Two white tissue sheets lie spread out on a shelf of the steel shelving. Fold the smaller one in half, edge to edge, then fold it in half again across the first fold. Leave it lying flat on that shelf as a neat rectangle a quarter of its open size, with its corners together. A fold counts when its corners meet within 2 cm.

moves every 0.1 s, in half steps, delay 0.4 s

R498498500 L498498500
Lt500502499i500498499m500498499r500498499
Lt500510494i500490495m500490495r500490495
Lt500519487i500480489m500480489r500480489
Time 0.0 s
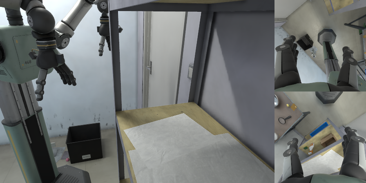C525 R426564398501600500535500594126t500425645i523574647m500574647r477574647e361480361 L461550499500600499466499406126t500576645i523426647m500426647r477426647e426474567

Lt500524482i500478486m500478486r500478486
Lt500519484i500481486m500481486r500481486
hold
Li500494495m500494495r500494495
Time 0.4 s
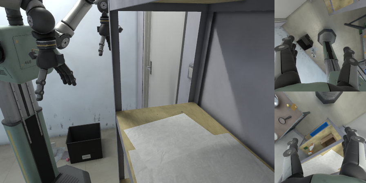C525 R427564398501600500535500594126t500425645i523574647m500574647r477574647e361480361 L461550499500600499466499406126t500580642i523420644m500420644r477420644e426474567

hold
hold
hold
L500500504498496500500
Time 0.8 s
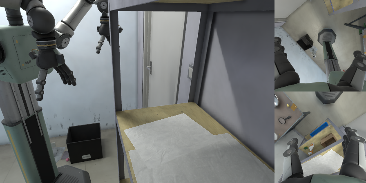C525 R427564398501600500535500594126t500425645i523574647m500574647r477574647e361480361 L461550499500600499466499406126t500600626i523399630m500399630r477399630e426474567

L504502506496488500500
L508504510494480500500
L513508513490472502500e499514524
L517510515488466501500e497518530
L519512517486460503500e498524538
R496498502 L521514519482452505500e498530544
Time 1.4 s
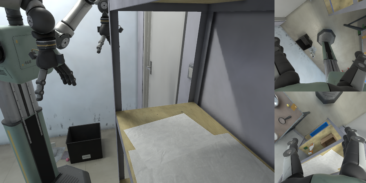C525 R427564398501600500535500594126t500425645i523574647m500574647r477574647e361480361 L462550500500600497471498404126t500601625i523398629m500398629r477398629e426476569

L525518521480446505500e496534550
L525520521478442509500e494540552
L525524521475436513500e494548552
L525528521475432517500e494554554
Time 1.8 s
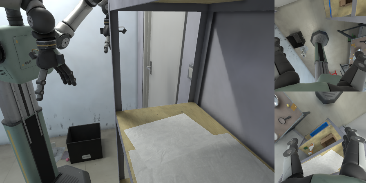C525 R427564398501600500535500594126t500425645i523574647m500574647r477574647e361480361 L466553502500599489494489401126t500601625i523398629m500398629r477398629e426479575

L525530519473430519500e492558554
L525532515471428523500e488562551
L521534513469426529500e488568549
L520534509466428532500e486572547
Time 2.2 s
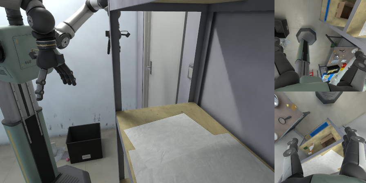C525 R426564398501600500535500594126t500425645i523574647m500574647r477574647e361480361 L472557507501596473538475411126t500601625i523398629m500398629r477398629e424488586

L518536505466430534500e486576541
L516538501466430540500e484576537
L514536497466432542500e485576531
L512534493466438542500e485576525
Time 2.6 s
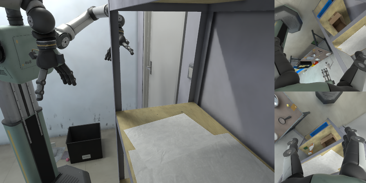C525 R426564398501600500535500594126t500425645i523574647m500574647r477574647e361480361 L478565510504588454582471451126t500601625i523398629m500398629r477398629e421502599

L508534490466442544500e483576523
L507530488466446546500
L505526484466452544500
L503526484470458543500
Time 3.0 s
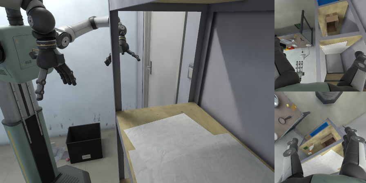C525 R427564398501600500535500594126t500425645i523574647m500574647r477574647e361480361 L483573510509576435600493505126t500601625i523398629m500398629r477398629e418519607

L501522482472462541500e488554503
L501518482474468537500
L501514484477474531500
L497514488481478527500
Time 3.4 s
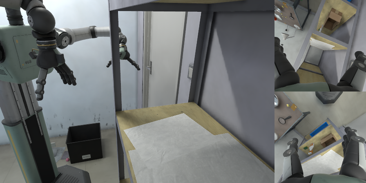C525 R426564398501600500535500594126t500425645i523574647m500574647r477574647e361480361 L485580508515561422586532541126t500601625i523398629m500398629r477398629e414536611

L497508488485484521500
L496504492489490516500
L496500496492494510500
L496500498496496504500
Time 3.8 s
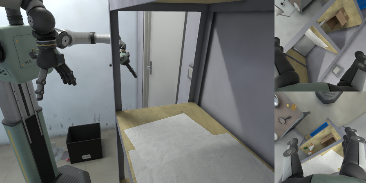C525 R427564398501600500535500594126t500425645i523574647m500574647r477574647e361480361 L486585504520549415558565550126t500601625i523398629m500398629r477398629e410549612

hold
hold
hold
hold
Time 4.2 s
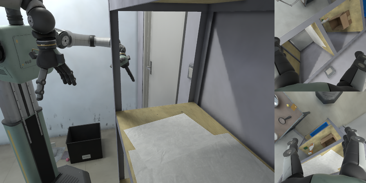C525 R426564398501600500535500594126t500425645i523574647m500574647r477574647e361480361 L486586502521544413547574549126t500601625i523398629m500398629r477398629e410552612

L494498500
L492496500
hold
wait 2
L500500490504498502500
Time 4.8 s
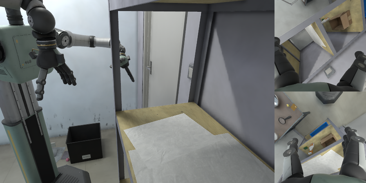C525 R427564398501600500535500594126t500425645i523574647m500574647r477574647e361480361 L486586502522544413547574549126t500601625i523398629m500398629r477398629e409553612

L505504482506494506500e524470495
L509506480506492506500e525500489
L513508477508490508500e531532479
L515510473510490510500e540556468
L515510469510490510500e544566458
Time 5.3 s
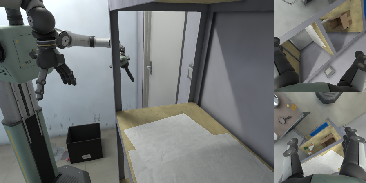C525 R426564398501600500535500594126t500425645i523574647m500574647r477574647e361480361 L486586501522545413546574550126t500601625i523398629m500398629r477398629e410551612

L516510467510488510500
L518510465512488511500
L526516453515484515500
L537524436521478521500
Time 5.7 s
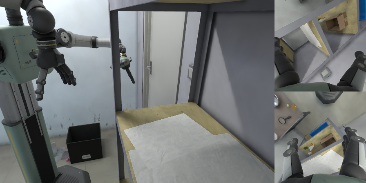C525 R426564398501600500535500594126t500425645i523574647m500574647r477574647e361480361 L490589496524551418537574557126t500601625i523398629m500398629r477398629e417556607

R498500498 L546528422525474525500
L550530412527470527500
L550532406527468529500e601468359
L553532402529468529500e593428360
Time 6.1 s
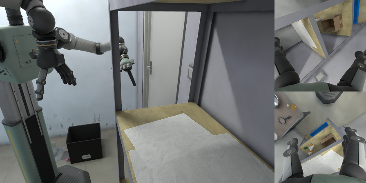C525 R426564398501600500535500594126t500425645i523574647m500574647r477574647e361480361 L495592488526560425524571566126t500601625i523398629m500398629r477398629e428567596

L552530408529470527500e579408351
L546528420525472525500e555414354
L541526428521474523500e533424353
L535524432517480519500e515434353
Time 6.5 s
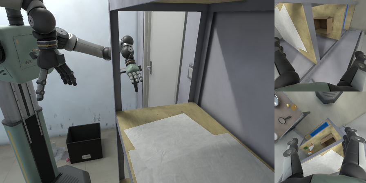C525 R427565398500600500535500594126t500425645i523574647m500574647r477574647e361480361 L506601470525579443494560580126t500601625i523398629m500398629r477398629e450568568

L529520433511486513500e498446362
L523516437506492506500e486464375
L517514441502496502500e479476383
L510512456500498500500
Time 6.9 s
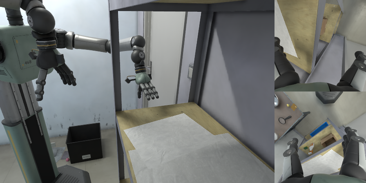C525 R426564398501600500535500594126t500425645i523574647m500574647r477574647e361480361 L516608452517592465467539586126t500601625i523398629m500398629r477398629e463549537

L505506472
L501502488
hold
hold
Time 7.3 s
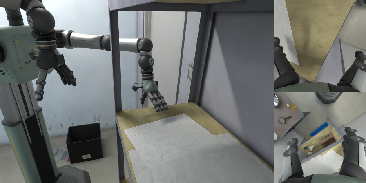C525 R427565398501600500535500594126t500425645i523574647m500574647r477574647e361480361 L522612438513595472458531586126t500601625i523398629m500398629r477398629e460540510

hold
hold
hold
hold
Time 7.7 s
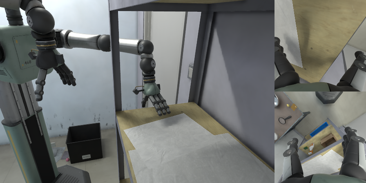C525 R426564397501600500535500594126t500425645i523574647m500574647r477574647e361480361 L524613434514595472458531585126t500601625i523398629m500398629r477398629e458539502

L494498506
L494498508
hold
hold
hold
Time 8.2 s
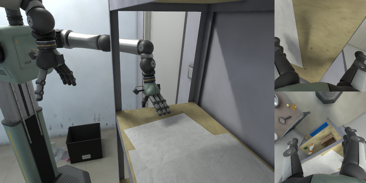C525 R426565397501600500535500594126t500425645i523574647m500574647r477574647e361480361 L524613434514595472458531585126t500601625i523398629m500398629r477398629e458540502

L494500502
L496504500
L498506498
L498506496
L496506496
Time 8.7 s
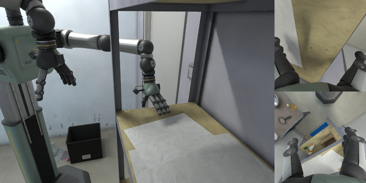C525 R426564398501600500535500594126t500425645i523574647m500574647r477574647e361480361 L523613434514595472458531585126t500601625i523398629m500398629r477398629e458540503

L496508498
L496508500
L496508498
L496508502
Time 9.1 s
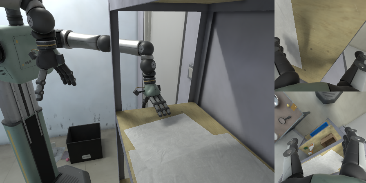C525 R426564398501600500535500594126t500425645i523574647m500574647r477574647e361480361 L524615433513595472458531585126t500601625i523398629m500398629r477398629e457540499

L494508502
L492510506e495506488
L492510506e498508494
L494510508e500508498
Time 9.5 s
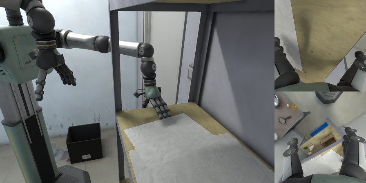C525 R426564398501600500535500594126t500425645i523574647m500574647r477574647e361480361 L525617432514595472458531585126t500601625i523398629m500398629r477398629e455540494

L492510508e500508496
L492508506e500506496
L492510506e500506496
L492508506e498506494
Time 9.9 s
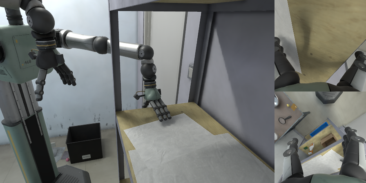C525 R426564397501600500535500594126t500425645i523574647m500574647r477574647e361480361 L525619431514595472458531585126t500601625i523398629m500398629r477398629e454541492

L494508506e498506494
L494510506e498508494
L492496508e493500488
Le489498479
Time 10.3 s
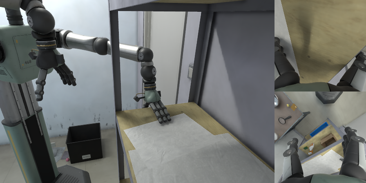C525 R426565398501600500535500594126t500425645i523574647m500574647r477574647e361480361 L524622431514595472458531585126t500601625i523398629m500398629r477398629e454542493

hold
L492500506
hold
hold
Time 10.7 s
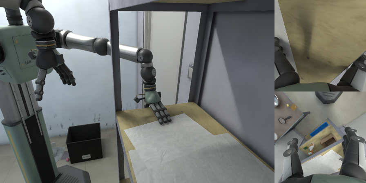C525 R426564398501600500535500594126t500425645i523574647m500574647r477574647e361479361 L525622431514595471459532585126t500601625i523398629m500398629r477398629e453542492

hold
hold
L492500508
L494500510
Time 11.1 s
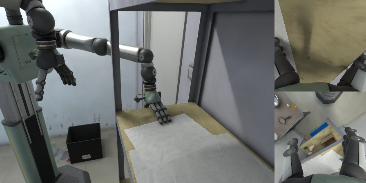C525 R426565397501600500535500594126t500425645i523574647m500574647r477574647e361479361 L525622431514595472458531585126t500601625i523398629m500398629r477398628e453542491

L495500516
L499500524502504500500
L505502532502506502500
L508502538502506502500
L508500544502508502500
L510502552502508502500
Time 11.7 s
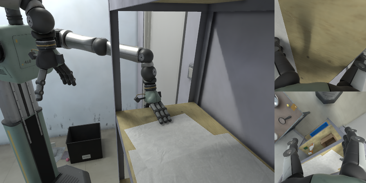C525 R426564397501600500535500594126t500425645i523574647m500574647r477574647e361479361 L525622432514595472459531586126t500601625i523398629m500398628r477397628e453542491

L511502557500508500500
L511502561500510500500r500501501
L511500563502510502500
L507500562502508502500
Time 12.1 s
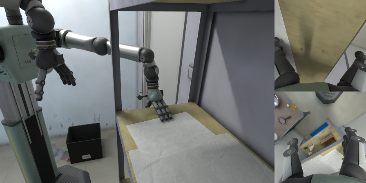C525 R426564397501600500535500594126t500425645i523574647m500574647r477574647e361479361 L529622438512595471464531588126t500601625i523398628m500397628r477397628e453542492

L503500558502508500500
L501500556502506500500m500501501r500502501
L497498556502504500500
L492500552502504500500r500502501
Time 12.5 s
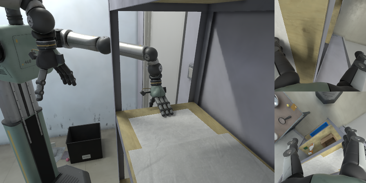C525 R426564398501600500535500594126t500425645i523574647m500574647r477574647e361479361 L534622451510595470471532590126t500601625i523397628m500397628r477397628e457542501

L486502547r500501501
L484502543
L482502537
L485500527r500501501
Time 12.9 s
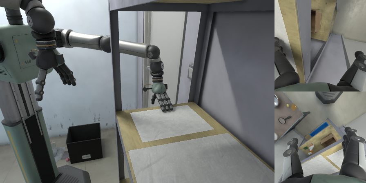C525 R426564397501600500535500594126t500425645i523574647m500574647r477574647e361479361 L536622460509595470474532591126t500601625i523398629m500398628r477398629e460541509

L489500520
L491502514
L492502510m500501500
hold
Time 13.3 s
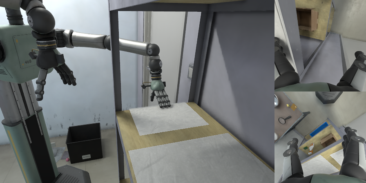C525 R427564398501600500535500594126t500425645i523574647m500574647r477574647e361479361 L534623469509595470475531592126t500601625i523398628m500397628r477397628e463542525

hold
Lr500502501
L496502502
hold
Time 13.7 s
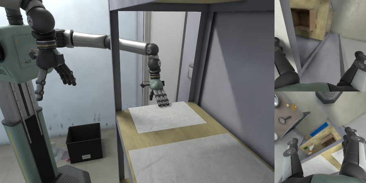C525 R426564398501600500535500594126t500425645i523574647m500574647r477574647e361479361 L533623472508595470475531592126t500601625i523397628m500397628r477397628e463543530

Lm500499499
hold
L496498502500500500500
L496494502m500498499r500499500
L496488502502500502500r500499499
L496476500502498500500r500499499
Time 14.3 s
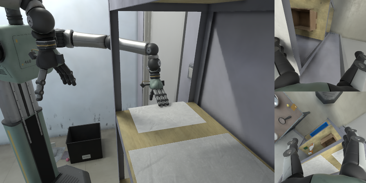C525 R426564398501600500535500594126t500425645i523574647m500574647r477574647e361479361 L533622472509595469475532592126t500601625i523398629m500399629r477399629e463543531

L500468498498498498500m500501501
L512476495488494495500
L526486493478488491500m500501500
L534492492472486489500
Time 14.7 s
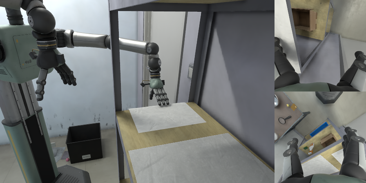C525 R427564398501600500535500594126t500425645i523574647m500574647r477574647e361479361 L533621472508595470475531592126t500601625i523398629m500397628r477398629e463542531

L537492490472486489500
L537494490472486489500
L535492488472486489500
L533492489472486489500
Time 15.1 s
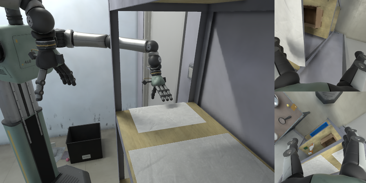C525 R426564398501600500535500594126t500425645i523574647m500574647r477574647e361479361 L538617470515591460471542586126t500601625i523398629m500398629r477399629e463542535

L529492489476488491500
L520494493484492493500
L512496497490494496500
hold
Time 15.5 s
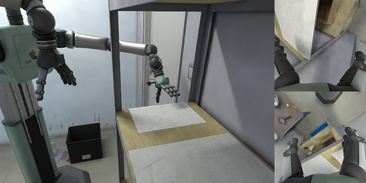C525 R427564398501600500535500594126t500425645i523574647m500574647r477574647e361479361 L548615467528578444467563570126t500601625i523398629m500399630r477399629e462550544

hold
hold
hold
L496498500
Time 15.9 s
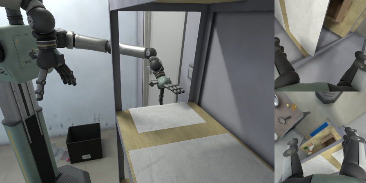C525 R427564398501600500535500594126t500425645i523574647m500574647r477574647e361479361 L551615466533572439466570563126t500601625i523398629m500399630r477399629e461553546

L498498498
hold
L496498498
hold
L496498500498500500500
Lt500501500m500499499
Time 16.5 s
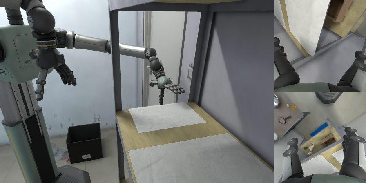C525 R427564398501600500535500594126t500425645i523574647m500574647r477574647e361479361 L552615466533572439466570563126t500601625i523398629m500399630r477399629e461553545

Lt500497504m500503503
Lt500488511m500512509
Lt500480516i500500501m500522514r500500501
Lt500478516m500523514r500501502
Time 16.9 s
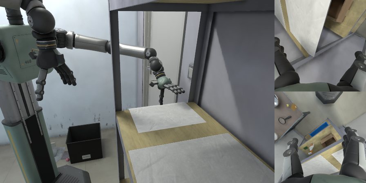C525 R427564398501600500535500594126t500425645i523574647m500574647r477574647e361479361 L552615465533571438466570563126t500602625i523398629m500399630r477399629e461553545

Lt500482512i500500501m500516509r500500501
Lr500499500
Lt500494503
hold
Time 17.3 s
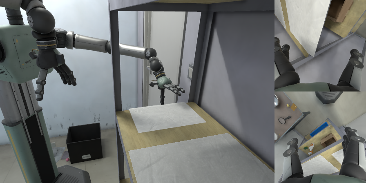C525 R427564398501600500535500594126t500425645i523574647m500574647r477574647e361479361 L552615465533571438466570563126t500590636i523397628m500414640r477398629e461553545

Lt500496500m500503500
L496498500500500498500t500494500m500506500
L498498502498500498500t500491500m500509500
L502498502494500498500t500490500m500510500
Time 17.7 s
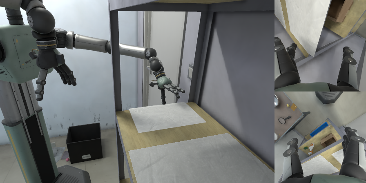C525 R427564398501600500535500594126t500425645i523574647m500574647r477574647e361479361 L552615465533571438466570563126t500577645i523398630m500425646r477399630e461553545

L504498502492500496500t500490500m500510500
L506500502490500494500t500492500m500510500
L506502502488500493500t500493500m500511500
L508502502486500491500t500494500m500511500
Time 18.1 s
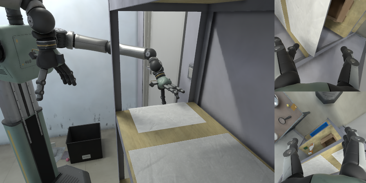C525 R427564398501600500535500594126t500425645i523574647m500574647r477574647e361479361 L552615465534571438466571562117t500569645i523398630m500434647r477399631e461554546

L510500502484500489500t500494499m500511500
L510502502484500489500t500493499m500511500
L512502503482500489500t500492499m500512500
L512502501480500489500t500492500m500512500
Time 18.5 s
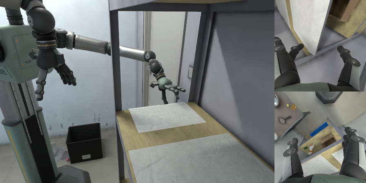C525 R427564398501600500535500594126t500425645i523574647m500574647r477574647e361479361 L554615466537563432470578555092t500558646i523398630m500448647r477399631e459558548

L510504500478502489500t500491500m500512500
L510502500477500487500t500491500m500512500
L510502498477500487500t500491500m500512500
L508502496479500487500t500491500m500512500
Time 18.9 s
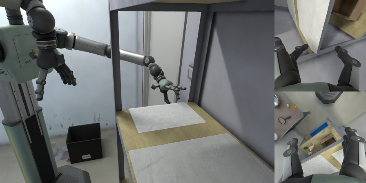C525 R427564398501600500535500594126t500425645i523574647m500574647r477574647e361479361 L557616466541552425476585546073t500551645i523398630m500460647r477399631e458562550

L508502496479500487500t500490500m500512500
L506502496479500487500t500489500m500506500
L504502494479500487500t500488500m500506500
L502500494481500487500t500488500m500504500
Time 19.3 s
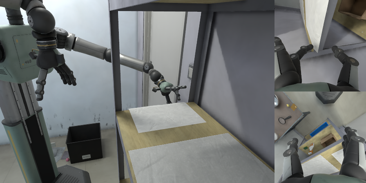C525 R427564398501600500535500594126t500425645i523574647m500574647r477574647e361479361 L561617465545533417485594530047t500541645i523398630m500476647r477399631e456569547

L500500494482500489500t500488500
L500500496488500493500t500488500
L498498494494500496500t500498499i500500499m500505498r500499499e501496438
L496496494t500499499i500501501m500507498r500501500e498500458
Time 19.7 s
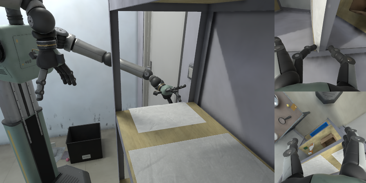C525 R427564398501600500535500594126t500425645i523574647m500574647r477574647e361479361 L563618464547517413494598516029t500530645i523398630m500483647r477399631e455573541

L494498496t500497500i500499499m500499500r500498498e493504472
L492494498t500499500m500499500e496504490
Lt500498500i500499499m500501500r500497498e498504506
L492494502t500499500i500498498m500498501r500496497
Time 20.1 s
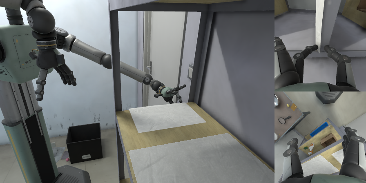C525 R427565398501600500535500594126t500425645i523574647m500574647r477574647e361480361 L564618463547509412499600509014t500521645i523400632m500489646r477400632e455573526

Lm500499501
L492494500t500498500i500498498m500502500r500500499
L494492500t500499500i500497497m500498500r500499499
Lm500501500
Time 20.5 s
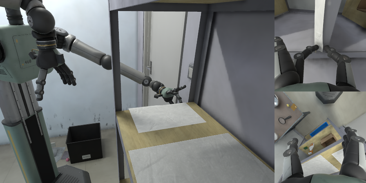C525 R426564398501600500535500594126t500425645i523574647m500574647r477574647e361479361 L564618462547509412499600509013t500519645i523401632m500489646r477399631e455574527

L492490500t500498500m500497500
L490490502i500497498m500498500r500496497
L492490504
L492490504i500496497r500498498
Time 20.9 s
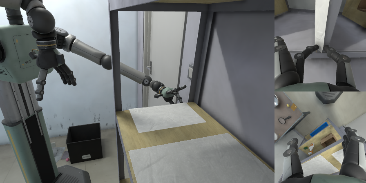C525 R427564398501600500535500594126t500425645i523574647m500574647r477574647e361479361 L564617462547509412499600509012t500518645i523401632m500488646r477401632e455574526

L492490500
L492492500i500499499
L492490500
L494490502
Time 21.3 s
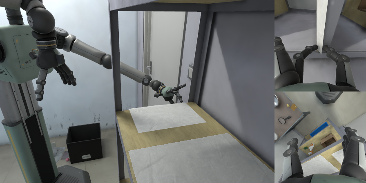C525 R426564398501600500535500594126t500425645i523574647m500574647r477574647e361479361 L564616462547509412499600509012t500516645i523399631m500486646r477398629e455574531

L494492502i500498498
hold
Lt500499500i500498498m500502500
Lt500496500m500505500
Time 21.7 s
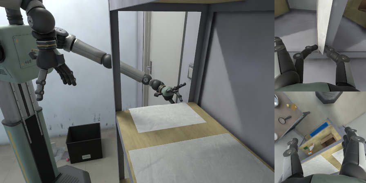C525 R427564398501600500535500594126t500425645i523574647m500574647r477574647e361479361 L564615462547509412499600509012t500516645i523399631m500486646r477397629e455574534

hold
Lt500496500m500505500
Lt500496500m500505500
Lt500496500m500505500
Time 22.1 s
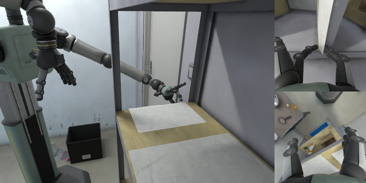C525 R427564398501600500535500594126t500425645i523574647m500574647r477574647e361479361 L564615462547509412499600509011t500516645i523399631m500487646r477397629e455574535

Lt500496500m500504500
Lt500496500m500505500
Lt500495500m500506499
Lt500494500m500507499
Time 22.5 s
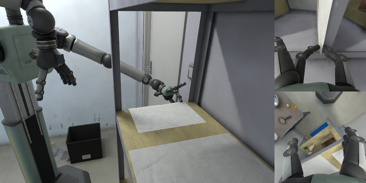C525 R427564398501600500535500594126t500425645i523574647m500574647r477574647e361479361 L564615462547509412499600509001t500511645i523400631m500493647r477397629e455574534

Lt500497499m500505498
Lt500495498i500499499m500509497r500503503
Li500501500m500510496r500505504
Li500501501
hold
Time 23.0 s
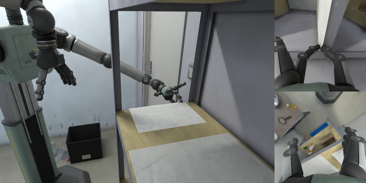C525 R427564398501600500535500594126t500425645i523574647m500574647r477574647e361479361 L564615462547509412499600509000t500509646i523400631m500493649r477397629e455574534

Lr500503502
Li500499499
Lr500502502
hold
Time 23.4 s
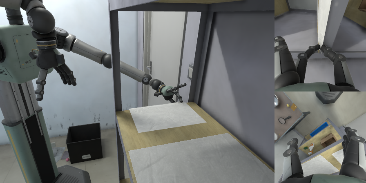C525 R427564398501600500535500594126t500425645i523574647m500574647r477574647e361479361 L564615462547509412499600509000t500510646i523403634m500493649r477402633e455574534

Li500501501
Li500502501
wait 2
Li500501501
hold
L492494502
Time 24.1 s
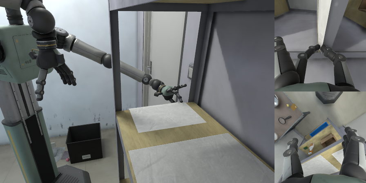C525 R427564398501600500535500594126t500425645i523574647m500574647r477574647e361479361 L564615462547509412499600509000t500510646i523402634m500493649r477405635e455574534

L492492502
hold
hold
hold
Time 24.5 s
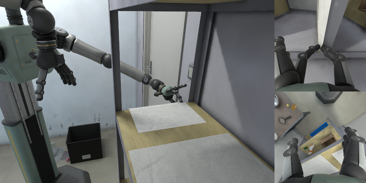C525 R427564398501600500535500594126t500425645i523574647m500574647r477574647e361479361 L564615462547509412499600509000t500510646i523404635m500493649r477405635e455574534

hold
hold
hold
hold
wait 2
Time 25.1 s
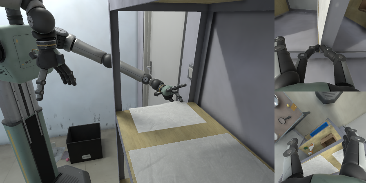C525 R427564398501600500535500594126t500425645i523574647m500574647r477574647e361479361 L564614462547509412499600509000t500510646i523405635m500493649r477405635e455574536

hold
hold
hold
hold
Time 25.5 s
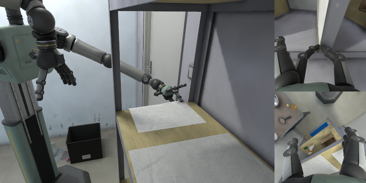C525 R427564398501600500535500594126t500425645i523574647m500574647r477574647e361479361 L564614462547509412499600509000t500510646i523405635m500493649r477405635e455574536

hold
hold
hold
hold
hold
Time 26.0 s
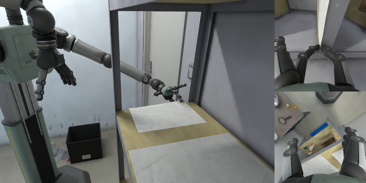C525 R427564398501600500535500594126t500425645i523574647m500574647r477574647e361479361 L564614462547509412499600509000t500510646i523405635m500493649r477405635e455574536

hold
hold
hold
hold
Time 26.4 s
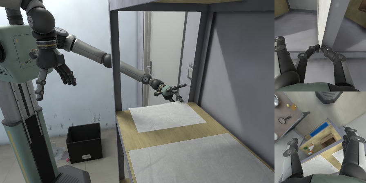C525 R427564398501600500535500594126t500425645i523574647m500574647r477574647e361479361 L564614462547509412499600509000t500510646i523405635m500493649r477405635e455574536

hold
hold
hold
hold
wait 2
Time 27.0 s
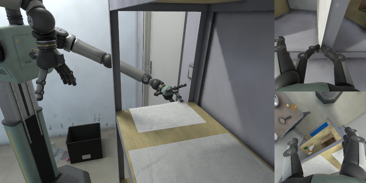C525 R427564398501600500535500594126t500425645i523574647m500574647r477574647e361479361 L564614462547509412499600509000t500510646i523405635m500493649r477405635e455574536

hold
hold
hold
hold
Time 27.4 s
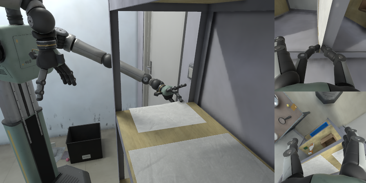C525 R427564398501600500535500594126t500425645i523574647m500574647r477574647e361479361 L564614462547509412499600509000t500510646i523405635m500493649r477405635e455574536

hold
hold
hold
hold
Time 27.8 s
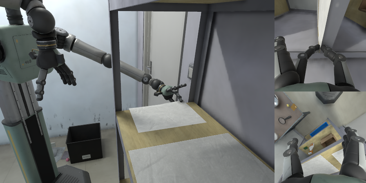C525 R427564398501600500535500594126t500425645i523574647m500574647r477574647e361479361 L564614462547509412499600509000t500510646i523405635m500493649r477405635e455574536

hold
hold
hold
hold
hold
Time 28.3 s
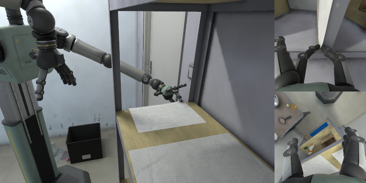C525 R427564398501600500535500594126t500425645i523574647m500574647r477574647e361479361 L564614462547509412499600509000t500510646i523405635m500493649r477405635e455574536

hold
hold
hold
hold
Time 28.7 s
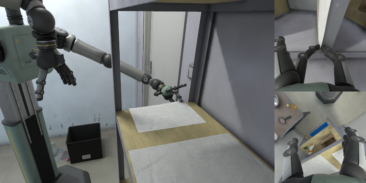C525 R427564398501600500535500594126t500425645i523574647m500574647r477574647e361479361 L564614462547509412499600509000t500510646i523405635m500493649r477405635e455574536

hold
hold
hold
hold
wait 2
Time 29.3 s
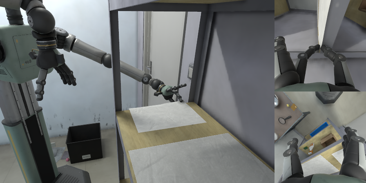C525 R427564398501600500535500594126t500425645i523574647m500574647r477574647e361479361 L564614462547509412499600509000t500510646i523405635m500493649r477405635e455574536

hold
hold
hold
hold
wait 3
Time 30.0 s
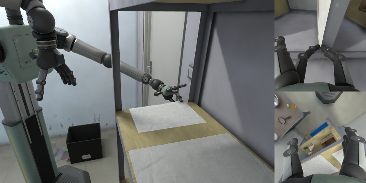C525 R427564398501600500535500594126t500425645i523574647m500574647r477574647e361479361 L564614462547509412499600509000t500510646i523405635m500493649r477405635e455574536

hold
L492490498502500492500
L492482496507502482500
L490470492513504469500
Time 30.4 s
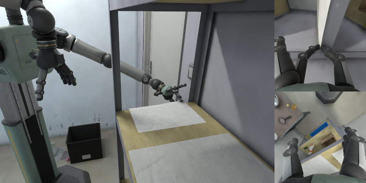C525 R427564398501600500535500594126t500425645i523574647m500574647r477574647e361479361 L564614462547509412499600509000t500510646i523405635m500493649r477405635e455574536

L489458485520506455500
L483452475525506445500
L481454477527504443500
L475454475527502443500
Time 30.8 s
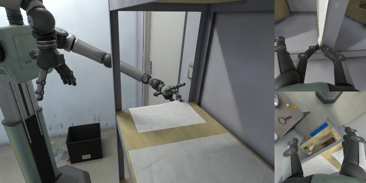C525 R427564398501600500535500594126t500425645i523574647m500574647r477574647e361479361 L563612462547508412508599513000t500510646i523405635m500494649r477405635e455574538

L471454473525500445500
L465460472522500447500
L463462472520500449500
L459464472518502453500e505478512
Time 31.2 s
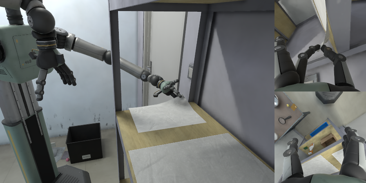C525 R427564398501600500535500594126t500425645i523574647m500574647r477574647e361479361 L561603457546506411546584530000t500510646i523405635m500494649r477405635e456570545

L457466472514504459500e506478508
L453470474512504461500
L451476474510504460500
L451476478510508460500
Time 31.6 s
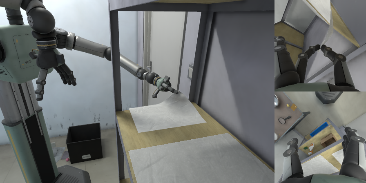C525 R427564398501600500535500594126t500425645i523574647m500574647r477574647e361479361 L554594451548503412573554542000t500510646i523405635m500494649r477405635e456566552

L449480480510512460500
L447482482508520460500
L445486481508528462500
L447490486508532466500
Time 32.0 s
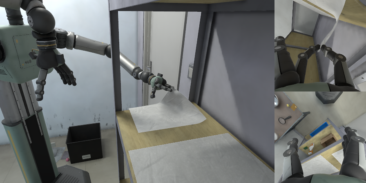C525 R427564398501600500535500594126t500425645i523574647m500574647r477574647e361480361 L544589445545497411587525543000t500510646i523405635m500494649r477405635e457561556

L446494490509534470500
L444496491509536474500
L444498495509536476500
L446504499511534478500
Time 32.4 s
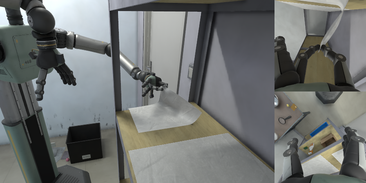C525 R426564398501600500535500594126t500425645i523574647m500574647r477574647e361479361 L533585440528492404596496528000t500510646i523405635m500494649r477405635e457560556

L452504502511532480500
L462504502509524486500
L474502501506516492500
L486500501
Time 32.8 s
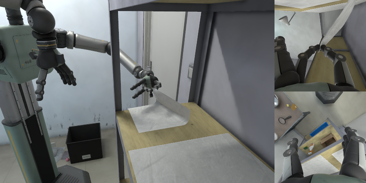C525 R427564398501600500535500594126t500425645i523574647m500574647r477574647e361480361 L521585439501497400597476502000t500509646i523405635m500494649r477405635e458557554

hold
hold
hold
hold
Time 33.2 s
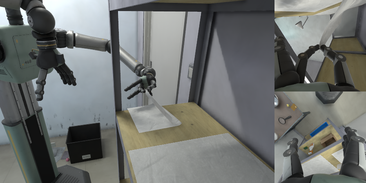C525 R427564398501600500535500594126t500425645i523574647m500574647r477574647e361479361 L514587439485503401594468485000t500509646i523405635m500494649r477405635e460553552

hold
L498498498
hold
L498498500
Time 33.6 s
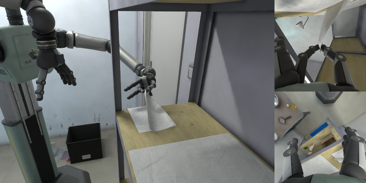C525 R427564398501600500535500594126t500425645i523574647m500574647r477574647e361479361 L514587439485503401594469485000t500509646i523405635m500494649r477405635e460553552

hold
hold
L492500502498502496500
L484502503498502494500
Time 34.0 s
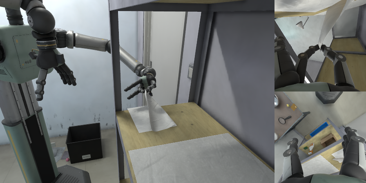C525 R427564398501600500535500594126t500425645i523574647m500574647r477574647e361480361 L514587439485503401594469485000t500509646i523405635m500494649r477405635e460553552

L472508505498504490500
L464510506497504486500
L458514506497506482500
L458514508497506478500e500492506
L458520508499506472500e502484504
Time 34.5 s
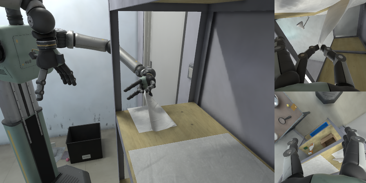C525 R427564398501600500535500594126t500425645i523574647m500574647r477574647e361480361 L513587439484503401593466484000t500509646i523405635m500494649r477405635e460553552

L462522506501504468500e504476500
L464526504502504464500e504478500
L466528502500502462500e502486502
L470534503498500460500e498502508
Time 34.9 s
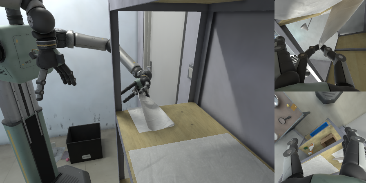C525 R427564398501600500535500594126t500425645i523574647m500574647r477574647e361479361 L505590440481503402587454482000t500509646i523405635m500494649r477405635e459552555

L476536503496500460500e498510506
L480538501494500458500e498516502
L486536499494500460500e498522496
L490528500495500470500
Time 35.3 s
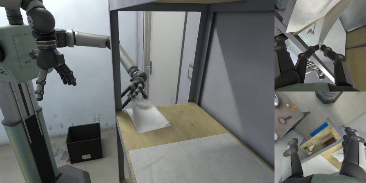C525 R427565398501600500535500594126t500425645i523574647m500574647r477574647e361479361 L497597441481510402569430479000t500509646i523405635m500494649r477405635e459547557

L494518500497500482500
L496508500498500490500
hold
hold
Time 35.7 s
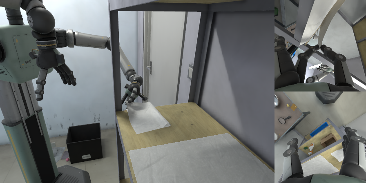C525 R427564398501600500535500594126t500425645i523574647m500574647r477574647e361479361 L494605441484512402547414482000t500509646i523405635m500494649r477405635e459550558

hold
L500498502
L504498502
L510498504
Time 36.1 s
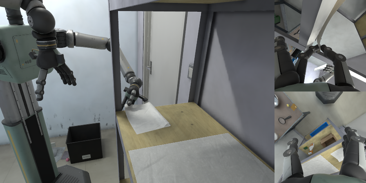C525 R427564398501600500535500594126t500425645i523574647m500574647r477574647e361479361 L493608441485512402539410483000t500509646i523405635m500494649r477405635e459551557

L514500507
L512500507
L506500504
hold
hold
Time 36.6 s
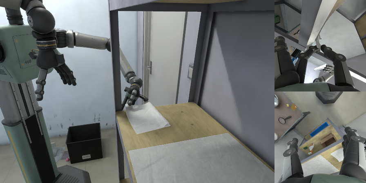C525 R427564398501600500535500594126t500425645i523574647m500574647r477574647e361479361 L495608442485512402539410483000t500509646i523405635m500494649r477405635e459552557

hold
hold
L498498500
L498494500502500504500
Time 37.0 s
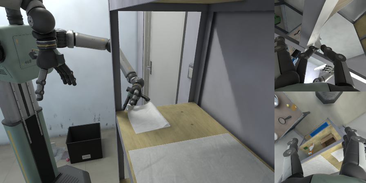C525 R427564398501600500535500594126t500425645i523574647m500574647r477574647e361479361 L497608443485512402539410483000t500509646i523405635m500494649r477405635e459552557

L498490502502500508500
L500478504503498516500
L502468504505498528500
L508460504506500536500
L512456505506500540500
L518456503504500542500
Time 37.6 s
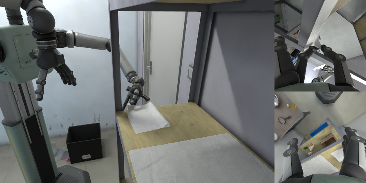C525 R427564398501600500535500594126t500425645i523574647m500574647r477574647e361479361 L497607443484512402542411482000t500509646i523405635m500494649r477405635e459552557

L522460503502500542500
L526464501500500540500
L530468499498498538500
L532472497496496534500
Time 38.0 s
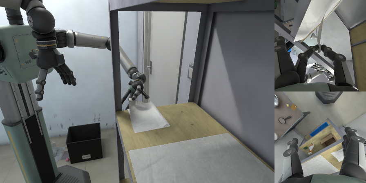C525 R426564398501600500535500594126t500425645i523574647m500574647r477574647e361479361 L499600444482512402563425480000t500509646i523405635m500494649r477405635e458549560

L534474500497496528500
L536476500495494524500
L540478500495490522500
L540484502495484520500
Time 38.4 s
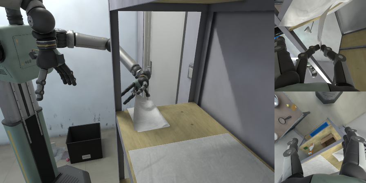C525 R427564398501600500535500594126t500425645i523574647m500574647r477574647e361479361 L505592444480506402583448480000t500509646i523405635m500494649r477405635e458552559

L538486502491476518500
L538490504489472520500
L538492506489470520500
L538494508491470520500
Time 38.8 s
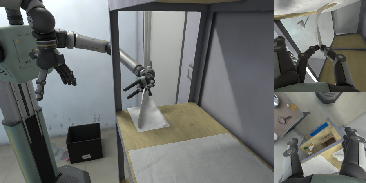C525 R427564398501600500535500594126t500425645i523574647m500574647r477574647e361479361 L514587444485499401593465486000t500509646i523405635m500494649r477405635e458557556

L536496510493472518500
L528498507493476514500
L518498505496484510500e500504496
L510498502498490506500
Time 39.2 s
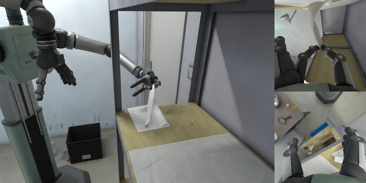C525 R427564398501600500535500594126t500425645i523574647m500574647r477574647e361479361 L523585444505491400598479506000t500509646i523405635m500494649r477405635e456562558

hold
hold
hold
hold
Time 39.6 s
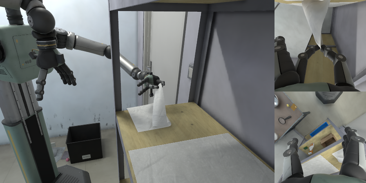C525 R427564398501600500535500594126t500425645i523574647m500574647r477574647e361479361 L530585446523488403597491524000t500509646i523405635m500494649r477405635e455564560

hold
hold
hold
L492500498500504498500
L486502495502510494500
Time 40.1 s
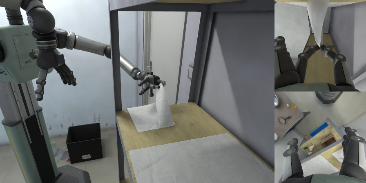C525 R427564398501600500535500594126t500425645i523574647m500574647r477574647e361479361 L531585446525488404596492526000t500509646i523405635m500494649r477405635e455563560

L478506491505518488500
L471508487507524484500
L467512486509528482500
L464510492509528480500
L460508496509528480500
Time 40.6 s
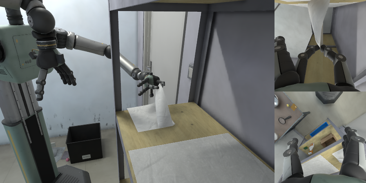C525 R427564398501600500535500594126t500425645i523574647m500574647r477574647e361479361 L529585445519488403597488521000t500509646i523405635m500494649r477405635e455563559

L458504500509528480500
L456506502509524480500
L458508502507516480500
L458512504505510480500
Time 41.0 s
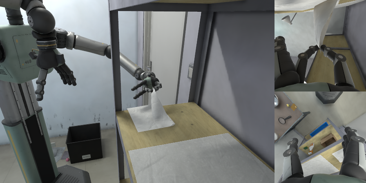C525 R427565398501600500535500594126t500425645i523574647m500574647r477574647e361479361 L521588443495494400596473497000t500509646i523405635m500494649r477405635e457561553

L458514506503506478500
L460518506503504472500
L464520506503504468500
L466522504502504464500
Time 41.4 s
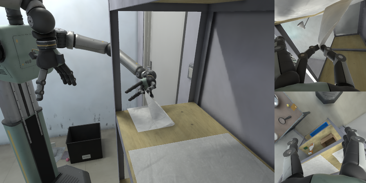C525 R427564398501600500535500594126t500425645i523574647m500574647r477574647e361479361 L512591443482502402590460483000t500509646i523405635m500494649r477405635e458557554

L468526505500502460500
L472532503498500458500
L476534503496500456500t500495498
L480536501496500456500
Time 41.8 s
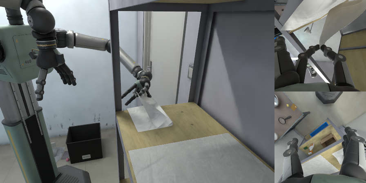C525 R426564398501600500535500594126t500425645i523574647m500574647r477574647e361479361 L505596444480508402577440479000t500509646i523405635m500494649r477405635e458552558

L486532499494500460500
L490524498495500470500
L494514500497500482500
L496506500
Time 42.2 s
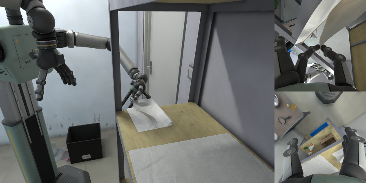C525 R427564398501600500535500594126t500425645i523574647m500574647r477574647e361479361 L500602445483512402557420480000t500509646i523405635m500494649r477405635e458550559

hold
hold
hold
L492498502
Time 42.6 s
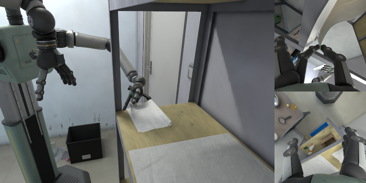C525 R427564398501600500535500594126t500425645i523574647m500574647r477574647e361479361 L499607445485512402541410483000t500509646i523405635m500494649r477405635e459552557

L488498501
L486498501
L486498501
hold
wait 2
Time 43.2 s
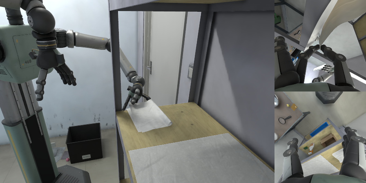C525 R427564398501600500535500594126t500425645i523574647m500574647r477574647e361479361 L498608445485512402541410483000t500509646i523405635m500494649r477405635e458552558

hold
L498492500500500504500
L500484500499502512500
L504472502501504522500
L506464502503504532500
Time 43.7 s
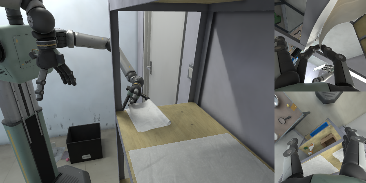C525 R427564398501600500535500594126t500425645i523574647m500574647r477574647e361479361 L496608445485512402541410483000t500509646i523405635m500494649r477405635e458551559

L512458501504504540500
L516458499504504544500
L522460499502502542500
L526464497500500540500
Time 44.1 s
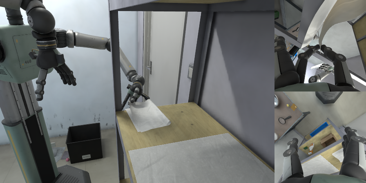C525 R427564398501600500535500594126t500425645i523574647m500574647r477574647e361479361 L497605445483511402549414482000t500509646i523405635m500494649r477405635e458551559

L530468497496498538500
L532470495496496536500
L536474496497494530500
L538476496497494526500
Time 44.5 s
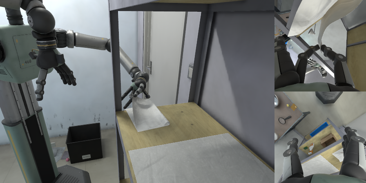C525 R427564398501600500535500594126t500425645i523574647m500574647r477574647e361479361 L501596445478507403572434479000t500509646i523405635m500494649r477405635e458553559

L538482498495490522500
L538482498493484520500
L536486502491478520500
L532488501491476518500
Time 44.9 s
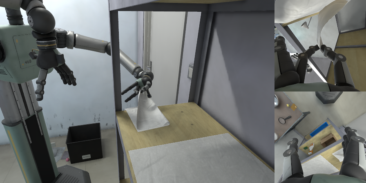C525 R427564398501600500535500594126t500425645i523574647m500574647r477574647e361479361 L510589444480498402589457483000t500509646i523405635m500494649r477405635e458559555

L522492503493480514500
L514494501494488508500
L504496500496494504500
hold
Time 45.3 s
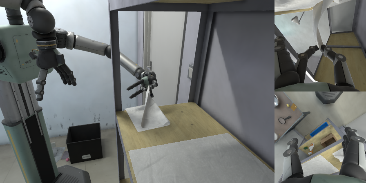C525 R427564398501600500535500594126t500425645i523574647m500574647r477574647e361479361 L518586443491491401595469494000t500509646i523405635m500494649r477405635e457562554

L498498500
hold
L496498500
hold
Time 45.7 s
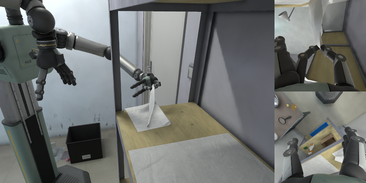C525 R426564398501600500535500594126t500425645i523574647m500574647r477574647e361479361 L522586444502487401597477505000t500509646i523405635m500494649r477405635e455565556

hold
hold
hold
hold
hold
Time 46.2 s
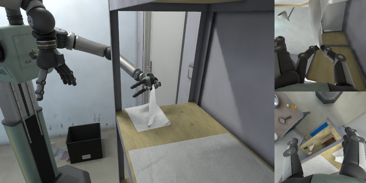C525 R427564398501600500535500594126t500425645i523574647m500574647r477574647e361479361 L522586444502487401597477506000t500509646i523405635m500494649r477405635e455565556

hold
hold
hold
hold
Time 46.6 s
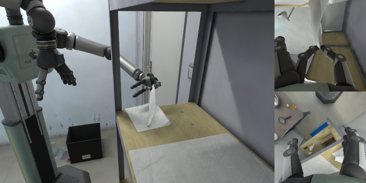C525 R427564398501600500535500594126t500425645i523574647m500574647r477574647e361479361 L522586444502487401597477506000t500509646i523405635m500494649r477405635e455565556

L492498502502502498500
L484500501504506494500
L474502503504514490500
L466502504507518488500
L460504504509520486500
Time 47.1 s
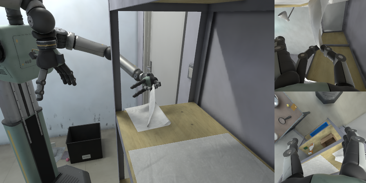C525 R427564398501600500535500594126t500425645i523574647m500574647r477574647e361479361 L522586444502487401597476505000t500509646i523405635m500494649r477405635e455565556

L458506504509520484500
L458508502507516482500
L458512502505510482500
L458514502503508480500
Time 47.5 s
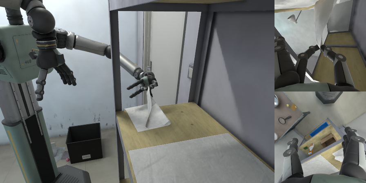C525 R427564398501600500535500594126t500425645i523574647m500574647r477574647e361479361 L516587444491491401595469494000t500509646i523405635m500494649r477405635e456563556

L460516504503506476500
L462520502503504470500e506474500
L462524502504504466500e506474498
L466526500502504464500
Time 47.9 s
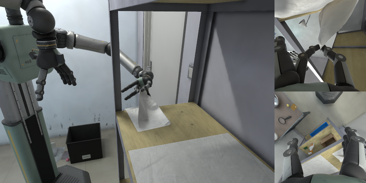C525 R427564398501600500535500594126t500425645i523574647m500574647r477574647e361479361 L508590445480498402589458483000t500509646i523405635m500494649r477405635e457558558

L470530501500502462500
L474532501498500460500
L478534501496500460500
L482538499494500462500
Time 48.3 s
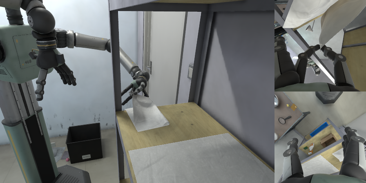C525 R427564398501600500535500594126t500425645i523574647m500574647r477574647e361480361 L499595445477506403574437479000t500509646i523405635m500494649r477405635e458552560

L486534497494500464500
L492526500495500472500
L494516500497500482500
hold
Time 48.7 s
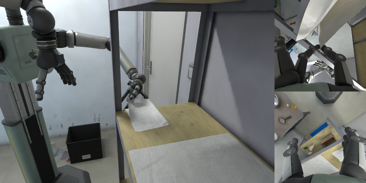C525 R426564398501600500535500594126t500425645i523574647m500574647r477574647e361480361 L495602445479510403555419480000t500509646i523405635m500494649r477405635e458550560

L496500500500500498500
hold
hold
Lm500508496
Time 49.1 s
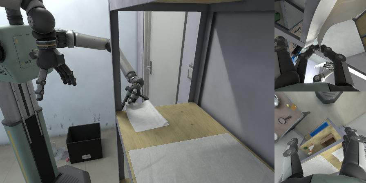C525 R427564398501600500535500594126t500425645i523574647m500574647r477574647e361480361 L494608445481511402539410483000t500509646i523405635m500494649r477405635e458552559

Lt500498498i500498499m500504497r500498498
Lt500504499i500495496m500496498r500495496
Lt500508499i500493494m500491498r500493494
Lt500509500m500490499
Lt500506500m500493500
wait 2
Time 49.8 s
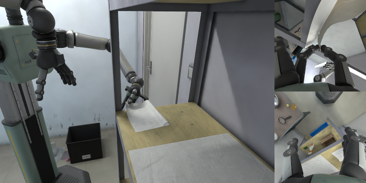C525 R427564398501600500535500594126t500425645i523574647m500574647r477574647e361480361 L494608445481511402539410482003t500512645i523401632m500491647r477401632e458552558

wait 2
L498498502
L496498508
L495498518
L493498530
L492496538
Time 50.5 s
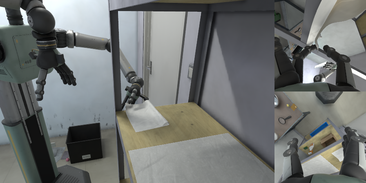C525 R427564398501600500535500594126t500425645i523574647m500574647r477574647e361480361 L494608445481511402539410482016t500518645i523397629m500484647r477398629e458552558

L492496540
L492498538500498504500t500502500m500498500
L497502526499492524500t500505500m500495500
L503506516496484546500t500508500m500492500
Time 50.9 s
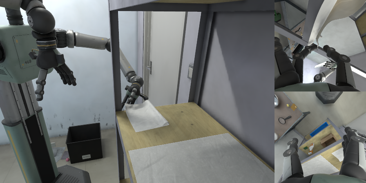C525 R427564398501600500535500594126t500425645i523574647m500574647r477574647e361480361 L493608448481511402539410482016t500518645i523397629m500484647r477398629e457552561

L508508510493480564500t500511500m500490500
L510506510493476574500t500512500m500489500
L510506510494474578500t500512500m500488500
L509506512494474578500t500512500m500488500
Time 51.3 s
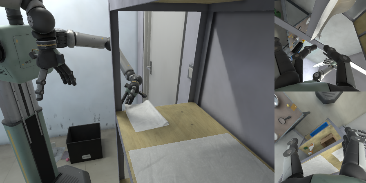C525 R426564398501600500535500594126t500425645i523574647m500574647r477574647e361480361 L493608456483509402546413484019t500519645i523397629m500482647r477398629e455552568

L509506512492474578500m500492500
L510506510492476578500
L512506509492478580500e485510515
L512506507490480580500
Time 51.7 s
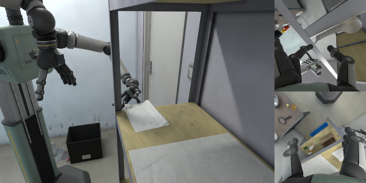C525 R427564398501600500535500594126t500425645i523574647m500574647r477574647e361480361 L495610458499499400586448499043t500531645i523397629m500470647r477398629e449561573

L514508505488484580500
L514508501484490579500
L516508499482492581500
L516508499482492581500
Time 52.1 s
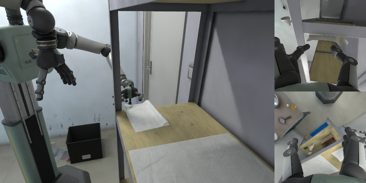C525 R426564398501600500535500594126t500425645i523574647m500574647r477574647e361479361 L499611461518498402598505518059t500539645i523397629m500463647r477398629e444565579

L516506499482492579500e498510496
L516506499482492579500e502506494
L516508499482492577500
L514506499485492569500
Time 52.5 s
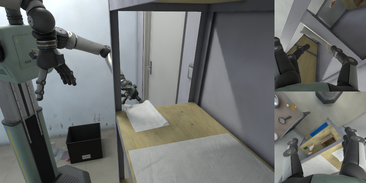C525 R427564398501600500535500594126t500425645i523574647m500574647r477574647e361479361 L502614462528501404575562523059t500539645i523397629m500462647r477398629e442568581

L510504500488496553500
L506502500492498534500
L500500500497498516500
L498498500
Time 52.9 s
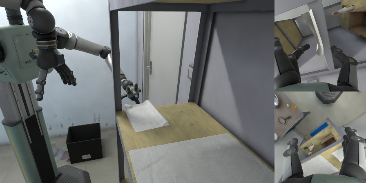C525 R427564398501600500535500594126t500425645i523574647m500574647r477574647e361480361 L507616461533507406519597513059t500539645i523397629m500462647r477398629e441570580

hold
hold
L500498492t500496500m500504500
L503496484t500493500m500507500
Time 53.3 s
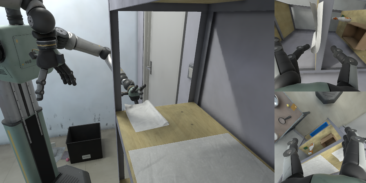C525 R427564398501600500535500594126t500425645i523574647m500574647r477574647e361480361 L509617461533509406497600508059t500539645i523397629m500462647r477398629e441571580

L505496474500502498500t500490500m500510500
L507496468t500488500m500511500
L505496468t500488500m500512500
L503496476t500487500m500512500
L501496488
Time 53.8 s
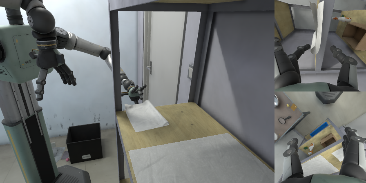C525 R427564398501600500535500594126t500425645i523574647m500574647r477574647e361480361 L509617459533509406497600508051t500536645i523397629m500467647r477398629e442571578

L498492498t500497499i500502502m500504499r500502502
L496492500t500498500i500501500m500502500r500499500
L496492500t500496500i500500499m500503500
L498492500t500497499i500501500m500503499r500501501
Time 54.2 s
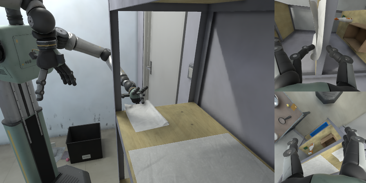C525 R427565398501600500535500594126t500425645i523574647m500574647r477574647e361480361 L511617454532509406498600509028t500524645i523397629m500479647r477398629e444573574

L498492502t500499500i500498499m500501500r500501500
L498492502t500499500m500501500
L498492500t500498499i500502502m500503499r500501500
Lt500499500i500501501m500501500r500497497
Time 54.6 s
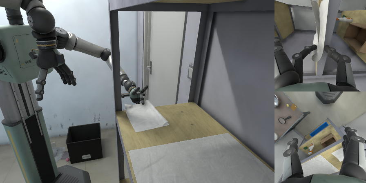C525 R426564398501600500535500594126t500425645i523574647m500574647r477574647e361480361 L511615453532509406498600509016t500518645i523399630m500484647r477398629e444572575

Lt500498499i500501501m500503499r500496496
Lt500499500i500502502r500497497
Lt500498501i500499499m500501501r500495496
Lt500497501i500499499m500503501
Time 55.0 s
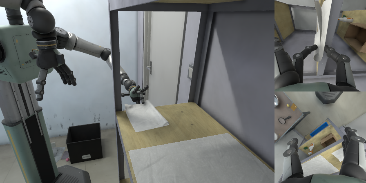C525 R427564398501600500535500594126t500425645i523574647m500574647r477574647e361480361 L511614453532509406498600509014t500517645i523397629m500486646r477402633e444572575

Lt500496501m500503501
Lt500495500m500505500
Lt500494500m500505500r500498498
Lt500494500m500505500
Lt500499499m500501499
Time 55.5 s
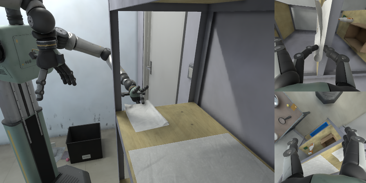C525 R427564398501600500535500594126t500425645i523574647m500574647r477574647e361480361 L511614453532509406498600509009t500515645i523399630m500488647r477401632e444572575

Lt500497499i500500499m500505498r500500499
Lt500496498i500501501m500506498r500501500
Li500501501r500501501
hold
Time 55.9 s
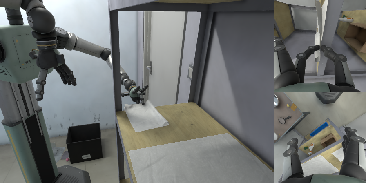C525 R427564398501600500535500594126t500425645i523574647m500574647r477574647e361480361 L511614453532509406498600509000t500510646i523399631m500492647r477399631e444572575

Li500501500
Lr500499499
Li500501500
Li500502502
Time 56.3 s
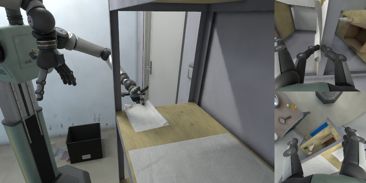C525 R427564398501600500535500594126t500425645i523574647m500574647r477574647e361480361 L511614453532509406498600509000t500510645i523401633m500493647r477403634e444572575

Lr500501501
Lr500502501
Lr500501501
Li500500499
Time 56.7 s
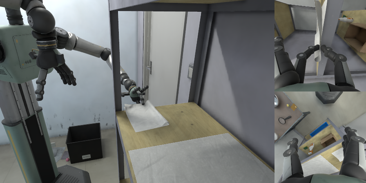C525 R427564398501600500535500594126t500425645i523574647m500574647r477574647e361480361 L511614453532509406498600509000t500510645i523403633m500493647r477402633e444572575

L496494500506502502500i500499499r500502501
L496488498514502505500i500501500r500499499
L498476496526500509500r500499499e518448507
L498470496535500514500i500501501r500501501e524432505
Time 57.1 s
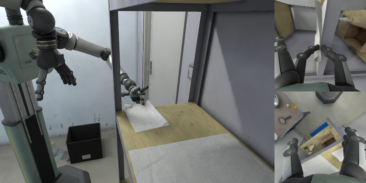C525 R427564398501600500535500594126t500425645i523574647m500574647r477574647e361480361 L511614453532509406498600509000t500510645i523404635m500493647r477403634e444572575

L500464494543500514500
L498466490547502514500r500502501
L501462488547502516500
L501466486547500516500
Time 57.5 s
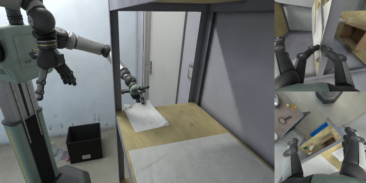C525 R427564398501600500535500594126t500425645i523574647m500574647r477574647e361479361 L511611453531523408493597522000t500510645i523406635m500493647r477403634e446566576

L505466484545500514500
L505466480543500512500
L505468476535500512500
L505466470530500509500
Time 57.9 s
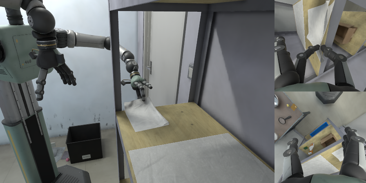C525 R427564398501600500535500594126t500425645i523574647m500574647r477574647e361479361 L512604451526555421482584552000t500510645i523405635m500493647r477405635e452550573

L507468468524500507500
L509472468518500505500
L510478466512500505500
L510482462
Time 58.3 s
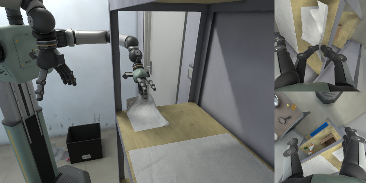C525 R427564398501600500535500594126t500425645i523574647m500574647r477574647e361479361 L514598446520577440475563573000t500510645i523405636m500493647r477405635e460537557

L510486462e501482446
L512488463e498484448
L512492463498500498500e500500450
L512500463496500498500e500510456
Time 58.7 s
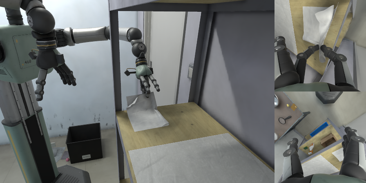C525 R426564398501600500535500594126t500425645i523574647m500574647r477574647e361479361 L516592439516585449473553580000t500510645i523405636m500493648r477405635e463529540

L512506465494500498500e498508458
L509508468494500498500e498512462
L507502476
L503502486496498498500
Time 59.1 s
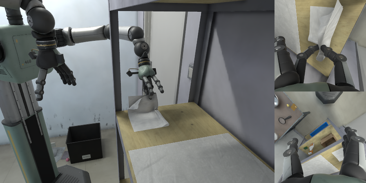C525 R426564398501600500535500594126t500425645i523574647m500574647r477574647e361479361 L519591430517584449474554580000t500510645i523405636m500493648r477405635e463526530

hold
L498500502
hold
L498498502
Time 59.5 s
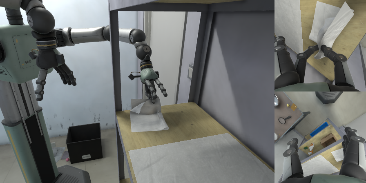C525 R427565397501600500535500594126t500425645i523574647m500574647r477574647e361479361 L522592423518582446474557578000t500510645i523405636m500493648r477405635e463528523

hold
hold
hold
hold
hold
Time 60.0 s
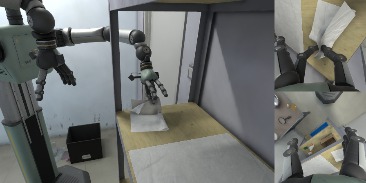C525 R426564398501600500535500594126t500425645i523574647m500574647r477574647e361479361 L522592423518582445474558577000t500510645i523405636m500493648r477405635e463529523

L498498500500504500500
L500498494500510500500
L503500486500518500500
L505502480500522502500
L507504474498526504500
L505508472498528504500
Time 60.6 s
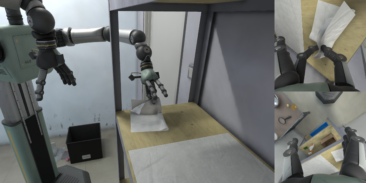C525 R426564398501600500535500594126t500425645i523574647m500574647r477574647e361479361 L522592423517582445476558578000t500510645i523405636m500493648r477405635e463528522

L505510474496524506500e458520380
L505506478494520506500e457538394
L501498486496514504500
L496498496498510504500
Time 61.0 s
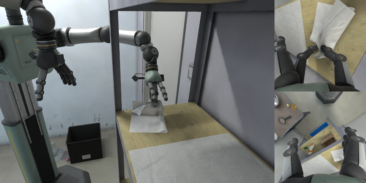C525 R427564398501600500535500594126t500425645i523574647m500574647r477574647e361479361 L524594418505582442488558581000t500510645i523405636m500493648r477405635e460528510

L496500504
hold
hold
hold
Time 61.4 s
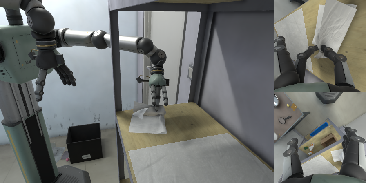C525 R426565397501600500535500594126t500425645i523574647m500574647r477574647e361480361 L525594412494580440498560580000t500510645i523405636m500493648r477405635e453533490

hold
hold
hold
hold
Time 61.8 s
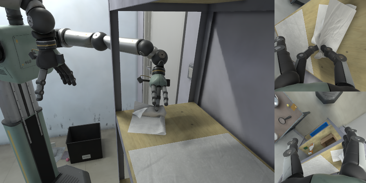C525 R426564398501600500535500594126t500425645i523574647m500574647r477574647e361480361 L525595412493580440498560580000t500510645i523405636m500493648r477405635e452535489

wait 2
Rt500498499i500502499m500502499r500502499
Rt500492495i500509496m500509496r500509496
Rt500482489i500518490m500518490r500518490
Rt500477483i500524485m500524485r500524485
Rt500479484i500520486m500520486r500520486
Rt500486488
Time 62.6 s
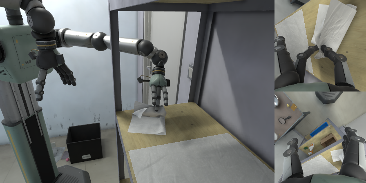C525 R426565397501600500535500594126t500424645i523574647m500574647r477574647e361480361 L525595412493580440498560580000t500510645i523405636m500493648r477405635e452535489

Ri500506495m500506495r500506495
hold
hold
R508506496502502498500
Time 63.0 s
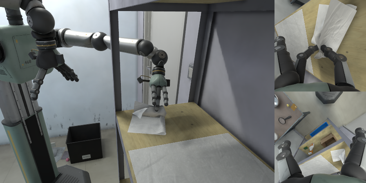C525 R426564397501600500535500594126t500405632i523597633m500597633r477597633e361480361 L525595412493580440498560580000t500510645i523405636m500493648r477405635e452535489

R523518487504504498500
R545536470508508496500
R564552457510510494500
R574562449512512493500
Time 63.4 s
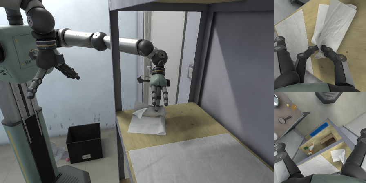C525 R426564397501600500535500594126t500398625i523602629m500602629r477602629e361480361 L525595412493580440498560580000t500510645i523405636m500493648r477405635e452535489

R577566448512512491500
R577566447512512491500e541566476
R577564447512512491500e545578476
R577564447514514491500
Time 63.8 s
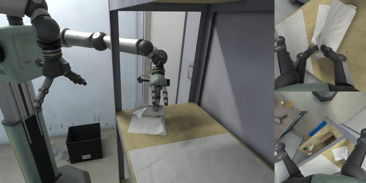C525 R436572391503600506539493592126t500397625i523602629m500602629r477602629e366486358 L525595412493580440498560580000t500510645i523405636m500493648r477405635e452535489

R577566447514514491500
R579566448512512491500
R578564450512512491500
R580564452512512491500
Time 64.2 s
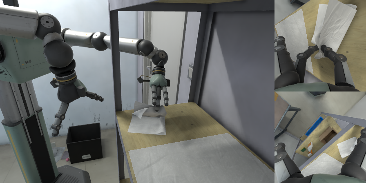C525 R453586379510598515547482587126t500397625i523602629m500602629r477602629e374499353 L525595412493580440498560580000t500510645i523405636m500493648r477405635e452535489

R576560455512512491500
R563546481508510492500
R550532508504506494500
R545524524502504496500
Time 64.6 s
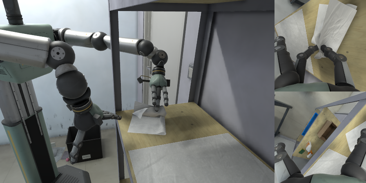C525 R471601367517596524553470579126t500397625i523602629m500602629r477602629e384512353 L525595412493580440498560580000t500510645i523405636m500493648r477405635e452535489

R541522528502502496500
R538520536
R534516542
R530514543500502500500
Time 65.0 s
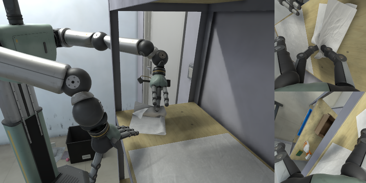C525 R485612362523593530557463573126t500397625i523602629m500602629r477602629e395524359 L525595412493580440498560580000t500510645i523405636m500493648r477405635e452535489

R526510541
R518508533
R509502520
R502500510
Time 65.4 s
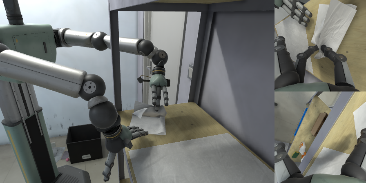C525 R495617368524592531557461572126t500397625i523602629m500602629r477602629e403530367 L525595412493580440498560580000t500510645i523405636m500493648r477405635e452535489

hold
hold
hold
hold
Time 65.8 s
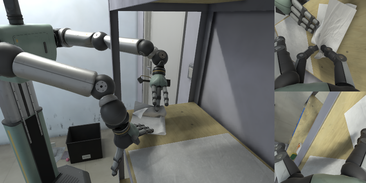C525 R500619375524592531557461572126t500397625i523602629m500602629r477602629e408532372 L525595412493580440498560580000t500510645i523405636m500493648r477405635e452535489

hold
R494496506
R492496508
R492496506
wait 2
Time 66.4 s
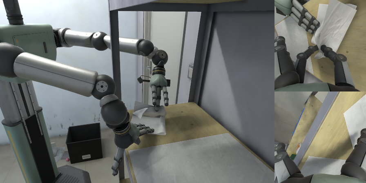C525 R500619375524592531557461572126t500397625i523602629m500602629r477602629e408532373 L525595412493580440498560580000t500510645i523405636m500493648r477405635e452535489

hold
R496500504
R496506502
R496510502
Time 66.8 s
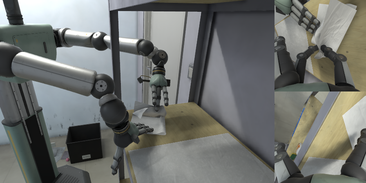C525 R499618375524592531558461572126t500397625i523602629m500602629r477602629e407532372 L525595412493580440498560580000t500510645i523405636m500493648r477405635e452535489

R494510504
R496508504
R496508504
R496508504
R496510502
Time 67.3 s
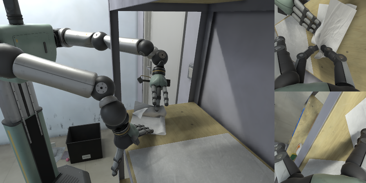C525 R499620375524592531557461572126t500397625i523602629m500602629r477602629e407533372 L525595412493580440498560580000t500510645i523405636m500493648r477405635e452535489

R496496504r500499501
Ri500498501m500498501
Rm500498501r500498501
hold
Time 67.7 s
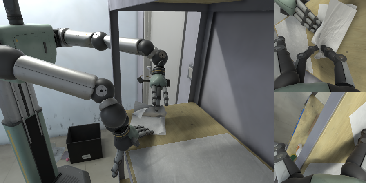C525 R499622375525592531557460572126t500397625i523603628m500604628r477604627e407534372 L525595412493580440498560580000t500510645i523405636m500493648r477405635e452535489

Rm500501500
Ri500502499m500501499r500501499
hold
Rr500502499
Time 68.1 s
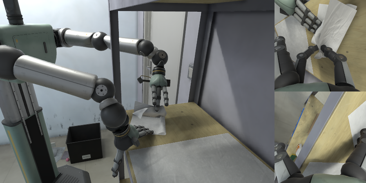C525 R500621376525592531557460572126t500397625i523601629m500601629r477602629e407534372 L525595412493580440498560580000t500510645i523405636m500493648r477405635e452535489

hold
hold
Rm500501499r500499500
hold
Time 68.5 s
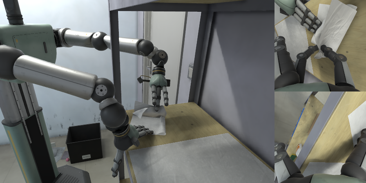C525 R499621376525592531557460572126t500397625i523603628m500602629r477602629e407534372 L525595412493580440498560580000t500510645i523405636m500493648r477405635e452535489

hold
L492500504
R494500502 L490504500498500498500e502502508
Rr500501499 L488512493494502496500e511500519
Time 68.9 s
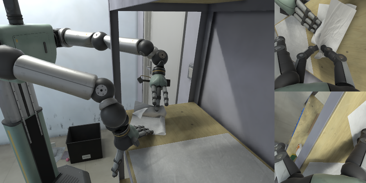C525 R499621376525592531557460572126t500397625i523603628m500602629r477602629e407534372 L525595412493580440498560580000t500510645i523405636m500493648r477405635e452535489

R496500502 L490516490490502494500
L491520488490502494500
Rr500501499 L491520488490500494500
L490518492492500496500
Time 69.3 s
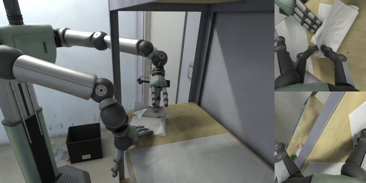C525 R499621375525592531557460572126t500397625i523603628m500602629r477602629e407534372 L525596410494579439500561579000t500510645i523405636m500493648r477405635e453534491

Rr500502499 L492510496496500496500
L494504502498500498500
Rr500501500 L494500504
Rm500501499r500499501
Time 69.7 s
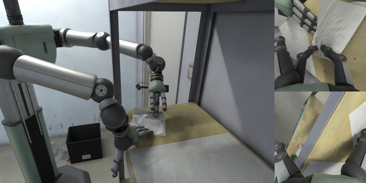C525 R499621375525592531557460572126t500397625i523603628m500602629r477602629e407534372 L524601407496575434503566575000t500510645i523405636m500492648r477405635e455536495

Rr500498501
hold
hold
Rm500502499 L492498508
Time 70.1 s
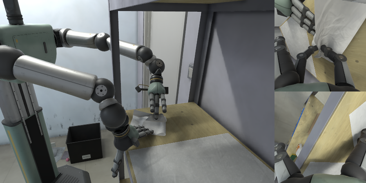C525 R499622375525592531557460572126t500397625i523603628m500602629r477604628e407534372 L524602406497574433504567574000t500510645i523405636m500492648r477405635e455537495

L490498510
Rm500500499 L489498512
Rm500498501
hold
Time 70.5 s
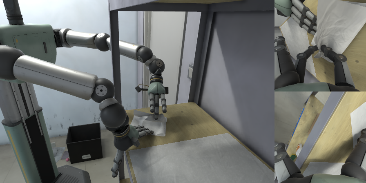C525 R499622375525592531557460572126t500397625i523603628m500602629r477602628e407534372 L524602406497574433503567574000t500510645i523405636m500492648r477405635e455537495

hold
L494498504
hold
hold
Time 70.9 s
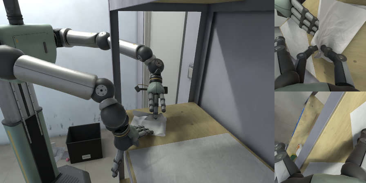C525 R499621375525592531557461572126t500397625i523603628m500602629r477602629e407534372 L524602407497574433503567574000t500510645i523405636m500492648r477405635e456536497

hold
R494502502m500501499
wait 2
R496500504
hold
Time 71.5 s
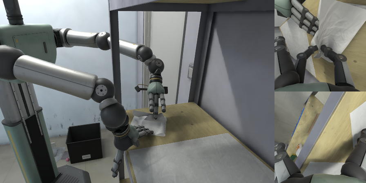C525 R499622375525592531557460572126t500397625i523603628m500602629r477602629e407534372 L524602407497574433503567574000t500510645i523405636m500492648r477405635e456536497

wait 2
L494500502498500498500
R496502504 L492500498
L492502492498500498500
L493502486496500496500
L491502482496500494500
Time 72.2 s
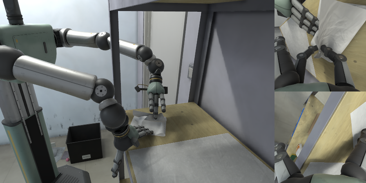C525 R499622375525592531557460572126t500397625i523603628m500602628r477603628e407534372 L524602407497574433504567574000t500510645i523405636m500492648r477405635e456536497

L491502484496498494500
L491502484494498496500
L493502486494500496500
Rr500499501 L493502488
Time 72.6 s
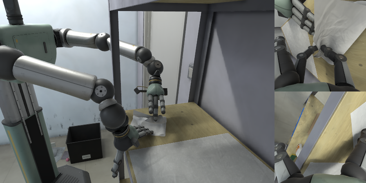C525 R499622375525592531557460572126t500397625i523603628m500602628r477603628e407534372 L523603404499573432505568573000t500510645i523405636m500492648r477405635e456537496

L494500494498500498500
L494500500
R496502504
Ri500499500
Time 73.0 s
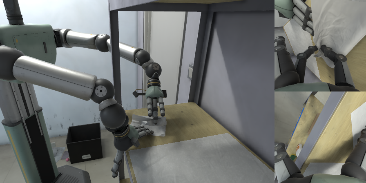C525 R499622375525592531557460572126t500397625i523603628m500602628r477603628e407534372 L523603399501571429507570571000t500510645i523405636m500492648r477405635e455538496

hold
Rr500498501
hold
Rr500498501
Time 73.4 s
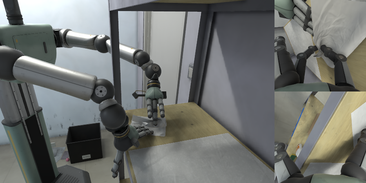C525 R499622375525592531557460572126t500397625i523603628m500603628r477603628e407534372 L523604398502571429508571570000t500510645i523405636m500492648r477405635e455539494

hold
L496498506
Ri500501499 L496494508
Rm500501500 L495488512502500500500
R492502502i500502499r500499500 L497480518506502502500
Rr500501500 L499476522506502502500
R494502502r500501500 L499472524506502502500
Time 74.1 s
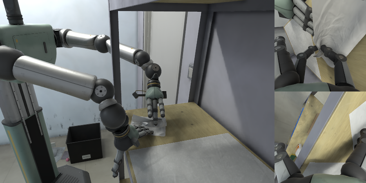C525 R500622376525591532557459572126t500397625i523601629m500602629r477602629e407534372 L523603399502571429508571570000t500510645i523405636m500492648r477405635e455539495

Ri500499500m500499500 L501472528508502504500
Ri500499501 L501472530508502504500
R496500504i500499501m500498501r500497502 L499474532508502504500
Ri500499501m500498501 L498480536508502504500
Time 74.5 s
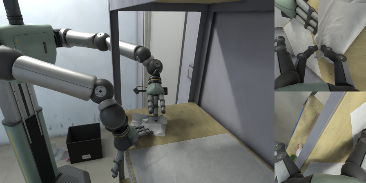C525 R499622375525592531557460572126t500397625i523604628m500604628r477603628e407534372 L524600401500573432508568573000t500510645i523405636m500492648r477405635e455537494

R496502504 L498482536506502504500
Rr500497501 L500484536506502502500
R494504502 L500488534506502500500
L499492526504502500500
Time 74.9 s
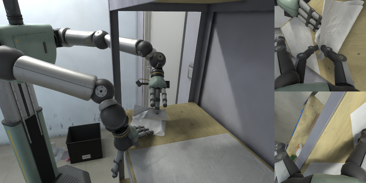C525 R499622375525592531557460572126t500397625i523603628m500603628r477603628e407534372 L525594407497577436507564577000t500510645i523405636m500492648r477405635e453534492

L497494520502502500500
R492504502r500500499
Rm500502499r500501499
Rm500502498
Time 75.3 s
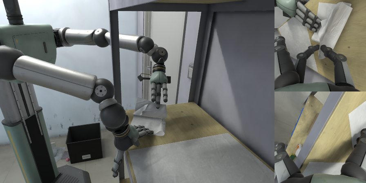C525 R500621376525591532557459572126t500397625i523602629m500601630r477601630e407534372 L526591413495579440507561579000t500510645i523405636m500492648r477405635e454531493

hold
Rr500501499
Rm500501499
hold
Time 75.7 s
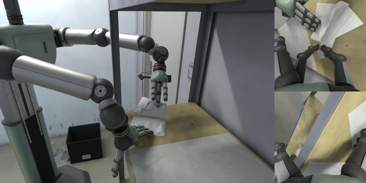C525 R499622375525591531557460572126t500397625i523602629m500602629r477601629e407534372 L527591414494580440508560579000t500510645i523405636m500492648r477405635e454531494

Rr500501499
Rm500501499
Rr500501499
Rm500501499
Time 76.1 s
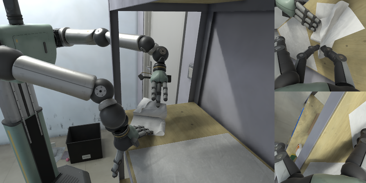C525 R499622375525592531557460572126t500397625i523602629m500602629r477602629e407534372 L527591414494580440508560579000t500510645i523405636m500492648r477405635e454531494

hold
R496500504m500501499
R496502504
hold
L492496504
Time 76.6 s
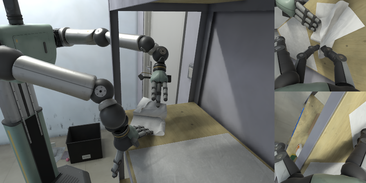C525 R499622375525592531557460572126t500397625i523602629m500602629r477602628e407534372 L527591414494580440508560579000t500510645i523405636m500492648r477405635e454531494

Rm500501499 L492494500498500500500
L490492496496500500500
L488490491494500500500
L488488493494500500500
L490492498494500500500
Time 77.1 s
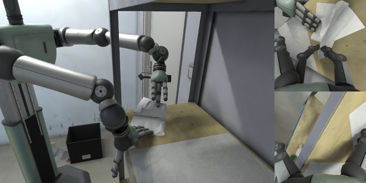C525 R499622375525592531557460572126t500397625i523603629m500602628r477602628e407534372 L527591414494580440508560579000t500510645i523405636m500492648r477405635e454530494

L492496500
hold
hold
hold
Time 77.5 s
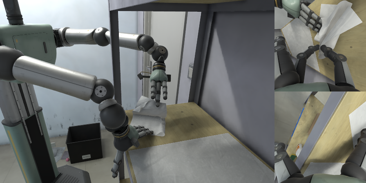C525 R499622375525592531557460572126t500397625i523603629m500602628r477603628e407534372 L526589412494577437508563577000t500510645i523405636m500492648r477405635e454530494

hold
hold
hold
R496496504
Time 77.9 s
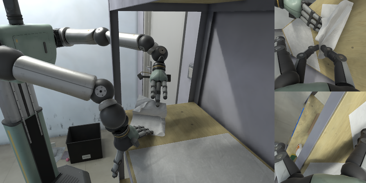C525 R499622375525592531557460572126t500397625i523603629m500602628r477603628e407534372 L526589411494577436508564576000t500510645i523405636m500492648r477405635e455530494

R496494504
R496488504498500502500
R494480508498500502500m500501500
R491476516m500501500
R489476524498500500500m500499501r500501500
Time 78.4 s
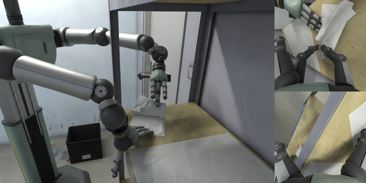C525 R499622375525592531557460572126t500397625i523603629m500602628r477602628e407534372 L526589411494577436508564576000t500510645i523405636m500492648r477405635e455530494

R487476531
R484478535m500499500
R484480537
R486480535r500499500
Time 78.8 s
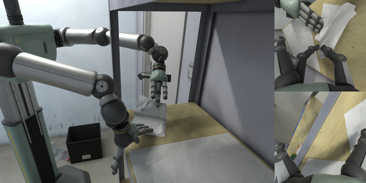C525 R499619377524592530558461572126t500397625i523603629m500604628r477602629e407532372 L526589411494577436508564576000t500510645i523405636m500492648r477405635e455530494

R487476529500498500500
R487474523500494500500
R487474517500492500500
R489474512500492500500
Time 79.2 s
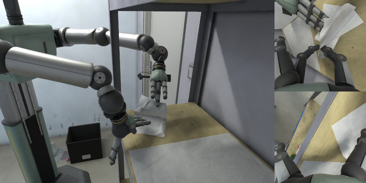C525 R497614383524592530558462572126t500397625i523603629m500602629r477603629e404528368 L526589411494577436508564576000t500510645i523405636m500492648r477405635e455530494

R490474510500492502500
R490476510500492502500
R492476510500492500500
R494478510500492500500
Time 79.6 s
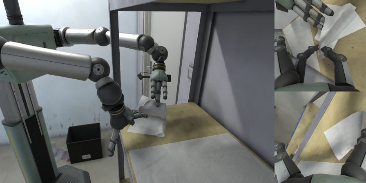C525 R494609388523592530555462574126t500397625i523603629m500602629r477602629e402525367 L526589411494577436508564576000t500510645i523405636m500492648r477405635e454530494

R496484508
R496490506500496500500
R496494504
hold
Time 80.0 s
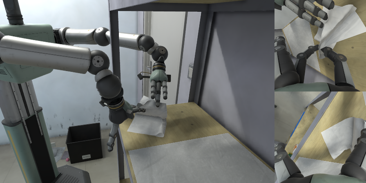C525 R493604390521593532551462577126t500397625i523603629m500602629r477602629e402521367 L526589411494577436508564576000t500510645i523405636m500493648r477405635e454530494

hold
R498502502 L492498504
R498506502 L492498502
R496510502502500500500 L490500498498498498500
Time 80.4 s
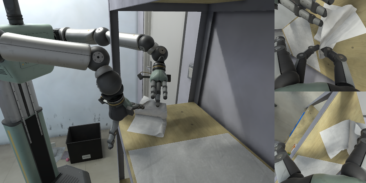C525 R492602391520593532548462579126t500397625i523603629m500602629r477602629e402520368 L526589411494577436508564576000t500510645i523405636m500492648r477405635e454530494

R494512502 L490500496
R494514500502502498500 L490500498
R494514500 L488504495498500498500
R494514496 L490504494
R494514496 L490506494498500498500
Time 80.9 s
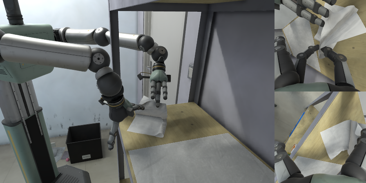C525 R493604390519592533548462579126t500397625i523603629m500602629r477602629e402521368 L525589410495576436508564576000t500510645i523405636m500492648r477405635e454530494

R492514494 L490506492
R492512494 L490508492498500498500
R492512494 L488508491496498496500
R492512494 L488510493
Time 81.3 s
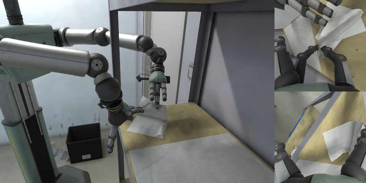C525 R492607390520592534548461578126t500397625i523603629m500602629r477602629e401523366 L525590408496576435508565575000t500510645i523405636m500492648r477405635e454530494

R492510496 L492510496498498496500
R494508498 L490512492498500496500
R494506496 L490512494498498496500
R494504498 L490514494498498496500
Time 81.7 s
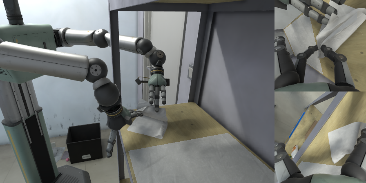C525 R491610388520592534548461578126t500397625i523603629m500602629r477602629e401525365 L524592404497575434509566575000t500510645i523405636m500493648r477405635e454532493

R494504500 L492512498
R496504502 L492510498498500498500
hold
R496498502
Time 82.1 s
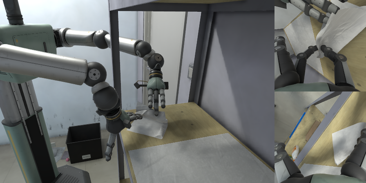C525 R490613386520592534548461578126t500397625i523603629m500602629r477602629e400526364 L524595402500574433511567574000t500510645i523405636m500492648r477405635e454533493

hold
hold
L492498506
hold
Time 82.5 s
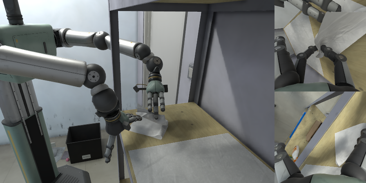C525 R490614386520592534548461578126t500397625i523603629m500602629r477602629e400527364 L523597400501574432511567573000t500510645i523405636m500492648r477405635e454535493

R500498502 L494498506
hold
hold
hold
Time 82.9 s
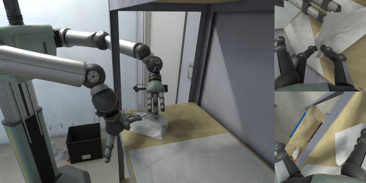C525 R490614386520592534548461578126t500397625i523603629m500602629r477602629e400527364 L523597400501574432511567573000t500510645i523405636m500492648r477405635e454535493

R494496504 L492500504
R490496504 L492504502
R486494503 L490506500
R486494501 L490506500498498498500
R484494501e498492500 L490508500
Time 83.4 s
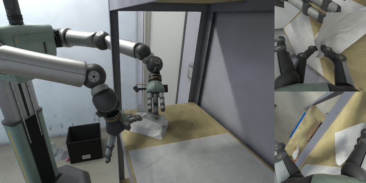C525 R490614385520592534548461578126t500397625i523603629m500602629r477602629e400527364 L523597400501574432511567573000t500510645i523405636m500492648r477405635e454535493

R484496503 L492510500
R484496503 L492510500498500498500
R484498501 L490510498
R484500501 L492510500498500498500
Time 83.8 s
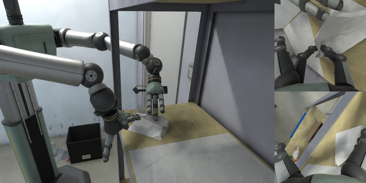C525 R488613385521592534548461578126t500397625i523603629m500602629r477602629e398526362 L523599399502573432511567573000t500510645i523405636m500492648r477405635e454536492

R484500501 L492510500
R486500501 L492510502498500498500
R488500501 L490508502
R490502504 L492506504498498500500
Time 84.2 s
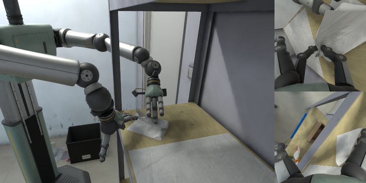C525 R485613385521592534548461578126t500397625i523603629m500602629r477602629e396525360 L522601397503573431512568572000t500510645i523405636m500492648r477405635e453537492

R492502504 L492506504
L494502506498500500500
hold
hold
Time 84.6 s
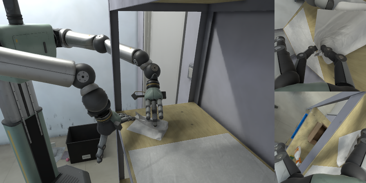C525 R482613385521592534548461578126t500397625i523603629m500602629r477602629e394525358 L522604396503572431513568572000t500510645i523405636m500492648r477405635e453539492

hold
hold
hold
hold
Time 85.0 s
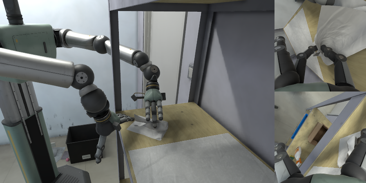C525 R482614385520592534548461578126t500397625i523603629m500602629r477602629e393525357 L522605396504571430512569571000t500510645i523405636m500492648r477405635e453540492

hold
R494500500500504498500 L496492508
R490502496500508498500 L496486510
R488504493502510498500 L496484510502500500500
R488504495504512496500 L496482510
R486508495504516496500 L498482510502502502500
R488508495504518496500 L497480512
R492510500504520494500 L497478512502502500500
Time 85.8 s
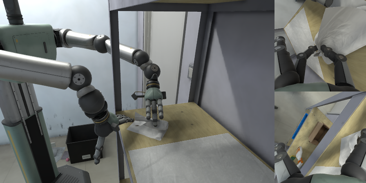C525 R481614384522592533551460576126t500397625i523603629m500602629r477602629e391525355 L522603396504571430512569571000t500510645i523405636m500492648r477405635e454539492

R494512504504520494500 L501478516502502500500
R494512510504520494500 L499480516
R495514512504520496500 L497484516500502502500
R497512514504520496500 L497486518502502502500
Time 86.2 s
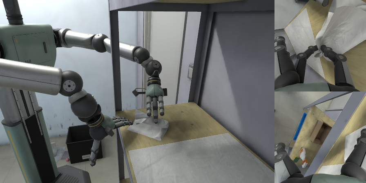C525 R479617382529590533559456568126t500397625i523603629m500602629r477602629e386528351 L523600397502573431513568572000t500510645i523405636m500492648r477405635e452538490

R499514514504520496500 L497486516502504502500
R499512512502516496500 L497486516
R499510514502512496500 L495490514
R500502510500508496500 L495492512500500500500
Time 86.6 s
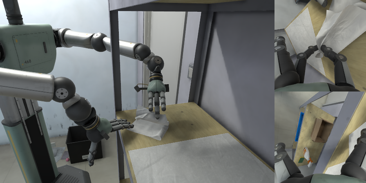C525 R478620384537587531567452557126t500397625i523603629m500602629r477602629e381533347 L524596399500573432513567573000t500510645i523405636m500492648r477405635e452537489

hold
R498498502500500500500
hold
hold
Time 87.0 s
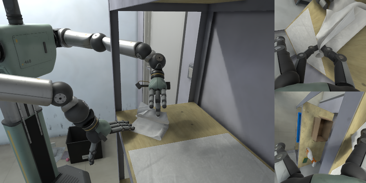C525 R479623386543586528571449548126t500397625i523603629m500602629r477602629e379536346 L525594401499574433514567573000t500510645i523405636m500492648r477405635e451536488

hold
hold
L492498508
hold
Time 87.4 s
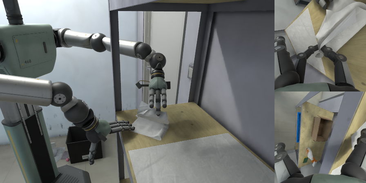C525 R479623386543586528571448548126t500397625i523603629m500602629r477602629e378536346 L525594401499574433514567573000t500510645i523405636m500492648r477405635e451537487

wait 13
R502498506
R508498508
R513500513
R519500517500500498500
R523498519502500498500e529500515
R525498519502500498500
R527498521
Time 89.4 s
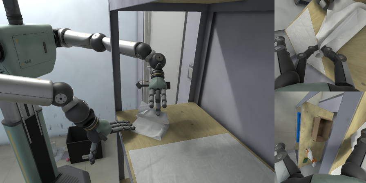C525 R480623387543586528571448548126t500397625i523603629m500602629r477602629e380537347 L525594401499574433514567573000t500510645i523405636m500492648r477405635e451537487

R525502521500500498500
R523500519
R521498517502500498500
R515498513
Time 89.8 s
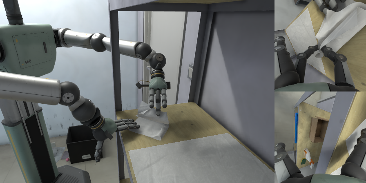C525 R485623390544585529571447547126t500397625i523603629m500602629r477602629e384537349 L525594401499574433514567573000t500510645i523405636m500492648r477405635e451537487

R508498510
R502498506
hold
R498498502
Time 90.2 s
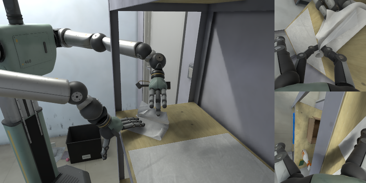C525 R490623393545584530570446547126t500397625i523603629m500602629r477602629e389538352 L525594401499574433514567573000t500510645i523405636m500492648r477405635e451537487

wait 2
R498502504
R498508504
R498510502
R498510502
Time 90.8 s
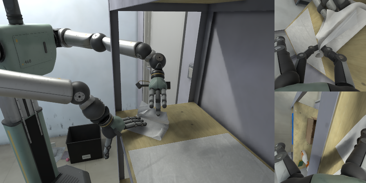C525 R492623394545584530570446546126t500397625i523603629m500602629r477602629e390538353 L525594401499574433514567573000t500510645i523405636m500492648r477405635e451537487

R498508504
R498498502
R498496502
hold
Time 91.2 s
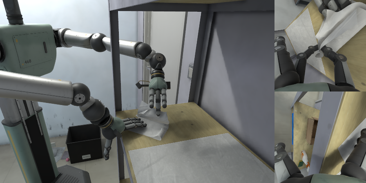C525 R492625394545584530570446546126t500397625i523603629m500602629r477602629e390539354 L525594401499574433514567573000t500510645i523405636m500492648r477405635e451537487

hold
hold
R498498504
hold
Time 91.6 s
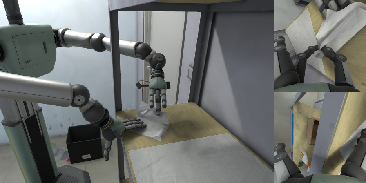C525 R492626394545584530570446546126t500397625i523603629m500602629r477602629e390540353 L525594401499574433514567573000t500510645i523405636m500492648r477405635e451537487

hold
R498500504
R498502504
hold
R498502502
hold
Rr500501500
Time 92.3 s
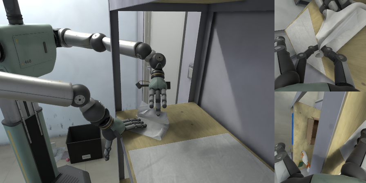C525 R492626394545584530570446546126t500397625i523603629m500602629r477602629e390540354 L525594401499574433514567573000t500510645i523405636m500492648r477405635e451537487

hold
Rm500501500
Rr500499501
R498500504 L492498506
R498500504m500498501r500498501 L490500504e502502504
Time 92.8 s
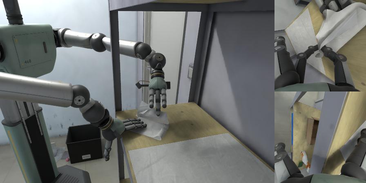C525 R492626394546584531570445546126t500397625i523603629m500602628r477604628e390540353 L525594401499574433514567573000t500510645i523405636m500492648r477405635e451537487

L488504499e506500510
R498502502i500498501r500497501 L486508497498498498500e508500510
Ri500499501 L484512495498496498500e504504506
Rm500498501 L484512491498496498500e500508500
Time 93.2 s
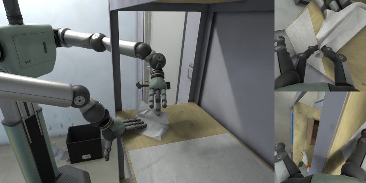C525 R492626394545584531570445546126t500397625i523603628m500604628r477604628e390540353 L525594401499574433514567573000t500510645i523405636m500492648r477405635e451537487

L486514491498498498500e498512496
L486516491498498498500
R496504502 L486518491498498498500
Rm500501499 L486518493498498498500
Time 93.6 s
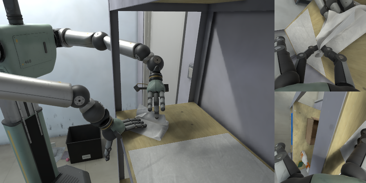C525 R492626394546583531569445546126t500397625i523602629m500602629r477602629e390540353 L523596399501573432513567573000t500510645i523405636m500492648r477405635e453535490

Rr500501499 L488518493498498498500
Rm500502498r500501498 L488518495498498496500
R496502500r500501498 L488514497
Rr500502498 L494508502
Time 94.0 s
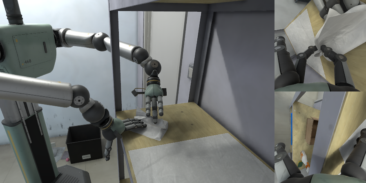C525 R492626394546583531569444546126t500397625i523602629m500601630r477601630e390540353 L522600396503573431513568572000t500510645i523405636m500492648r477405635e453536491

L496502502
R496504502m500503498
Rm500503498 L494498504
Rr500502498
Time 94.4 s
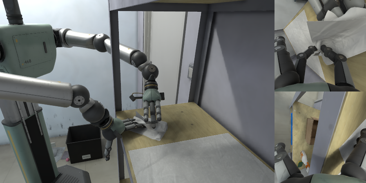C525 R492626394546583531569445546126t500397625i523602629m500601630r477600630e390540353 L521604394505572431514568572000t500510645i523405636m500492648r477405635e454538492

Rm500499501r500502498
hold
L496498506
L498498506
hold
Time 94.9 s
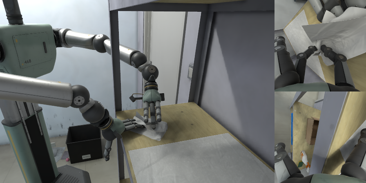C525 R492626394546584531570445546126t500397625i523603629m500603628r477602628e390540353 L520604393505572431514568572000t500510645i523405636m500492648r477405635e453539492

R498502502
Ri500499499
hold
R498498502500500500500i500499500
R498500502498500502500i500501499r500501499
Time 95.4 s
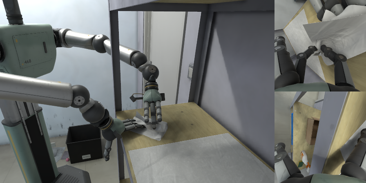C525 R492626394546584531570445546126t500397625i523603629m500603628r477603628e390540353 L521604393505572431514568572000t500510645i523405636m500492648r477405635e453539491

R496500500i500502498r500501499
R498494500i500502498
R496490500i500502498
R492488500498502502500
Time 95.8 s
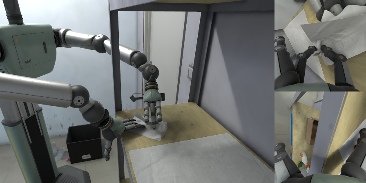C525 R492626394546583531569444546126t500397625i523600630m500603628r477602629e389540353 L521604394505572431514568572000t500510645i523405636m500492648r477405635e453539491

R484490495i500502498
R480494493
R476496491
R476498491i500502498
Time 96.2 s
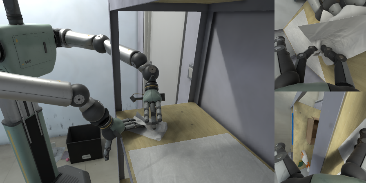C525 R491625394545584530570446546126t500397625i523600630m500603628r477602629e389540353 L521605393505572431514568572000t500510645i523405636m500492648r477405635e453539491

R474498491
R474498491
R476498491
R476498491i500503498
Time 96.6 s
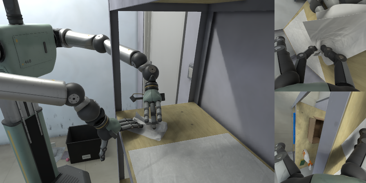C525 R487624391545584529570446546126t500397625i523600630m500603628r477602629e385539350 L521604393505572431514568572000t500510645i523405636m500492648r477405635e453539491

R476498493
R476498491
R476498491
R476498489
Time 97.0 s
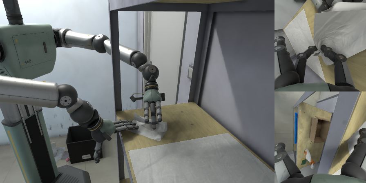C525 R482624389545584529571446546126t500397625i523600630m500603628r477602629e381539348 L521604393505572431514568572000t500510645i523405636m500492648r477405635e453539491

R476498491
R474496491
R474494491
R472492489e482490491
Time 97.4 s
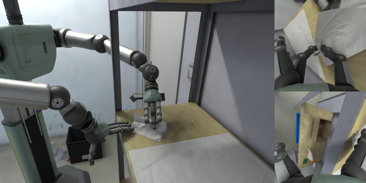C525 R478624386545584529571446546126t500397625i523603628m500603628r477602629e377539345 L521604393505572431514568572000t500510645i523405636m500492648r477405635e453539491

R472492489
R472490489 L496498506
R472492491
R480492493
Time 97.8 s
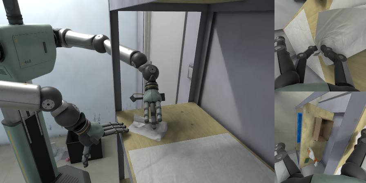C525 R472624384545584529571446546126t500397625i523603628m500603628r477602629e372538342 L521605393505572431514568572000t500510645i523405636m500492648r477405635e453539491

R488494497
hold
R498498502
hold
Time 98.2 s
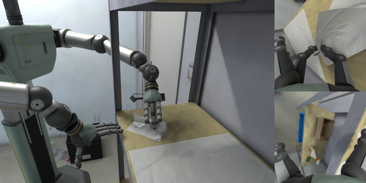C525 R467622381545584529571446546126t500397625i523603628m500603628r477602629e366537340 L521605393505572431514568572000t500510645i523405636m500492648r477405635e453539491

hold
hold
R506498504 L494492508
R512500507 L496486510500498500500
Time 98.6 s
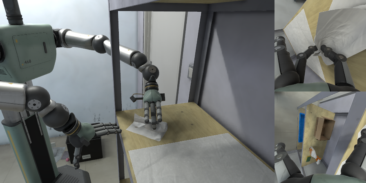C525 R466622380545584530571446546126t500397625i523603628m500603628r477602629e364536339 L521605393505572431514568572000t500510645i523405636m500492648r477405635e453539491

R518500511 L499480514
R520500511 L501478516
R522500511 L501476516
R524500511 L499478516502500502500
R524500509500498498500 L499478516
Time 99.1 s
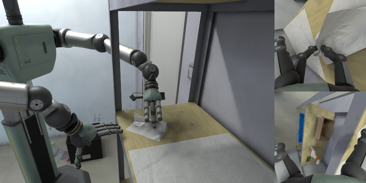C525 R468622381545584530571446546126t500397625i523603628m500603628r477602629e366537340 L521603394505572431513568572000t500510645i523405636m500492648r477405635e453538492

R524500509 L501476516
R524500509 L501480518502502502500
R522500511 L501482520
R518500509 L501484516
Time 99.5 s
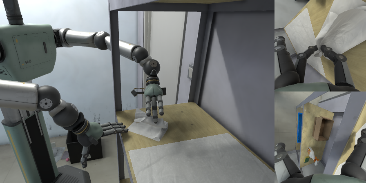C525 R473623383545584530570446546126t500397625i523603628m500603628r477602629e371537342 L522599396505573431513568573000t500510645i523405636m500492648r477405635e454535494

R514498507 L501488514500500502500
R506498504 L498492510
R500498504
hold
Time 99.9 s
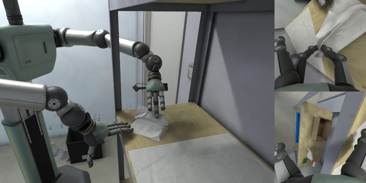C525 R478623384545584530570446547126t500397625i523603628m500603628r477602629e375538344 L524595399503573432513567573000t500510645i523405636m500492648r477405635e454533494

L494498508
hold
hold
hold
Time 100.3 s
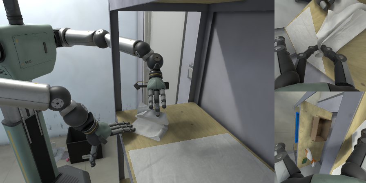C525 R480623384545584530570446547126t500397625i523603628m500603628r477602629e377538345 L524594400503574432512567573000t500510645i523405636m500492648r477405635e454532493

hold
hold
L492500504
hold
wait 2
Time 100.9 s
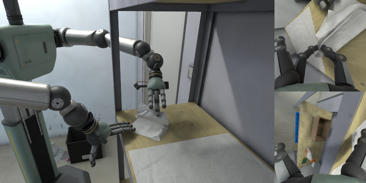C525 R480623384545584530570446547126t500397625i523603628m500603628r477602629e377538345 L525594400503574432512567573000t500510645i523405636m500492648r477405635e454532494

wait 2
R502498506
R508498508
R515500513
R521500515
R523500519
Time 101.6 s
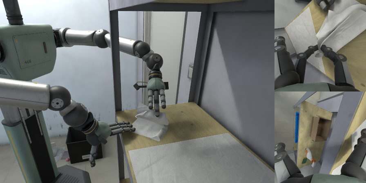C525 R480623385545584530570446547126t500397625i523603628m500603628r477602629e377538345 L524594400503574432512567573000t500510645i523405636m500492648r477405635e454532493

R525500519500502500500
R525500519e537498522
R525498517
R519498517
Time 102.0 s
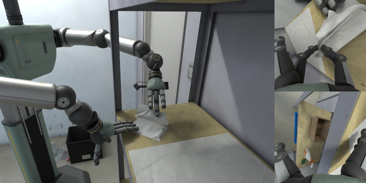C525 R484624387545584530570446547126t500397625i523603628m500603628r477602629e381539347 L524594400503574432512567573000t500510645i523405636m500492648r477405635e454532493

R515500517
R512500511
R508498506
hold
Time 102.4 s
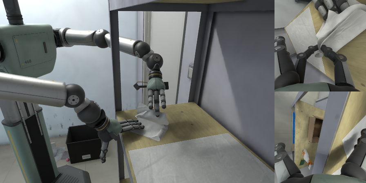C525 R490624390545584530570446546126t500397625i523603628m500603628r477602629e386538351 L524594400503574432512567573000t500510645i523405636m500492648r477405635e454532493

hold
hold
R498500504
R498504504
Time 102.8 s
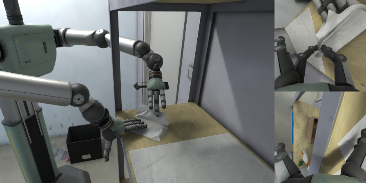C525 R492624392545584530570446546126t500397625i523603628m500603628r477602629e389539353 L524594400503574432512567573000t500510645i523405636m500492648r477405635e454532494

R498506504
R498506502
R498504502
R498504502
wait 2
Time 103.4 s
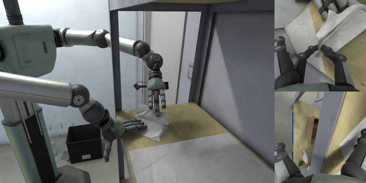C525 R492625392545584530570446546126t500397625i523603628m500603628r477602629e389540353 L524594400503574432512567573000t500510645i523405636m500492648r477405635e454532494

L494500504
R498502502 L492502502
L490508498
L490512494498500498500
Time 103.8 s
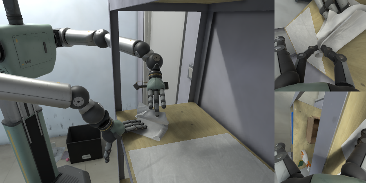C525 R492626392546584530570445546126t500397625i523603628m500603628r477602628e389540353 L524594400503574432512567573000t500510645i523405636m500492648r477405635e454532493

Rm500499500 L488514491
L488516491498498498500
L486516491
R496504502 L488516493498498498500
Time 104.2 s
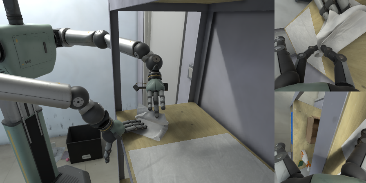C525 R492626392546583530570445546126t500397625i523603628m500603628r477603628e389540353 L523595398503573432512567573000t500510645i523405636m500492648r477405635e454533493

R496504502 L488516493
L488520495498498498500
L488518495
L492516498
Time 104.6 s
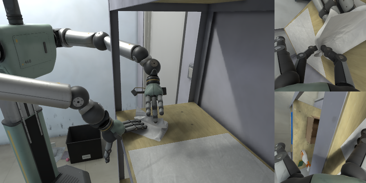C525 R492626392546583530569445546126t500397625i523603628m500602629r477602629e389540353 L522599395504572431513568572000t500510645i523405636m500492648r477405635e454536492

L492510500
L492506500498498498500
hold
L494500506500500500500
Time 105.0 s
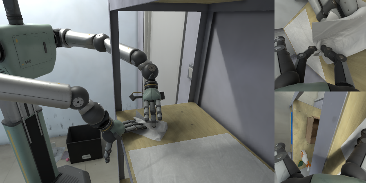C525 R492626392547583530569444546126t500397625i523603628m500602629r477602629e389540353 L521604393506572431513568572000t500510645i523405636m500492648r477405635e453538491

Rm500501499
L496498506
hold
hold
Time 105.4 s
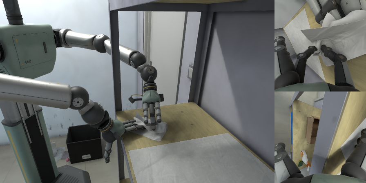C525 R492626392547583530569444546126t500397625i523603628m500602629r477602629e389540353 L520605392507571430513569572000t500510645i523405636m500492648r477405635e454539492

hold
L498498506
hold
hold
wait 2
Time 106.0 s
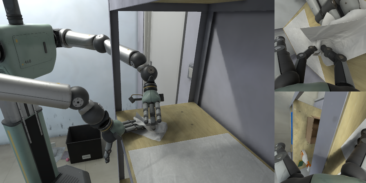C525 R492626392546583530569445546126t500397625i523603628m500602628r477602628e389540353 L520605392506572431513568572000t500510645i523405636m500492648r477405635e454539492

L492498506
L488498507
L488498507
L490500508
L490498506
hold
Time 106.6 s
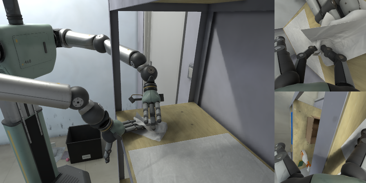C525 R492626392546583530569445546126t500397625i523603628m500602628r477602628e389540353 L520605392506572431513568572000t500510645i523405636m500492648r477405635e454539492

L496498506
hold
hold
hold
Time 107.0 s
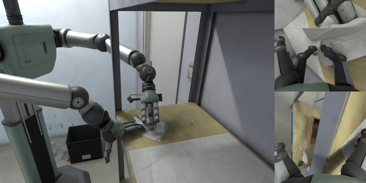C525 R492626392546583530569445546126t500397625i523603628m500602628r477602628e389540353 L518605393506572431513568572000t500510645i523405636m500492648r477405635e455538495

L498500504
hold
hold
hold
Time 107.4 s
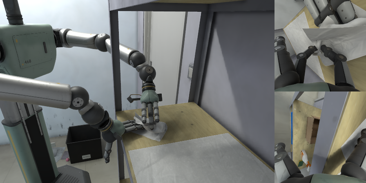C525 R492626392546583530569445546126t500397625i523603628m500602628r477602628e389540353 L519605393506572431513568572000t500510645i523405636m500492648r477405635e455538495

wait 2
Lt500497499i500499499m500504498
Lt500502499i500496497m500499498r500497498
Lt500506500i500493495m500494499r500494495
Lt500508500i500493494m500492500r500493495
Lm500493500
Lm500496500
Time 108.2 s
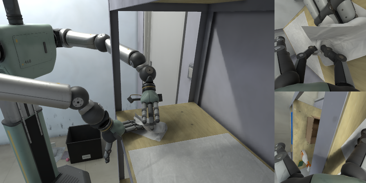C525 R492626392546583530569445546126t500397625i523603628m500602628r477602628e389540353 L519605393506572431513568572000t500510645i523405635m500492648r477405635e455538495

Li500497497
hold
hold
hold
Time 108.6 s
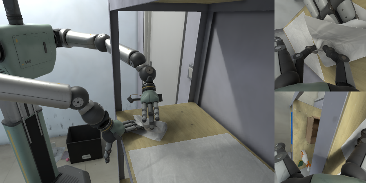C525 R492626392546583530569445546126t500397625i523603628m500602628r477602628e389540353 L519605393506572431513568572013t500516645i523400631m500485647r477397629e455538495

L496496504t500502500m500498500
L496490504
L496480502t500502500m500498500
L498472502
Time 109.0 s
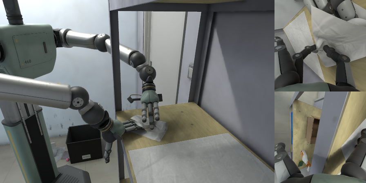C525 R492626392546583530569445546126t500397625i523603628m500602628r477602628e389540353 L519605393506572431513568572015t500517645i523400631m500484647r477397629e455538495

L498468502
L498466502
Rr500500501 L496470502
L496478502
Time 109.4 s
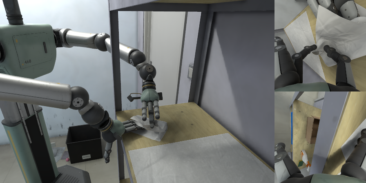C525 R492626392546583530569445546126t500397625i523603628m500602628r477602628e389540353 L519602392506572431513568572019t500519645i523400631m500482647r477397629e455536495

Rr500499500 L496488502
Rm500499500 L496494504
Rr500499500
hold
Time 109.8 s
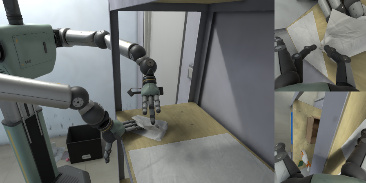C525 R492626392546583530570445546126t500397625i523603628m500603628r477604628e389540353 L519596392507572431513568572020t500520645i523400631m500482647r477397629e455533494

hold
R496504502
Rm500501499
hold
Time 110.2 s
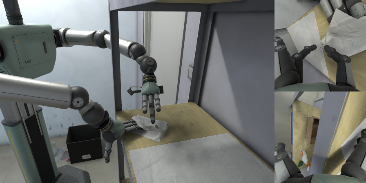C525 R493626392547583530569444546126t500397625i523603628m500602629r477602629e389540353 L519595392506572431513568572020t500520645i523400631m500482647r477397629e455533494

L498500500496498502500
L500502494490494504500
L501506486484490505500
L503510482480488505500
L503518486484490505500
L500522494490494504500
L498522500
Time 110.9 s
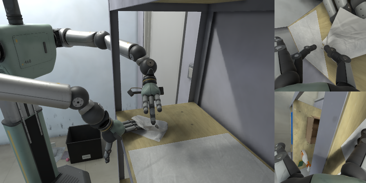C525 R492626392546583530569445546126t500397625i523603628m500602628r477603628e389540353 L519596390507568427509572569020t500520645i523400631m500482647r477397629e455534494

L496526504
L496524504
L496522506
L498516506
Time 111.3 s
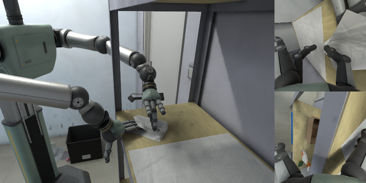C525 R492626392546583530569445546126t500397625i523603628m500602628r477603628e389540353 L521600386510561421503579562020t500520645i523400631m500482647r477397629e455541495

L496510504
hold
L494502506
hold
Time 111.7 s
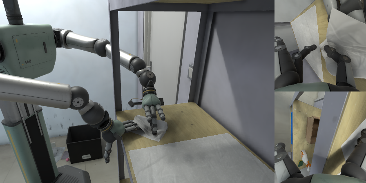C525 R492626392546583530569445546126t500397625i523603628m500602628r477603628e389540353 L521606387510561421503579562020t500520645i523400631m500482647r477397629e454545494

hold
Lt500502501
Lt500503501
hold
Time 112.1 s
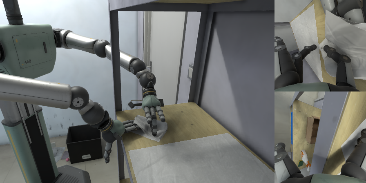C525 R492626392546583530570445546126t500397625i523603628m500602628r477603628e389540353 L521607387510561421503579562018t500518645i523400631m500482647r477397629e454546493

Lt500504501
R498498502500500500500r500499501
R496496504498500502500
R494492504498500504500 Lt500505501
R490488504m500501499r500500499
R482488501r500500499 Lt500505501
R474492499498498502500m500501499r500501499
R468496497r500503498 Lt500506502
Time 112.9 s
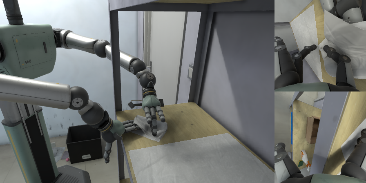C525 R492626392546583530570445546126t500397625i523603628m500602629r477602629e389540353 L521607386510561421503579562018t500518644i523400631m500482647r477397629e454546493

R466498494500500500500
R468498497
R468498497
R468498497
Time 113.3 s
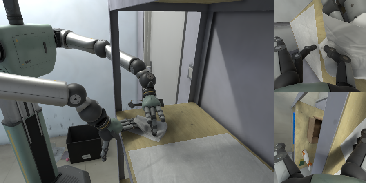C525 R489624392545584530570446547126t500397625i523603628m500601629r477599630e387539351 L521607386510561421503579562019t500519644i523400631m500482647r477397629e454546493

R468498497
R466498496
R466498496 Lt500506502
R468498497
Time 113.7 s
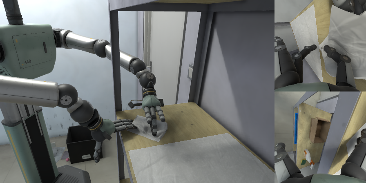C525 R482624390545584530570446547126t500397625i523603628m500601629r477603628e381539347 L521606386510561421503579562019t500519645i523400631m500482647r477397629e454546493

R468498497e482494489
R466494496 L496502506
R464488494
R462482492
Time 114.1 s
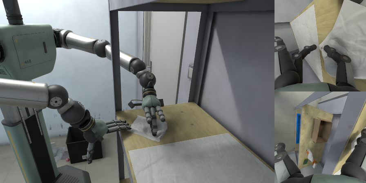C525 R475624389545584530570446547126t500397625i523603628m500601629r477603628e375539344 L521606386510561421503579562019t500519645i523400631m500482647r477397629e454546493

R462480494
R468482497
R478486497
R488492499 Lt500506501
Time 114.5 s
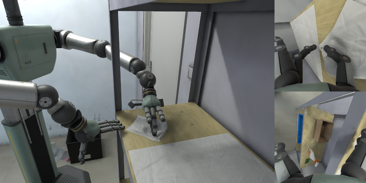C525 R468623387545584530570446547126t500397625i523603628m500601629r477603628e368537341 L521606386510561421503579562019t500519645i523400631m500482647r477397629e454546493

R496496502
hold
Lt500507501
hold
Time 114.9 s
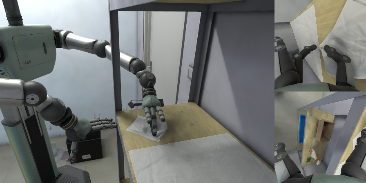C525 R461620385545584530570446547126t500397625i523603628m500601629r477603628e361536338 L521606386510561421503579562019t500519645i523400631m500482647r477397629e454546493

hold
R510494504
R524488505
R542484506 Lt500506502
R554484504 L496504506
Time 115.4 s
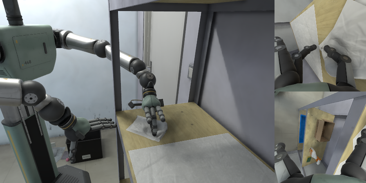C525 R461620385545584530570446547126t500397625i523603628m500601629r477603628e361536338 L521606386510561421503579562020t500520644i523400631m500482647r477397629e454546493

R558488503e555492523
R558496499e555494523 L496504506
R560500495e555500525 L496504506
R560502495e555504527
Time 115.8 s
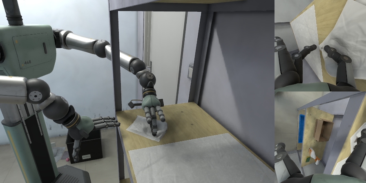C525 R466618386545584530570446547126t500397625i523603628m500601629r477603628e365536340 L521606386510561421503579562020t500520644i523400631m500482647r477397629e454546493

R560500495e555508531
R558500497e553506530 Lt500507503
R542506498e543508526 L496504506
R524512499e529508519 Lt500508503
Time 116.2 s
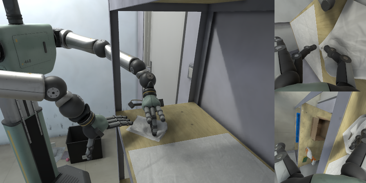C525 R480617385544584530570446547126t500397625i523603628m500601629r477603628e379535346 L521607386510561421503579562019t500519644i523400631m500482647r477397629e453546493

R512514501
R504518500 Lt500508502
R502518502
R500518502
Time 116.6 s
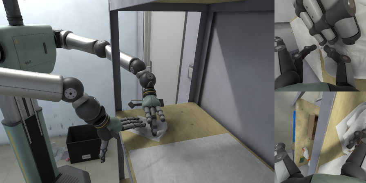C525 R491617384544584530570446547126t500397625i523603628m500601629r477603628e386536351 L521607387510561421503579562019t500519645i523400631m500482647r477397629e454546493

R498514504
R498508504
R498502502
Lt500509501
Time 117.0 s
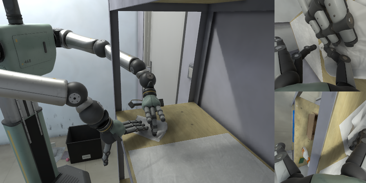C525 R493622383545584530570446547126t500397625i523603628m500601629r477603628e389538352 L521606386510561421503579562019t500519645i523400631m500482647r477397629e453546493

hold
hold
hold
hold
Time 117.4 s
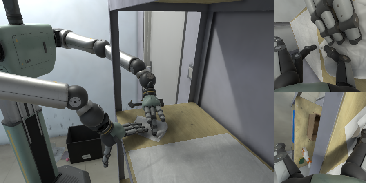C525 R493624383545584530570446547126t500397625i523603628m500601629r477603628e389539352 L521606386510561421503579562019t500519645i523400631m500482647r477397629e453546493

hold
R500500504
Lt500509503
R498502502
R494500502
R488500503
R486500505 Lt500508502
R484502505
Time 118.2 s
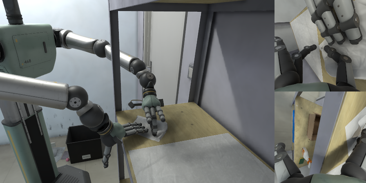C525 R493624384545584530570446547126t500397625i523603628m500601629r477603628e389539352 L521606386510561421503579562020t500520644i523400631m500482647r477397629e453546493

R484502505
R484502503
R482500505
R482500505
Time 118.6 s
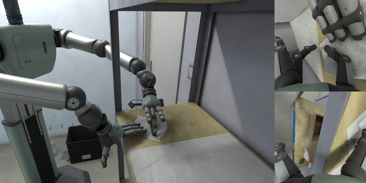C525 R491624384545584530570446547126t500397625i523603628m500601629r477603628e387539351 L521606386510561421503579562020t500520645i523400631m500482647r477397629e453546493

R486500505
hold
R498500502 Lt500507502i500497497
hold
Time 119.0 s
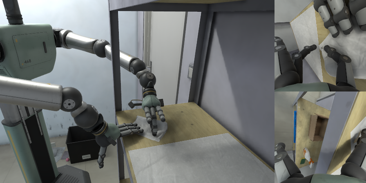C525 R487625384545584530570446547126t500397625i523603628m500601629r477603628e384539349 L521606386510561421503579562020t500520645i523399631m500482647r477397629e453546493

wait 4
R500502502m500502498
hold
R498502502
R498502502500500500500
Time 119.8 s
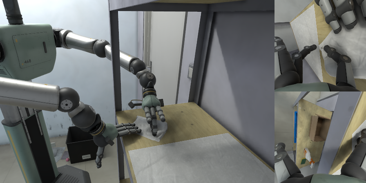C525 R486625385545584530570446547126t500397625i523603628m500601629r477603628e383540349 L521606386510561421503579562019t500519645i523399631m500482647r477397629e453546492

R496502504
R492502506m500502498
R488500505
R488500505 Lt500507502
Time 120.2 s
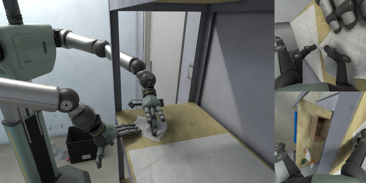C525 R486626384545584530570446547126t500397625i523603628m500602629r477603628e383540349 L521606386510561421503579562019t500519645i523399631m500482647r477397629e453546492

R488500505
R488500505
R492500504
R496500504
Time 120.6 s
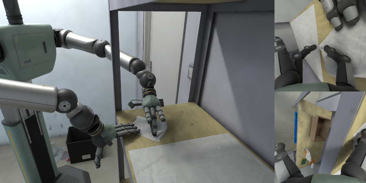C525 R484626385545584530570446546126t500397625i523603628m500602628r477603628e382540348 L521606386510561421503579562019t500519645i523399631m500482647r477397629e453546492

hold
Rr500499501
hold
R498494502500500500500
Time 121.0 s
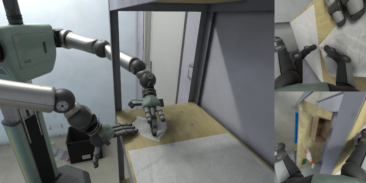C525 R482626385545584530570446546126t500397625i523603628m500603628r477603628e380540347 L521606386510561421503579562019t500519645i523399631m500482647r477397629e453546492

R498488502m500501499
R500476502
R500466502m500501500
R500464502
R500470504
R500480504
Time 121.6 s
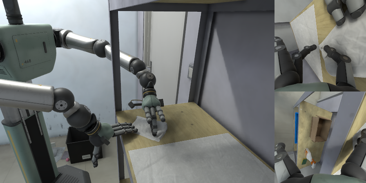C525 R482625385545584530570446546126t500397625i523603628m500602629r477602629e380540347 L521607386510561421503579562019t500519645i523399631m500482647r477397629e453546492

Rm500499500
hold
hold
hold
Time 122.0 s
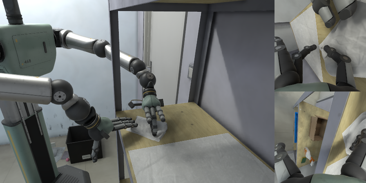C525 R482618386545584530570445546126t500397625i523603628m500603628r477602629e379537346 L521607386510561421503579562019t500519645i523399631m500482647r477397629e453546492

hold
R500498502
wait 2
R510502500
R520504501
R528508501
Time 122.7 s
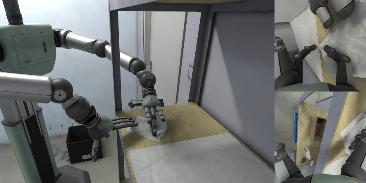C525 R482618385545584530570446546126t500397625i523603628m500602629r477602629e379537346 L521607386510561421503579562019t500519645i523399631m500482647r477397629e453546492

R530512499498500500500 Lt500507501
R522518499
R510520500
R502520502
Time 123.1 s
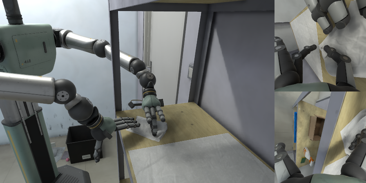C525 R485618385545584530570446546126t500397625i523603628m500602629r477602629e381537347 L521607386510561421503579562019t500519645i523399631m500482647r477397629e453546492

R498518502 Lt500508502
R498516502
R498510502 Lt500508503
hold
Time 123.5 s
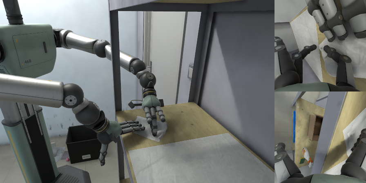C525 R489623385545584530570446546126t500397625i523603628m500602629r477602629e385540350 L521607386510561421503579562019t500519644i523399631m500482647r477397629e453546493

hold
hold
hold
Lt500507502
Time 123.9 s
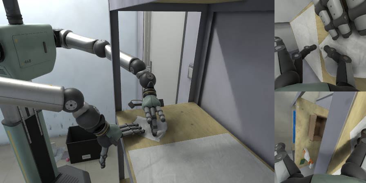C525 R489625384545584530570446546126t500397625i523603628m500602629r477602629e385541350 L521607386510561421503579562019t500519644i523399631m500482647r477397629e453546493

hold
R498502504r500500499
R492502504m500501499
R486502503
R482502503r500501499
R482502505
R482502505
R482502505r500501499
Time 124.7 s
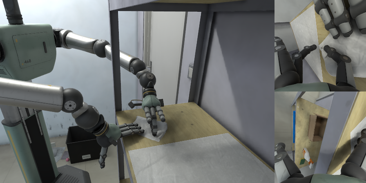C525 R489626385546584530570445546126t500397625i523603628m500602629r477602629e385541350 L521607386510561421503579562019t500519645i523399631m500482647r477397629e453546493

R482502505
R484502505
R490502504
hold
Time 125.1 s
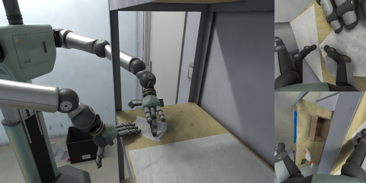C525 R485626385546584530570445546126t500397625i523603628m500602629r477602629e382541348 L521607386510561421503579562019t500519645i523399631m500482647r477397629e453546493

hold
R496502504 L496496506
L496488506
L496474506
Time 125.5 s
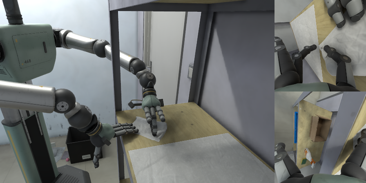C525 R483626385546584530570445546126t500397625i523603628m500603628r477603628e380542347 L521607386510561421503579562019t500519645i523399631m500482647r477397629e453546492

Rm500499500 L496462506t500504501
L496456506t500498499
L496458506t500495499
L496466504
R498504502m500501499 L496476504t500496499
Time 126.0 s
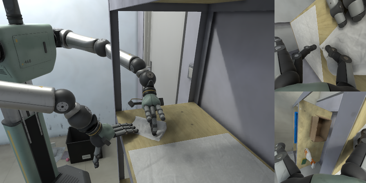C525 R483626385546584530570445546126t500397625i523603628m500603628r477603628e380542347 L521604386510561422503579562024t500524646i523399631m500482647r477397629e454544494

L496490504
hold
hold
L490502500496500502500
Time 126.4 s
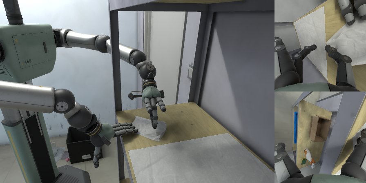C525 R483626385546584530570445546126t500397625i523603628m500601629r477602629e380542347 L521596387510561421503579562022t500521646i523399630m500482647r477397629e456539496

L482508495494500506500
L476516491492500510500
L476520489492500510500
L480524493494500508500
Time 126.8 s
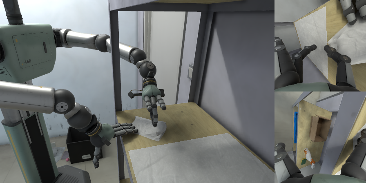C525 R483626385546583530570445546126t500397625i523603628m500602628r477602628e380542347 L521595386510561421503579562020t500520645i523399630m500482647r477397629e455539496

L488524499496500504500
L494524504
L496524504
L496520504
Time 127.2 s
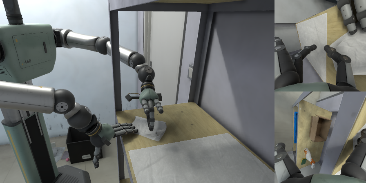C525 R483626385546583530570445546126t500397625i523603628m500602628r477602628e379542347 L517598384506557418498582557020t500520645i523399630m500482647r477397629e455543496

L496516504
L498512506
L498506506
hold
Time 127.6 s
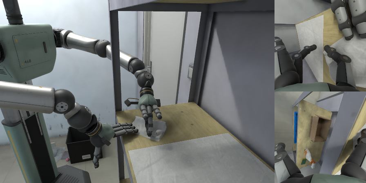C525 R483626385546583530570445546126t500397625i523603628m500602628r477602628e379542347 L516604383505556417497583556020t500520645i523399630m500482647r477397629e454547495

L496502504
hold
Rr500500501 Lt500501500
Rr500500501
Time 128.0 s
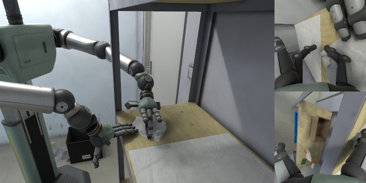C525 R483626385546584530570445546126t500397625i523603628m500602628r477602628e380542347 L516606383505556417497583556019t500519645i523399630m500482647r477397629e454548494

Rr500499501
L496500506
Rr500499500 L496494506
L498490506t500502500
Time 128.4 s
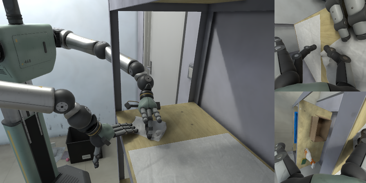C525 R483626385546584530570445546126t500397625i523603628m500603628r477603628e380542347 L516607383505556418497583556019t500519645i523399630m500482647r477397629e453548493

Rr500498500 L500490508
L499496512t500501500
Rr500499500 L500502510t500499500
L498506506t500499500
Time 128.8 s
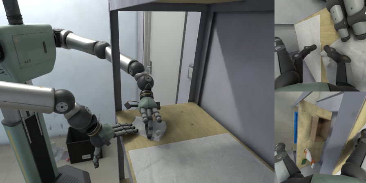C525 R483626385546584530570445546126t500397625i523603628m500603628r477603628e380542347 L516606383505556418497583556020t500520645i523399630m500482647r477397629e454548494

Rr500501499 L496506504
R496504502 L496504504
Rm500502499r500501499
R498502504r500501499
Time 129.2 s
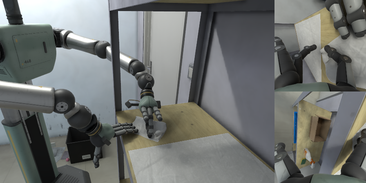C525 R483626386546583530569445546126t500397625i523603628m500602629r477601629e379542347 L516606384505556417497583556021t500521645i523399630m500482647r477397629e454548495

hold
Rm500499500
R500502504m500499501 Lt500502500
hold
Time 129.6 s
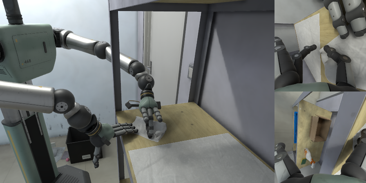C525 R483626385546584530570445546126t500397625i523603628m500603628r477602629e380542347 L516607384505556418497583556019t500519645i523399630m500482647r477397629e454548494

Rm500499501
R498502502 Lt500502501
hold
Lt500502501
R496502504
R494502504m500498501 Lt500503501
R492502506
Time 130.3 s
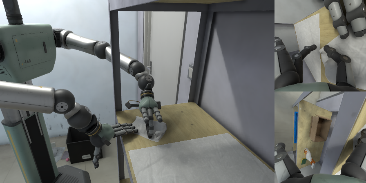C525 R483626385546584530570445546126t500397625i523603628m500603628r477603628e380542347 L516607384505557418497583556019t500519645i523399630m500482647r477397629e454548494

R492502506
R490502506
R490502504
Lt500504501
hold
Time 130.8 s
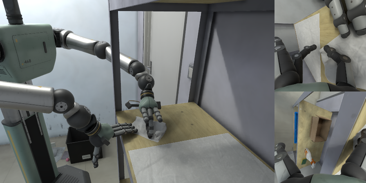C525 R482626386546584530570445546126t500397625i523603628m500602628r477602628e379542346 L516607384505556418497583556019t500519645i523399630m500482647r477397629e454548494

hold
L496494506
L496484506
L496470504
L496460504t500499500
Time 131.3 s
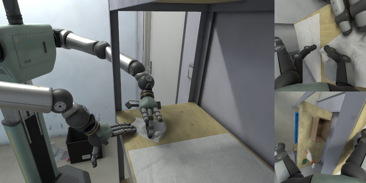C525 R481626386546584530570445546126t500397625i523603628m500602629r477602629e378542346 L516607384505556418497583556019t500519645i523399630m500482647r477397629e454548494

R496502504 L496464506t500498499
L496474506
L496486506
R498502502 Lt500499500
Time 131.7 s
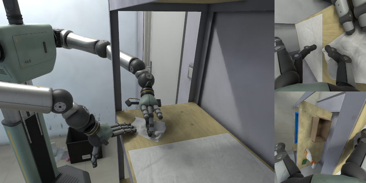C525 R481626386546584530570445546126t500397625i523603628m500602629r477602629e378542346 L516603384505556417497583556022t500522646i523399630m500482647r477397629e455546496

hold
hold
R498502506
R497502512
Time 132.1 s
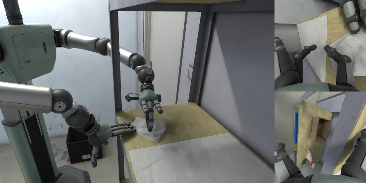C525 R481626386546584530570445546126t500397625i523603628m500602629r477602629e378542346 L516598384505556417497583556020t500520645i523399630m500482647r477397629e456544497

R497502518m500500499
R497502520
R497502520
R495502520
R495502516498498502500m500502498
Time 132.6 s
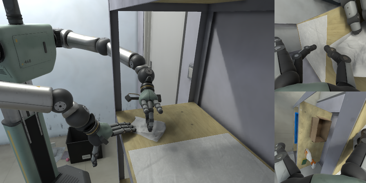C525 R481626387546584530570445546126t500397625i523603628m500602629r477602629e378542346 L516598384505556417497583556020t500520645i523399630m500482647r477397629e456544497

R498504510
Rr500501499
Rm500503498
hold
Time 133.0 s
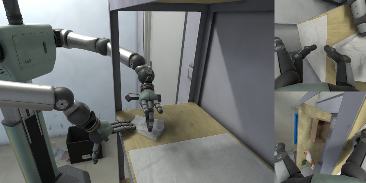C525 R480626391546583530570445546126t500397625i523603628m500601630r477601629e379542346 L516598384505556417497583556020t500520645i523399630m500482647r477397629e456544497

L496500506
Rm500499501 L492504510502500500500
Rm500498501 L489512514504500502500
L491518514504500502500
L491524512
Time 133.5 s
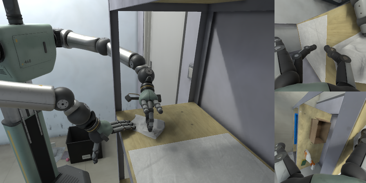C525 R480626391546583530569445546126t500397625i523603628m500604627r477602628e379542346 L516598384505556417497583556020t500520645i523399630m500482647r477397629e456544497

L494524508502500500500
L496520506
L496516504
Rr500501499 L496510504
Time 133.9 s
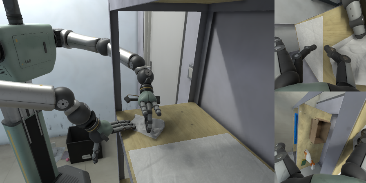C525 R480626391546584530569445547126t500397625i523603628m500602629r477602629e379542346 L515602385505558419496581558020t500520645i523398630m500482647r477397629e456544499

L496506504
hold
hold
hold
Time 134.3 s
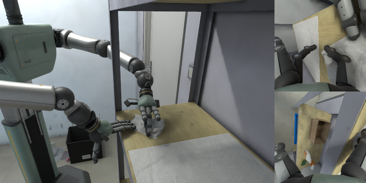C525 R481626391546583530569445547126t500397625i523603628m500602629r477602629e379542346 L515606386504559419496581559020t500520645i523398630m500482647r477397629e456547498

R498494502 L498500504
R498488504 Lt500502500
R502482504m500501499
R508480502500502502500r500501500
R524484501 Lt500503501
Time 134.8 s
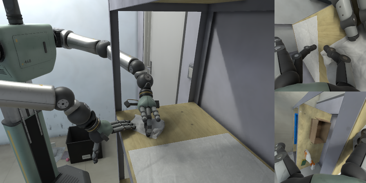C525 R480626391546584530570445547126t500397625i523603628m500602629r477602629e379542346 L515607386504559419496581559018t500518645i523398630m500482647r477397629e455547497

R536490502m500501499
R534496502 Lt500503501
R524498501r500499500
R512498503 L496500506t500504501
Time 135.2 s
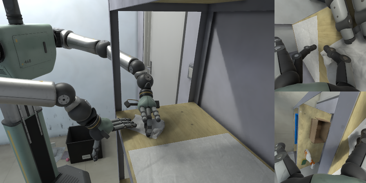C525 R482623391545584530571446546126t500397625i523603628m500601629r477603628e380541347 L515607386504559419496581559019t500519644i523398630m500482647r477397629e455547497

hold
R498498502
hold
hold
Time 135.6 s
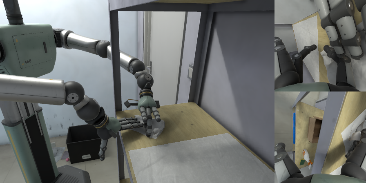C525 R488622391545584530571446546126t500397625i523603628m500601629r477602629e385541350 L515607386504559419496581559019t500519644i523398630m500482647r477397629e455547497

R492498504 Lt500504502
R486498503 Lt500505502
R478498501
R472498503
R470498503500498498500
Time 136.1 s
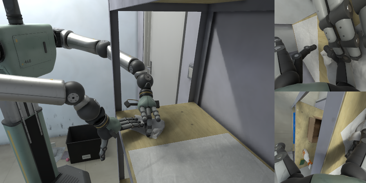C525 R488622391545584530570446546126t500397625i523603628m500601630r477602629e385541350 L515607386505559419496581559019t500519644i523398630m500482647r477397629e455547498

R472498503 Lt500505501
R478498503
R484500505
R490500504 Lt500506501
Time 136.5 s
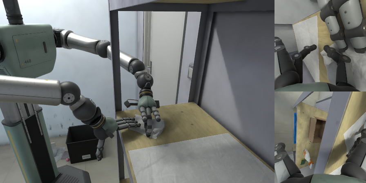C525 R484622391545584530570446546126t500397625i523603628m500601630r477602629e380541347 L515607386505559419496581559019t500519645i523398630m500482647r477397629e455547498

hold
hold
hold
R494498504
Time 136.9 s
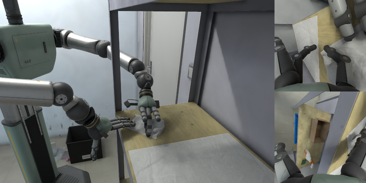C525 R480622391546584530570445547126t500397625i523603628m500601630r477602629e378541346 L515607386505559419496581559019t500519645i523398630m500482647r477397629e455547498

R488496501e498492498
R480496501 L496502506t500506502
R474494501
R472492499 L496504506
R474490497
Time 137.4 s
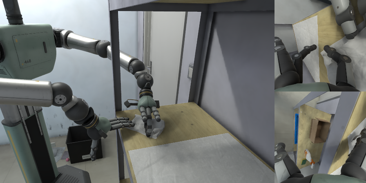C525 R479622391545584530570445547126t500397625i523603628m500601630r477602629e377541345 L515607386505559419496581558019t500519645i523398630m500482647r477397629e455547498

R476486495
R480484495 Lt500507502
R484486495
R490490498
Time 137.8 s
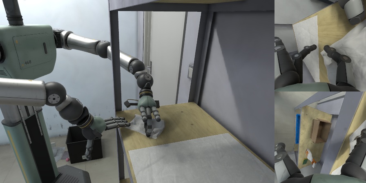C525 R474622390546584530570445547126t500397625i523603628m500601630r477602629e373540343 L515607386505559419496581558019t500519645i523398630m500482647r477397629e456548498

R496494500
R498496502 Lt500508502
hold
hold
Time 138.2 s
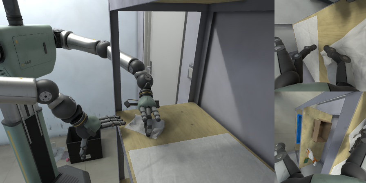C525 R470619389546584530570445547126t500397625i523603628m500601630r477602629e369539341 L515607386505559419496581558019t500519645i523398630m500482647r477397629e456548498

R510498506500506500500
R522498511500510500500
R535500516498514500500
R545500520498518500500 Lt500509502
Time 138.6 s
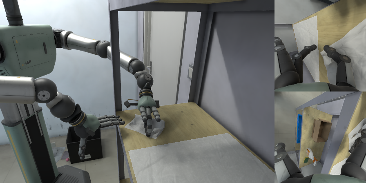C525 R469618388545584530570445547126t500397625i523603628m500601630r477602629e368539341 L515607386505559419496581558019t500519645i523398630m500482647r477397629e456548498

R549500520500522500500
R549500520500522500500
R543502518498520500500
R535504516498516500500
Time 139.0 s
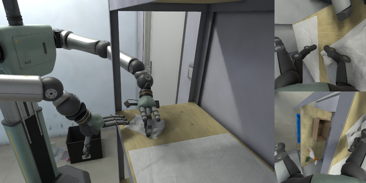C525 R475618390548584526573446541126t500397625i523603628m500601630r477602629e372539343 L515607386505559419496581558019t500519645i523398630m500482647r477397629e456548498

R520512509500510500500
R506520504 Lt500509502
R498524502 L496504504
R496522502e506506504 Lt500510502
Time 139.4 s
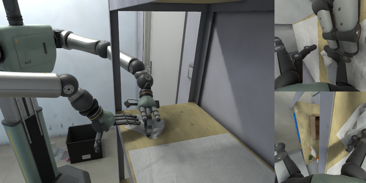C525 R485619394551584518579446529126t500397625i523603628m500601630r477602629e382540348 L515607386505559419496581558019t500519645i523398630m500482647r477397629e456548498

R496516504
R500508504
R498506502
Lt500509503
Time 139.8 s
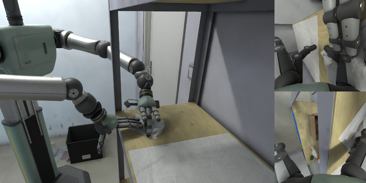C525 R487623394551584517580446526126t500397625i523603628m500601630r477602629e385543350 L515607386505559419496581558020t500519645i523398630m500482647r477397629e456548498

hold
Rm500502499
hold
Lt500509502
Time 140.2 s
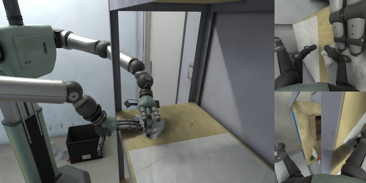C525 R487625394552584517580446526126t500397625i523603628m500601629r477602629e385543350 L515607386505558419496581558020t500520645i523398630m500482647r477397629e456548498

Rm500499500
hold
hold
hold
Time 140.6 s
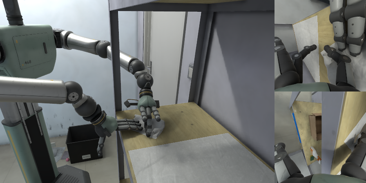C525 R487626394551584517580446526126t500397625i523603628m500603628r477602629e385543350 L515607386505558419496581558020t500520645i523398630m500482647r477397629e456548498

R496502504
R490502504 Lt500509502
R488500503m500502499
R488500505
R490500506m500501499
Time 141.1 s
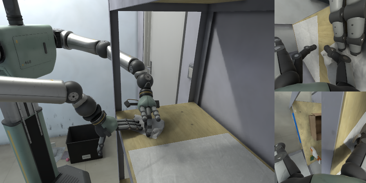C525 R487625394552584517580446526126t500397625i523603628m500601629r477602629e385543350 L515607386505559419496581558020t500520645i523398630m500482647r477397629e456548498

R490500506m500499500 Lt500508501
hold
hold
R498500502
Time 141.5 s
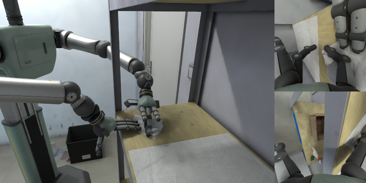C525 R485626395552584517580446526126t500397625i523603628m500603628r477602629e384543349 L515607386505559419496581558020t500520645i523398630m500482647r477397629e456548498

Lt500508502
hold
R494500504m500501499
R492500504r500501499
R490500504
R490500504m500501499
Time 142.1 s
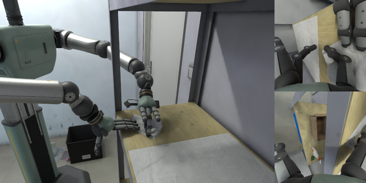C525 R483626395552584517580446526126t500397625i523603628m500602629r477602629e383544349 L515607386505559419496581558020t500520644i523398630m500482647r477397629e456548497

R492500504 Lt500508503
R492500506
hold
Lt500507502
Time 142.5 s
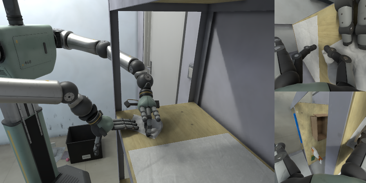C525 R482626395552584517580446526126t500397625i523603628m500602629r477602629e382544348 L515607386505559419496581558020t500520644i523398630m500482647r477397629e456548497

hold
hold
R498496502
R496492502
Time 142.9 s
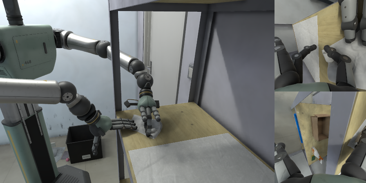C525 R481626396552584517580446526126t500397625i523603628m500602628r477602628e381544348 L515607386505559419496581558020t500520645i523398630m500482647r477397629e456548498

R492490504
R486490503
R480492503m500501500r500501500
R476492503500498500500
R474488501500496500500r500499500
R474484499500494500500
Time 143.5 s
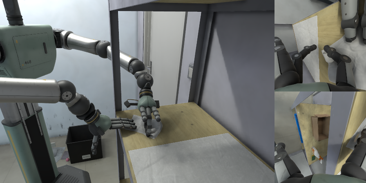C525 R480625396551584517580446526126t500397625i523603628m500602629r477602629e380543347 L515607386505559419496581558019t500519645i523398630m500482647r477397629e456548498

R476480497500492500500m500499500
R476478493500490500500
R480480495500490500500
R486484495r500503498
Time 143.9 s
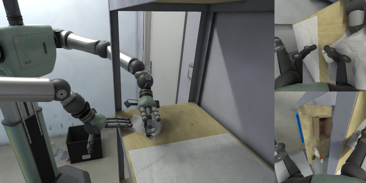C525 R474623396551584518579446528126t500397625i523603628m500603628r477602629e375542344 L515607386505559419496581558019t500519645i523398630m500482647r477397629e456548498

R494492500500498500500
R498498502
hold
hold
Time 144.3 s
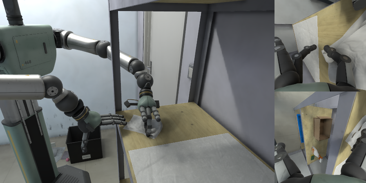C525 R470619395550584521577446533126t500397625i523603628m500602629r477599630e371540342 L515607386505559419496581558019t500519645i523398630m500482647r477397629e456548497

L496496506
L496486506
L498470504
L498458504t500503501
L496454508500498500500t500497499
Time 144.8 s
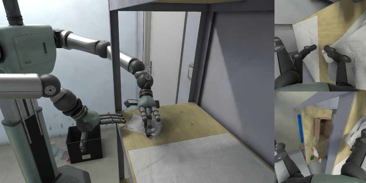C525 R469619394550584521577446533126t500397625i523603628m500602629r477603628e370540342 L515607386505559419496581558019t500519645i523398630m500482647r477397629e456548497

L497458516502496500500t500495499
L506466536506490500500
L512478553510486502500
L517480563512482503500t500498499
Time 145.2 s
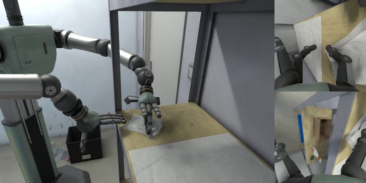C525 R469619394550584521577446533126t500397625i523603628m500602629r477603628e370540342 L515602386505559419496581559025t500525647i523398630m500482647r477397629e457545499

L517482565512482503500
L519484565512482503500
L519482563514480503500e507470528
L515484561514482503500
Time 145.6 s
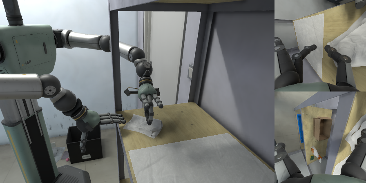C525 R469619394550584521577446533126t500397625i523603628m500602629r477603628e370540342 L517594394511563423490578562021t500521646i523398630m500482647r477397629e461539510

L513484557512484503500
L510490543508488502500
L507492528506492500500
L501498514504496500500
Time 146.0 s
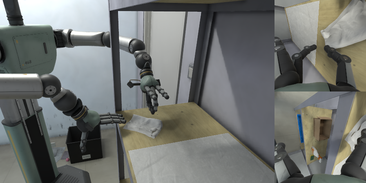C525 R469619394550584521577446533126t500397625i523603628m500602629r477603628e370540342 L522592406519569431480572567020t500520645i523398630m500482647r477397629e462535517

L500498506
hold
hold
hold
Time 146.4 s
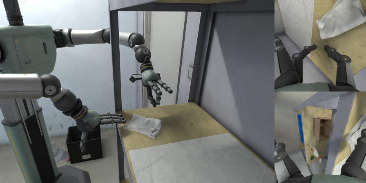C525 R469619395550584521577446533126t500397625i523603628m500602629r477603628e370540342 L525589415525574438473567569020t500520645i523398630m500482647r477397629e463531522

hold
hold
L498498500
hold
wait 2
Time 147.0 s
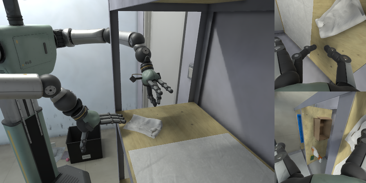C525 R469619395550584521577446533126t500397625i523603628m500602629r477603628e370540342 L525590415525575438473567569020t500520645i523398630m500482647r477397629e463531522

R506496502500496500500 L490502506498504506500
R516496505500492500500 L482506507495508514500
R528498507500488500500 L475514511493510520500
R536500508500486500500e537494518 L469518513491514526500
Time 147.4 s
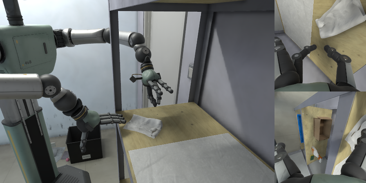C525 R469619394550584521577446533126t500397625i523603628m500602629r477603628e370540342 L525590415525575438473567569020t500520645i523398630m500482647r477397629e463531522

R540498508500484500500 L465520514489516530500
R540496506500484500500 L463518512489518530500
R530498505500488500500 L461520512491518530500
R518498505500492500500 L461520510491516528500
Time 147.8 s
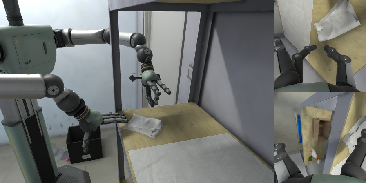C525 R473618395549584524575446537126t500397625i523603628m500602629r477603628e373540343 L522591416515574435470566569020t500520645i523398630m500482647r477397629e463533522

R508498502 L461522510491516528500
L463520512491516528500
L474518507495510518500
L486520503498504508500
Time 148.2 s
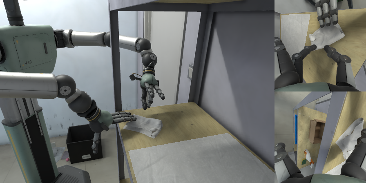C525 R481618396545584529571446545126t500397625i523603628m500602629r477603628e380539347 L514596418491570429464564568020t500520645i523398630m500482647r477397629e463537521

L490520502
L494520502
L494518502
L494518502
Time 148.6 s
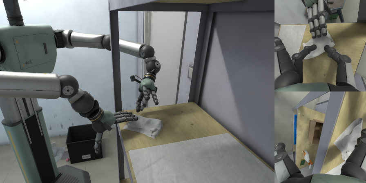C525 R482618396545584530570446547126t500397625i523603628m500602629r477603628e382539348 L507601419471562427460562568020t500520645i523398630m500482647r477397629e462541515

L494512500
L494506500
L496502502500500500500
L496500504
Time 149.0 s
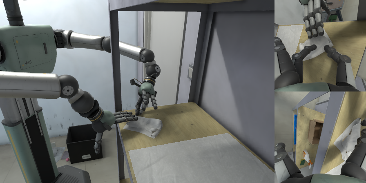C525 R482618396545584530570446547126t500397625i523603628m500602629r477603628e382539348 L506605419470561427460561568020t500520645i523398630m500482647r477397629e461543514

hold
hold
hold
hold
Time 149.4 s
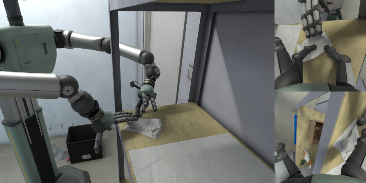C525 R482618396545584530570446547126t500397625i523603628m500602629r477603628e382539348 L506607418470561427460561568019t500519645i523398630m500482647r477397629e461544513

L494498506t500501501
hold
hold
hold
hold
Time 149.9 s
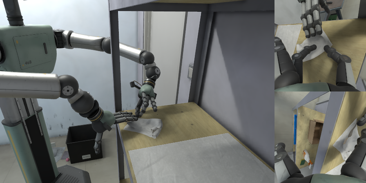C525 R482618396545584530570446547126t500397625i523603628m500602629r477603628e382539348 L506607418470561427460561568019t500519645i523398630m500482647r477397629e461544512

hold
Lt500502500
L494500502
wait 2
L496500504
L496502504
Lt500503501
hold
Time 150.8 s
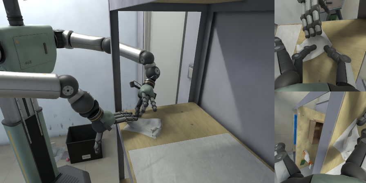C525 R482618396545584530570446547126t500397625i523603628m500602629r477603628e382539348 L506608418470561427460561568019t500519644i523398630m500482647r477397629e461544513

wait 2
R498504502496500498500 Lt500504502
R496510500492500494500
R496518500492500494500
R498520500492500496500
R502520500 Lt500505501
R504516498498500498500
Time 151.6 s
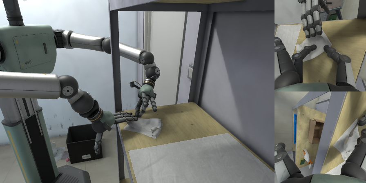C525 R482619396546584529569446548126t500397625i523603628m500602629r477603628e382539348 L506608419470561427460561568019t500519645i523398630m500482647r477397629e461544513

R504512496
R504506498
R502502500
Lt500505502
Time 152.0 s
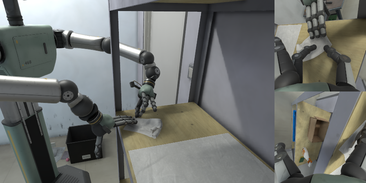C525 R483624395548584525568446550126t500397625i523603628m500602629r477603628e382541348 L506608419470561427460561568019t500519645i523398630m500482647r477397629e461544513

hold
Lt500506502
L496500504
R498498502
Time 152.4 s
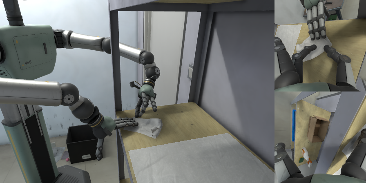C525 R484625395549584525568446550126t500397625i523603628m500602629r477603628e382543348 L506607419470561427460561568019t500519645i523398630m500482647r477397629e461544513

hold
R498500502
hold
R498502502
R498502500 Lt500505501
R494502498
R492502496
R492502496i500499501
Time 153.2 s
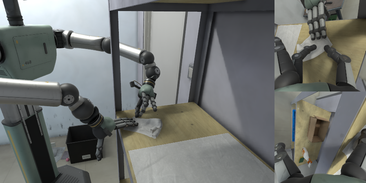C525 R484626395549584525568446550126t500397625i523603628m500602629r477603628e382543348 L506607418470561427460561568020t500520645i523398630m500482647r477397629e461544513

R492502496
R492502494i500498502
R492500494
Ri500497502 Lt500505501
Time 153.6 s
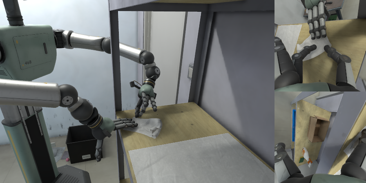C525 R483626394549584525567446550126t500397625i523604628m500602628r477603628e381543348 L506607418470561427460561568020t500520645i523398630m500482647r477397629e461544513

hold
Ri500496502
R498502502i500497502
R498496504502500502500
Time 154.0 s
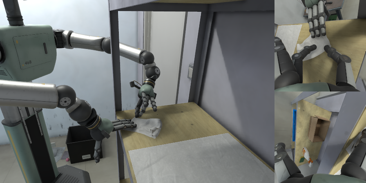C525 R482626393549583525567445550126t500397625i523604627m500603628r477603628e380543347 L506607418470561427460561568020t500520645i523398630m500482647r477397629e461544513

R494494506508502506500
R494492504508502508500
R492494504506500506500
R486496501i500501499
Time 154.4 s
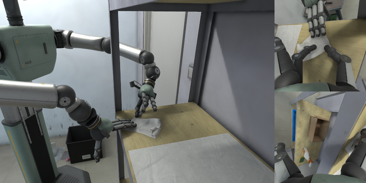C525 R482626393549583526567445550126t500397625i523602629m500602629r477603628e380543347 L506607419470561427460561568020t500520645i523398630m500482647r477397629e461544513

R476498497i500502498 L494500504
R468498495i500503498
R464498492 Lt500504501
R466496492
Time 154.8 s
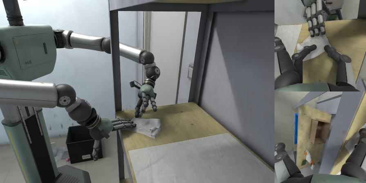C525 R480625393546584530570446546126t500397625i523600630m500602629r477603628e380543347 L506607418470561427460561568020t500520645i523398630m500482647r477397629e461544513

R466496492
R466496494
R466494494
R468486493 Lt500503501
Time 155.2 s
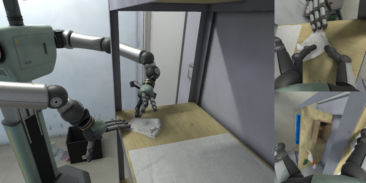C525 R474625391546584530570446546126t500397625i523602629m500602629r477603628e374543344 L506607418470561427460561568021t500520645i523398630m500482647r477397629e461544513

R470474493
R474470495
R480476497
R488484499
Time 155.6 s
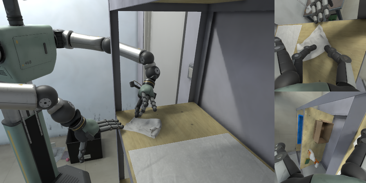C525 R466624389546584530570446546126t500397625i523603628m500602629r477603628e366542340 L506607418470561427460561568020t500520645i523398630m500482647r477397629e461544513

hold
hold
Lt500502501
hold
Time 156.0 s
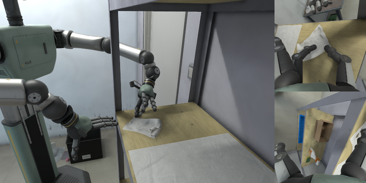C525 R462619388546584530570446546126t500397625i523603628m500602629r477603628e362541339 L506607418470561427460561568020t500520645i523398630m500482647r477397629e461544513

R506498500498500500500
R516494499492500496500e522492505
R532488497486500491500e530488509
R548484496479500485500
R558486499479500485500 L498500504
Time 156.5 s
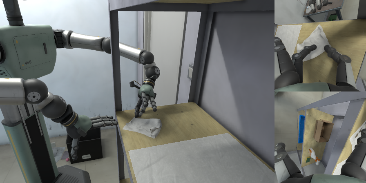C525 R462619388545584530570446546126t500397625i523603628m500602629r477603628e361540339 L506607418470561427460561568020t500520645i523398630m500482647r477397629e461544513

R560490507482500489500
R557496517488500493500
R557500527 L496502504t500503500
R551506530
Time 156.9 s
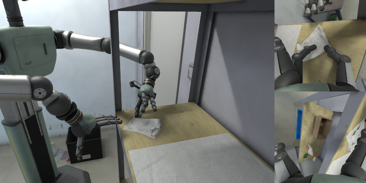C525 R469617387551584522567446551126t500397625i523603628m500602629r477603628e366539340 L506607418470561427460561568020t500520645i523398630m500482647r477397629e461545513

R545508528 L496500504
R529512519
R512518511 Lt500503501
R498522504e506508504
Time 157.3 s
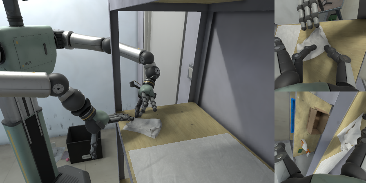C525 R482616389555582514564448556126t500397625i523603628m500602629r477603628e377539345 L506607418470561427460561568020t500520645i523398630m500482647r477397629e461545513

R492522502500500498500e502508502 L496500502
R492520500
R494518500
R498508500 L496502504
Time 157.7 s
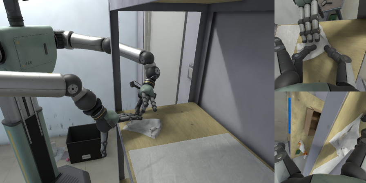C525 R489619393555582514564448556126t500397625i523603628m500602629r477603628e384541350 L506607419470561427460561568020t500520644i523398630m500482647r477397629e461545513

hold
L496500504t500503502
hold
hold
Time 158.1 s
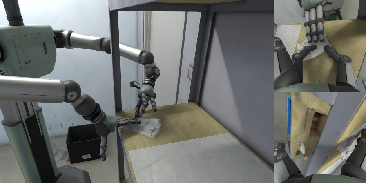C525 R488624393555582514564447556126t500397625i523603628m500602629r477603628e384542349 L506607418470561427460561568020t500520644i523398630m500482647r477397629e461544513

Lt500504501
hold
R498500502
R496500500
R494500498
R492500494
R492500494i500499501
R492500492
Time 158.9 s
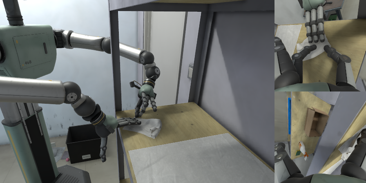C525 R488624393555582514564447556126t500397625i523603628m500602629r477603628e384543349 L506607418470561427460561568019t500519645i523398630m500482647r477397629e461544513

R492502492i500498501
R492500494i500498502
R490500494i500497502
R492502494
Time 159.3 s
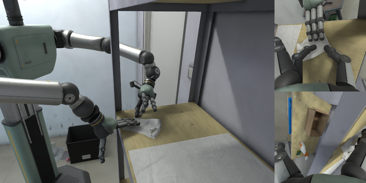C525 R487625392556582514564447556126t500397625i523604627m500602629r477603628e383543348 L506607418470561427460561568019t500519645i523398630m500482647r477397629e461544513

hold
hold
Lt500504501
hold
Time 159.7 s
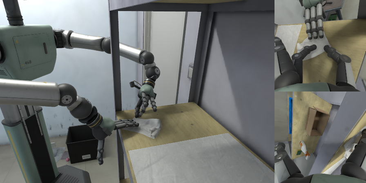C525 R485625390556582515563447556126t500397625i523603628m500602629r477603628e381543347 L506607418470561427460561568019t500519645i523398630m500482647r477397629e461544513

R498496500500500500500
R498494500i500497502
R496488498498500502500
R496480498i500499501
R496472500498500500500i500501500
R492470502i500502499
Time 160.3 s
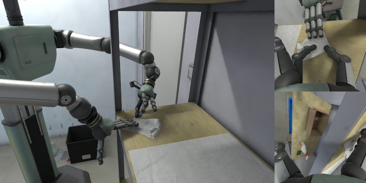C525 R485624390556581515563446556126t500397625i523601629m500602629r477603628e380543347 L506607418470561427460561568019t500519645i523398630m500482647r477397629e461544513

R480472497i500502499
R466480488i500501499 L496500504
R455488484
R449490482
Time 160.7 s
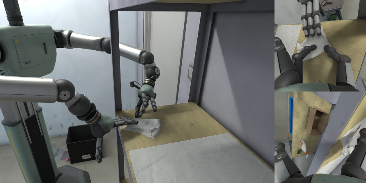C525 R484620389555582514564447556126t500397625i523601630m500602629r477603628e379541347 L506607418470561427460561568019t500519645i523398630m500482647r477397629e461544513

R453492484
R466494488
R480496495 Lt500504501
hold
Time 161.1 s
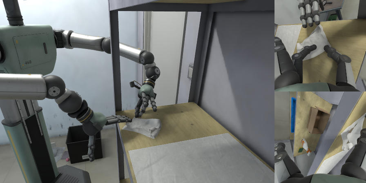C525 R477617386555582514564447556126t500397625i523602629m500602629r477603628e373540343 L506607418470561427460561568020t500519645i523398630m500482647r477397629e461544513

hold
hold
R510500502
R526502505e532494511
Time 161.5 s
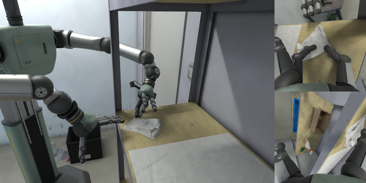C525 R470616383556582514563447556126t500397625i523602629m500602629r477603628e366539340 L506607418470561427460561568020t500520645i523398630m500482647r477397629e461544513

R542502508
R554504508
R552508508
R538510506
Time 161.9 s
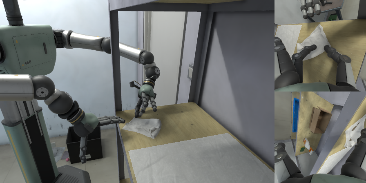C525 R472616384555582514564447556126t500397625i523602629m500602629r477603628e366539340 L506607418470561427460561568020t500520645i523398630m500482647r477397629e461544513

R518514503
R500520500
R492522500
R490522500
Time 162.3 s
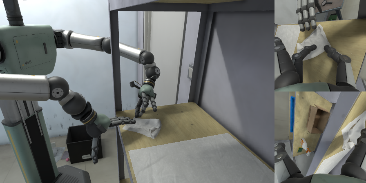C525 R483618385555582514564447557126t500397625i523602629m500602629r477603628e375539344 L506607418470561427460561568020t500520645i523398630m500482647r477397629e461544513

R494516500 L496500504
R496510502
hold
hold
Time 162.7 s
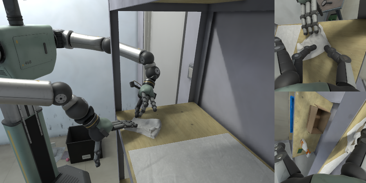C525 R484622384555582514564447557126t500397625i523602629m500602629r477603628e377542345 L506607418470561427460561568020t500520645i523398630m500482647r477397629e461544513

R498500502
R498498502i500499501
R496494502
R494488500i500498501
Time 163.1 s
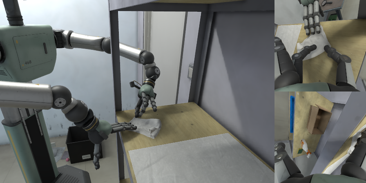C525 R483624384556582514563447556126t500397625i523603628m500602629r477603628e377543345 L506607418470561427460561568020t500520645i523398630m500482647r477397629e461544513

R488490497
R484494495
R488502495i500502499 Lt500503501
R494508500
hold
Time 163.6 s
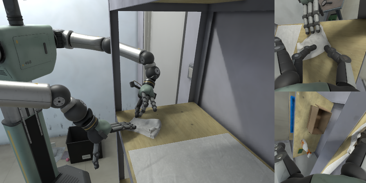C525 R482623384556582514563447556126t500397625i523602629m500602629r477603628e376543345 L506607418470561427460561568020t500520645i523398630m500482647r477397629e461544513

hold
hold
Ri500499501
R498492502
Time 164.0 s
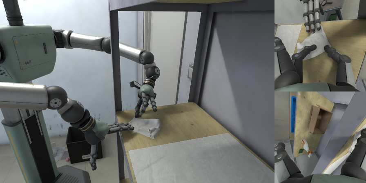C525 R480624383555582514564447556126t500397625i523603628m500602629r477603628e374543344 L506607418470561427460561568020t500520645i523398630m500482647r477397629e461544513

R498484502i500498501
R492476502i500499500
R484474499
R470474495i500501499e478482489
R458474494
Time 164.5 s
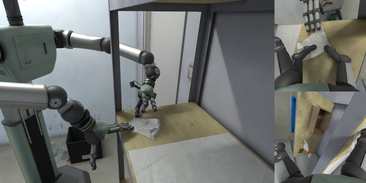C525 R480624383555582514564447556126t500397625i523603629m500602629r477603628e374543344 L506607418470561427460561568020t500520645i523398630m500482647r477397629e461544513

R450480496
R450486500
R460492502
R470496505
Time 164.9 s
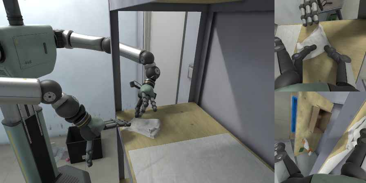C525 R476618382556582514564447556126t500397625i523601629m500602629r477603628e371540342 L506607418470561427460561568020t500520645i523398630m500482647r477397629e461544513

R484498505
R494500504
hold
hold
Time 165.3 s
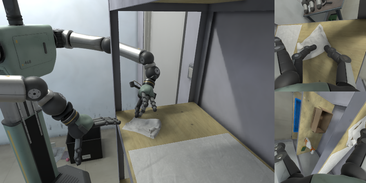C525 R466616382556582514563447556126t500397625i523601629m500602629r477603628e361539338 L506607418470561427460561568020t500520645i523398630m500482647r477397629e461544513

hold
R510498502
R522498505
R538500508
R550502508
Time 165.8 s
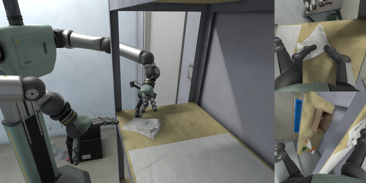C525 R465616382555582514564447556126t500397625i523601629m500602629r477603628e360539338 L506607418470561427460561568020t500520645i523398630m500482647r477397629e461544513

R550504506500500498500
R542506506e539500516
R524510505
R508512502
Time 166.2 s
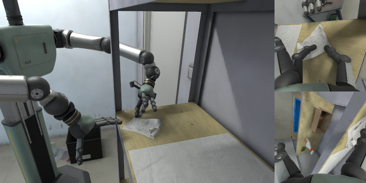C525 R470616382555582514564447556126t500397625i523601629m500602629r477603628e364539340 L506607418470561427460561568020t500520645i523398630m500482647r477397629e461544513

R500516502
R496518502
R492518502
R492516502
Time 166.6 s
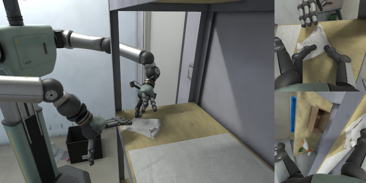C525 R479618383556582515563447556126t500397625i523601629m500602629r477603628e372540343 L506607418470561427460561568020t500520645i523398630m500482647r477397629e461544513

R496512502
R498506502
R498502502
hold
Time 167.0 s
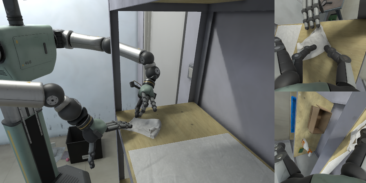C525 R479622383556582514563447556126t500397625i523601629m500602629r477603628e372542343 L506607418470561427460561568020t500520645i523398630m500482647r477397629e461544513

hold
hold
Ri500501499
hold
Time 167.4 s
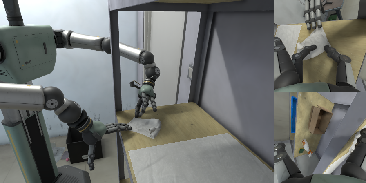C525 R478624383556582514563447556126t500397625i523602629m500602629r477603628e372543343 L506607418470561427460561568020t500520645i523398630m500482647r477397629e461544513

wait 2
Ri500502499
hold
Ri500501500
Ri500499501
hold
R500490504
R500482504
R502476504
R506476504
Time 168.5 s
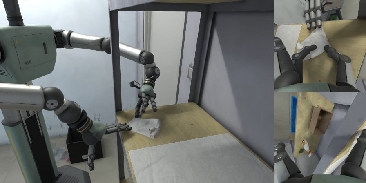C525 R478624383556582514563447556126t500397625i523604628m500602629r477603628e372543343 L506607418470561427460561568020t500520645i523398630m500482647r477397629e461544513

R512486507
R512500507
R506512504
R498518502
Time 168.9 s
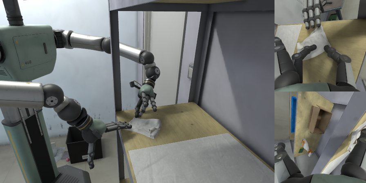C525 R478622383556582514563447556126t500397625i523603629m500602629r477603628e372542343 L506607418470561427460561568020t500520645i523398630m500482647r477397629e461544513

R494518500
R494516500
Lt500503500
hold
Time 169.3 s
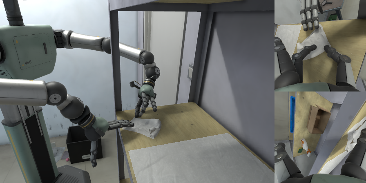C525 R481622384556582514563447556126t500397625i523603629m500602629r477603628e374542344 L506607418470561427460561568020t500520645i523398630m500482647r477397629e461544513

Ri500499500
hold
Ri500498500
R500500502 Lt500502501
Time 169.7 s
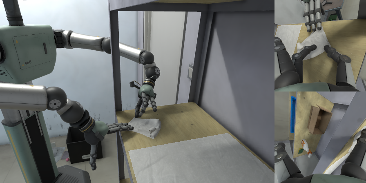C525 R480625383556582515563447556126t500397625i523603628m500602629r477603628e374543344 L506607418470561427460561568020t500520645i523398630m500482647r477397629e461544513

R498502502498500502500
Ri500501499 L496500504
Ri500502498 Lt500502502
R496502498
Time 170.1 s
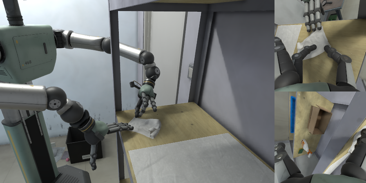C525 R480624384556581515563446556126t500397625i523602629m500602629r477603628e373543343 L506607418470561427460561568020t500520644i523398630m500482647r477397629e461544513

R496500494 L496502504
R496500492i500502498
R494502492 L496500502
R494502492 Lt500504501
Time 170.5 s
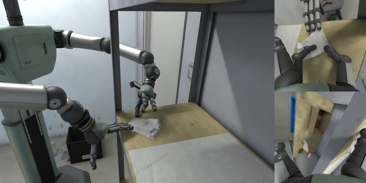C525 R480624384556581515563446556126t500397625i523601629m500602629r477603628e373543343 L506608418470561427460561568019t500519645i523398630m500482647r477397629e461544513

R496500494
Lt500505501
hold
hold
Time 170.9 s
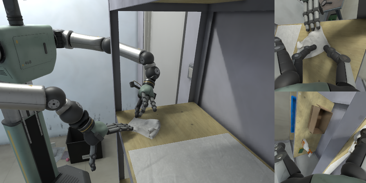C525 R480624382556582514563447557126t500397625i523602629m500602629r477603628e373543343 L506608419470561427460561568018t500518645i523398630m500482647r477397629e461544513

hold
R498494500
R496490500
R494482500
R490476500i500502499 Lt500505501
R478472499i500501499
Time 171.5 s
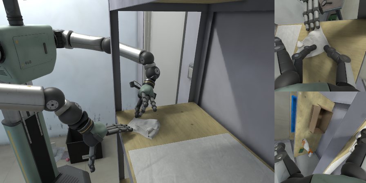C525 R479624381556582514563447557126t500397625i523602628m500602629r477603628e372543343 L506607418470561427460561568019t500519645i523398630m500482647r477397629e461544513

R464472498
R456474502
R454482504
R462490504
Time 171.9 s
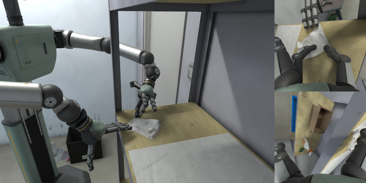C525 R478621380556582514563447557126t500397625i523602629m500602629r477603628e371542342 L506607418470561427460561568019t500519645i523398630m500482647r477397629e461544513

R472496505
R486498503500500500500
hold
Lt500505501
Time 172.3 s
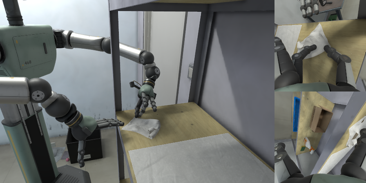C525 R469617380556582514563447557126t500397625i523601630m500602629r477603628e363540339 L506607418470561427460561568020t500519645i523398630m500482647r477397629e461544513

hold
R500498504
R510500504
R524500505 Lt500505501
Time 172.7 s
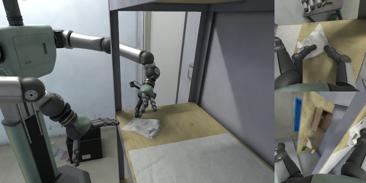C525 R466616380556582514563447556126t500397625i523601630m500602629r477603628e360540338 L506607418470561427460561568019t500519645i523398630m500482647r477397629e461544513

R540502504
R552504506e549498516
R550506506e549498518
R540506506
R522514503
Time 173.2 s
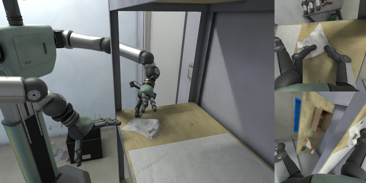C525 R468616380556582514563447556126t500397625i523601630m500602629r477603628e362540339 L506607418470561427460561568020t500520645i523398630m500482647r477397629e461544513

R506520502
R498524502 L496500504
R498522502
R498516504 Lt500504502
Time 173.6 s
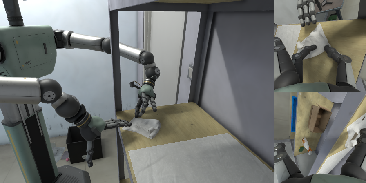C525 R479618381555582514563447557126t500397625i523601630m500602629r477603628e371540342 L506608418470561427460561568020t500520644i523398630m500482647r477397629e461545513

R498510504
hold
R498502502i500501499
hold
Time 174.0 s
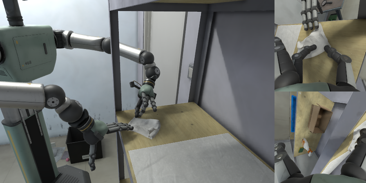C525 R480624381556582514563447557126t500397625i523601630m500602629r477603628e373543343 L506607418470561427460561568020t500520644i523398630m500482647r477397629e461545513

hold
Lt500504501
hold
hold
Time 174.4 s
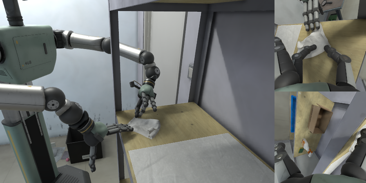C525 R480624381556582514563447556126t500397625i523602629m500602629r477603628e373544343 L506607418470561427460561568020t500520645i523398630m500482647r477397629e461545513

R498502502
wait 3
L496490504
L496480504
L496466504t500501500
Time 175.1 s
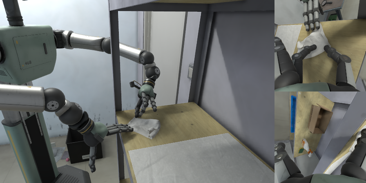C525 R480625381556581514563446556126t500397625i523603628m500602629r477603628e372544343 L506607418470561427460561568020t500519645i523398630m500482647r477397629e461545513

L496458502t500498499
L498462492498500494500
L505472476497498488500
L512486459495498480500
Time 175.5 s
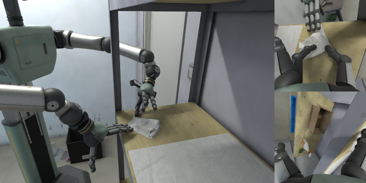C525 R480625381556581515563446556126t500397625i523603628m500602629r477603628e372544343 L506605419470562427460561568023t500522646i523398630m500482647r477397629e461544513

R498502502 L517496445493496472500t500499500
Ri500499501 L519502437493496468500
L519502437493494468500
L519500439493494470500
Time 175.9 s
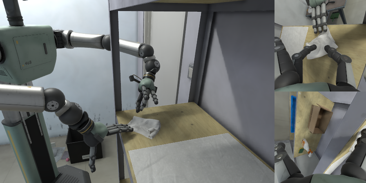C525 R480625381556581514563447556126t500397625i523603628m500602629r477603628e372544343 L508598413476562425465566566021t500521645i523398630m500482647r477397629e461540513

R500500504 L516500447493496472500
R500500504 L512500461495496478500
Ri500497502 L507500476495496486500
Ri500497503
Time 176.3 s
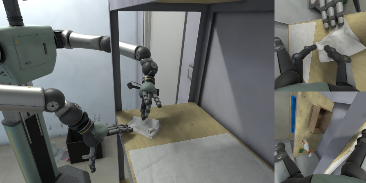C525 R480625381556582515563447556126t500397625i523604627m500602629r477603628e372544343 L513599400491563423477574563020t500520645i523398630m500482647r477397629e460542508

Ri500496503 L498500502
L498498504500500498500
hold
R498502502i500496503 L496498504
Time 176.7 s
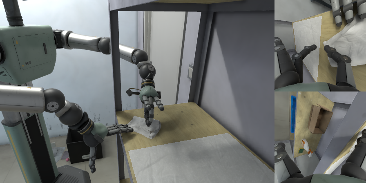C525 R480625381556581515563446556126t500397625i523604627m500602629r477603628e372544343 L516599392502561420487579560020t500520645i523398630m500482647r477397629e458544503

L494502506500500496500
Ri500496503 L490508508500498492500
L486512509501496486500
L483514511501494484500
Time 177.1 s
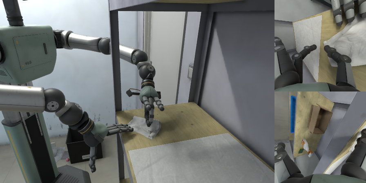C525 R480625381556581515563446556126t500397625i523603628m500602629r477603628e372544343 L516599392502561421488579560020t500520645i523398630m500482647r477397629e458544503

L488516507501496488500
Ri500496503 L496516502500498494500
Ri500496503 L502518498
L504516496
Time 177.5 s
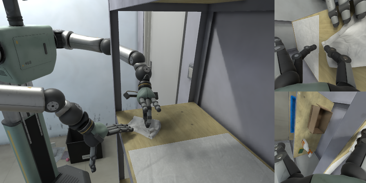C525 R480625381556581515563446556126t500397625i523603628m500602629r477603628e372544343 L514602393510561421493579560020t500520645i523398630m500482647r477397629e460546511

L502512498
L502506500
R496502502498500502500i500495503 L502502502
hold
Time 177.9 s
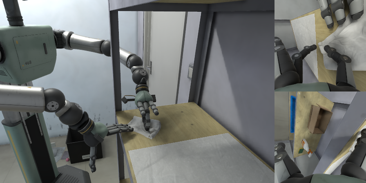C525 R480625381556581515563446556126t500397625i523603628m500602629r477603628e372544343 L514605393512561422495579561020t500520645i523398630m500482647r477397629e460548511

hold
hold
R498504500i500497502
R498502500i500498502
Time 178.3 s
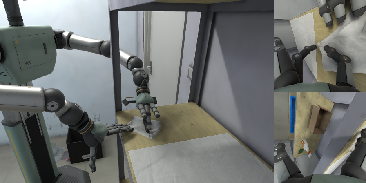C525 R480625381557581515563446556126t500397625i523602629m500602629r477603628e372544343 L515607392512561421495579561020t500520645i523398630m500482647r477397629e460549509

hold
Ri500498502 L500498502
R498500502
hold
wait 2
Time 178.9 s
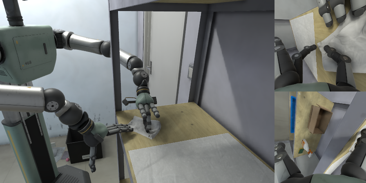C525 R480625381556581515563446556126t500397625i523603628m500602629r477603628e372544343 L515607392512561422495579561020t500519645i523398630m500482647r477397629e460549509

R500502502i500495503
hold
R498502502i500495503 L500498502
L504498498
R496504502 L506498494
Ri500498502 L506500494
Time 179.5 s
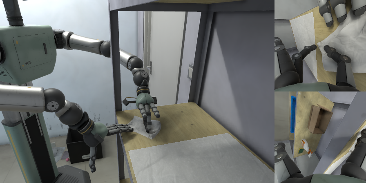C525 R480625381556581515563446556126t500397625i523602628m500602629r477603628e372544343 L515607392512561422495579561020t500520645i523398630m500482647r477397629e460549509

L506498496
R498502502i500498501 L506498496
L508498496
L506498496
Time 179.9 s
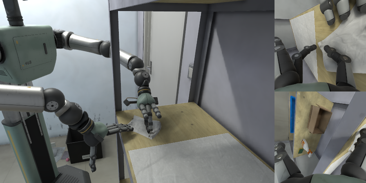C525 R480624381557581515563446556126t500397625i523601630m500602629r477603628e372544343 L516607391512561421495579561020t500520645i523398630m500482647r477397629e459549506

R498504502 L504498498
Ri500499501
R496502502
hold
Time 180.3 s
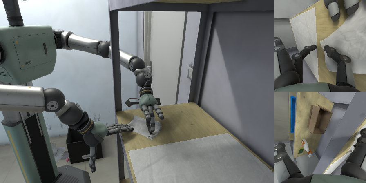C525 R480624381556581515563446556126t500397625i523601629m500602629r477603628e372544343 L519607389512561422495579561020t500519645i523398630m500482647r477397629e457548501

hold
hold
hold
R500502502 L496500504
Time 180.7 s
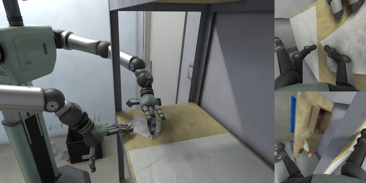C525 R480625381556581515563446556126t500397625i523603628m500602629r477603628e372544343 L519607388512561422495579561020t500519645i523398630m500482647r477397629e457548500

hold
R498500502
L498500504
hold
R500502504
L496500504
hold
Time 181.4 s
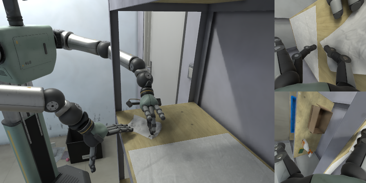C525 R480625381556581515563446556126t500397625i523603628m500602629r477603628e372544343 L519607388512561422495579561019t500519645i523398630m500482647r477397629e457548500

Ri500496503
R498500502 Lt500502501
R498502502
R498502502 L498494504
L498490504
L498482504t500502501
L496472504t500501500
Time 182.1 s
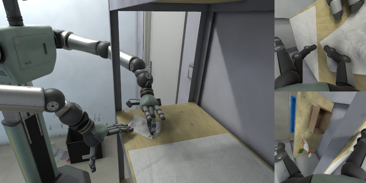C525 R480625381556581515563446556126t500397625i523603628m500602629r477603628e372544343 L519607388512561422495579561019t500519645i523398630m500482647r477397629e456548500

L498464508t500500499
L499464514500498500500
L499468522502496500500t500499500
L503470530504492502500
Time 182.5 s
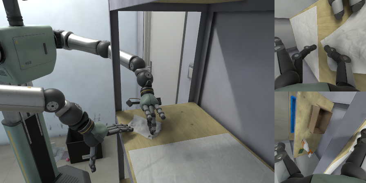C525 R480625381556581515563446556126t500397625i523602628m500602629r477603628e372544343 L519605388512561422495579561020t500520645i523398630m500482647r477397629e457548500

L504470540508490502500
L507476554510488504500
L509480562510484506500
L511480565512484505500
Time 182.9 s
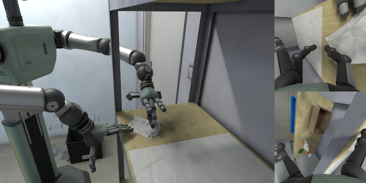C525 R480625381556581515563446556126t500397625i523602628m500602629r477603628e372544343 L519599390513561422494579561020t500520645i523398630m500482647r477397629e459544504

L511480563512484505500
L511480559510484506500
L508484548508488504500e501476516
Re510498504 L504488534508492502500
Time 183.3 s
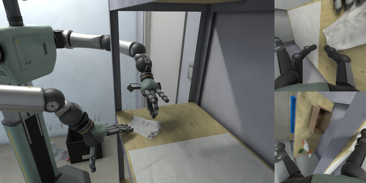C525 R480625381556581515563446556126t500397625i523602628m500602629r477603628e372544343 L522593401519567428485575565020t500520645i523398630m500482647r477397629e461540514

L501496520
L498500508
L500492502
hold
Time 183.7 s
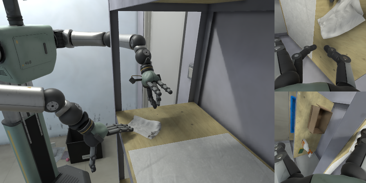C525 R480625381556581515563446556126t500397625i523602629m500602629r477603628e372543343 L524590413524572435475569568020t500520645i523398630m500482647r477397629e463536521

hold
L488506499500500506500
Ri500496503 L476512495501500514500
L461520488501500524500
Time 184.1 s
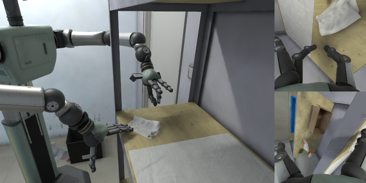C525 R480625381556581515563446556126t500397625i523603628m500602629r477603628e372544343 L525589415525574437474567569020t500520645i523398630m500482647r477397629e463535522

L451526484503500530500e494502458
L447530484503502532500e492500456
L449528486503502532500e490506451
L453528488503502530500
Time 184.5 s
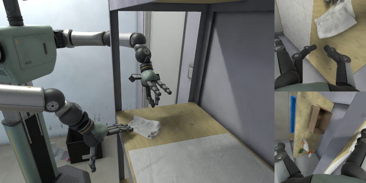C525 R480625381556581515563446556126t500397625i523603628m500602629r477603628e372544343 L522591414519576438469565569020t500520645i523398630m500482647r477397629e463536521

L458526490501502524500
L470526495501500516500
R498500502 L482524499502500510500
L492522502
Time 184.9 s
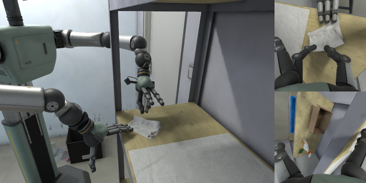C525 R480625381556581515563446556126t500397625i523602628m500602629r477603628e372544343 L510598410500579439455555571020t500520645i523398630m500482647r477397629e461537513

L494520502
Ri500496503 L496516504
L498512504498500500500
L498510504
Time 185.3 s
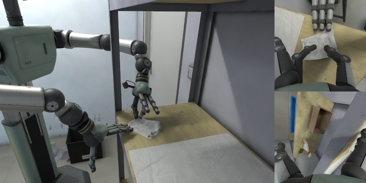C525 R480625381556581515563446556126t500397625i523602628m500602629r477603628e372544343 L505603409491579440450549571020t500520645i523398630m500482647r477397629e460539508

L498506504
hold
Lt500501500
hold
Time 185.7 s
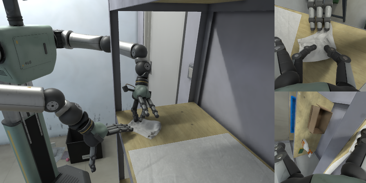C525 R480625381556581515563446556126t500397625i523602628m500602629r477603628e372544343 L505607409491579439450549571020t500520645i523398630m500482647r477397629e460542508

hold
hold
Lt500502500
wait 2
Lt500502501
L500500506
Ri500497503 L502500508t500502501
L502498510
L501498512t500503501
L502500510
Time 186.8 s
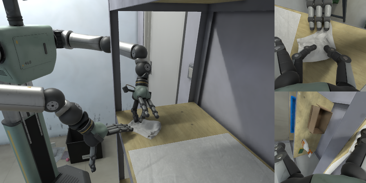C525 R480625381556581515563446556126t500397625i523602629m500602629r477603628e372544343 L505608409491579439450549571019t500519644i523398630m500482647r477397629e460542508

Ri500495504 L500500508
R500500502i500494504
hold
hold
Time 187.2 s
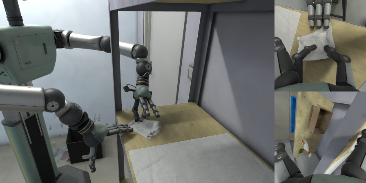C525 R480625381556581515563446556126t500397625i523604627m500602629r477603628e372544343 L506608410491579439450549571019t500519645i523398630m500482647r477397629e460542508

Lt500503501
Ri500496503
L498494504
R496502500 L498488504
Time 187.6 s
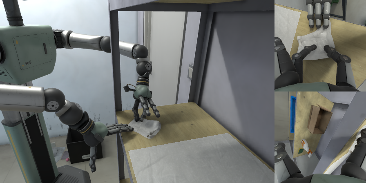C525 R480625381556581515563446556126t500397625i523602629m500602629r477603628e373544343 L506608410491579439450549571019t500519645i523398630m500482647r477397629e460542509

L498478502
Ri500496503 L498466502t500499500
L510466498498498492500t500498499
L528476491499496484500
L541490488497494478500
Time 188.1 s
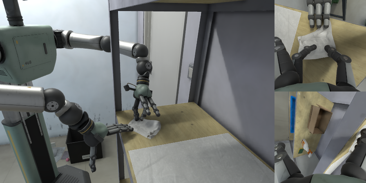C525 R480625381556581515563446556126t500397625i523602629m500602629r477603628e372544343 L506606411491579439449549571022t500521646i523398630m500482647r477397629e460542509

L541496486497494478500
L532504491497496482500
L520510495499496488500
Ri500497503 L512516503498498494500
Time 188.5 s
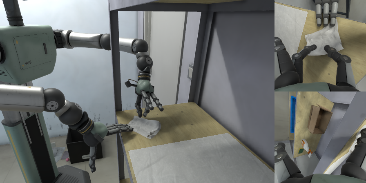C525 R480625381556581515563446556126t500397625i523602629m500602629r477603628e372544343 L511601409498579439452553570020t500520645i523398630m500482647r477397629e460539508

L504518504
L500518506
L496514504
Ri500495504 L496510506
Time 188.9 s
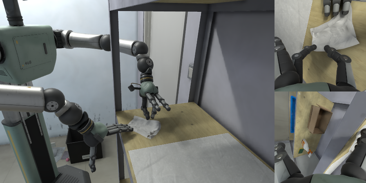C525 R480625381556581515563446556126t500397625i523602629m500602629r477603628e372544343 L518602406509578438456559568020t500520645i523398630m500482647r477397629e460540507

L498508506
Ri500494504
hold
R498502502
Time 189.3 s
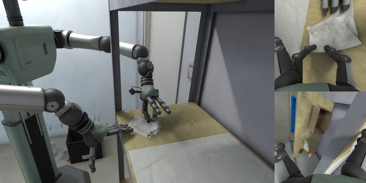C525 R480625381556581515563446556126t500397625i523604628m500602629r477603628e372544343 L518606407509577437457560568020t500520645i523398630m500482647r477397629e460542507

L496500504
hold
R498502502
hold
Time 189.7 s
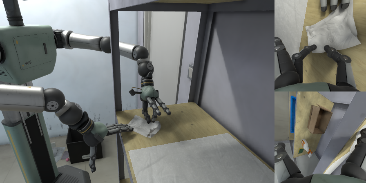C525 R480624381556581515563446556126t500397625i523602629m500602629r477603628e372544343 L519607407509577437457560567020t500520645i523398630m500482647r477397629e460543507

hold
Ri500497502
Lt500500501
R498502500
Ri500498502 L498500502
L498502502t500501500
R498500502
hold
R500500502
Lt500502501
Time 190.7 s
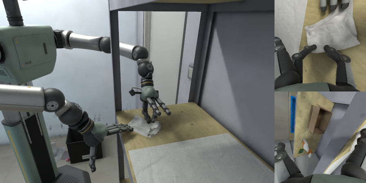C525 R480625381556581515563446556126t500397625i523602629m500602629r477603628e372544343 L519607407509577437457560567019t500519645i523398630m500482647r477397629e460543507

Ri500496503 Lt500503501
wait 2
R498502502i500496503 L498490504
L496482504t500504501
R498502502 L498472502t500502500
L502466498498500498500t500499500
L515470485494500492500
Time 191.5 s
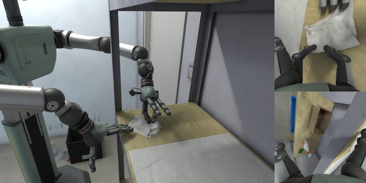C525 R480625381556581515563446556126t500397625i523602628m500602629r477603628e372544343 L519607407509577437457560567019t500518645i523398630m500482647r477397629e460543507

L527482473491500488500
L534494468489500487500
L531500469489500487500
L521506479492500490500
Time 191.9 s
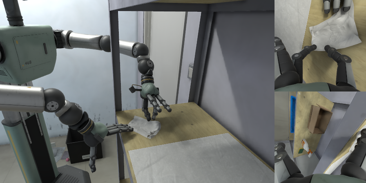C525 R480625381556581515563446556126t500397625i523602629m500602629r477603628e372544343 L519602406510577437457560567021t500521645i523398630m500482647r477397629e460540507

L510512490494500494500
L502516500
L498518506
L496518504
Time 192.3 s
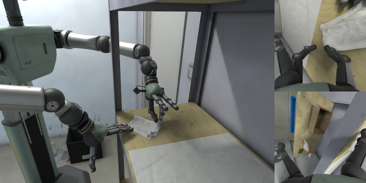C525 R480625381556581515563446556126t500397625i523602629m500602629r477603628e372544343 L526600399516571432463569563020t500520645i523398630m500482647r477397629e457541499

L494516504
L494510504
L496504506
hold
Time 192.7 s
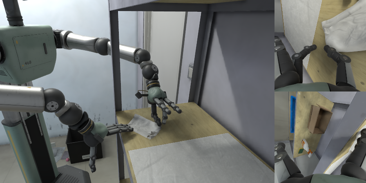C525 R480625381556581515563446556126t500397625i523602629m500602629r477603628e372544343 L528604398518569430465571561020t500520645i523398630m500482647r477397629e455543495

hold
hold
hold
hold
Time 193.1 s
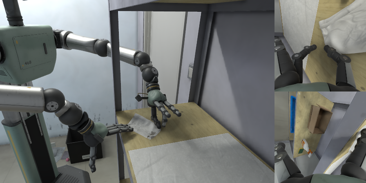C525 R480625381556581515563446556126t500397625i523602629m500602629r477603628e372544343 L528607397518569430465571561020t500520645i523398630m500482647r477397629e454545494

L492498510
hold
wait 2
Ri500497502
hold
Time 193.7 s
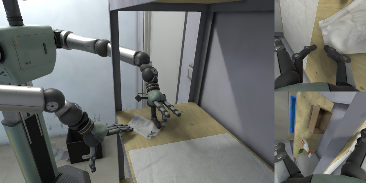C525 R480625381556581515563446556126t500397625i523602629m500602629r477603628e372544343 L528606398518569430465571561020t500520645i523398630m500482647r477397629e455545495

hold
hold
hold
hold
Ri500498502 L494500506
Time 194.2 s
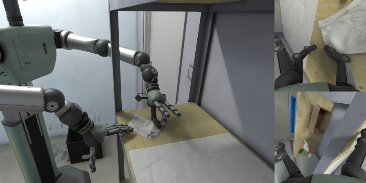C525 R480625381556581515563446556126t500397625i523602629m500602629r477603628e372544343 L528607398518569430465571561020t500520645i523398630m500482647r477397629e455545496

L494502506
hold
Lt500501500
hold
Ri500496504
R500502504i500495504 Lt500502500
hold
R498500502
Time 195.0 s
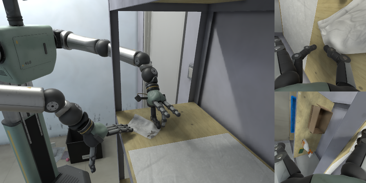C525 R480625381556581515563446556126t500397625i523604627m500602629r477603628e372544343 L528607398518569430465571561019t500519645i523398630m500482647r477397629e455545496

Ri500494504
R498502502i500494504 Lt500502501
L496498506
L496492504t500503501
Ri500496503 L496488504
R496502500 L494478504t500501500
L494468506t500499500
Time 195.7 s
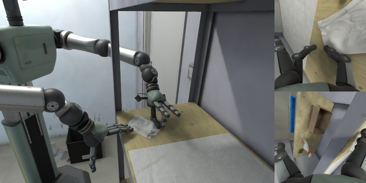C525 R480625381556581515563446556126t500397625i523602629m500602629r477603628e372544343 L528607398518569430465571561019t500519644i523398630m500482647r477397629e455545496

R498502502i500496503 L492466504498502498500
L488470497498506494500
L480482489494514490500
R498502502 L471490481491520484500
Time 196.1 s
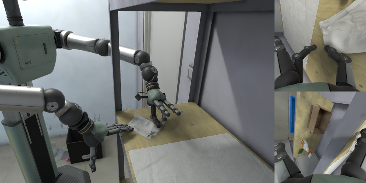C525 R480625381556581515563446556126t500397625i523602629m500602629r477603628e372544343 L528605398518569430465571561021t500521645i523398630m500482647r477397629e456544497

Ri500497503 L467498478491524480500
L467496478491524480500
L475496485493518486500
L482498489494512490500
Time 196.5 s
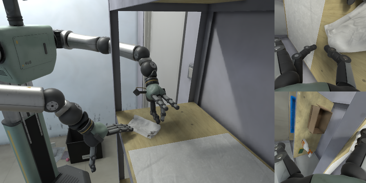C525 R480625381556581515563446556126t500397625i523602629m500602629r477603628e372544343 L526599396517567428471574561020t500520645i523398630m500482647r477397629e457542500

L490498496
Ri500495504 L494498502498502498500
hold
R498502504
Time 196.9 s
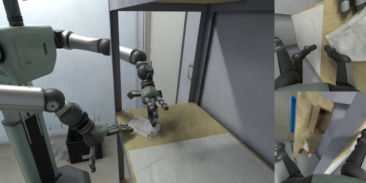C525 R480625381556581515563446556126t500397625i523603628m500602629r477603628e372544343 L520599391513561422492579560020t500520645i523398630m500482647r477397629e458545504

Ri500494504 L498498504
hold
R498500502 L498500504
L498504504
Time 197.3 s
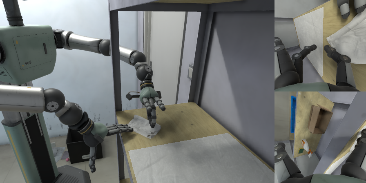C525 R480625381556581515563446556126t500397625i523603628m500602629r477603628e372544343 L519599390513559420495580559020t500520645i523398630m500482647r477397629e459546505

L498510502
L498518502
Ri500497502 L498522500
L496520498
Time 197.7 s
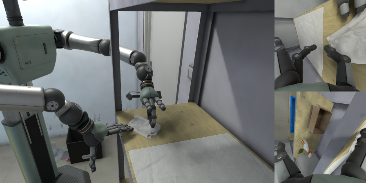C525 R480624381556581515563446556126t500397625i523601629m500602629r477603628e372544343 L519599390513559420495581559020t500520645i523398630m500482647r477397629e458546504

L496514496498500502500
L496510494
R498502502i500498502 L496506492500500500500
L494504490
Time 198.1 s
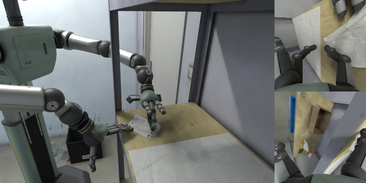C525 R480624381556581515563446556126t500397625i523601629m500602629r477603628e372544343 L519603389513559420495581559020t500520645i523398630m500482647r477397629e458548503

L496502490
R498500502 L494502490
L496502494
L496500498
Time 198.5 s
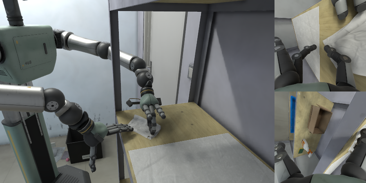C525 R480625381556581515563446556126t500397625i523602629m500602629r477603628e372544343 L519605387512559420495581559020t500520645i523398630m500482647r477397629e456549499

L496500502
R500502504
hold
R498500502i500495504
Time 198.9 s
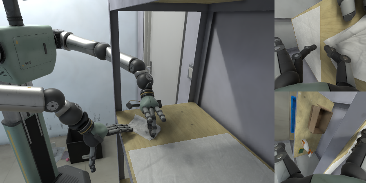C525 R480625381556581515563446556126t500397625i523603628m500602629r477603628e372544343 L519606384512559420495581559020t500520645i523398630m500482647r477397629e454549494

R498500502
hold
R498502502i500495504
Ri500495504
R498502502
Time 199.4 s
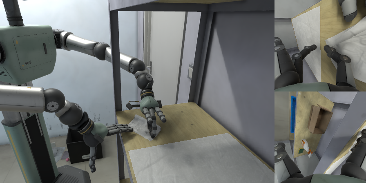C525 R480625381556581515563446556126t500397625i523603628m500602629r477603628e372544343 L519607384512559420495581559020t500520645i523398630m500482647r477397629e453549493

hold
Ri500494504 L496500504
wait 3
Ri500496503
R496502500
Lt500501500
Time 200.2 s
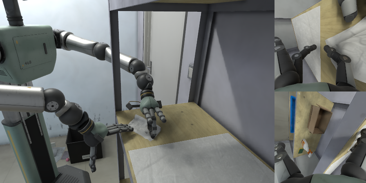C525 R480625381556581515563446556126t500397625i523602629m500602629r477603628e372544343 L519607384512559420495581559019t500519645i523398630m500482647r477397629e453549492

R498502502i500497503
L496498506
L496496506
L496492506t500502500
L496484506
L496474506t500501500
R498502504i500495504 L496468508t500499500
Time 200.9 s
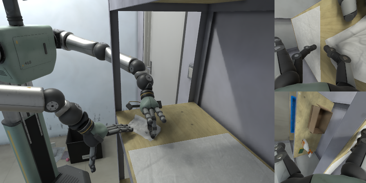C525 R480625381556581515563446556126t500397625i523603628m500602629r477603628e372544343 L519607384512559420495581559019t500519645i523398630m500482647r477397629e453549492

L495468512t500499500
R498500502i500494504 L497468518502498500500
L499468524504496502500
R498502502 L501472532504494502500
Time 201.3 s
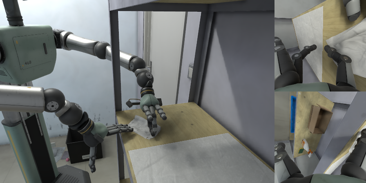C525 R480625381556581515563446556126t500397625i523603628m500602629r477603628e372544343 L519603384512559420495581559021t500521645i523398630m500482647r477397629e454548494

R498504502 L504478546508490504500
L507482558510488504500
L509482562510488504500
R496502502 L509484562510488504500
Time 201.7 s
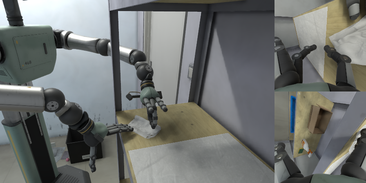C525 R480624381556581515563446556126t500397625i523602629m500602629r477603628e372544343 L520597387514561422493580560020t500520645i523398630m500482647r477397629e456545499

L509482562512486505500
Ri500497502 L507484560512486505500
L507482558510488504500
R498502500 L506484550510490504500
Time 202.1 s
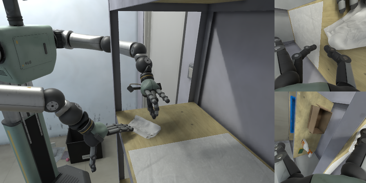C525 R480624381557581515563446556126t500397625i523601629m500602629r477603628e372544343 L522593399519566427485575564020t500520645i523398630m500482647r477397629e460542510

L504490536508492502500e504482508
Ri500498502 L501494522e502488506
L499496512502498500500
Ri500498502
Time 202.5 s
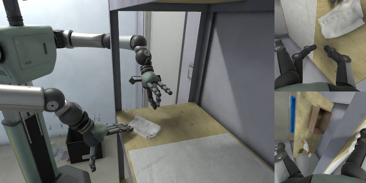C525 R480624381556581515563446556126t500397625i523601629m500602629r477603628e372544343 L524590412523572435476569568020t500520645i523398630m500482647r477397629e462539519

hold
hold
R498500504i500496503
hold
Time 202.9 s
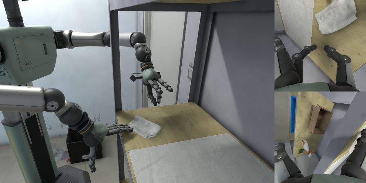C525 R480625381556581515563446556126t500397625i523603628m500602629r477603628e372545343 L525589416525574438473567569020t500520645i523398630m500482647r477397629e463537522

L500498500
Ri500496503
hold
R498502502
hold
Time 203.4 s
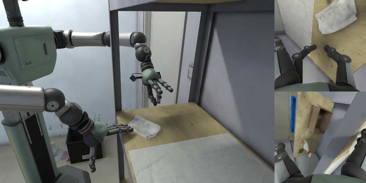C525 R480625381556581515563446556126t500397625i523603628m500602629r477603628e372544343 L525589415525574438473567569020t500520645i523398630m500482647r477397629e463536522

R498498502500500500500
R498498502498500500500
R498498500496500502500 L498500502
R496494500496500504500
R494490500i500498502
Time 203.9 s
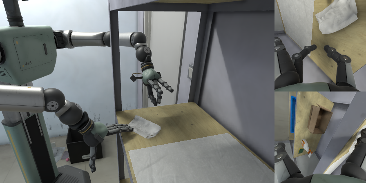C525 R480625381556581515563446556126t500397625i523602629m500602629r477603628e372545343 L525589415524574438473567569020t500520645i523398630m500482647r477397629e463536521

R492486500
R490480500i500499500
R480474499i500502498
R466472498
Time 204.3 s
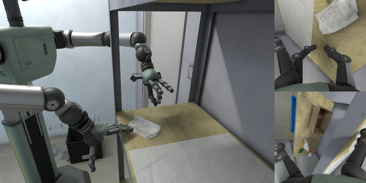C525 R480624381556582514563447556126t500397625i523601629m500602629r477603628e372544343 L525589415524574438473567569020t500520645i523398630m500482647r477397629e463536521

R450474500i500503498
R438480505
R450488506
R478494503
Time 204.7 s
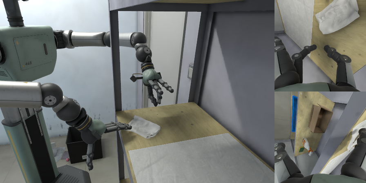C525 R477621380555582514564448557126t500397625i523599630m500602629r477603628e370542342 L525589415524574438473567569020t500520645i523398630m500482647r477397629e463536521

R496498502
hold
Lt500501500m500499500
R490498500 L497496514t500504500m500496500
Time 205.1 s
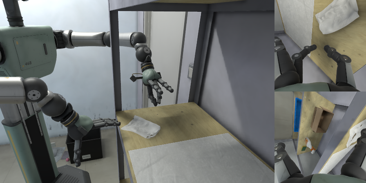C525 R466617380555582514564448557126t500397625i523603628m500602629r477603628e360541338 L525589415525574438473567569020t500520645i523398630m500482647r477397629e463536521

R478496493 L497492528498502500500t500508500m500492500
R461496484 L498488552498506500500t500510500m500490500
R447498476 L499486574500510500500t500512500m500489500
R441498473 L500486588500510500500t500512500m500488500
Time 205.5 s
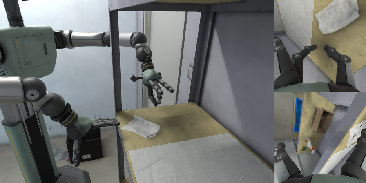C525 R466617380555582514564448557126t500397625i523603628m500602629r477603628e360541338 L525589415524574438473567569020t500520645i523398630m500482647r477397629e463536521

R439496471e440492491 L502486590500510502500t500511500m500490500
R453496478 L502488586500510502500
R469498485 L500488582500510500500
R482502493 L501490566500508500500
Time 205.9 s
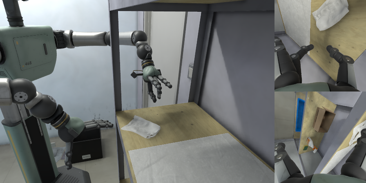C525 R458617376555582514564448557126t500397625i523603628m500602629r477603628e352541336 L525587424522574437476567570039t500529645i523398630m500472647r477397629e464536530

R492500500 L500494544
L499496522500502500500e498488510
Le500494500
hold
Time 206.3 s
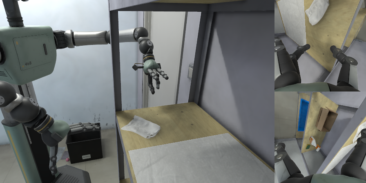C525 R448616371555582514564448557126t500397625i523603628m500602629r477603628e340540335 L526585443517574435481567572058t500539645i523398630m500463647r477397629e463536545

L496500502
hold
hold
hold
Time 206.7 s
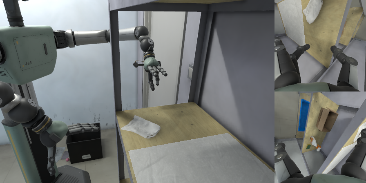C525 R448617371555582514564448557126t500397625i523603628m500602629r477603628e339540335 L526584449516574435482567572059t500539645i523398630m500463647r477397629e462535550

hold
hold
hold
hold
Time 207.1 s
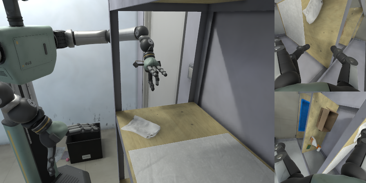C525 R447617371555582514564448557126t500397625i523603628m500602629r477603628e339540335 L526584449516574435482567572059t500539645i523398630m500463647r477397629e462535550

hold
hold
hold
hold
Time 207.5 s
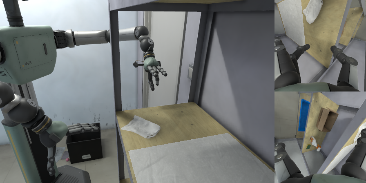C525 R448617371555582514564448557126t500397625i523603628m500602629r477603628e339540335 L526584449516574435482567572059t500539645i523398630m500463647r477397629e462535550

done
